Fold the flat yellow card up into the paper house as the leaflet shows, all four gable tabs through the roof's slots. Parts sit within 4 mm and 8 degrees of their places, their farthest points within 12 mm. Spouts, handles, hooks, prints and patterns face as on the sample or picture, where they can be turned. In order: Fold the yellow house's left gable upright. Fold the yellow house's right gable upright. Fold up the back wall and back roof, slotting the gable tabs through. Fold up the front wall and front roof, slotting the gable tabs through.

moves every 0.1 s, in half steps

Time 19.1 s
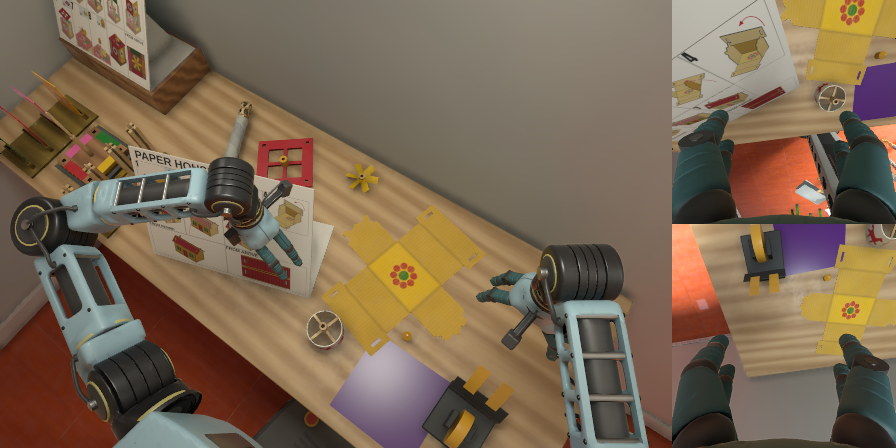C565 R555685290500600500430500571111t519434631i519566631m481566631r481434631e547642214 L446694328500600500570500429112t519566631i519434631m481434631r481566631e371652321

R499500496t500501500i500499500m500499500r500501500 L501498497t500499500i500501500m500501500r500499500
R492508488t500502501i500496501m500496501r500504501 Lt500497501i500504502m500504502r500496502
R480520477t500508503i500488504m500488504r500512504 Lt500492503i500512504m500512504r500488504
R461538461t500502501i500497501m500497501r500503501 Lt500498501i500503501m500503501r500497501
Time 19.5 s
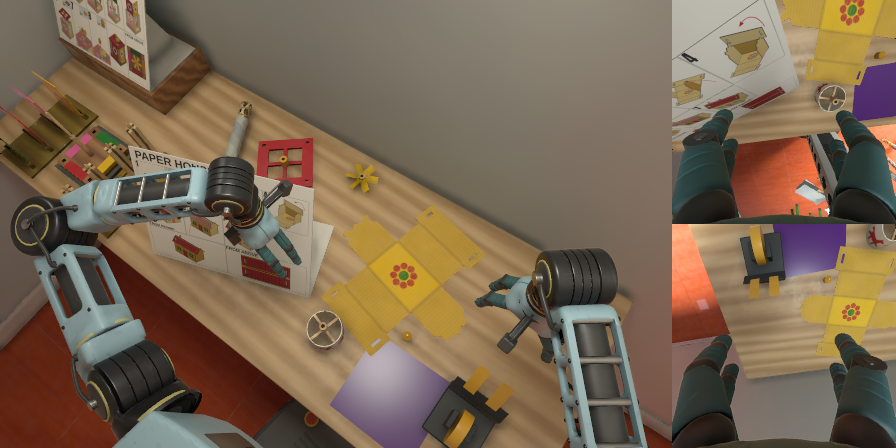C565 R553687288500600500430500571104t519439633i519560633m481560633r481440633e548642213 L446694328500600500570500429105t519561633i519440633m481440633r481560633e371652321

R444556443t500510502i500485503m500485503r500515503 Lt500490502i500516503m500516503r500484503
R432568433t500500498i500501498m500501498r500499498 Lt500500498i500498497m500498497r500502497
R425576425 Lt500500498i500497497m500497497r500502497
R422576425t500499498i500504497m500504497r500496497 Lt500501498i500496497m500496497r500504497
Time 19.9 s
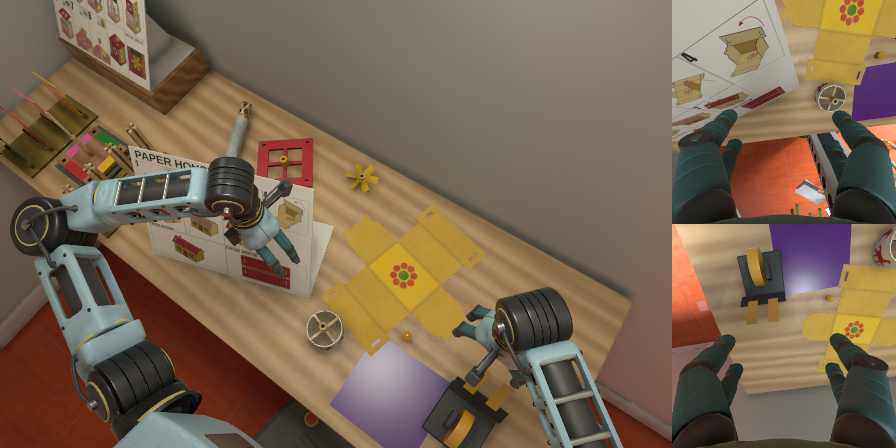C565 R542698278501600500430500571101t519440632i519558632m481558632r481442632e553645203 L446693328500600500570500429101t519559632i519442632m481442632r481558632e371652321

R423574427t500502499i500500498m500500498r500500498 Lt500497499i500501499m500501499r500499499
R433566434t500504500i500498499m500498499r500502499 Lt500496500i500503500m500503500r500496500
R447552447t500504500i500496500m500496500r500504500 Lt500496500i500504500m500504500r500496500
R464536464i500495501m500495501r500505501 Lt500497500i500504500m500504500r500497500
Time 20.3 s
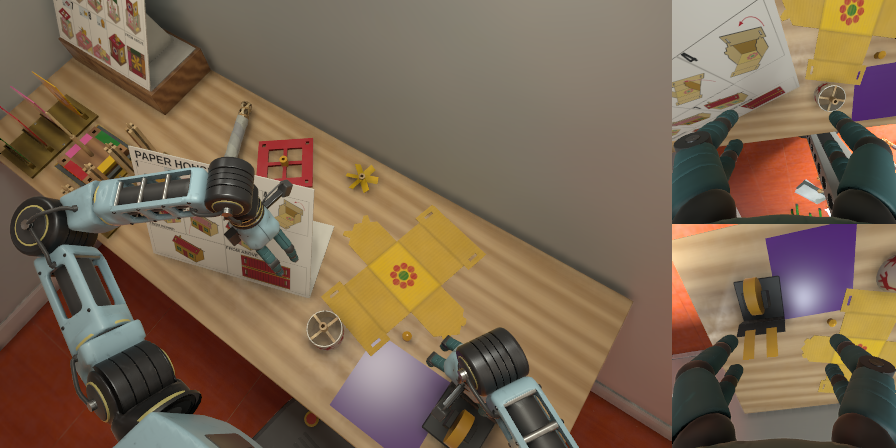C565 R532709268501600500430500571094t519445631i519555631m481555631r481445631e556648196 L446693328500600500570500429093t519554631i519445632m481445632r481555631e371652321

R478520479t500510501i500484502m500484502r500516502 Lt500494501i500509501m500509501r500491501
R490508490t500501500i500500499m500500499r500500499 Lt500499500i500499500m500499500r500500499
Rt500506500i500491500m500491500r500509500 Lt500493501i500509501m500509501r500490501
Rt500497499i500506498m500506498r500494498 Lt500502499i500498499m500498499r500503499
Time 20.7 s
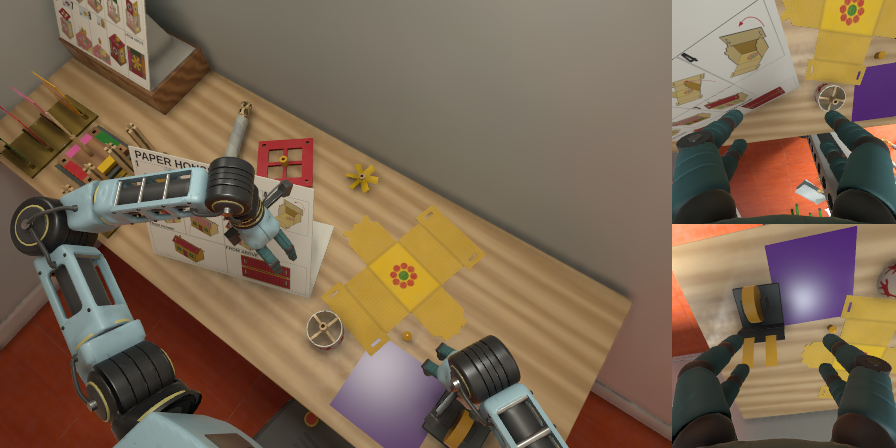C565 R530710267500600500430500571080t519451632i519547632m481547632r481453632e557649195 L446694328500600500570500429082t519549632i519451632m481451632r481549632e371652321

Ri500504499m500504499r500496499
Lr500505499
Ri500503500m500503500r500497500
R499498496 L499498496
L498498494
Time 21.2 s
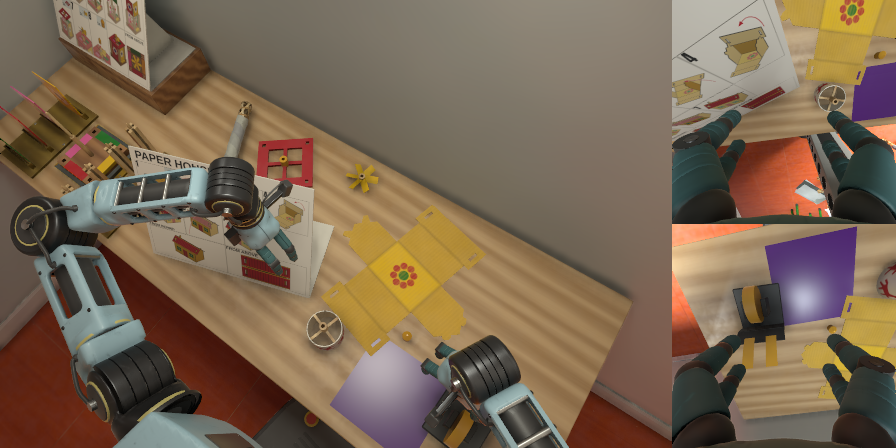C565 R530710267500600500430500571089t519447631i519553631m481553631r481447631e557649195 L446694328500600500570500429089t519553631i519447631m481447631r481553631e371652321

hold
hold
R501500497
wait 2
R501498497 L499496498
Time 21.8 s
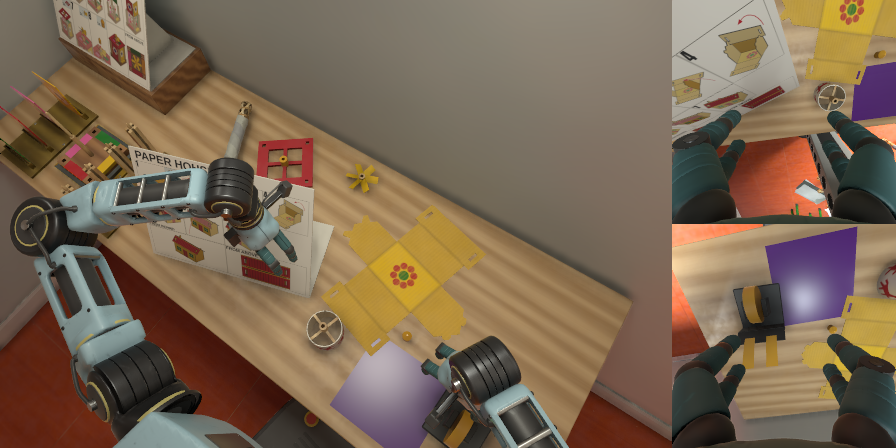C565 R530710266500600500430500571090t519447631i519553631m481553631r481447631e557649195 L446693328500600500570500429090t519553631i519447631m481447631r481553631e371652321

R501488497e498484501 L499488498e501488502
R501470497e498468501 L499470498e501470502
R499452498e498452501 L501452497e503452501
R498438497e498446501 L499438496e503444501
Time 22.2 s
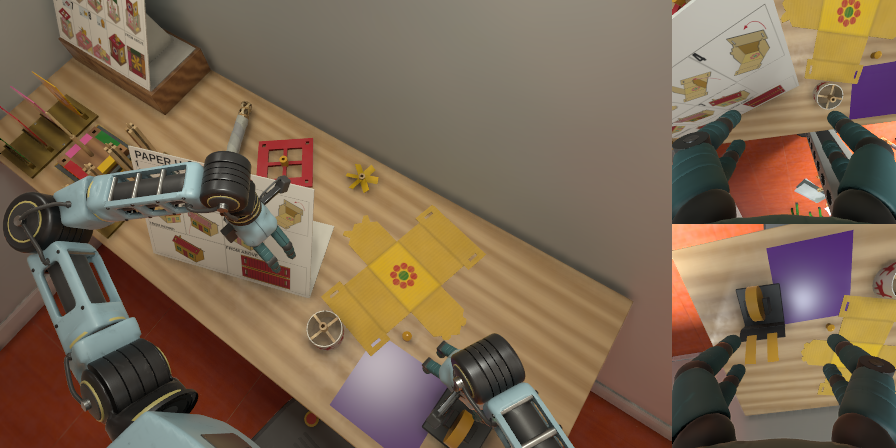C565 R530705267500600500430500571090t519447631i519553631m481553631r481447631e556645195 L446688328500600500570500429090t519553631i519447631m481447631r481553631e371649321

R498438497e500446500 L499438496e503444501
R501440497e500446500 L501440497e503444501
R501446497e500448500 L501446497e503446501
R501454497e501452502 L501454497e501450502
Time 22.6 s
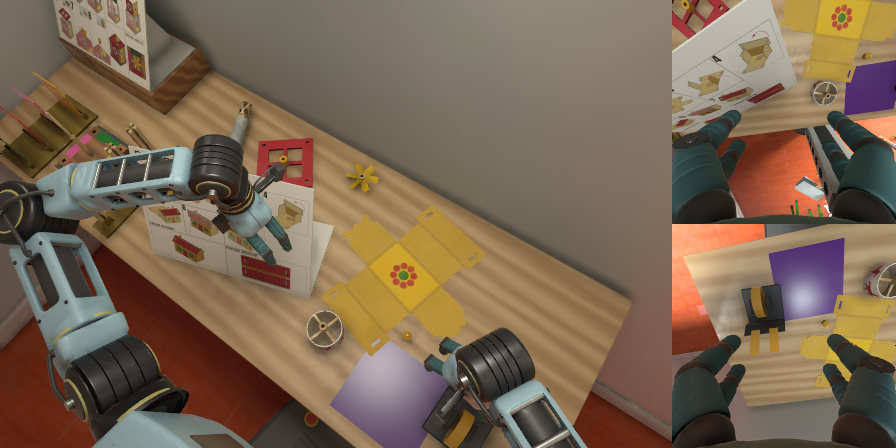C565 R530697266500600500430500571090t519447631i519553631m481553631r481447631e556636195 L446680328500600500570500429090t519553631i519447631m481447631r481553631e371640321

R499468498e501462502 L499468498e500458500
hold
hold
hold
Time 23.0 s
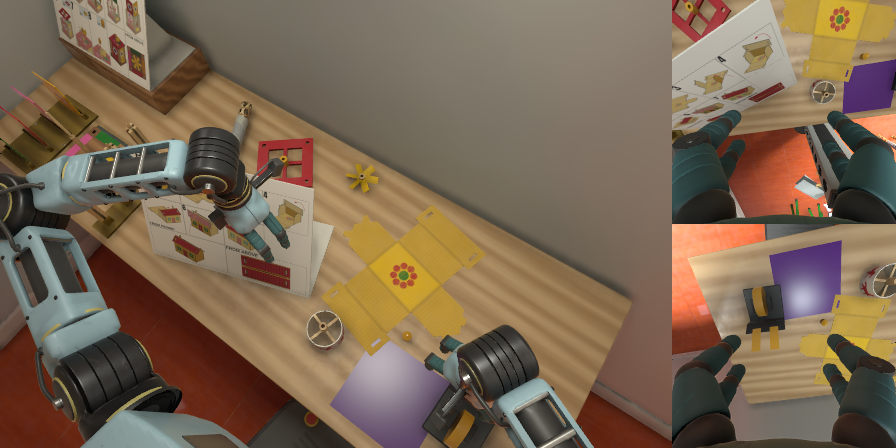C565 R530693267500600500430500571090t519447631i519553631m481553631r481447631e556631195 L446676328500600500570500429090t519553631i519447631m481447631r481553631e371635321

hold
hold
L499498496 B504503501
B512509504
R500500500 B522517507
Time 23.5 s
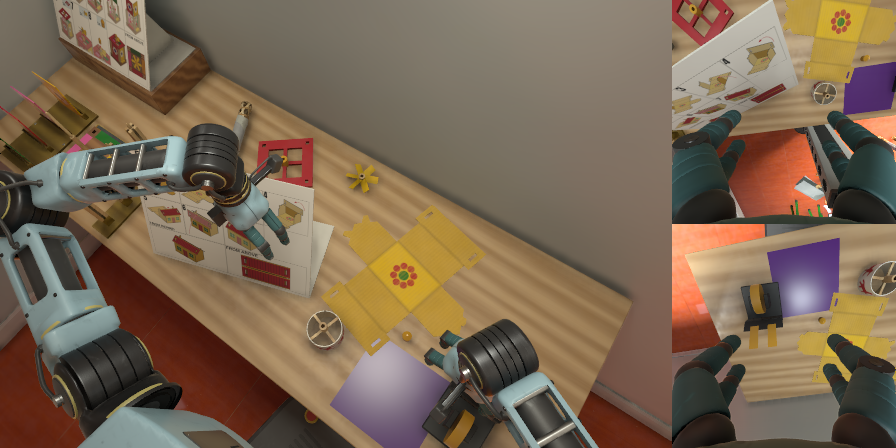C565 R530692270500600500429500570090t519447631i519553631m481553631r481447631e557631198 L446675330500600500571500429090t519553631i519447631m481447631r481553631e371635323

B532524510
B541530513
B547535515
R499500503 B549537516
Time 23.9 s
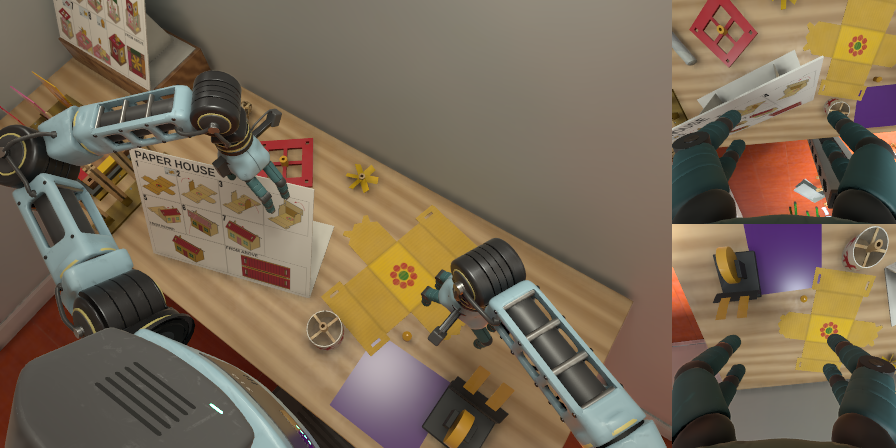C565 R531693298500600500426500568090t519447631i519553631m481553631r481447631e560631223 L444676355500600500574500432090t519553631i519447631m481447631r481553631e370635341

B549537516
B547535516
B543532514
B536527512
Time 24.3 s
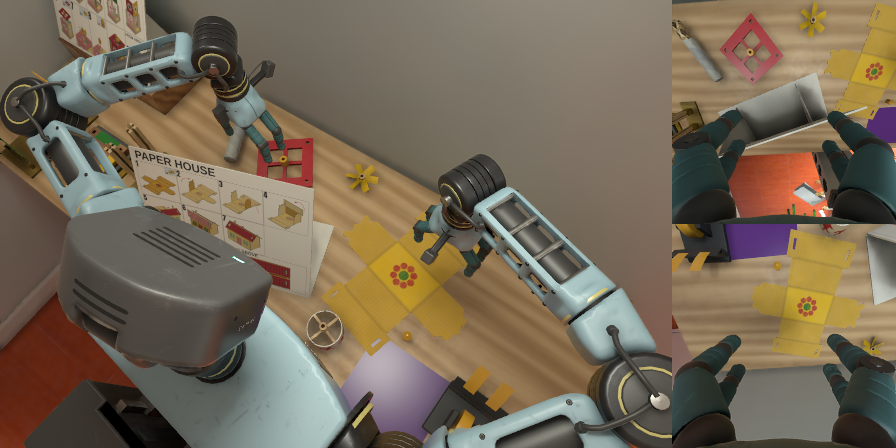C565 R530693327500600499423500564090t519447631i519553631m481553631r481447631e563631254 L441676380500600499577500436090t519553631i519447631m481447631r481553631e367635363

B528521509
B518514506
hold
hold
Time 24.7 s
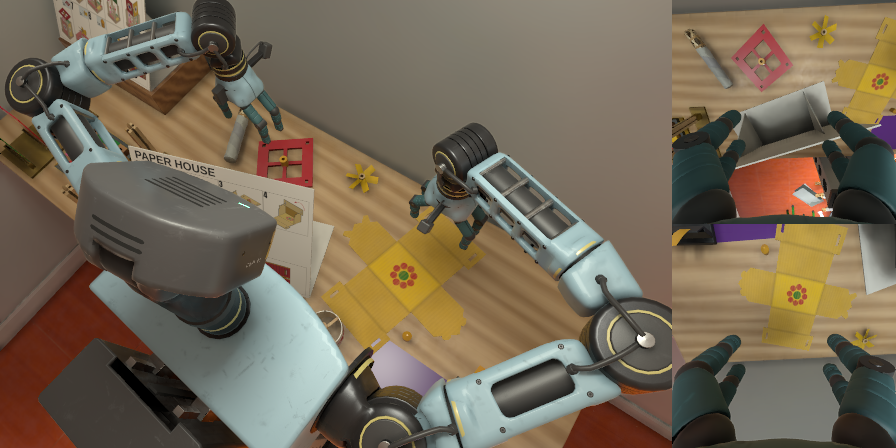C565 R529693336500600499422500563090t519447631i519553631m481553631r481447631e564631267 L439676388500600499578500437090t519553631i519447631m481447631r481553631e365635372

hold
hold
hold
hold
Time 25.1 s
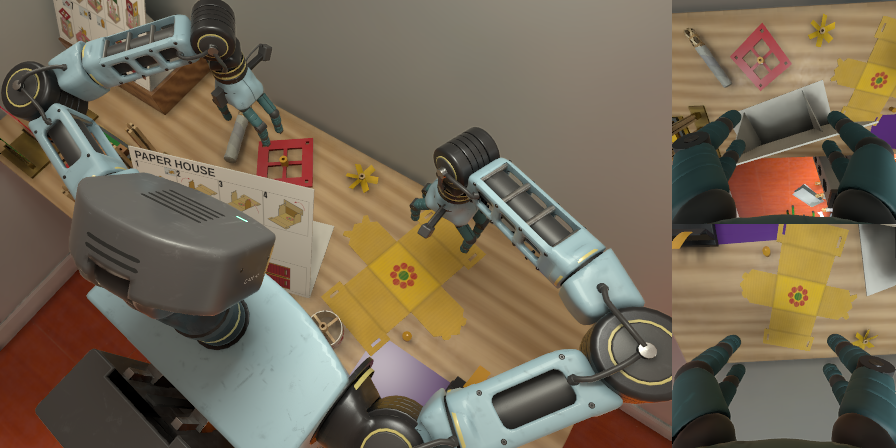C565 R530693335500600500422500563090t519447631i519553631m481553631r481447631e563631267 L439676387500600500578500437090t519553631i519447631m481447631r481553631e366635372

hold
hold
hold
hold
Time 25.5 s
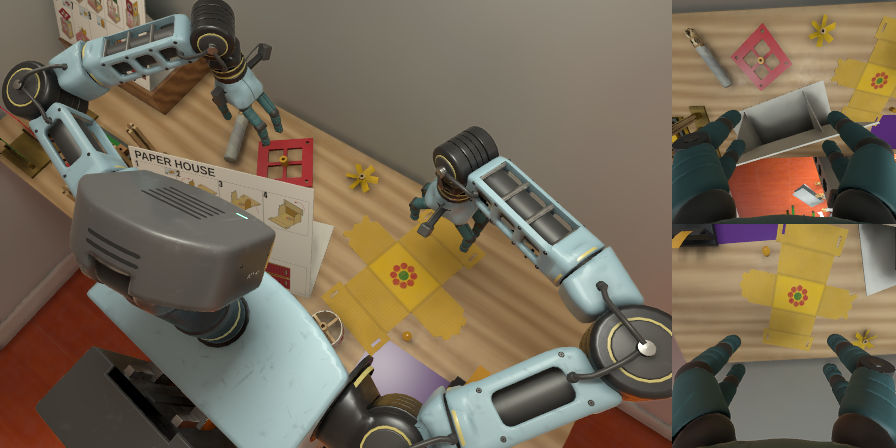C565 R529693335500600500422500563090t519447631i519553631m481553631r481447631e563631267 L439676387500600500578500437090t519553631i519447631m481447631r481553631e366635372

hold
hold
R491514491502496499500t500512500i500488500m500488500r500512500 L515512494495504498500t500487500i500512500m500512500r500488500
R481532481506492499500 L530526488488510495500
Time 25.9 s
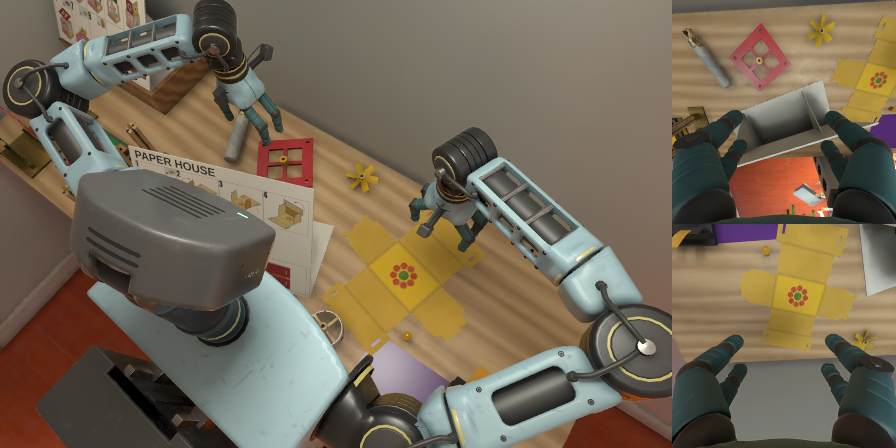C565 R529693335500600500422500563085t519450631i519551631m481551631r481449631e563631267 L440676387500600499577499437085t519550631i519449631m481449631r481551631e366635372

R469556471510488497500t500511500i500489500m500489500r500511500 L556548481482518492500t500488500i500512500m500512500r500488500
R458576464512484496500t500504500 L574564476476522488500t500488500i500512500m500512500r500488500e548488531
R451588458512480496500t500513499i500481498m500481498r500519498 L586576474472526486500t500488500i500512500m500512500r500488500e560486536
R448592458513478495500t500504500i500494500m500494500r500506500 L591582474470526482500t500495500i500511500m500511500r500489500
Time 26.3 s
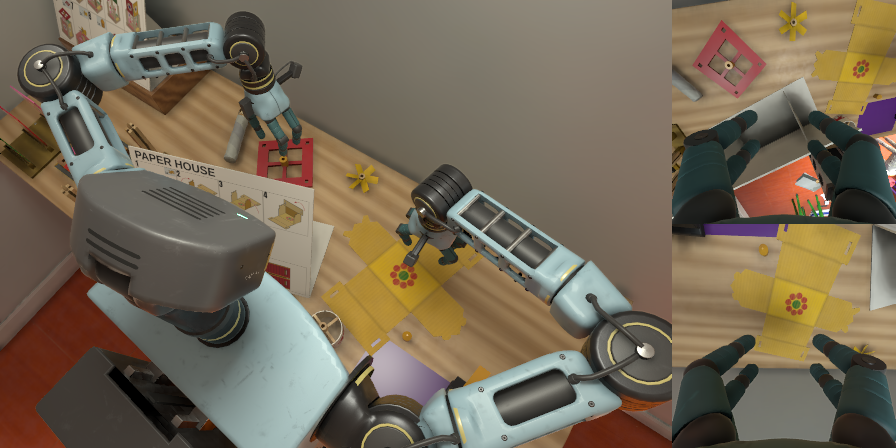C565 R522706330503600506416499555052t519466631i519534631m481534631r481466631e565635265 L452687383505599484568485428049t519531631i519466631m481466631r481534631e373632377

R446594459513478495500t500498500i500502500m500502500r500498500 L592586473471528479500t500495500i500505500m500505500r500495500
R445596457513478495500 L591588472472526477500t500499500i500501500m500501500r500499500
R447596456513480495500 L591588472472526477500t500494499i500508498m500508498r500493498
R448596458513480495500e502626487 L590590472472526477500t500499500i500501500m500501500r500499500
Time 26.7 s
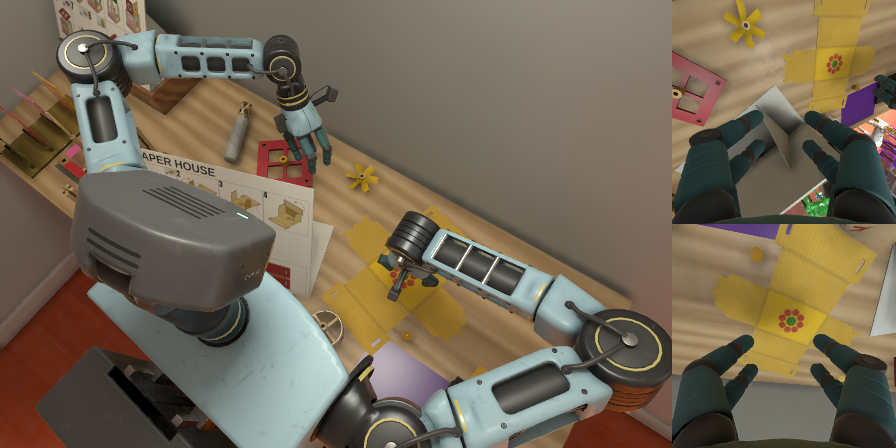C565 R514722323505599514410498544061t519461631i519539631m481539631r481461631e565643267 L467702379512593466554466423039t519528631i519472631m481472631r481528631e386632383

R451598458513480495500e497646474 L590592472472524474500t500495499i500508498m500508498r500492498
R454600461512482493500e485640476 L588594473474524473500t500501501i500499501m500499501r500501501
R455600463512482493500e479616477 L586596474476522472500
R456600465511484494500e474598482 L583598476477520474500i500497501m500497501
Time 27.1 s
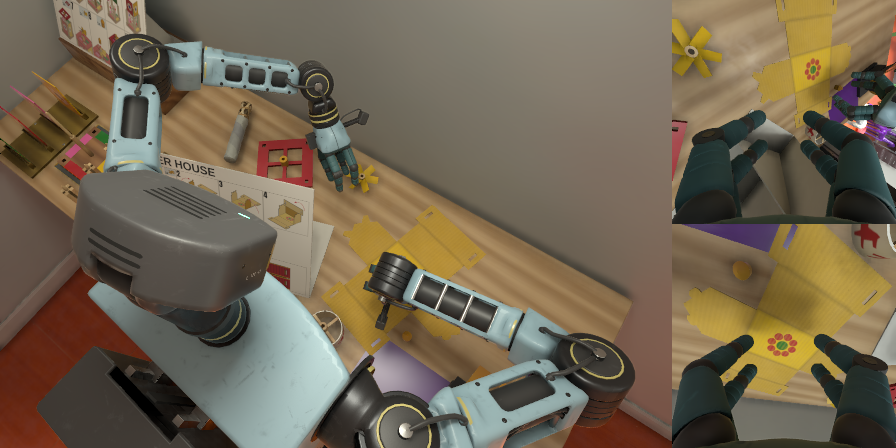C565 R506739318506598521406499534062t519461631i519539631m481539631r481461631e564665264 L482717375518585450537447423039t519528631i519473631m481473631r481527631e400640387

R462598471509486495500e474582485 L580602475477518474500r500501500
R471592475509488495500e474570485 L578606476480518475500
R479576482e476560481 L572610477481516474500
R486560487e479550477 L566610478482514475500
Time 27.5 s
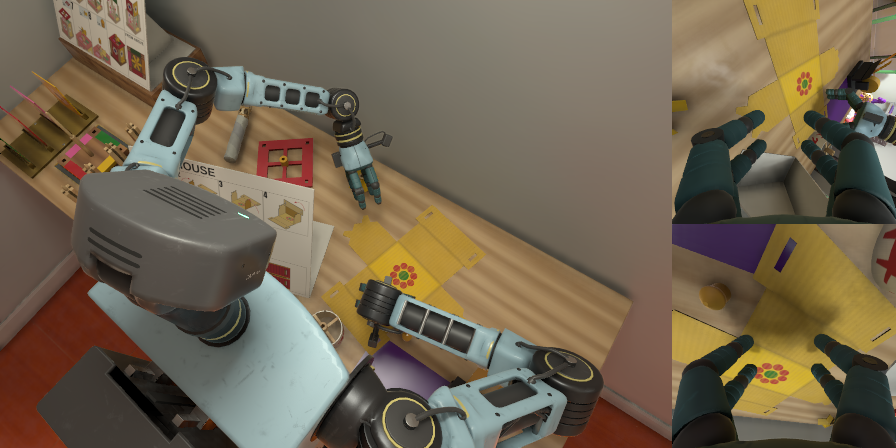C565 R501753314507596525404500528062t519461631i519539631m481539631r481461631e560677261 L495734371523575438521434428040t519528632i519472631m481472631r481528631e415654388

R494542492502498499500e483540477 L551606482487510480500
R497528495e488528482 L538596486490508485500
R499516498e493516488 L524578489
L514560492499502494500
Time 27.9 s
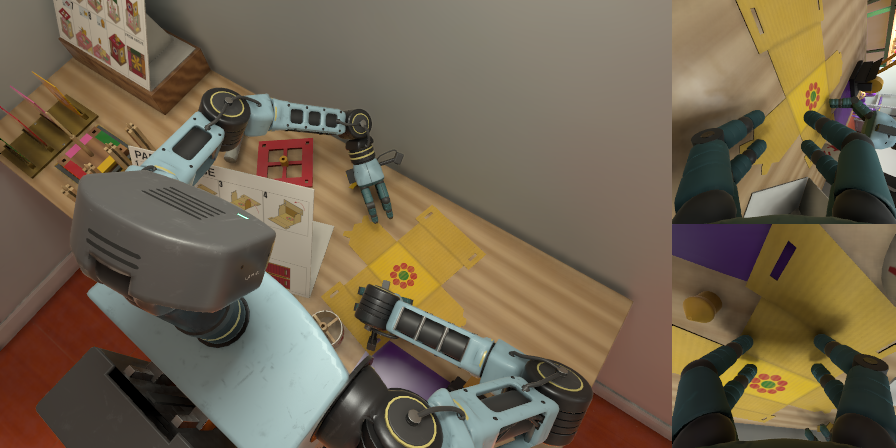C565 R501757314507596526404500528062t518460631i519539631m481539631r481461631e557682258 L501749369525569432512428431040t519528632i519472631m481472631r481528631e427669382

L507538496
hold
hold
Rt500501501
hold
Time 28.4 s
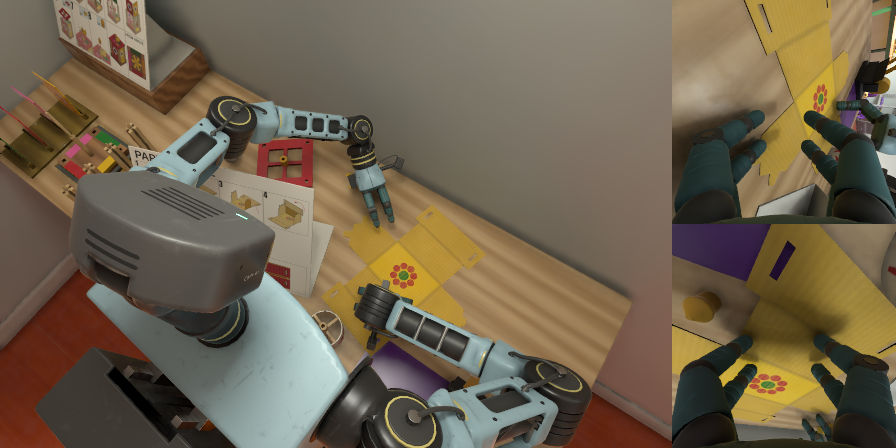C565 R501757314507596525404500528062t518460631i519539631m481539631r481461631e557683258 L502753369526569433512429431040t519528632i519472631m481472631r481528631e429672380

Ri500502501
hold
hold
Rt500502501 L498498501
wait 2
Ri500502501
R501514497t501502501
Ri500503501
hold
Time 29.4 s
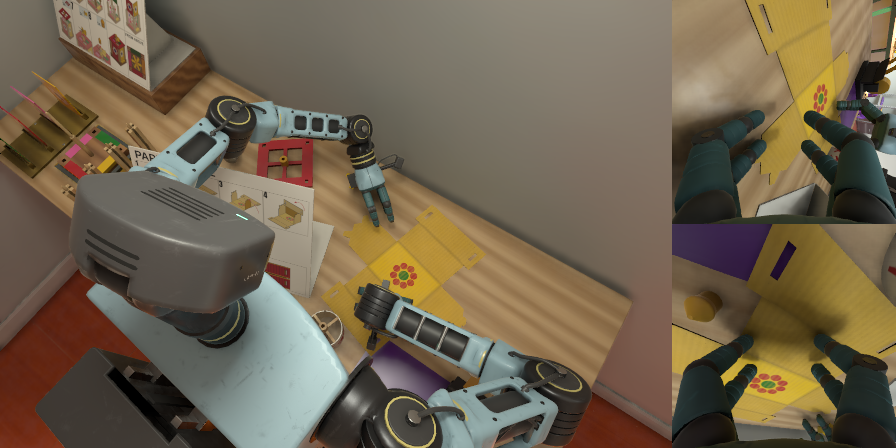C565 R501757314508596525404500528062t519461631i519539631m481539631r481461631e557683258 L501752369526569433512429431040t519528632i519472631m481472631r481528631e429672380

R501512497 L499502498
Rt500501500 L499508498
L498510496
L498508492
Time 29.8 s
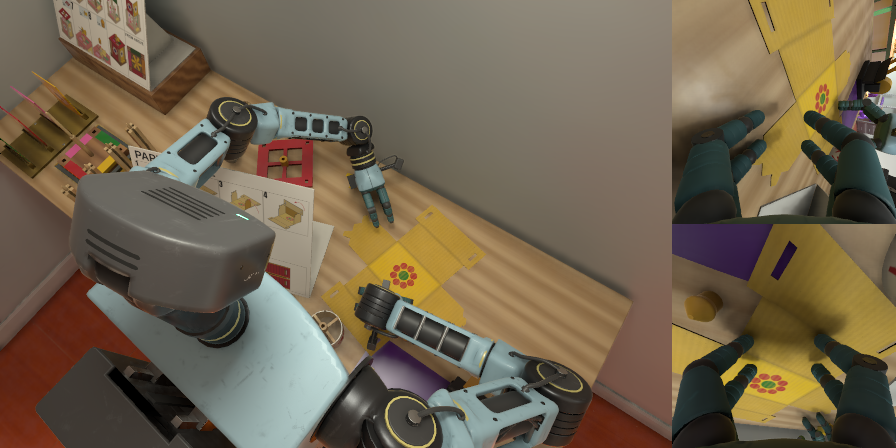C565 R501757314507596525404500527062t519461631i519539631m481539631r481461631e557683258 L501754369526569433512429431040t519528632i519472631m481472631r481528631e429673380

R499510498 L500504487
L500502482
L501500481
L501498486
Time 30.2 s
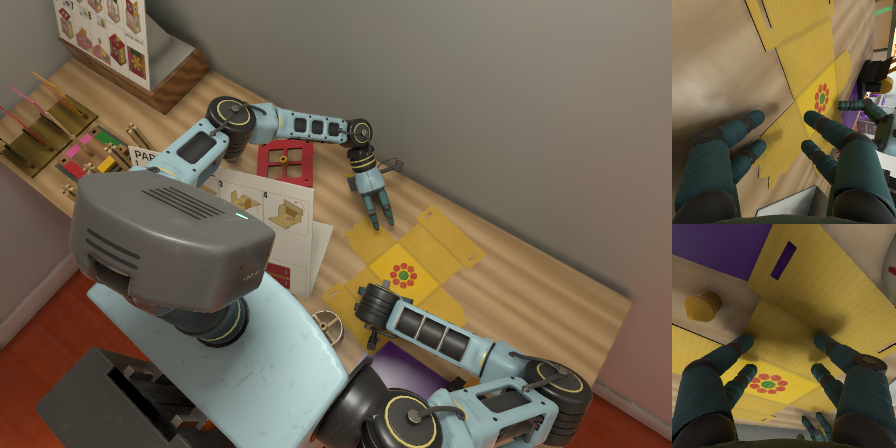C565 R501757314507597525404500527062t519461631i519539631m481539631r481461631e557683258 L501754367526570433512429430040t519528632i519472631m481471631r481528631e428672380

Ri500503500 L500496487
L501492488497498499500
L501480488
L504466486m500504500
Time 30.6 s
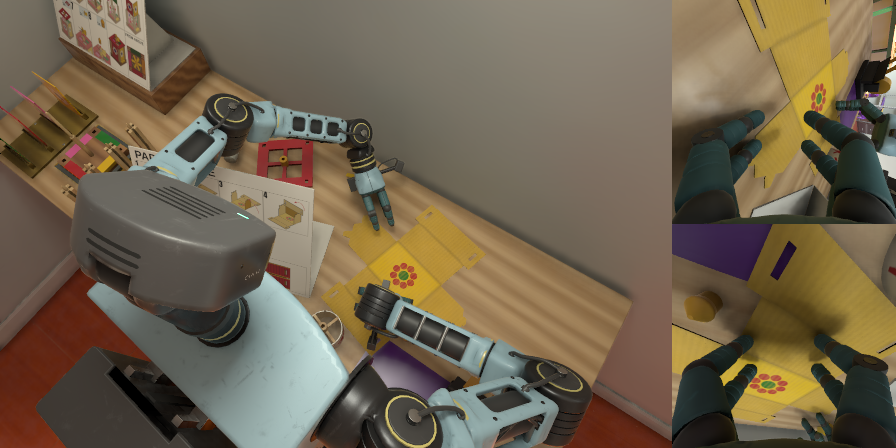C565 R501757314507597525404500527062t519461631i519539631m481539631r481461631e557683258 L501752366526570433512429430040t519528632i519472631m481466632r481528631e427671381

L509450484
L515440478m500509499
R501510497 L523436467m500511499
L530440459m500513499
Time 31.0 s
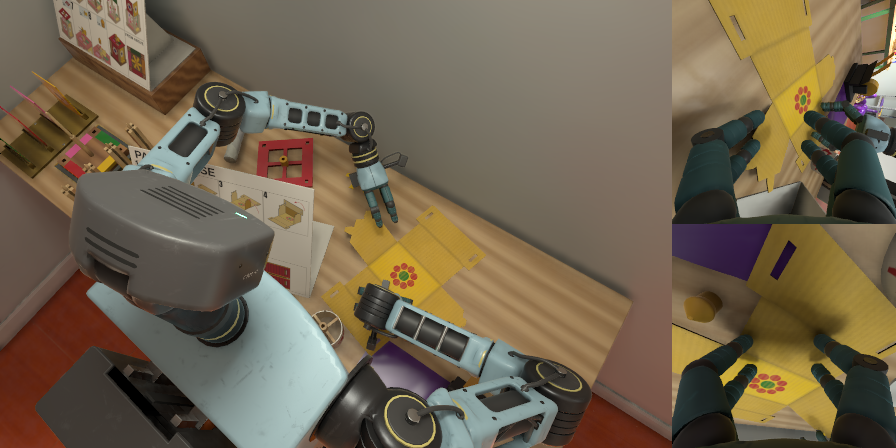C565 R501757314508597525404500528062t519460631i519539631m481539631r481461631e557683258 L503744364526570434512429430040t519528632i519472631m481465631r481528631e425666383

L524456469m500514499
L511482499m500515499
Ri500504500 L492522527m500512499
L480562552m500502500
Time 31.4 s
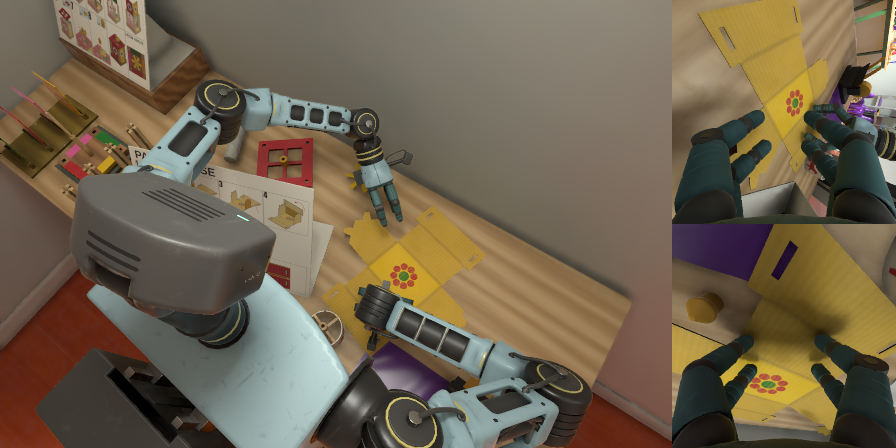C565 R501757313508596525404500528062t519461631i519540631m481539631r481461631e557683258 L505741364526569433512429431040t519528632i519472631m481479630r481528631e426665384

L475582547m500495500
Ri500503501 L481578528m500493501
L487556509
hold
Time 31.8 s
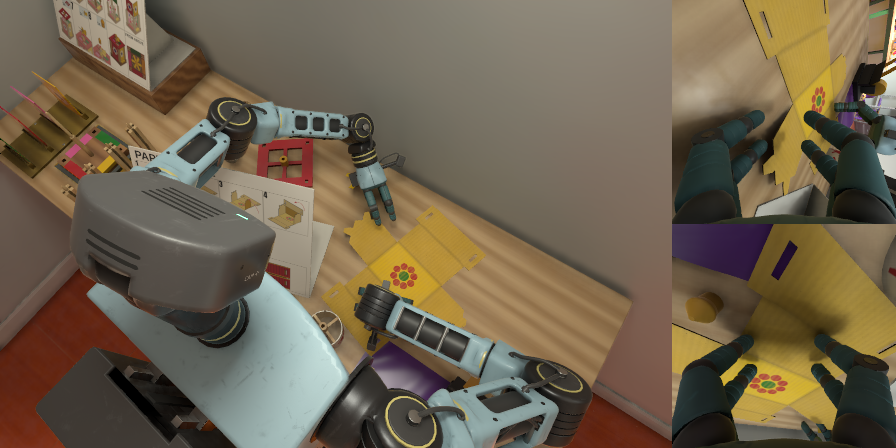C565 R501757313507596525404500528062t519461631i519540631m481539631r481461631e557683258 L502752369526569432512428432040t519528632i519472631m481473631r481528631e429673380

hold
hold
hold
hold
L500500484500502500500e501492502
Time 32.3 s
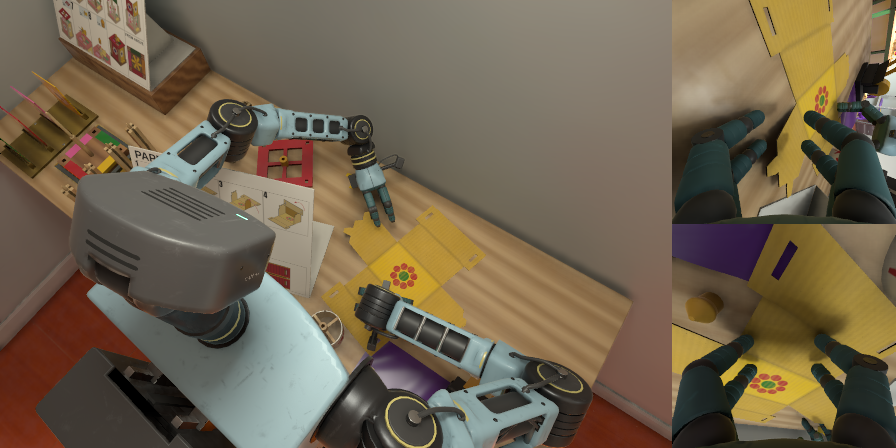C565 R501757313507596525404500528062t519461631i519540631m481539631r481461631e557683258 L502753369526569433512428431040t519528632i519472631m481472631r481528631e429673379

L500496470501502502500
L506476465506506503500
L511454465514510509500
L522436461521516514500
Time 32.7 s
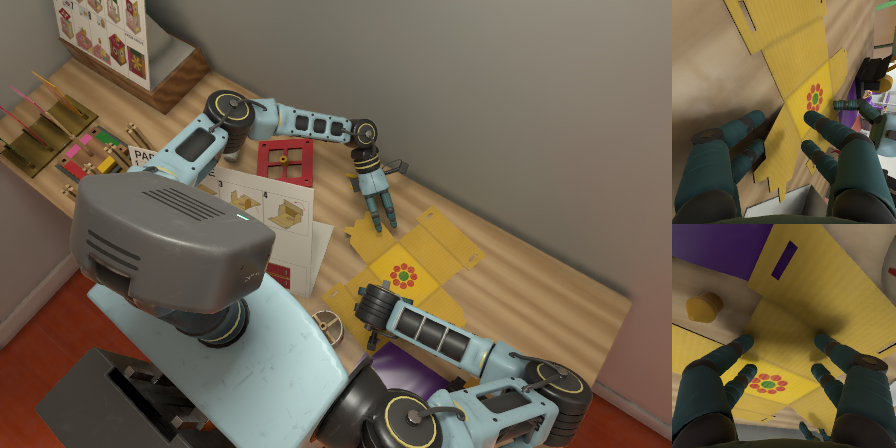C565 R501757314507597525404500528062t519461631i519539631m481539631r481461631e557683258 L503749364522573435511432428040t519528632i519472631m481472631r481528631e429669381

Rt499500501 L532430449527520517500
L544436433533524519500
Ri500503500 L553448422534524518500
L561468415524518512500m500501499
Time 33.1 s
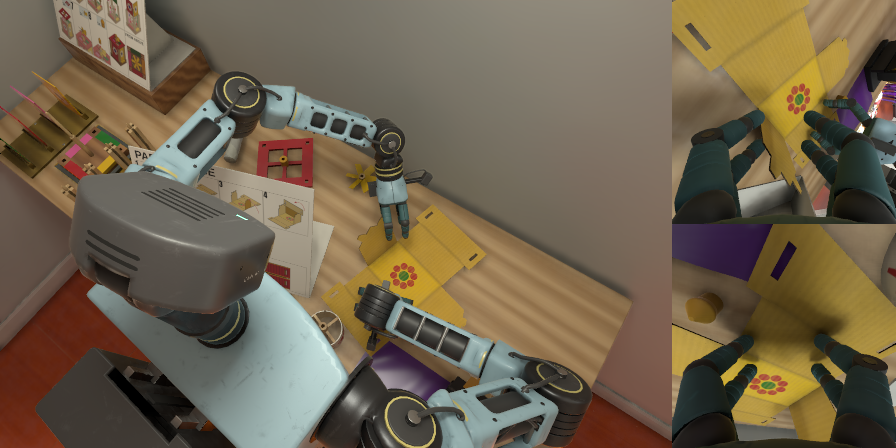C565 R501757313508597525404500528062t518461631i519539631m481539631r481461631e557683258 L509740355508583445508445417040t519528632i519472631m481471632r481528631e437658381

L565488413e578480456
L562512417e569506452
L558532421
Rt500499500 L548550433m500502500
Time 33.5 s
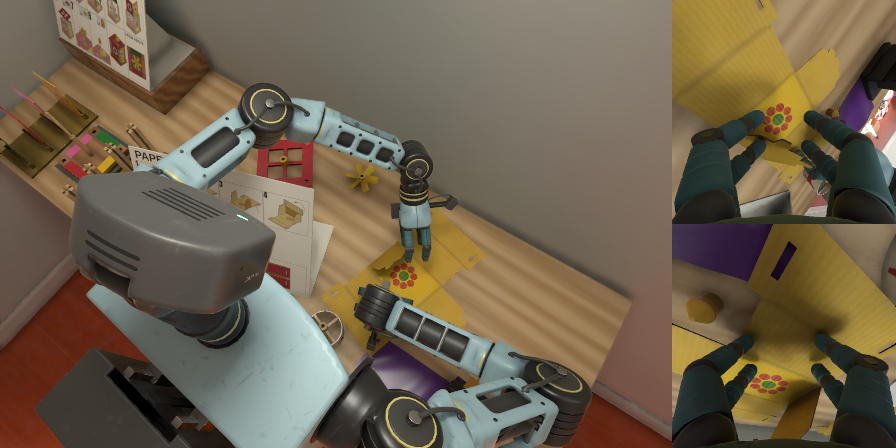C565 R501757313508597525404500528062t518461631i519540631m481539631r481461631e557683258 L519741342503586450506450414040t519528632i519472631m481471631r481528631e450657373

L537560446
L524558464
L515548476
L507534487
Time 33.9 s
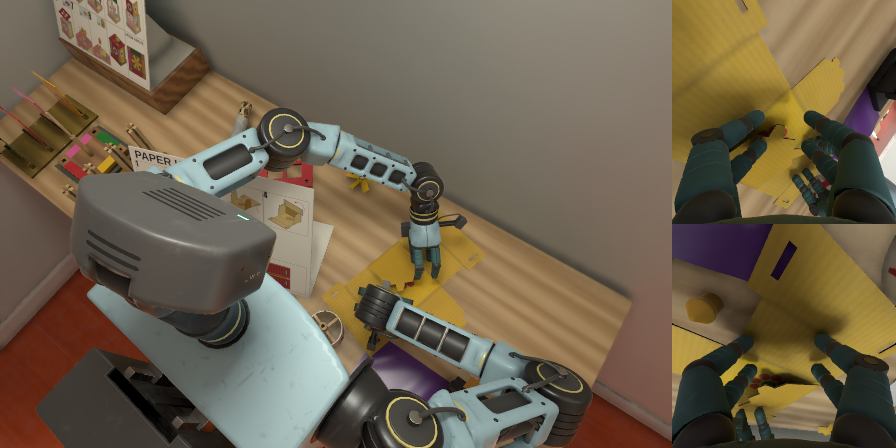C565 R501757313507596525404500528062t518461631i519540631m481539631r481461631e557683258 L524750334503586450506450414040t519528632i519472631m481473631r481528631e456664366

L503520494
hold
L500504500m500499500
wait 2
Lm500498501
Lm500497501
hold
Ri500503501 Lm500496501
L499502498500500500500
hold
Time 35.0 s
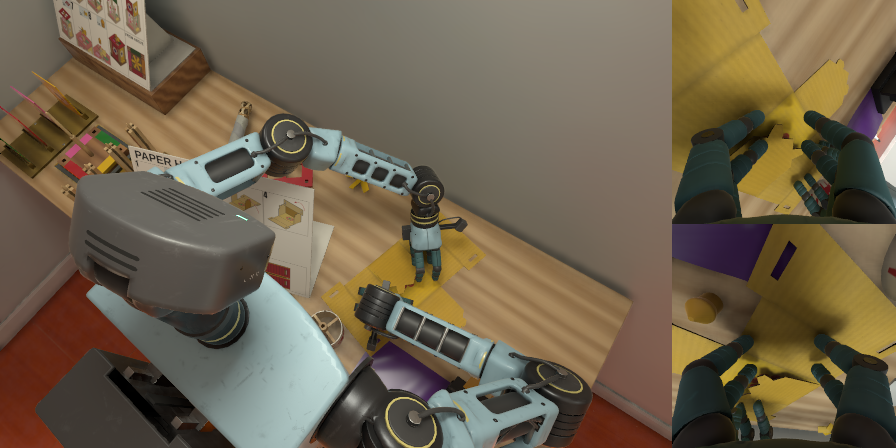C565 R501757313507596525404500528062t518461631i519539631m481539631r481461631e557683258 L525752334504587450506450414040t519528632i519472631m481474631r481528631e457666364

Lm500495501
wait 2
Lm500494501
hold
Rt500499501
Ri500503500 L496494502m500493502
L492480506
L485464515
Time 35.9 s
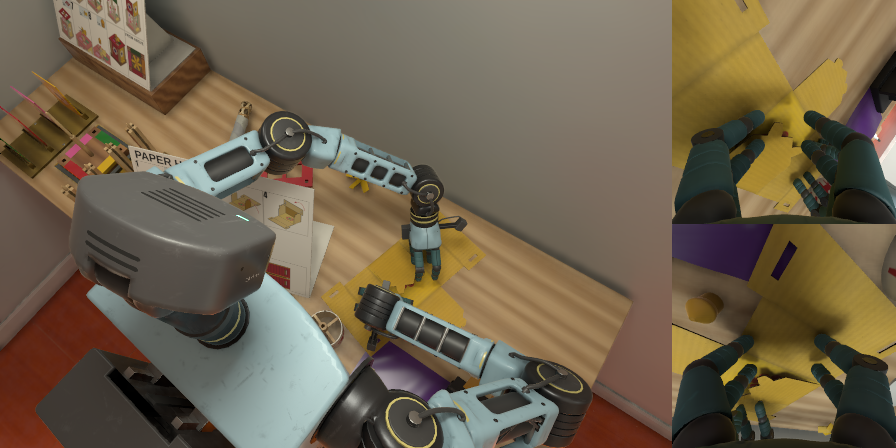C565 R501757313508596525404500528062t518461631i519540631m481539631r481461631e557683258 L525751334504587450506450414040t519528632i519472631m481469632r481528631e457666365

L477448526m500499500
Rt500498500 L468442538m500503499
L458444549m500504499
L453456557
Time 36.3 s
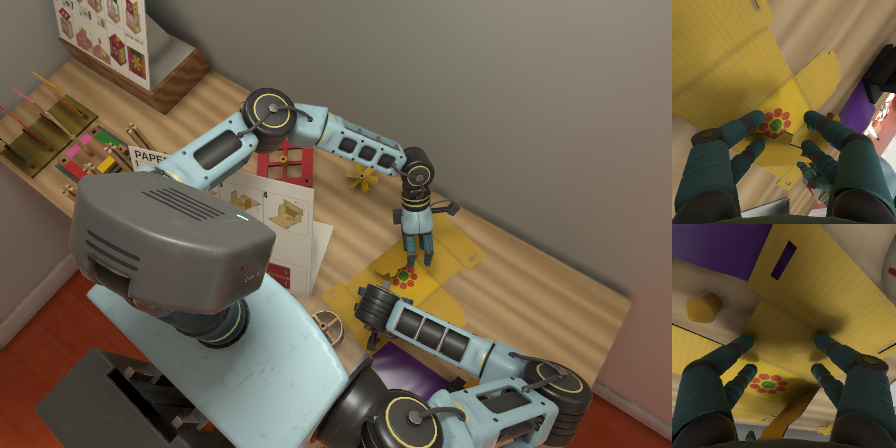C565 R501757313507596525404500528062t519461631i519539631m481539631r481461631e557683258 L520743339504587450506450414040t519528632i519472631m481470632r481528631e451659372

L451470560
L451484556
L455496547
L460504535e469492519
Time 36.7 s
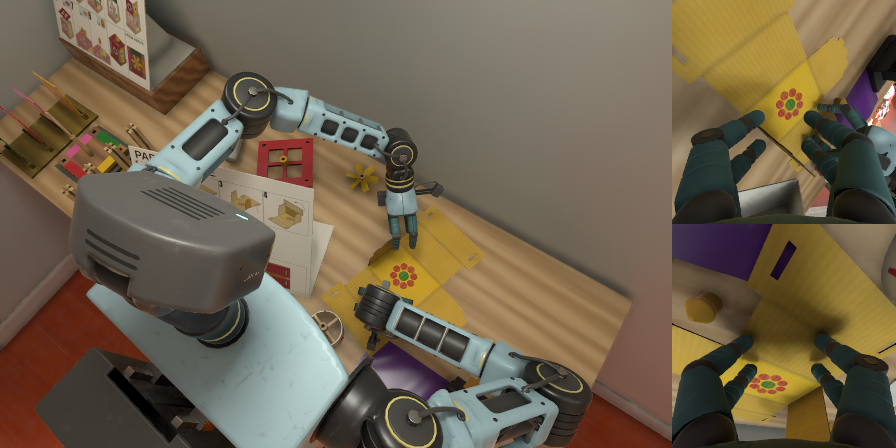C565 R501757314507596525404500528062t519461631i519539631m481539631r481461631e557683258 L513739349504587450506450414040t519528632i519472631m481472631r481528631e443655378

L470508525
L480506518
L489502513
hold
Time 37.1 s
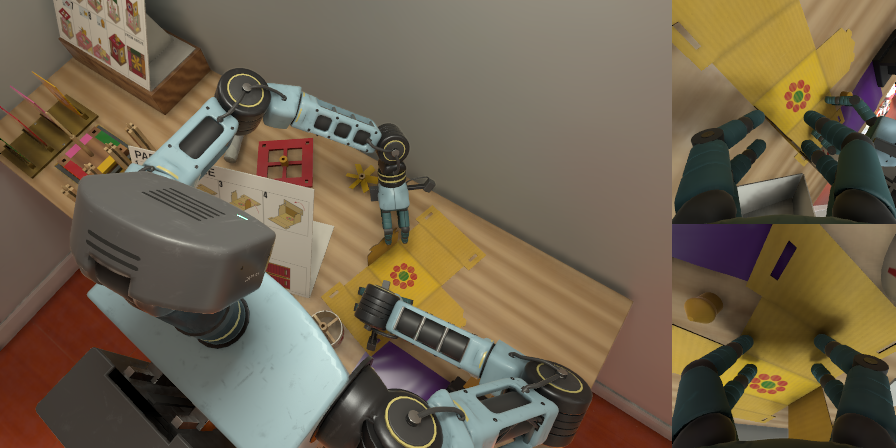C565 R501757314507596525404500528062t519460631i519539631m481539631r481461631e557683258 L509740352504586450506450414040t519528632i519472631m481472631r481528631e440655380

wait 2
Rt500499501
Ri500504501
hold
L499498498
L503480494
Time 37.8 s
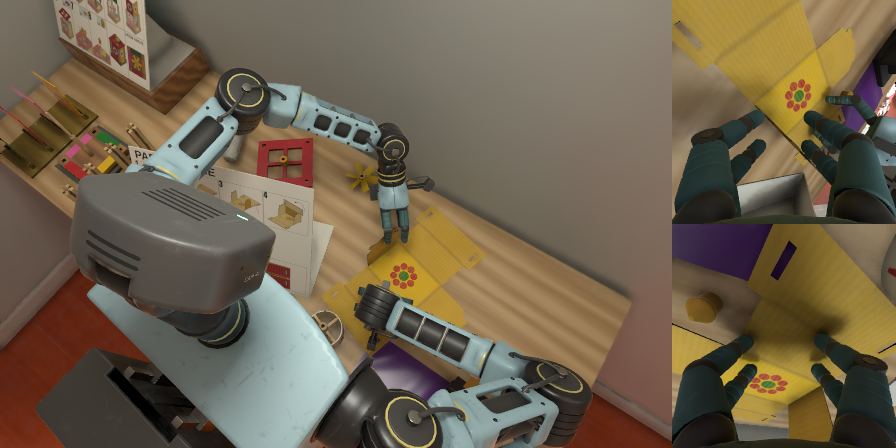C565 R501757313507596525404500528062t519461631i519539631m481539631r481461631e557683258 L508740353504587450506450414040t519528632i519472631m481472631r481528631e440655380

R500508500 L507456487i500499500r500501500
R505496502501498502500 L506422481504496498500
R515480503501498506500 L503400476510494497500t500502500i500497500m500498500r500503500
R534462504501498515500 L494406463520490491500i500498500
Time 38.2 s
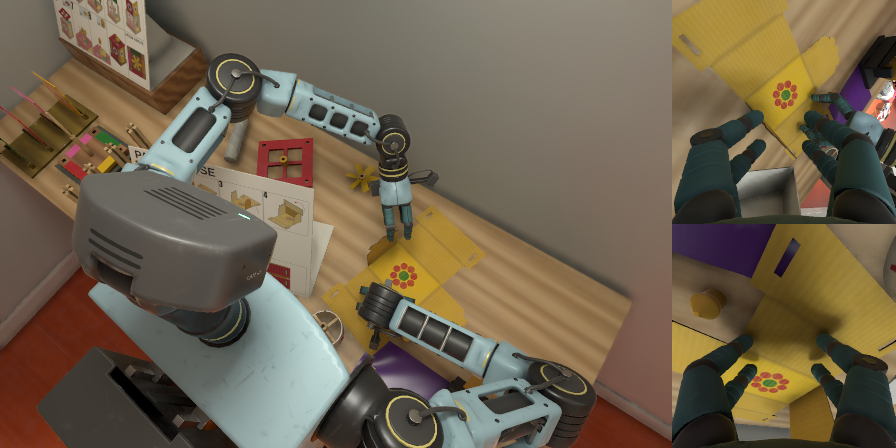C565 R502755314505597525404498527066t519460632i519542632m481539631r481461631e558682257 L510728350506588453507453412042t519529632i519471631m481471631r481529631e438648382

R554446503501496522500t500505500i500496500m500494500r500506500 L485430447529484487500t500504500i500496500m500496500r500504500e478396501
R571446501499496532500t500511499i500491499m500489500r500511500 L478460433534480482500
R580452500498494539500t500511499i500490499 L476480429535478481500t500504500i500496500m500496500r500504500
R581462500499494544500t500505500i500489500m500495500r500505500 L476494429536478478500e531394452
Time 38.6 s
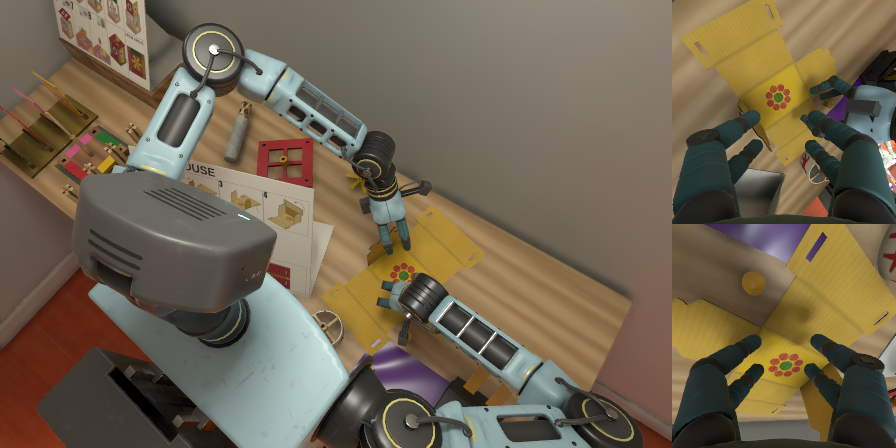C565 R513747314487596524405481524048t519470631i519534631m481530631r481470631e564672246 L507721340519594473514470406050t519533632i519467631m481467631r481533631e436630380

R584470500500496543500t500503500i500495500m500497500r500503500 L474502430535478477500t500505500i500495500m500495500r500505500e547402436
R584474500501496545500i500495500 L469512430533478478500t500506500i500493500m500493500r500506500e559422428
R583480499501496545500t500504499i500496499m500494499r500506499 L467524429531480477500e562468442
R581484500499496546500t500501500i500498500m500499500r500501500 L465546435531478474500
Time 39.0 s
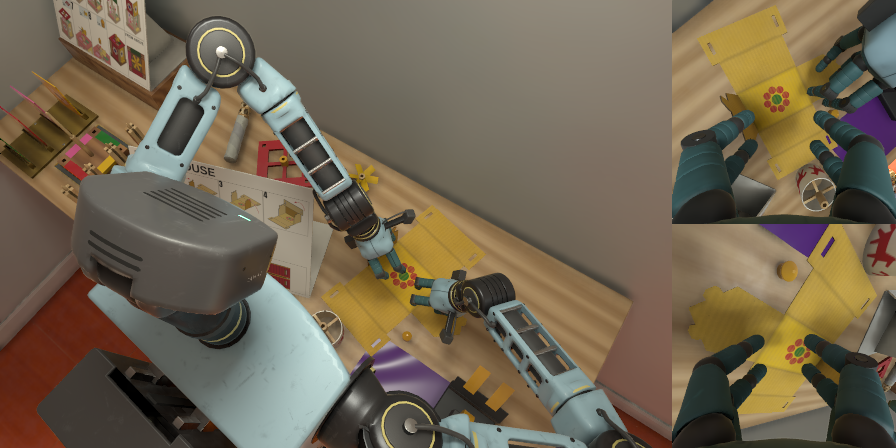C565 R527743313463590522412458522039t519473631i519528631m481527631r481473631e566663235 L503724330532595495522488403062t519539632i519461631m481461631r481538631e445617370

R579490499499494544500 L468564440531478472500r500502500
R579500499499494546500 L471588450525480471500
R577510500501494545500 L470606461522484473500e570636478
R568526500503496539500 L472614477514488479500e552634479
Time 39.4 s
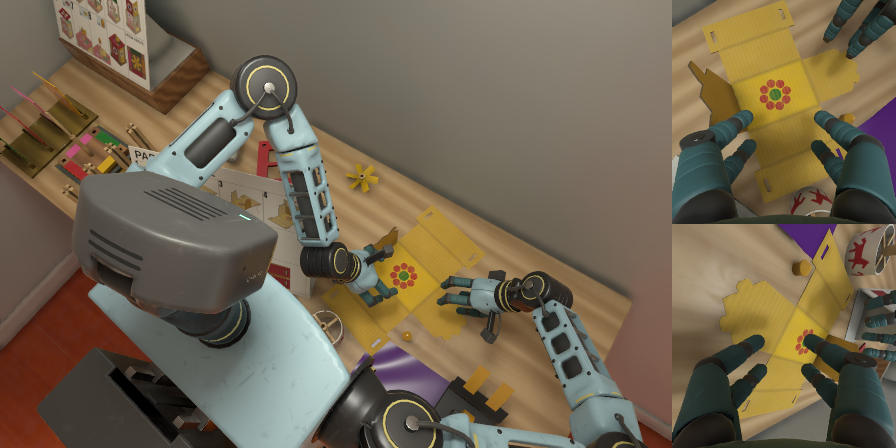C565 R540744313441578520425437520040t519472631i519528631m481528631r481472631e566664234 L498739323544589513531498405063t519539632i519460631m481460631r481540631e456632367

R555540500502496533500 L472612490510492485500e537616480
R536548499501498522500 L478594501
R520546499 L482574505e498576501
R506530499500500504500 L487552505e488556511
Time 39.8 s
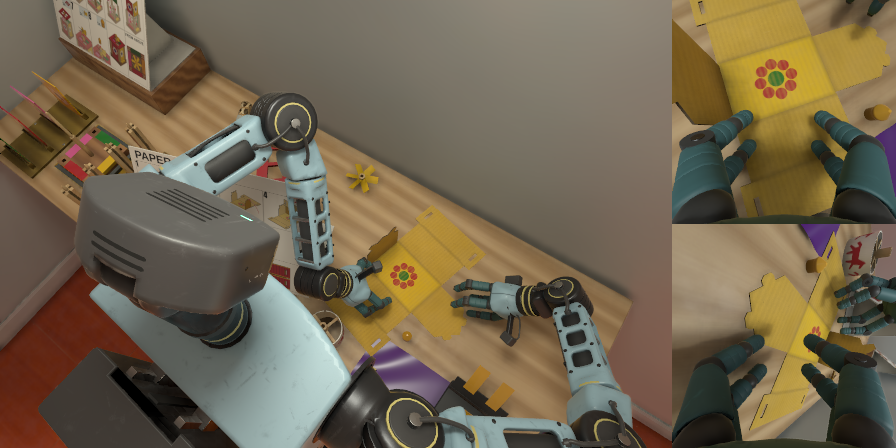C565 R546751313431569520433428519040t519472631i519528631m481528631r481472631e564671240 L495754323548586517534500406063t519539632i519460631m481460631r481540631e460649364

L490534503e485546510
R497506499 L495520503e489528508
hold
hold
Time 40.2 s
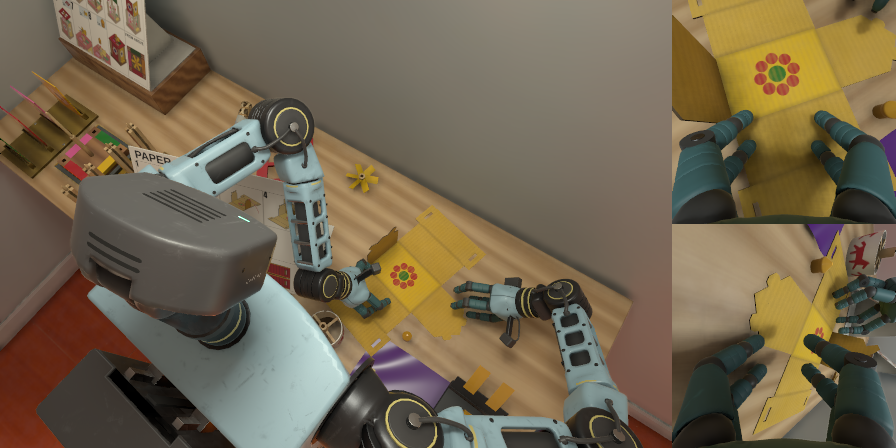C565 R546752313430569520434428519040t519472631i519528631m481528631r481472631e564672242 L495756323548586518534500406063t519539632i519460631m481460631r481539630e458654366

hold
Lr500501501
R498498501
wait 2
R497498504
hold
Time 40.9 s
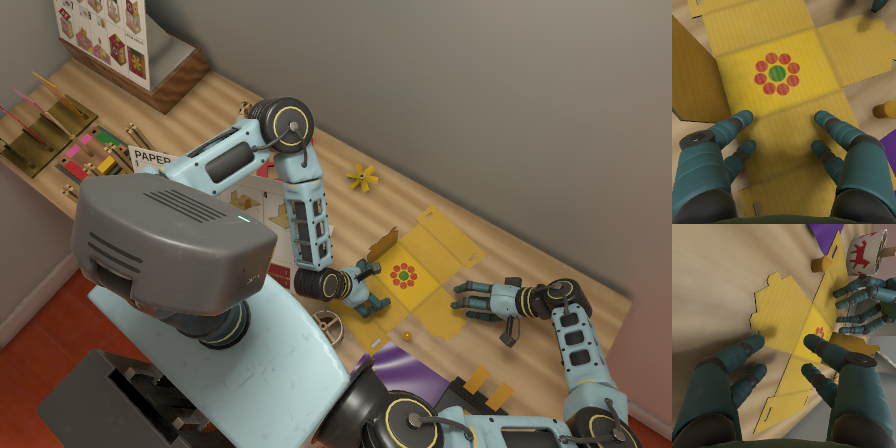C565 R546752313431569520433428519040t519472631i519528631m481528631r481472631e564672242 L495756323548586517534500406063t519539632i519460631m481460631r481540631e458654366

hold
hold
Lr500501502
Lm500499501
hold
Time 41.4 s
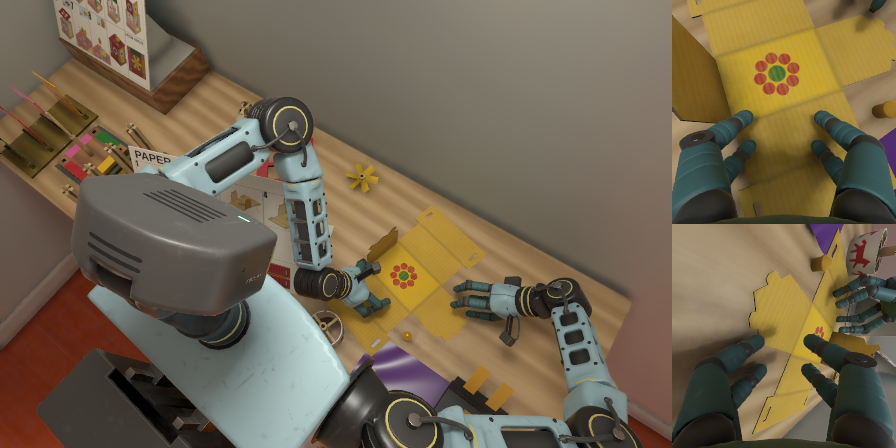C565 R546752313431569520433428519040t519472631i519528631m481528631r481472631e564672242 L495756323548586517534499406063t519539632i519460631m481460631r481539631e458654366

R497502499
R496510500
R492512502
R490510503
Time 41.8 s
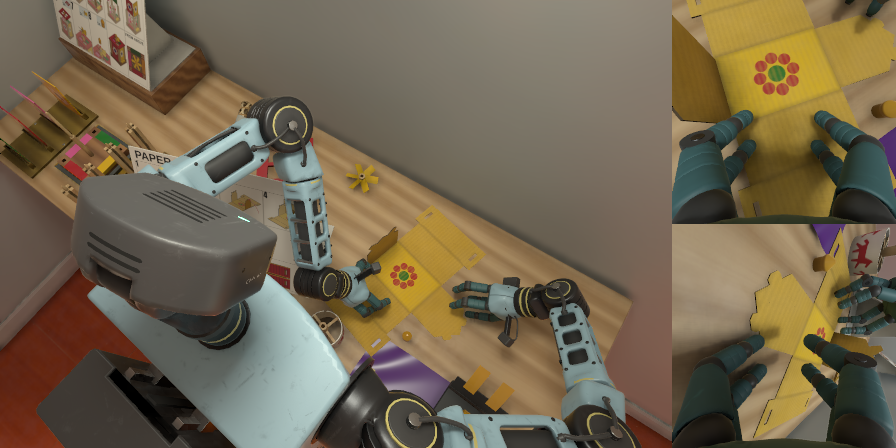C565 R545754313430569520433428519040t519472631i519528631m481528631r481472631e564673242 L495756323548586517533499406063t519539632i519460631m481460631r481539632e458654366

R487506505 Lr500502500
R482502505
R480500506500498500500
R484498504t500499500r500499500 Lr500502500
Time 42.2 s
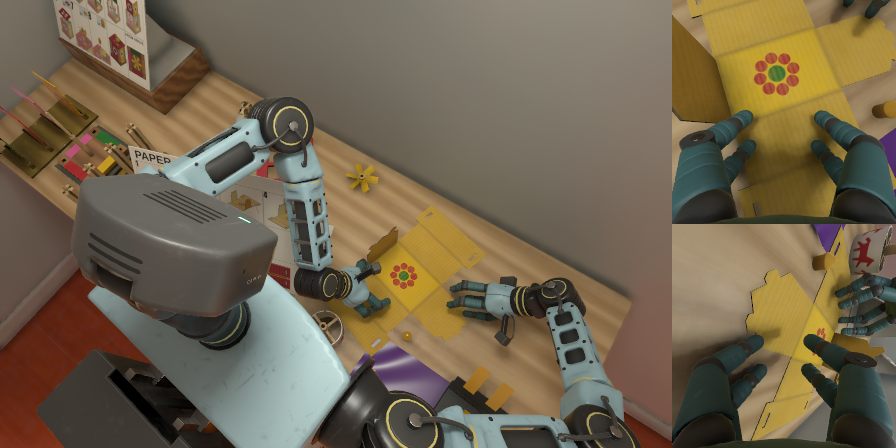C565 R544754314431570519433428519041t519471631i519528631m481528631r481472631e564673243 L495756323548586517534500406063t519539632i519460631m481460631r481539631e458654366

R487494505
R488490504t500501500
R488480504 Lr500503501
R488466507t500505500
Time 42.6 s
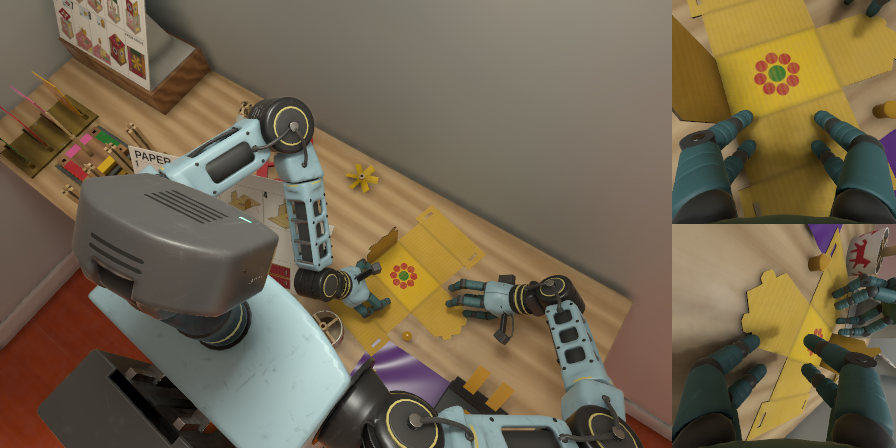C565 R543752314431570519433428519045t519467631i519528631m481528631r481472631e564672242 L495756323548586517534500406063t519539632i519460631m481460631r481539631e458654366

R484450513
R477440521t500508500
R470436529t499509499
R462440539t499511499
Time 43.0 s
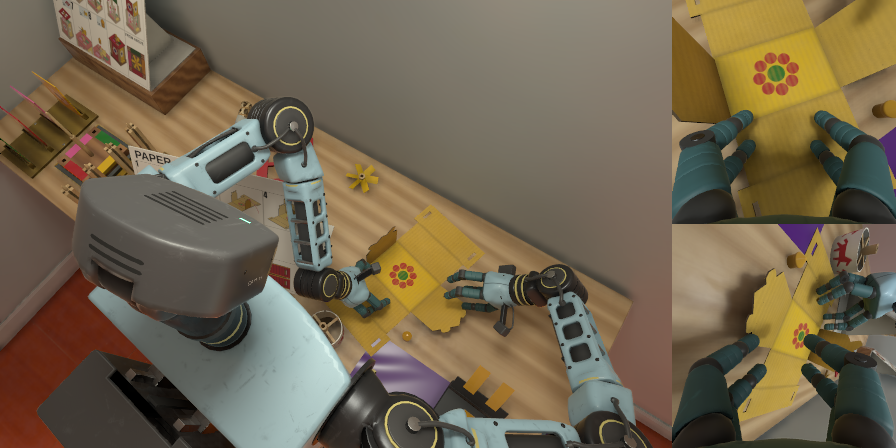C565 R541743317431570518432429519044t519468631i519528631m481528631r481472631e565669241 L494756323548586517534500406063t519539632i519460631m481459631r481539631e458654366

R473456530t499511499 Lr500504501
R498482510t499510499
R526522486 Lr500505501
R545564469t500503500 Lm500500501r500505500
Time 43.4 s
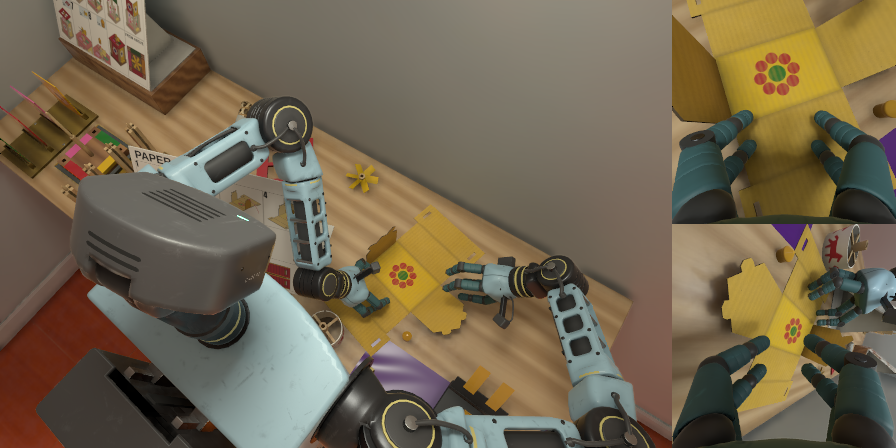C565 R541740319431570519433428518034t518478630i519528631m481528631r481472631e566668242 L494756323548586517534500406063t519539632i519460631m481460631r481540631e458654366

R544584467t501496501 Lr500504500
R524578476t501494501
R506554486
R496530493t500497500
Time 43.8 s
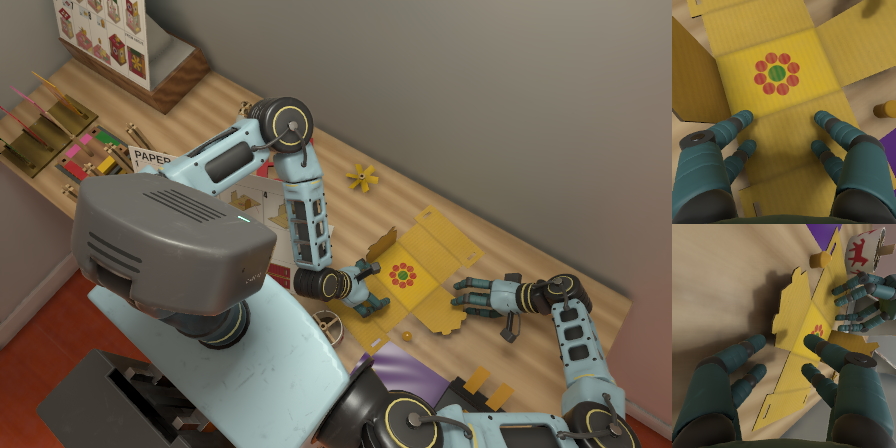C565 R546753315430569519434427518039t519473631i519528631m481528631r481472631e564673243 L494756323548586517534500406063t519539632i519460631m481460631r481540631e458654366

R496512497
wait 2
Lr500505500
R496498500
R483498502
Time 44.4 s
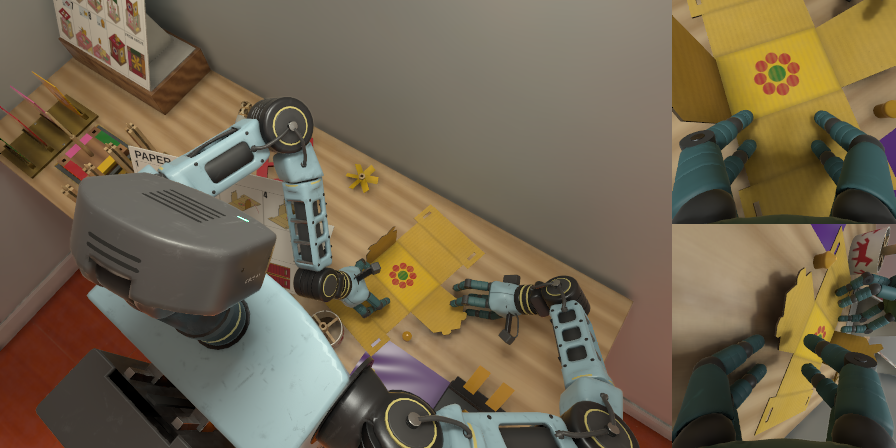C565 R546753314430569519433428518040t519472631i519528631m481528631r481472631e563673243 L494756323548586518535500406063t519539632i519460631m481460631r481540631e458654366

R472494506499500498500e504492503
R467476511498498492500 Lm500499501
R470454516497498486500
R467436527495500478500
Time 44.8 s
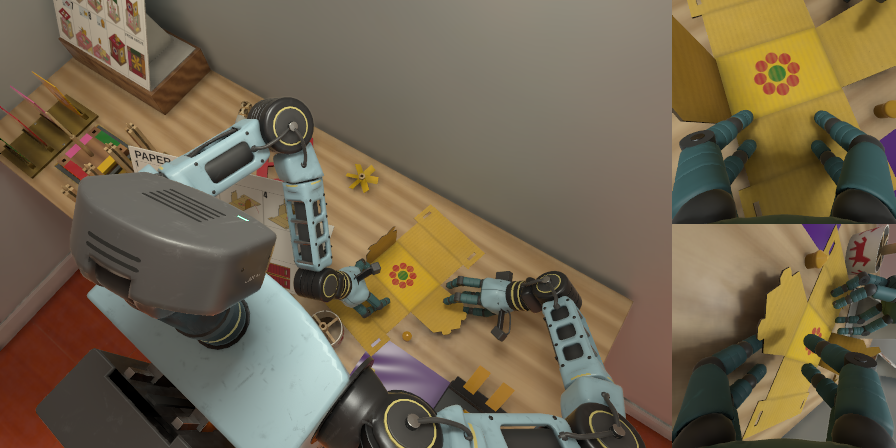C565 R542752315432571518432430519040t519472631i519528631m481528631r481472631e565671243 L494756323548586518535500406063t519539632i519460631m481460631r481540631e458654366

R459428538493500470500
R445434554491500466500 Lr500505501
R437444568491500466500
R430466576494500476500
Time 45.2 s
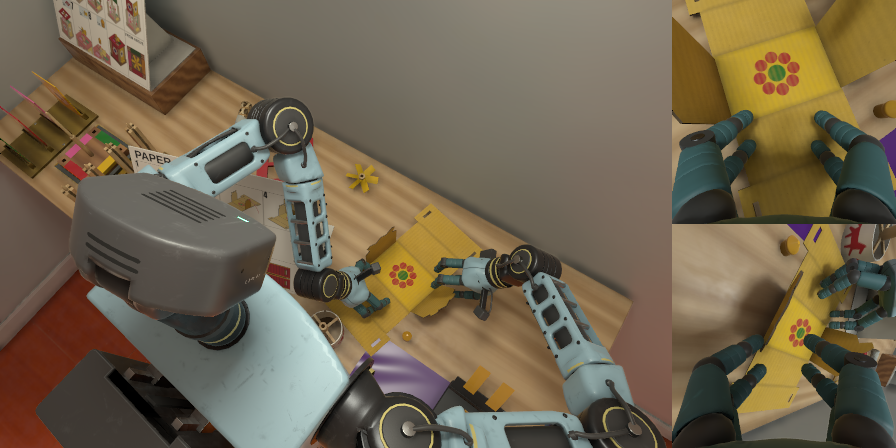C565 R536741322445582515421443521040t519472631i519528631m481528631r481472631e567664246 L494756323548586518535500406063t519539632i519460631m481460631r481539631e458654366

R428486582 Lr500506501
R429512579
R434532572 Lm500499500
R444550560
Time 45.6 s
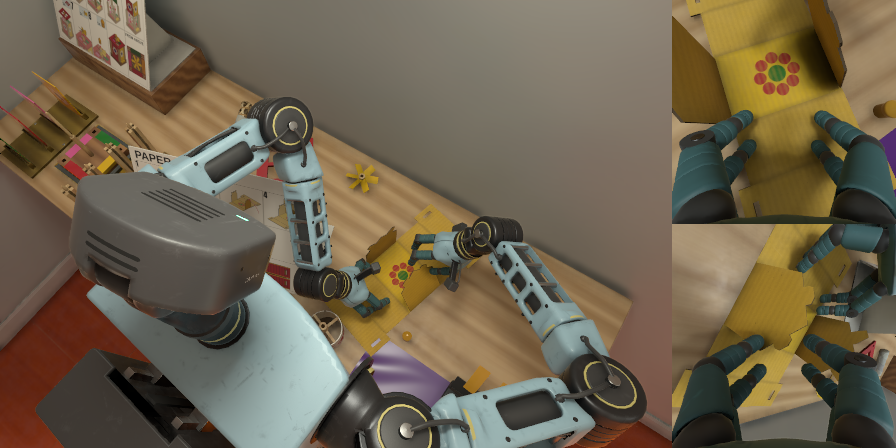C565 R525740335451586513416450522040t519472631i519528631m481528631r481472631e565666259 L494756323548586517534500406063t519539632i519460631m481460631r481540631e458654366

R455560547
R468558533
R479548520
R490534510 Lr500506500
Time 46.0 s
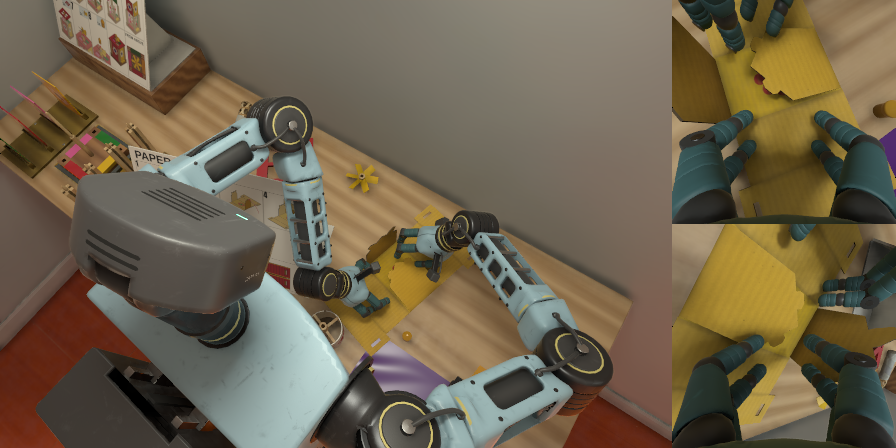C565 R517749343451586513417450522040t519472631i519528631m481528631r481472631e560671268 L494756323548586517534499406063t519539632i519460631m481460631r481540631e458654366

R496520505
R498510501 Lm500498501
hold
hold
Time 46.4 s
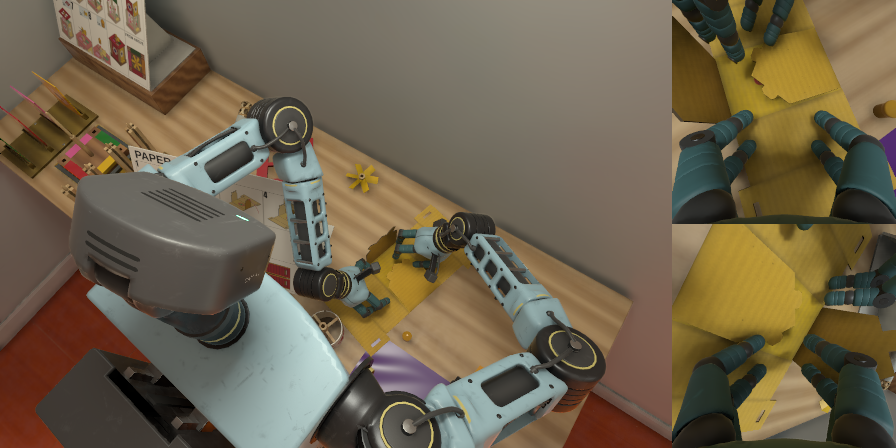C565 R517752343452586513416450522039t519473631i519528631m481528631r481472631e559673269 L494756323548586517534500406063t519539632i519460631m481460631r481540631e458654366

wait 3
Rt500499501
R498502501500500500500
Rt500498501
hold
R497502499
Lr500507501
R497500499t500497500
R500488496
R506472490
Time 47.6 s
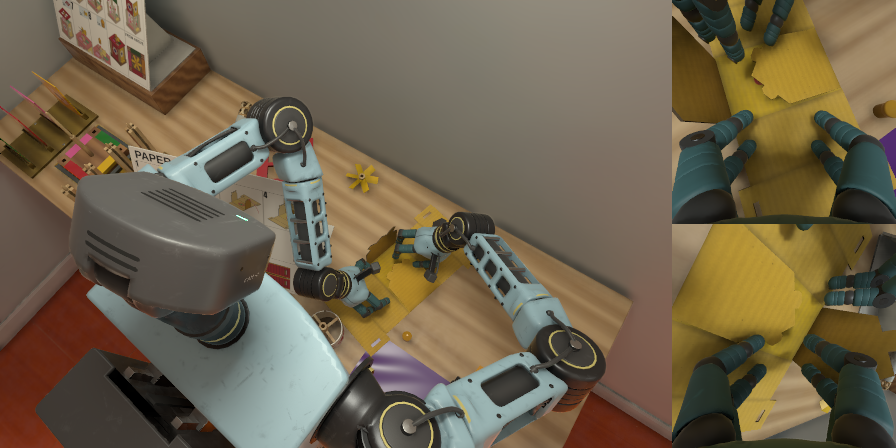C565 R517752343452587513416450522040t519472631i519528631m481528631r481472631e559672269 L494756323548586517534500406063t519539632i519460631m481460631r481540631e458654366

R516454480t500499500 Lm500498501r500507500
R524444469t500501500
R535444456 Lm500497501
R544450447
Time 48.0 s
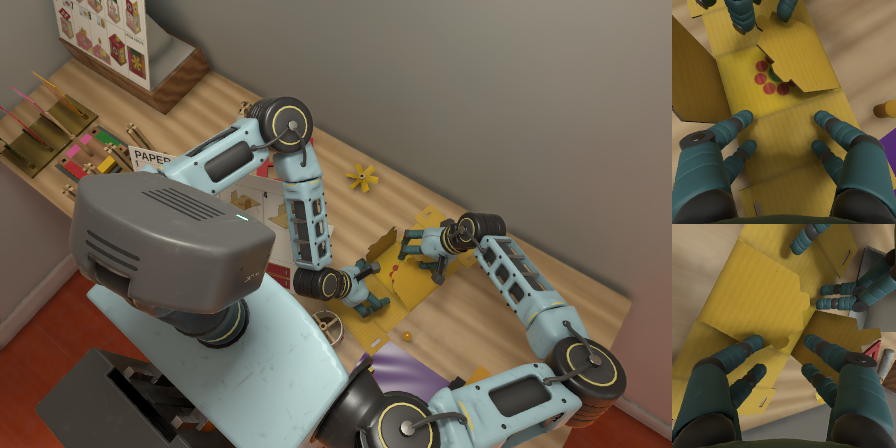C565 R520744339452587514416450522040t519471631i519528631m481528631r481472631e563668262 L494756323548586517534500406063t519539632i519460631m481461631r481540631e458654366

R549464442
R548478441e518472440
R541492444e512480450
R531502452
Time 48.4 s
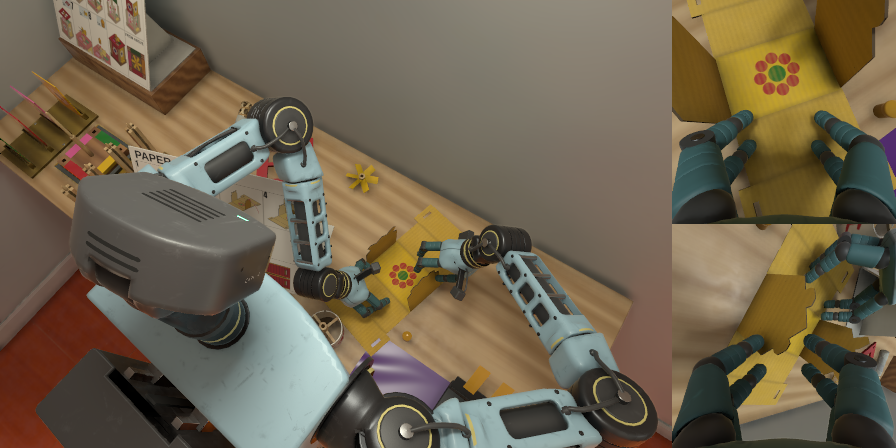C565 R527739331452587514416450522040t519472631i519528631m481528631r481472631e566663252 L494756323548586517534500406063t519539632i519460631m481460631r481540631e458654366

R523504463
R517506473
R511504483 Lm500497501
R506502490
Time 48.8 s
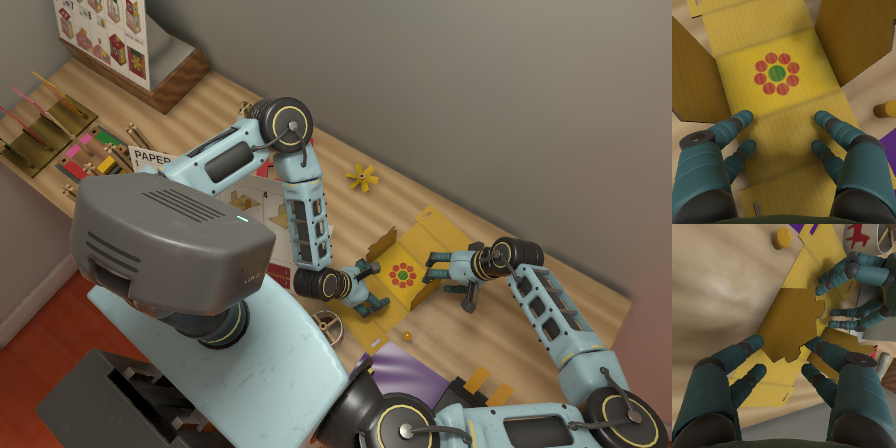C565 R532740324452586513416450522040t519472631i519528631m481528631r481472631e567663247 L494756323548586517534500406063t519539632i519460631m481460631r481540631e458654366

hold
R499500498
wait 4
R498502501 Lr500508500
hold
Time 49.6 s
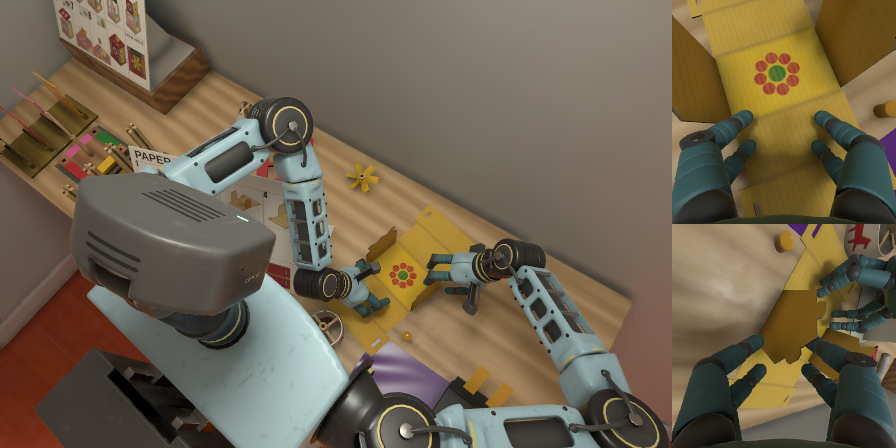C565 R532740324452586513416450522040t519472631i519528631m481528631r481472631e567663247 L494756323548586518534500406063t519539632i519460631m481460631r481540631e458654366

hold
hold
R494480506
R490456512 Lm500496501
R495422516498502496500
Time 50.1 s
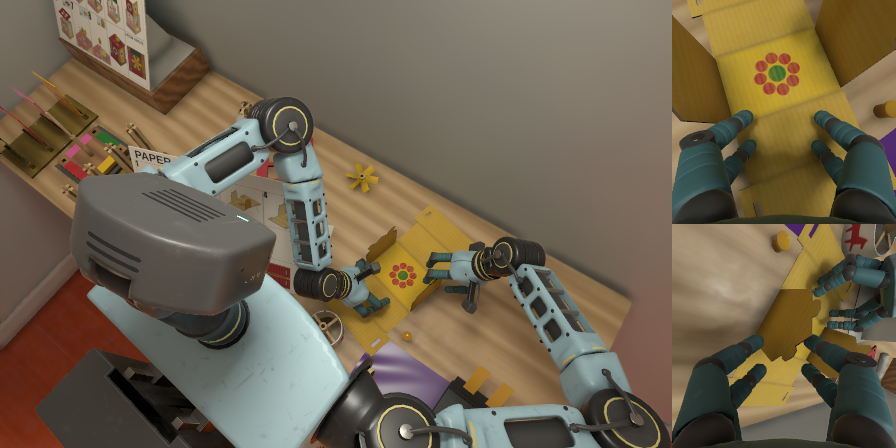C565 R531738324452587513416450522040t519472631i519528631m481528631r481472631e567662247 L494756323548586518534500406063t519539632i519460631m481460631r481540631e458654366

R504402520494506494500
R524412532491516487500
R541440546487524480500 L500508500
R553472558484530474500 L505494502501498497500m500496500
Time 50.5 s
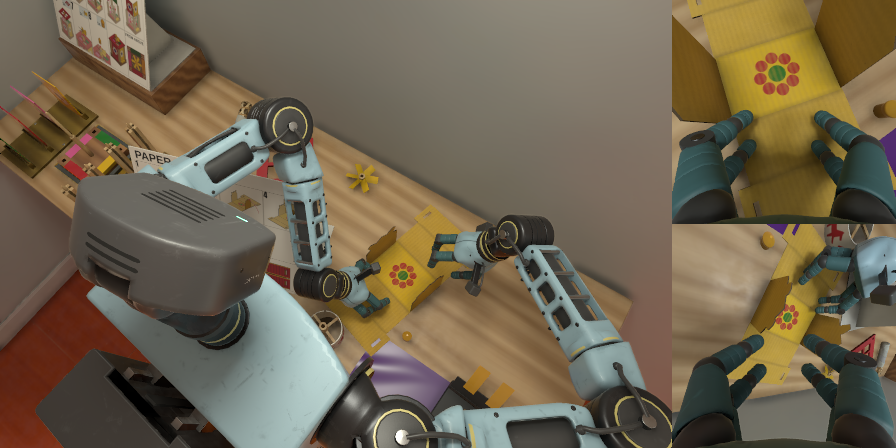C565 R534725328456589513415455528040t519472631i519528631m481528631r481472631e568656249 L494756323548586518534500406063t519539632i519460631m481460631r481540631e458654366

R558492562483532473500 L511478503503492496500
R560506561484534470500 L525466509505482493500
R559514559487534468500 L535464511508472489500t500498500i500503500m500503500r500497500
R558522557490536469500 L542476511510466485500
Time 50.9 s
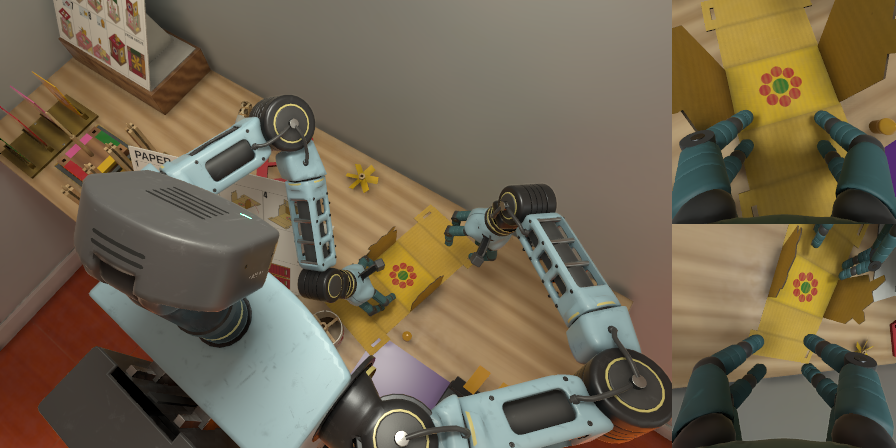C565 R544724338473596510417471547040t519472631i519528631m481528631r481472631e567654259 L497752324548585522540501408063t519539632i519460631m481457631r481547631e459653366

R559532559492536468500 L546488514509462484500m500504500r500495500
R560546561492536468500 L548500513511464483500m500504500r500495500
R559564559494536467500 L546510514508466482500r500495500
R552586554496532471500 L535522511508472485500r500495500
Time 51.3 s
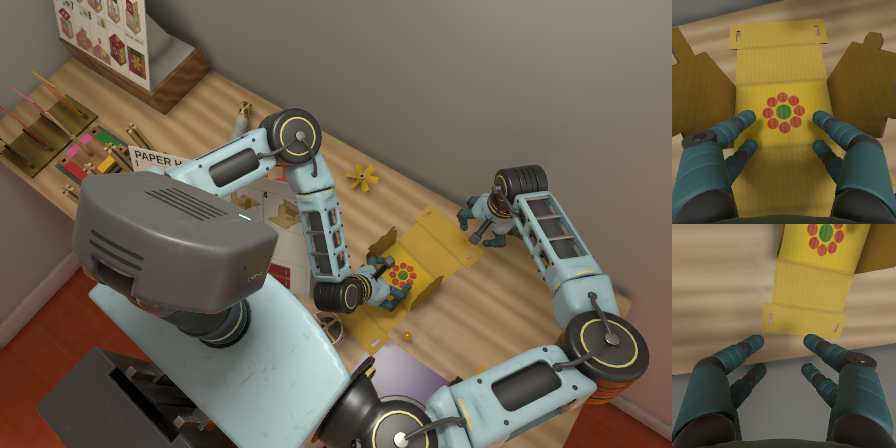C565 R556731349493599508426490566040t519472631i519528631m481528631r481472631e563655271 L506751327549578538560501420059t519538632i519463631m481462631r481541631e462658361

R544604544497528474500 L524532507507480487500t500497500i500505500m500504500
R530608531500520479500 L511532503t500493499i500510499m500509499r500492500
R518602517501514486500 L504528500t500500499i500499500m500500499r500499500
R506586508 Le495520498
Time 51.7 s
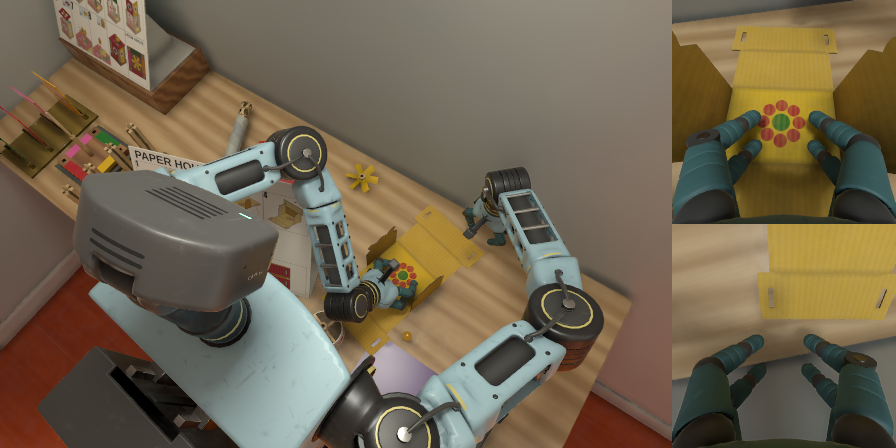C565 R562747355506600506435499576040t519472631i519528631m481528631r481472631e557663281 L509755328550574545567500426049t519533631i519468631m481467631r481535631e463664358

R503568501 Lt500504500i500495500m500496500
R500544500 L496512502m500496501r500504501
hold
Lm500495501r500505501
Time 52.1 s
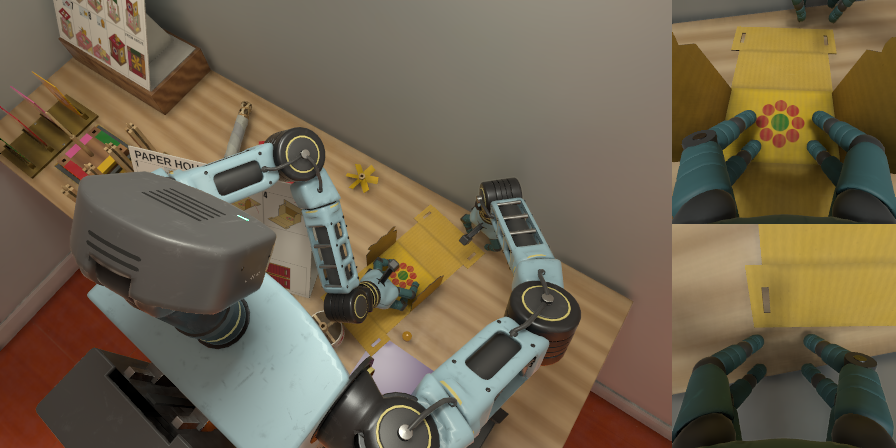C565 R563756356507599507436500577040t519472631i519528631m481528631r481472631e553668283 L510755328550574545567500426057t519537631i519463631m481466630r481534631e462665358

Lm500494501
Lm500493501r500506501
hold
R498504501 Lm500492501
R496512505 Lr500507501
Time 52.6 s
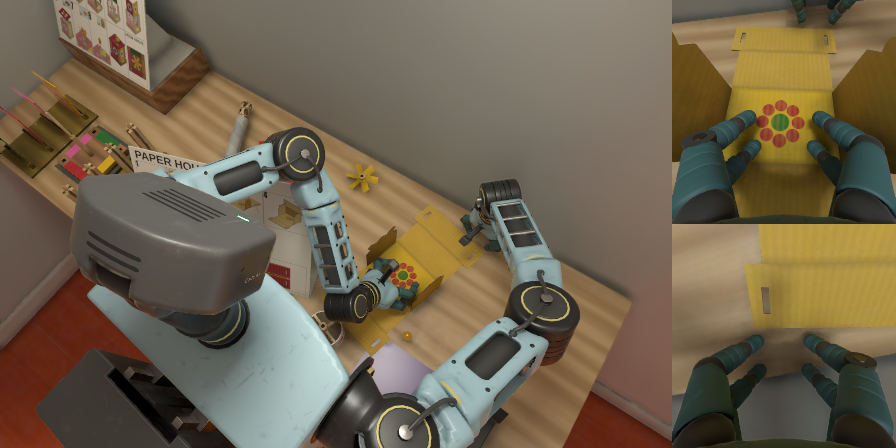C565 R563757356508599507436500577040t519472631i519528631m481528631r481472631e553668283 L510755328550574545567500426058t519537631i519463631m481466630r481535631e462665358

R491516505 Lm500491501
R489512501 Lm500490501r500508501
R488506495 Lr500509501
R486506491e504494498 Lm500489501
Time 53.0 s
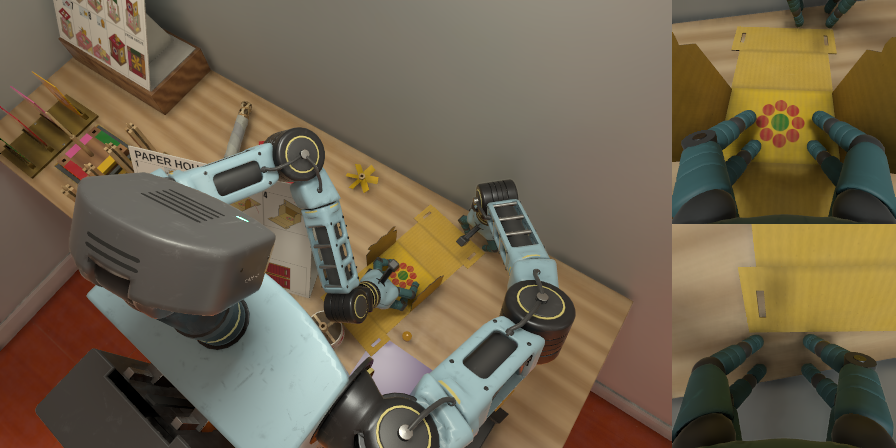C565 R562758356508599507436500577040t518471631i519528631m481528631r481472631e552669284 L509755328550574545567500426058t519537631i519463631m481466630r481535631e462665358

R488506490t500501500 Lr500510501
R489504492i500501500 Lm500488501
R493498495 Lm500487501r500511501
R493488495
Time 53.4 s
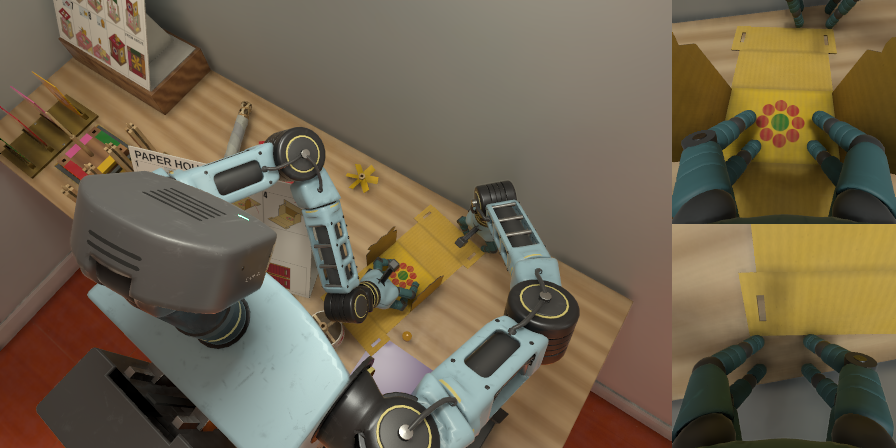C565 R561758355508599507436500577039t518472631i519528631m481528631r481472631e553667284 L510755328550574545567500426058t519537631i519463631m481466631r481535631e462665358

R492474493 Lm500486501r500512501
R489460492
R485446490t501500500 L496512502500500500500m500485501r500513501
R482436487498498501500 Lm500485501
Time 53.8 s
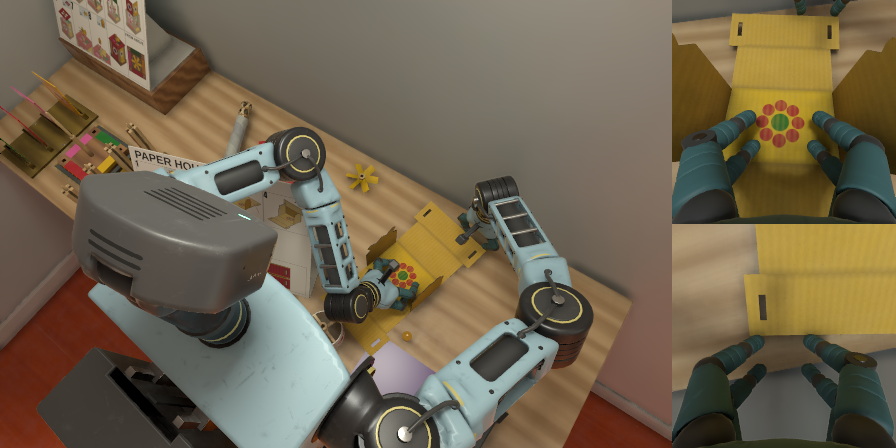C565 R561752355508599508436500577039t518472631i519528631m481528631r481472631e556664282 L509755328550574545567500426058t519537631i519463631m481465631r481535631e462665358

R474426480 Lm500485501r500513501
R465418473 Lm500485501r500513501
R452414462496498502500
R440414455494500506500
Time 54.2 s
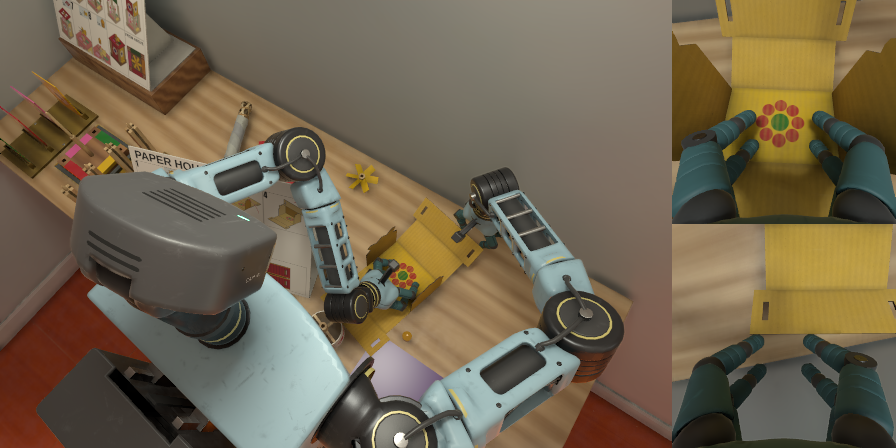C565 R555738350508599507435500576039t519472631i519528631m481528631r481472631e560657277 L509755328550574545567500426058t519537631i519463631m481463632r481538632e462665358

R425422449490500510500i500501500 Lm500486500
R409436449486500516500 Lr500511500
R397456451482500521500
R390474455477500526500 Lm500486499
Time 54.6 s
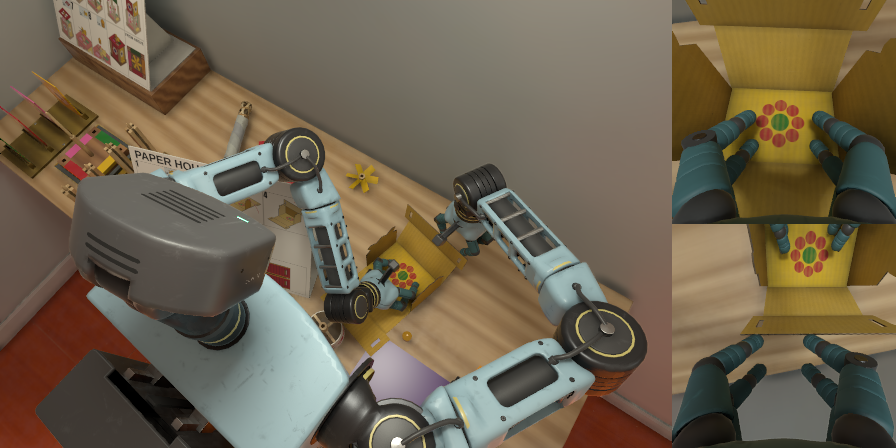C565 R541728342500600500435500576040t519471631i519528631m481528631r481472631e563652272 L509755328550574545567500426058t519537631i519463631m481463632r481538632e462665358

R401492460475500529500
R423506471475500529500 Lm500488499r500510499
R447514478477500528500t500501500
R464520483479500525500e488520520 Lm500492499r500508499
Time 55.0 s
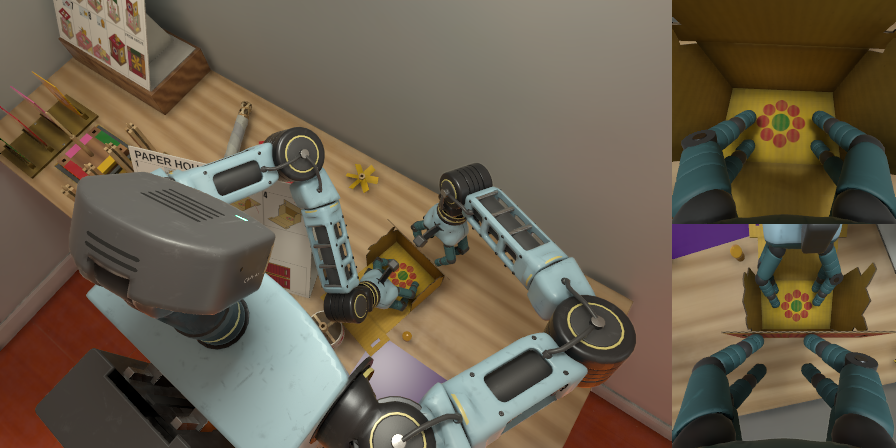C565 R528729337484598487435500576040t519472631i519528631m481528631r481472631e562654275 L509755328550574545567500426058t519537631i519463631m481459631r481539631e462665358

R472522486482500521500t499501500e489520517 Lm500493500r500508500
R477522487486500516500e492514511 L498512501m500494500
R480522488490500512500e493518508 Lm500495500r500508500
R483520489493500508500e496512505 Lm500496501r500507501
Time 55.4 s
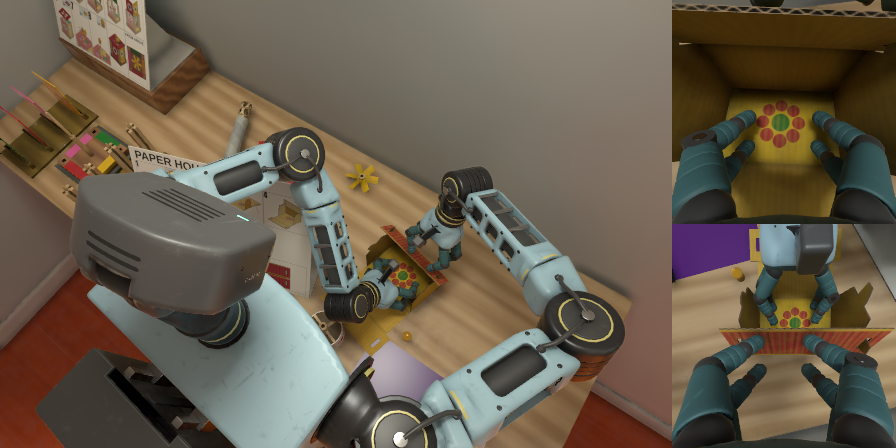C565 R525732335475595479436500576039t518472631i519528631m481528631r481472631e560657277 L509755328550574545567500426058t519537631i519463631m481458631r481539631e462665358

R486516491e496512502 Lm500497501
R492514493t501500500e498508501 Lm500498501r500506501
R495514496
R496516497 Lm500499501
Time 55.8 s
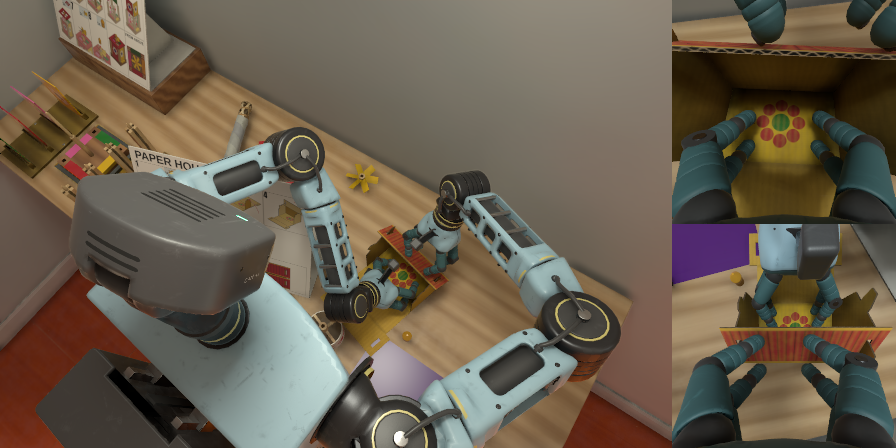C565 R523734334474594478435500576039t519472631i519528631m481528631r481472631e560658277 L509755328550574545567500426058t519537631i519463631m481459631r481539631e462665358

R497514499i500501501 Lm500500501r500505501
R499512498t500499500 Lm500501501
hold
Lm500502500r500504500
Lm500503500r500503500
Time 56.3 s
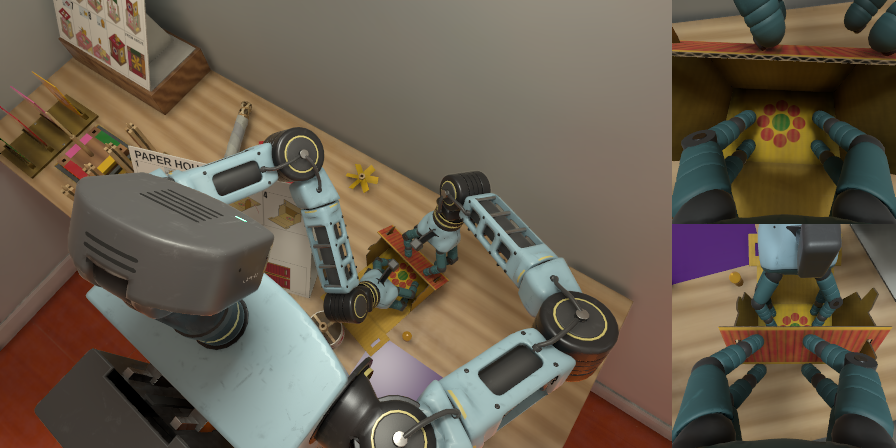C565 R523734334473594478435500576039t519472631i519527631m481528631r481472631e560659277 L509755328550574545567500426058t519537631i519463631m481459631r481539631e462665358

Rt499500501 Lm500504500
Lr500502501
R498504496i500502501 L500506500m500505501
R496498497 L501500502502502499500r500501501
R496492497 L503494510513504500500m500506501
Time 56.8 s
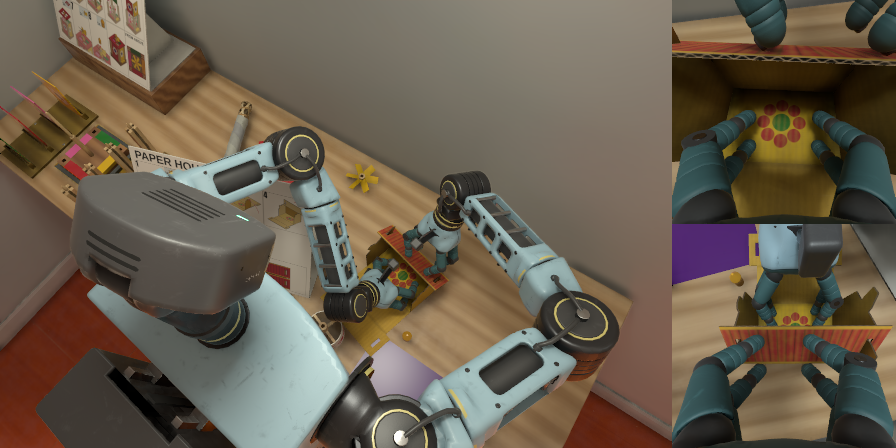C565 R523734334473594478436500576039t518472631i519528631m481528631r481472631e560659277 L509755328550574545567500426058t519537631i519463631m481460631r481540631e462665358

R496486497 L510490519524506498500m500507500r500500501e505508488
R499484498 L522488533529506498500m500503499r500499500e499512494
R503484501500500500500i500500499 L531490540526504497500m500499499r500498500e498510496
R507490505 L532494539517502498500r500497499
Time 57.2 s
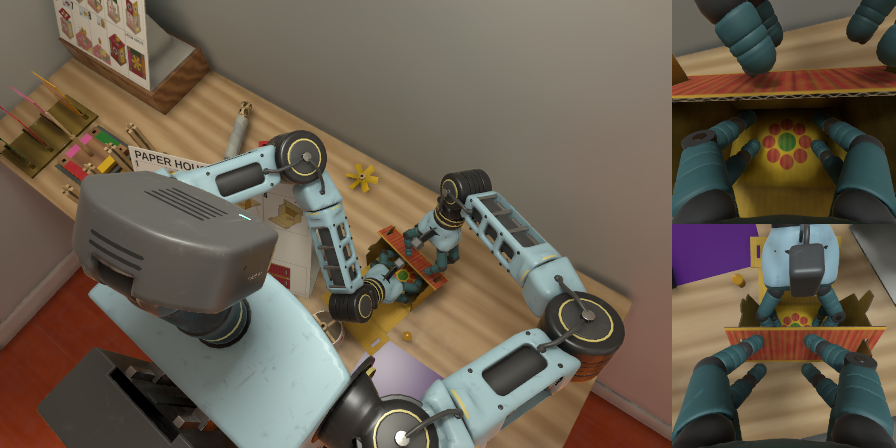C565 R524732334474594478435500576041t518472632i519529631m481528631r481472631e560657276 L513753334552567553565510424058t519537631i519463631m481465631r481539632e462666357

R512496510499500503500i500499500 L532498535
R521500514497500504500 L531498529
R527502517496500505500 L530500527
R535502522494500506500 L531498529
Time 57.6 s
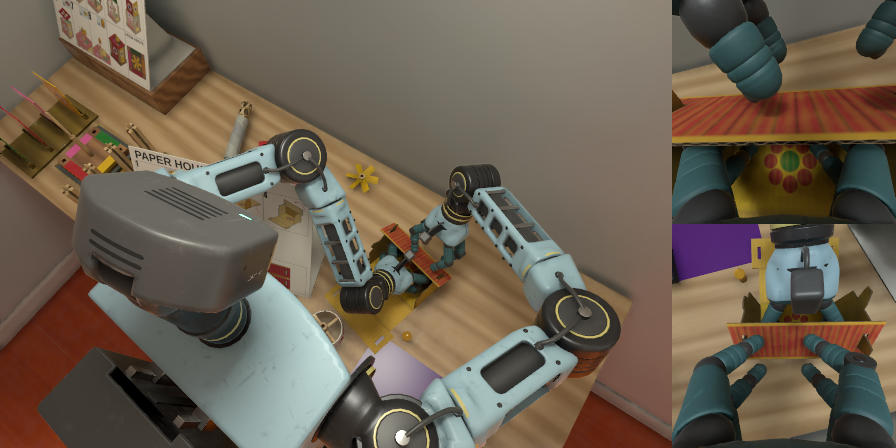C565 R527732336471593476435500576040t518472632i519528631m481528631r481472631e560658278 L519753339552565555565512425058t519537631i519463631m481463631r481537631e462666357

R538502525494500506500 L532500530500502500500
R538502525495500507500 L535500531
R537504523496500505500 L534500529
R530506518496500505500 L530498527
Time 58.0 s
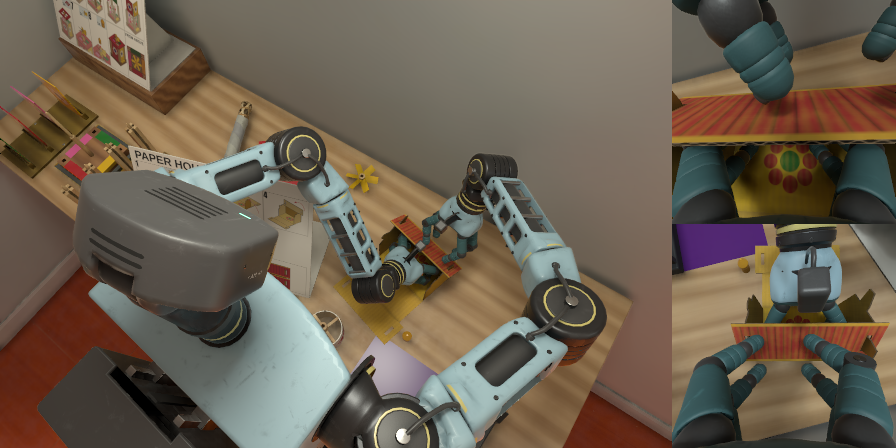C565 R534732340468591473435500576040t518472632i519528631m481528631r481472631e557659282 L525753344552565555564512424058t519537631i519463631m481463631r481537631e462665358

R524506515 L527498524
R515508510499500503500 L522498520
R510508506 L515500515
R504506503500500500500
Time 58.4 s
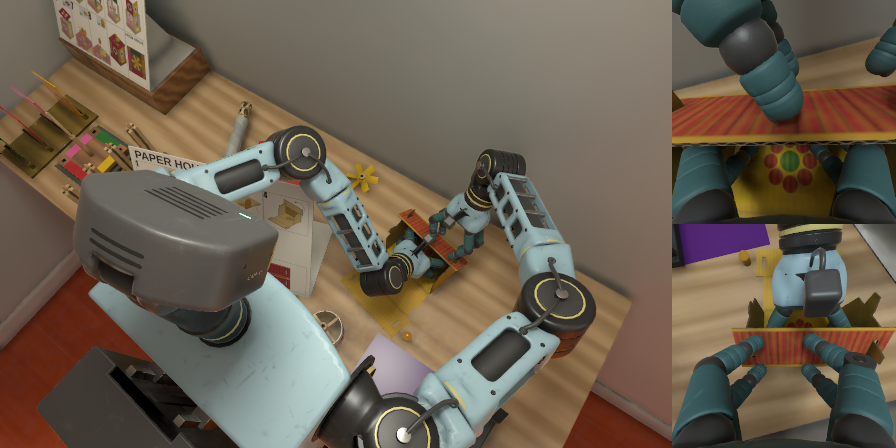C565 R537734342466590472435499576040t518472632i519528631m481528631r481472631e555661284 L528753347552565555564512424058t519537631i519463631m481463631r481537631e462665358

hold
L500498500
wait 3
L497500499
R496498497
hold
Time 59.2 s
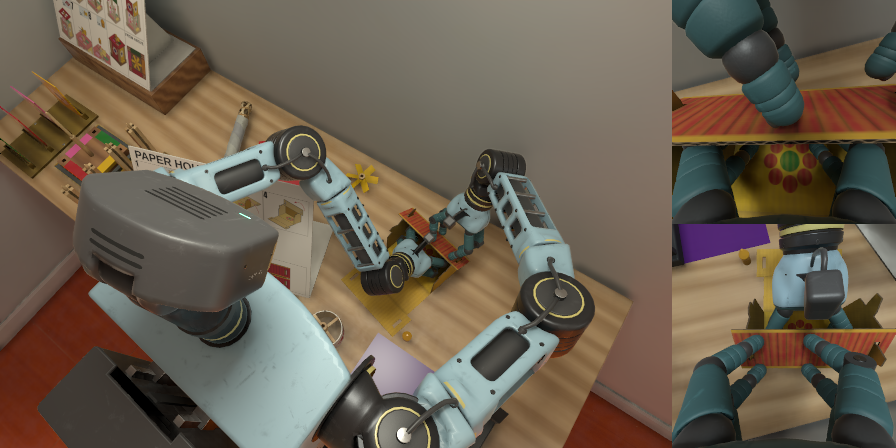C565 R537734342467590472435500576040t518472632i519528631m481528631r481472631e555661284 L529753347553565555564512424058t519537631i519463631m481463631r481537631e462665358

hold
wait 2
Le514484488
Le527468474
L497498499e532458467
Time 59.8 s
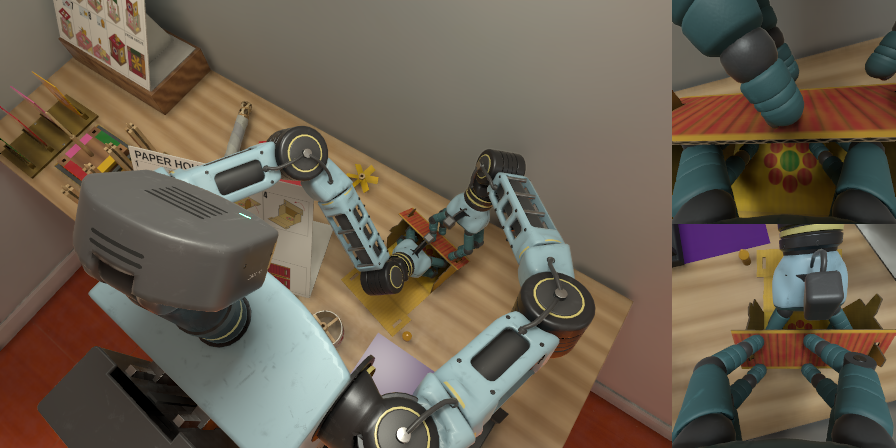C565 R537734342467590472435500576040t518472632i519528631m481528631r481472631e555661284 L529753347553565554564512424058t519537631i519463631m481463631r481537631e464663357

Le524468473
hold
hold
hold
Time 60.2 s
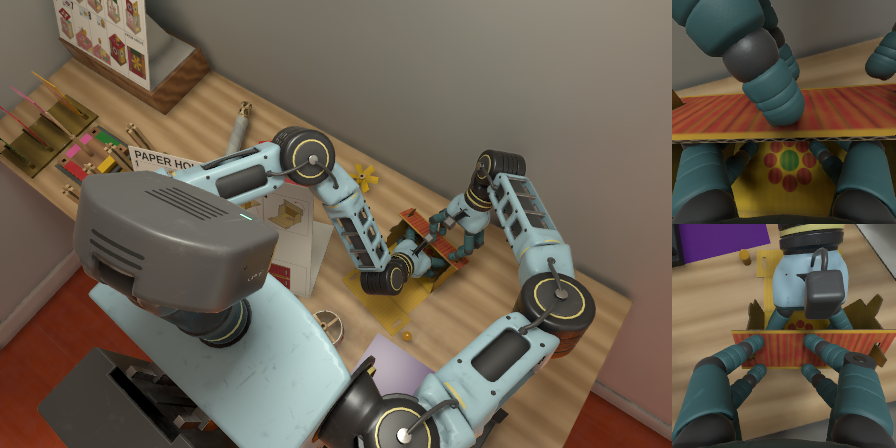C565 R537734342467590472435500576040t518472632i519528631m481528631r481472631e555661284 L529753347553565555564512424058t519537631i519463631m481463631r481537631e467658353

hold
R499496498 L485490490e494502510
R499496498500502500500 L470482478497500504500e485502524
L449472459490498507500e473502542
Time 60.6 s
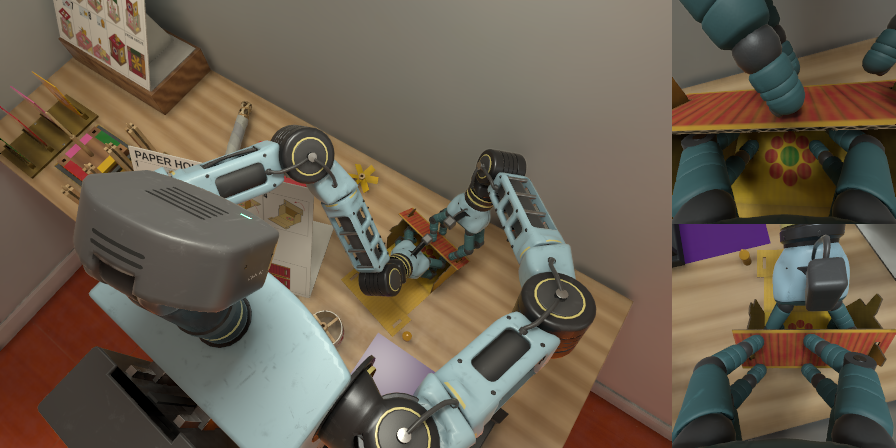C565 R537734342466590472436500577040t518472632i519528631m481528631r481472631e555661284 L527752346552566554564512424058t519537631i519463631m481463631r481537631e466658355

R497500499 L432466446484498513500t500495500i500505500m500505500r500495500e470496546
R497502499 L420466436476498519500
R497504499 L415470430471498527500t500495500i500505500m500505500r500495500
R497506499 L416480432467498531500t500495500i500505500m500505500r500495500
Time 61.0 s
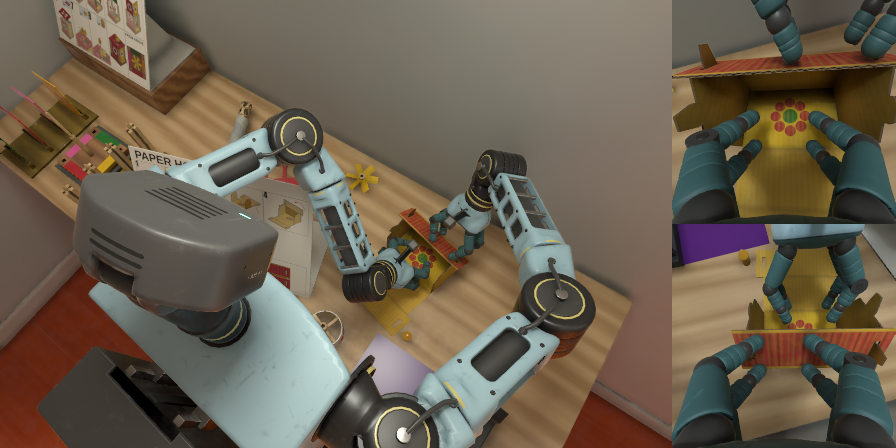C565 R537734342466590472436500577040t518472632i519528631m481528631r481472631e555661284 L515747336545576547564509423049t519532631i519467631m481467631r481533631e462657362

R497506499 L419486434463498533500t500498500i500501500m500501500r500499500
R497506499 L424492439463498533500t500494499i500510498m500510498r500490498
L428496441462498534500t500498500i500503500m500503500r500497500
Rt500500499 L431502444463498536500t500494499i500510498m500510498r500490498
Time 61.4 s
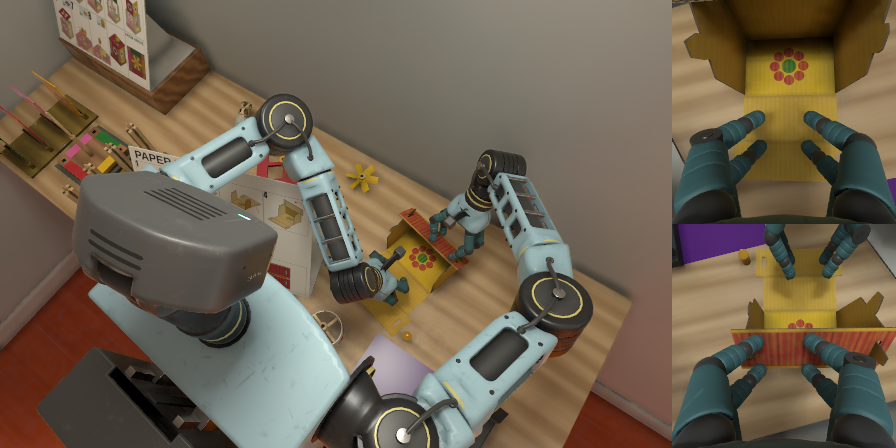C565 R537734342466590472436500577040t518472631i519528631m481528631r481472631e555661285 L504746327531589533563506423039t519528630i519473630m481473630r481528630e458655367

L431506444463498536500t500501501i500498501m500498501r500501501
L434512445463498536500
Ri500501500 L436518448464496535500r500504501
L443530453466496534500t500501500
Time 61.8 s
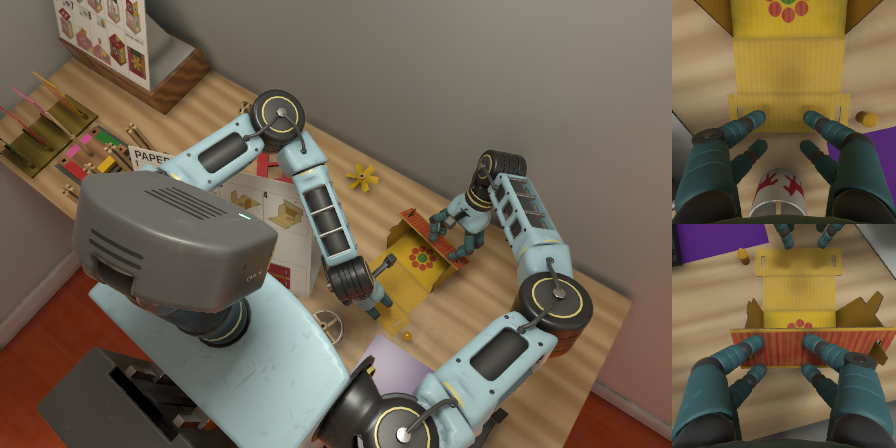C565 R537735342466590472436499577039t518472630i519527631m481528631r481472631e555661285 L493747317513598513563503422038t519528631i519473631m481473631r481526631e454657370

Rt500501501 L451538458469498530500
Ri500501500 L462542468475498525500
L473542478481498519500
L483530489
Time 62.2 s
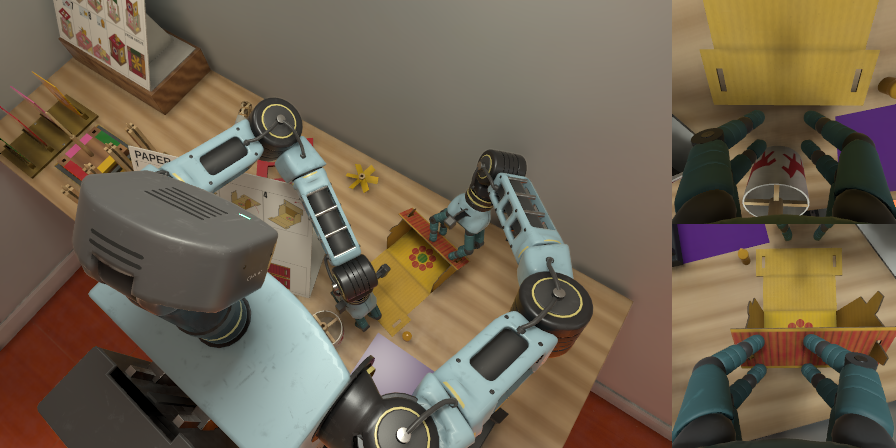C565 R537735342466590472436500577039t519472631i519528631m481528631r481472631e555661285 L484754311495600496564500423040t519528631i519472631m481472631r481528631e452663370

L490516494494500506500
hold
L497502499
hold
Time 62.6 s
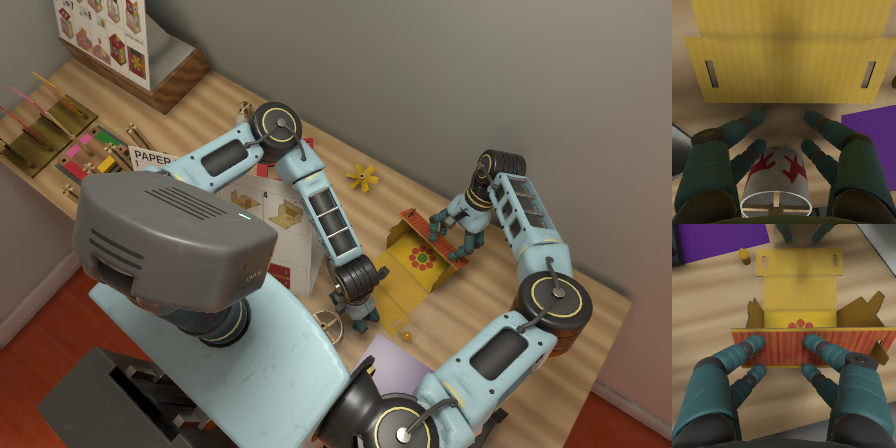C565 R537735342466590472436500577040t519472631i519528631m481528631r481472631e554661285 L483756310492599493564500423040t519528631i519472631m481472631r481528631e452665370

hold
Rt500499500 L500508500
L503514501
L505514502
R498504496 L507508505
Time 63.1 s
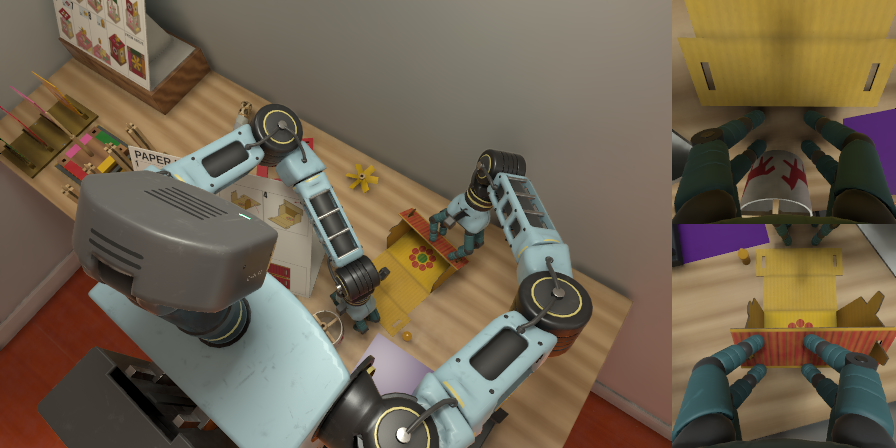C565 R537735342466590472436500577040t519472631i519528631m481528631r481472631e554661285 L484758310492599493564500423040t519528631i519472631m481472631r481528631e452666369

R499506498 L509506509
R500506500 L510506510
Ri500500501 L509504509
L506502508
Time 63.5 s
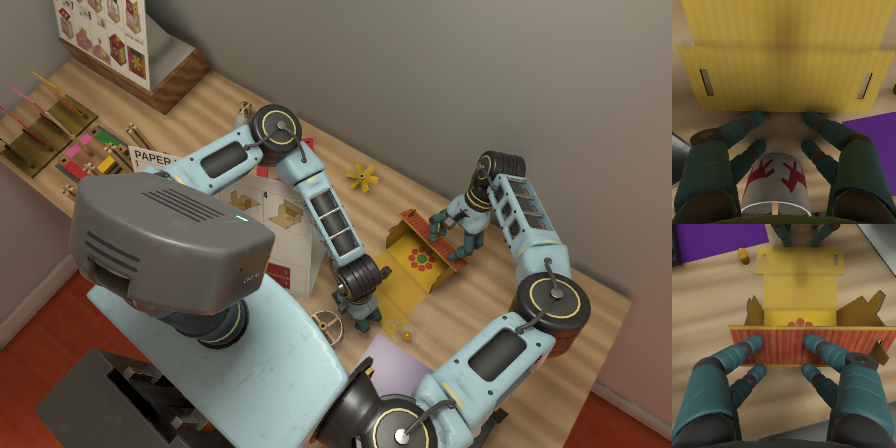C565 R537735342466590472436500577040t519471631i519528631m481528631r481472631e554662285 L485758311492599493564500423039t518528631i519472631m481472631r481528631e452666369

R499506498t500501500i500500501 L506494508
L506482508
L508466507e500474509
L508452507t502501500e499466512
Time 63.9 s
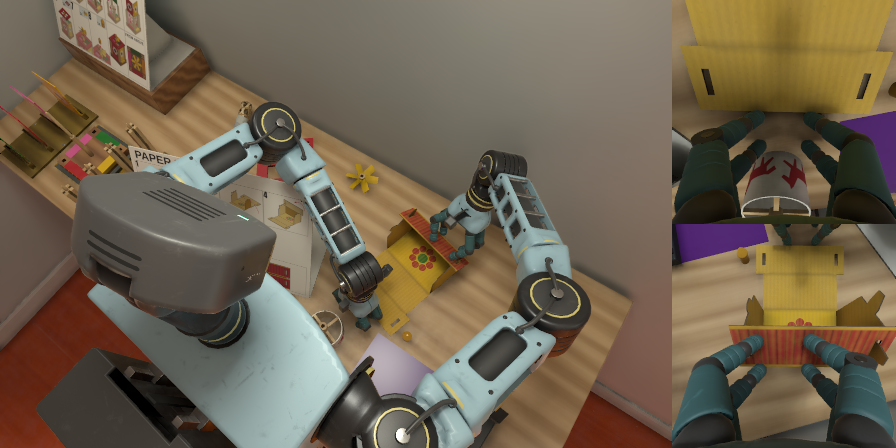C565 R538735342466590472436499577040t519471631i519528631m481528631r481472631e554662285 L485756311492599493564500423039t518528631i519472631m481472631r481528631e452664370

L512440510e499460512
L519428515
L528420523
L538414532
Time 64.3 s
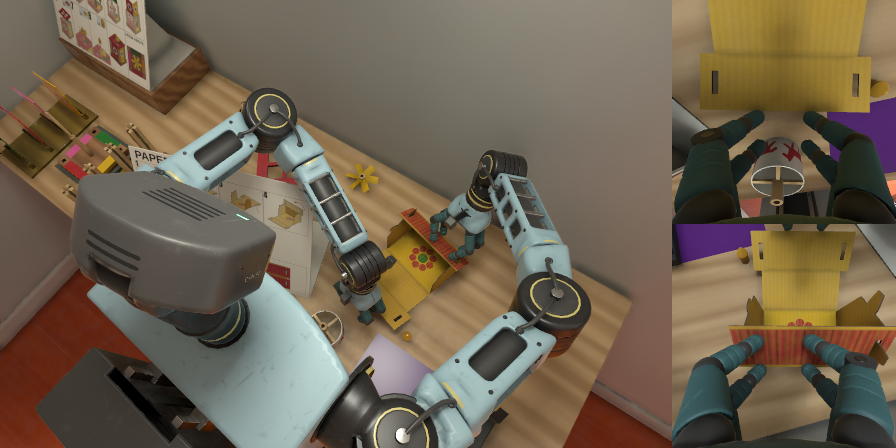C565 R537735342466590473436499577040t519471631i519528631m481528631r481472631e554661285 L487745313492599493563500423040t518528631i519472631m481472631r481528631e451658372

L550414543503498496500
L561416554506498494500
Rt500502501 L567428566511498487500t501501501
L569442579517498482500
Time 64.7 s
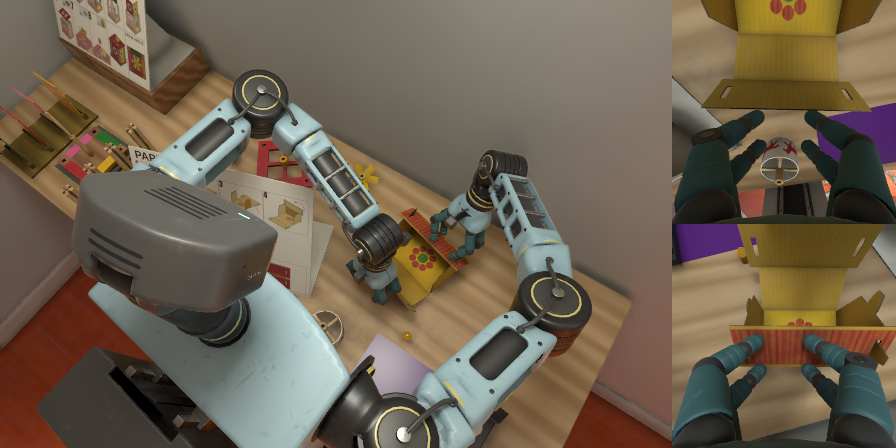C565 R538735342465590472436499577040t519472631i519528631m481528631r481472631e554661285 L496732321495600495564500423041t519529631i519472631m481472631r481528631e449650375

L570462588522498477500
L567480587523500474500t500499500
L552498572523500472500t500498500
Rt499501500 L536510551523500472500t500497499
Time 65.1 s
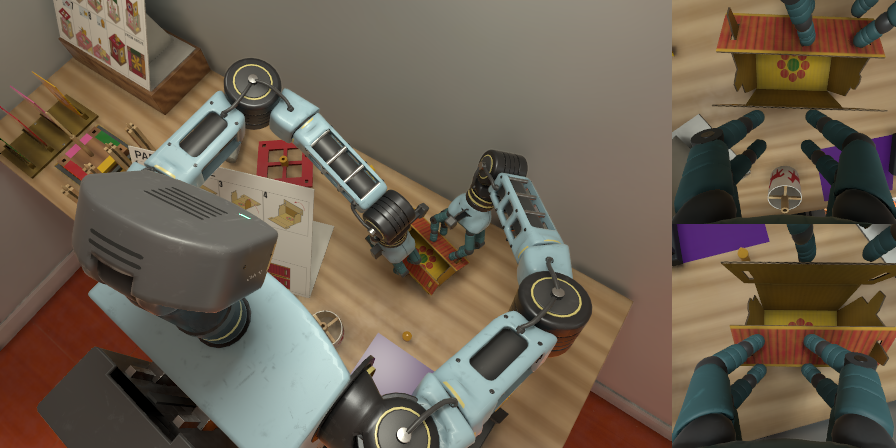C565 R538735342466590472436500577040t519472632i519528631m481528631r481472631e554661285 L508728335508599507564500423042t519530632i519472631m481472631r481528631e448645376

L524516532522500473500
Rt499501499 L519520524519500476500t499498499
L517520518516500483500
L515520515511500487500
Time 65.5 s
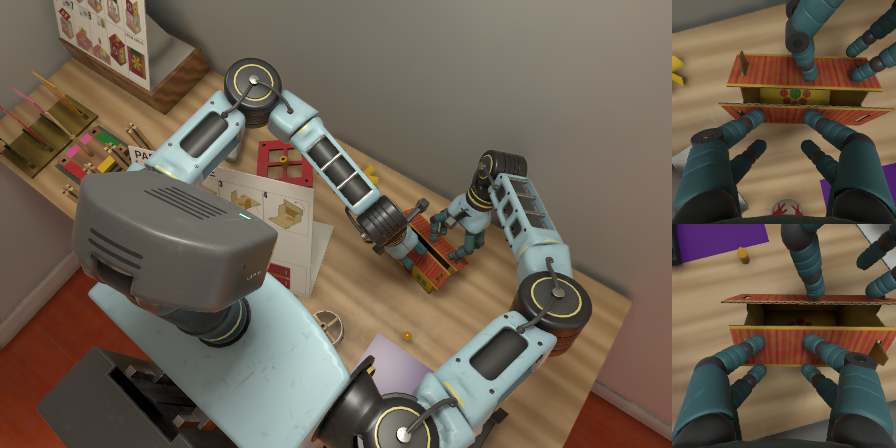C565 R538735342466590472436499577039t518473631i519528631m481528631r481472631e554661285 L512730340521596517564500423040t519528631i519472631m481472631r481528631e448646376

Rt501500500 L513518511509500491500
Rt501499500 L510518510505500493500
L506516508
L503514505
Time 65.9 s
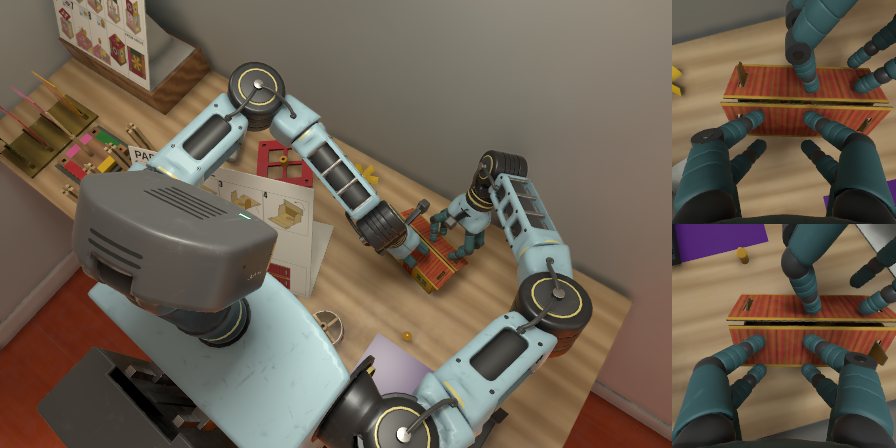C565 R537735342465590473436499577038t519473631i519528631m481528631r481472631e554661285 L514733342526594521564500423040t518528631i519472631m481472631r481528631e449647375

Ri500501501 L501514502t500500501
Rt500499501 L500514500
L498514501
L498512501
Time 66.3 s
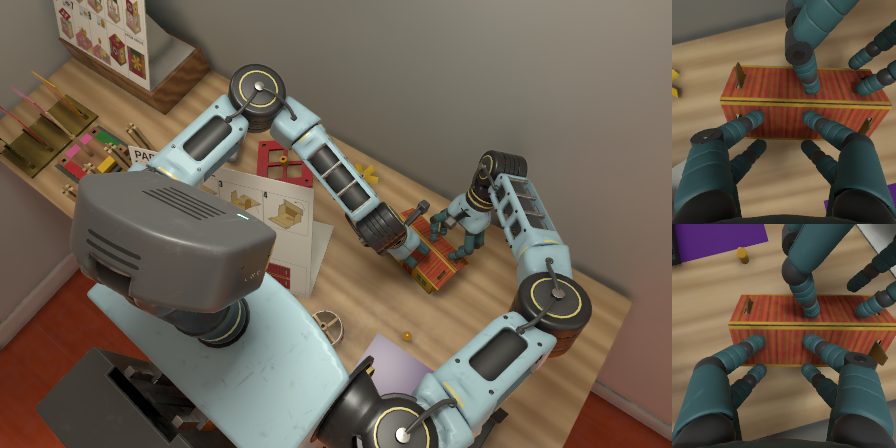C565 R537735342466590473436499577038t519473631i519528631m481528631r481472631e554661285 L515734342527594521564499423039t519527631i519472631m481472631r481528631e449648375

Rt500498500 Lt500502501
hold
hold
R498490496t500498500i500502501 L499494503i500501500
R499472494 L497476504
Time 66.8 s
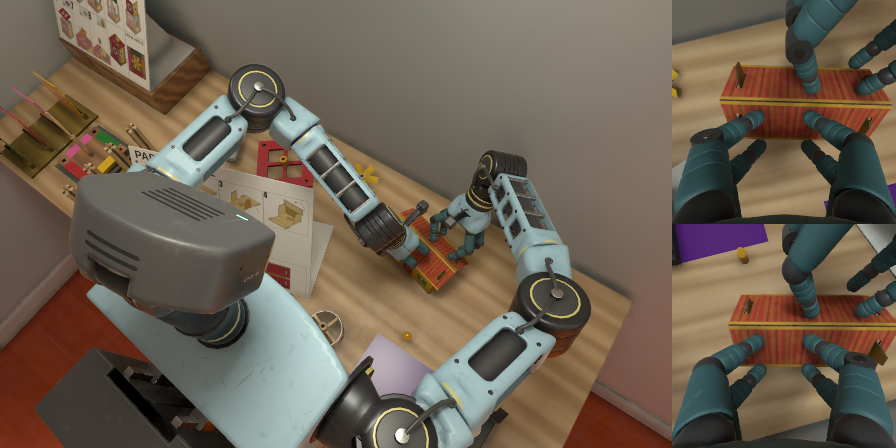C565 R537735342466590473437499577039t519472631i519528631m481528631r481472631e554661285 L515734342528594522564499423039t519527631i519472631m481472631r481528631e449648375

R503444489501500497500t500499500 L490448507t500502500
R508420482503500496500t500495500i500506500m500506500r500494500 L481422510500500504500t500506500i500494500m500494500r500506500e477446512
R517404468503500494500t500483500i500517499m500518500r500482500 L467406520498500505500t500517499i500482500m500483500r500518500
R525398453507500492500t500472500i500528499m500529500r500471500 L458400532495500507500t500527500i500471500m500472500r500529500
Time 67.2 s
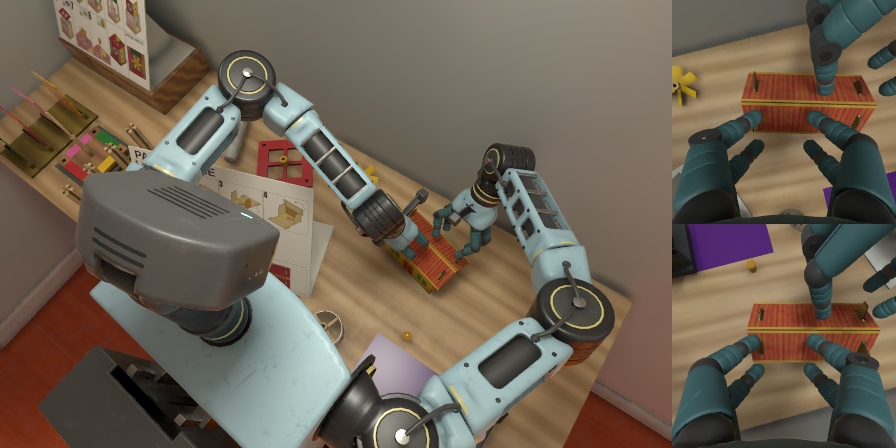C565 R539724340467591474436499577054t519464631i519535632m481534632r481466631e559656280 L512724344526594521564500423053t519535632i519467631m481466631r481534631e445641377

R535402438508500489500t500472500i500529499m500529500r500471500 L448402546493498508500t500528501i500471501m500471501r500529501
R541412428510500488500i500523499m500523499r500477499 L442412556492498511500t500518500i500476499m500476499r500523499
R538430432508500489500t500490499i500513499 L443430555492500511500t500511499
R530448441506498490500 L452448546493500508500i500494499
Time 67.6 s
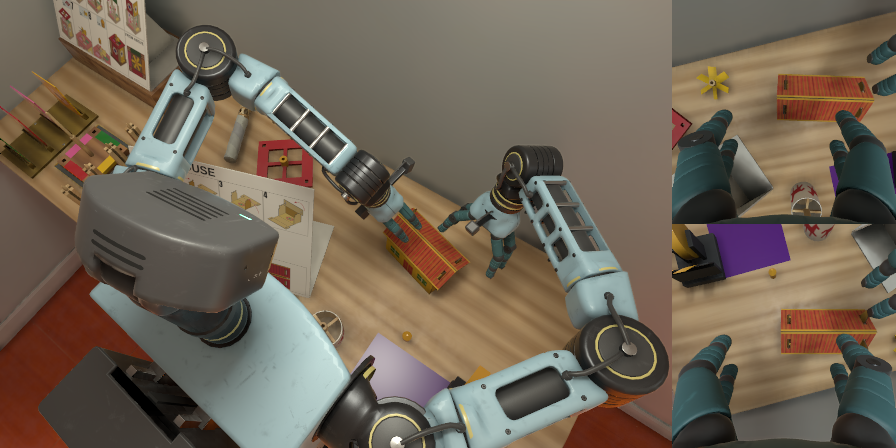C565 R545711331473594479437499577109t519437631i519563631m481562632r481438632e566648265 L505711351522596518564500423108t519562632i519438632m481438632r481562632e432633383

R518470461 L468470529
Rm500501500 L483484516497500504500
Lr500501500
hold
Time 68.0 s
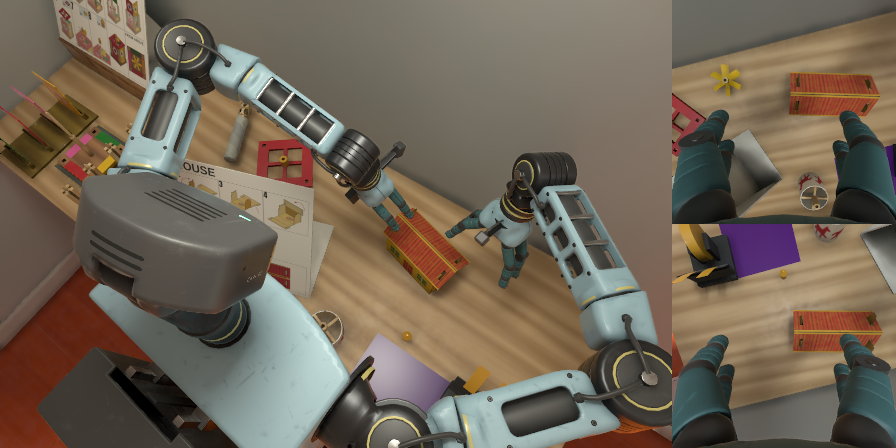C565 R548706325476595480436500577111t519434631i519566631m481566631r481434631e567646260 L500706356519597515564500423112t519566631i519434631m481434631r481566631e426632384

hold
hold
L496500497
hold
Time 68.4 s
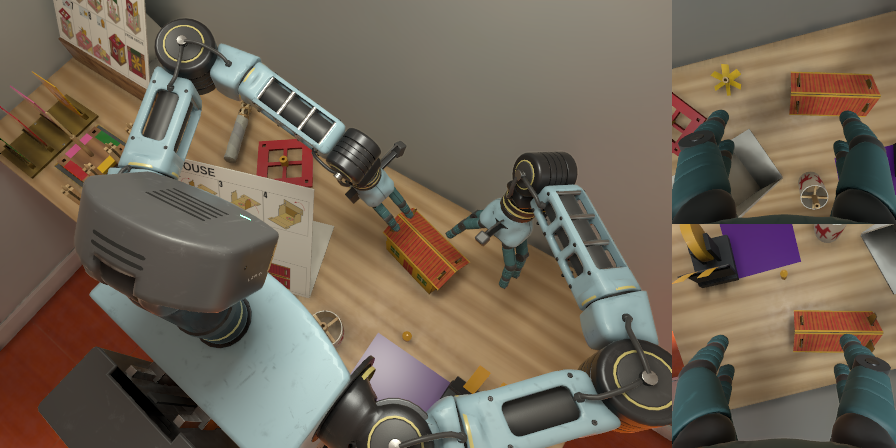C565 R548706325476595480436500577111t519434631i519566631m481566631r481434631e567646260 L500706356519597515564500423112t519566631i519434631m481434631r481566631e426631384

hold
hold
hold
hold
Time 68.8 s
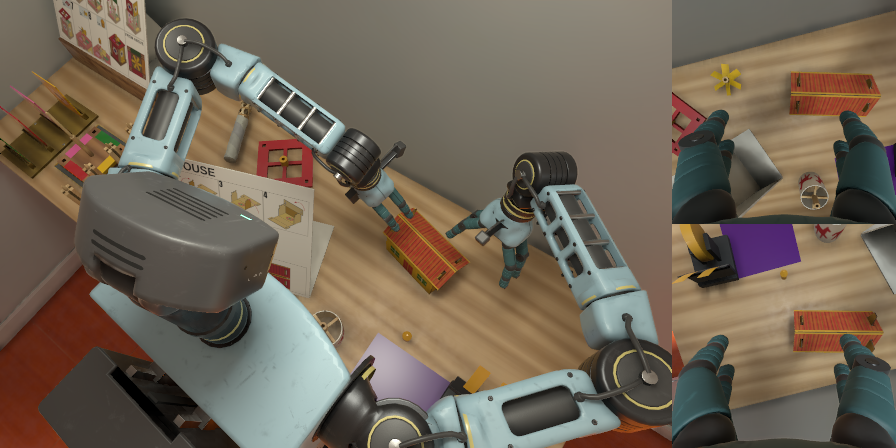C565 R548706325476595480436500577111t519434631i519566631m481566631r481434631e567646260 L500706356519597515564500423112t519566631i519434631m481434631r481566631e426632384

hold
hold
hold
hold
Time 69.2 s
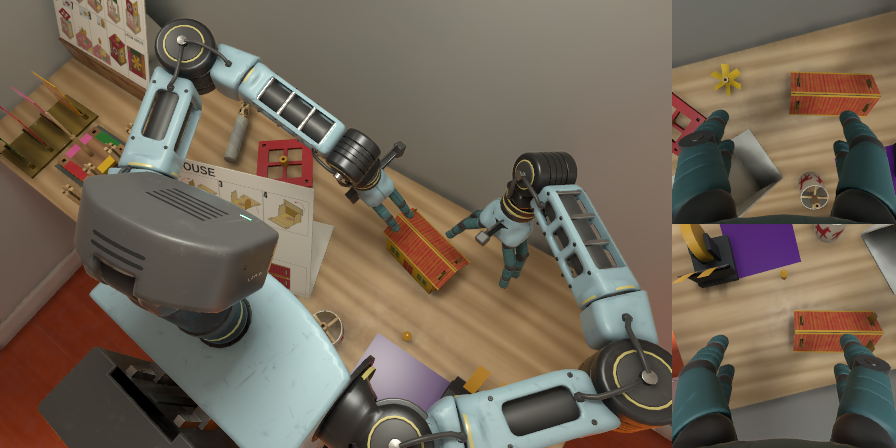C565 R548706325476595480436500577111t519434631i519566631m481566631r481434631e567646260 L500706356519597515564500423112t519566631i519434631m481434631r481566631e426632384

done
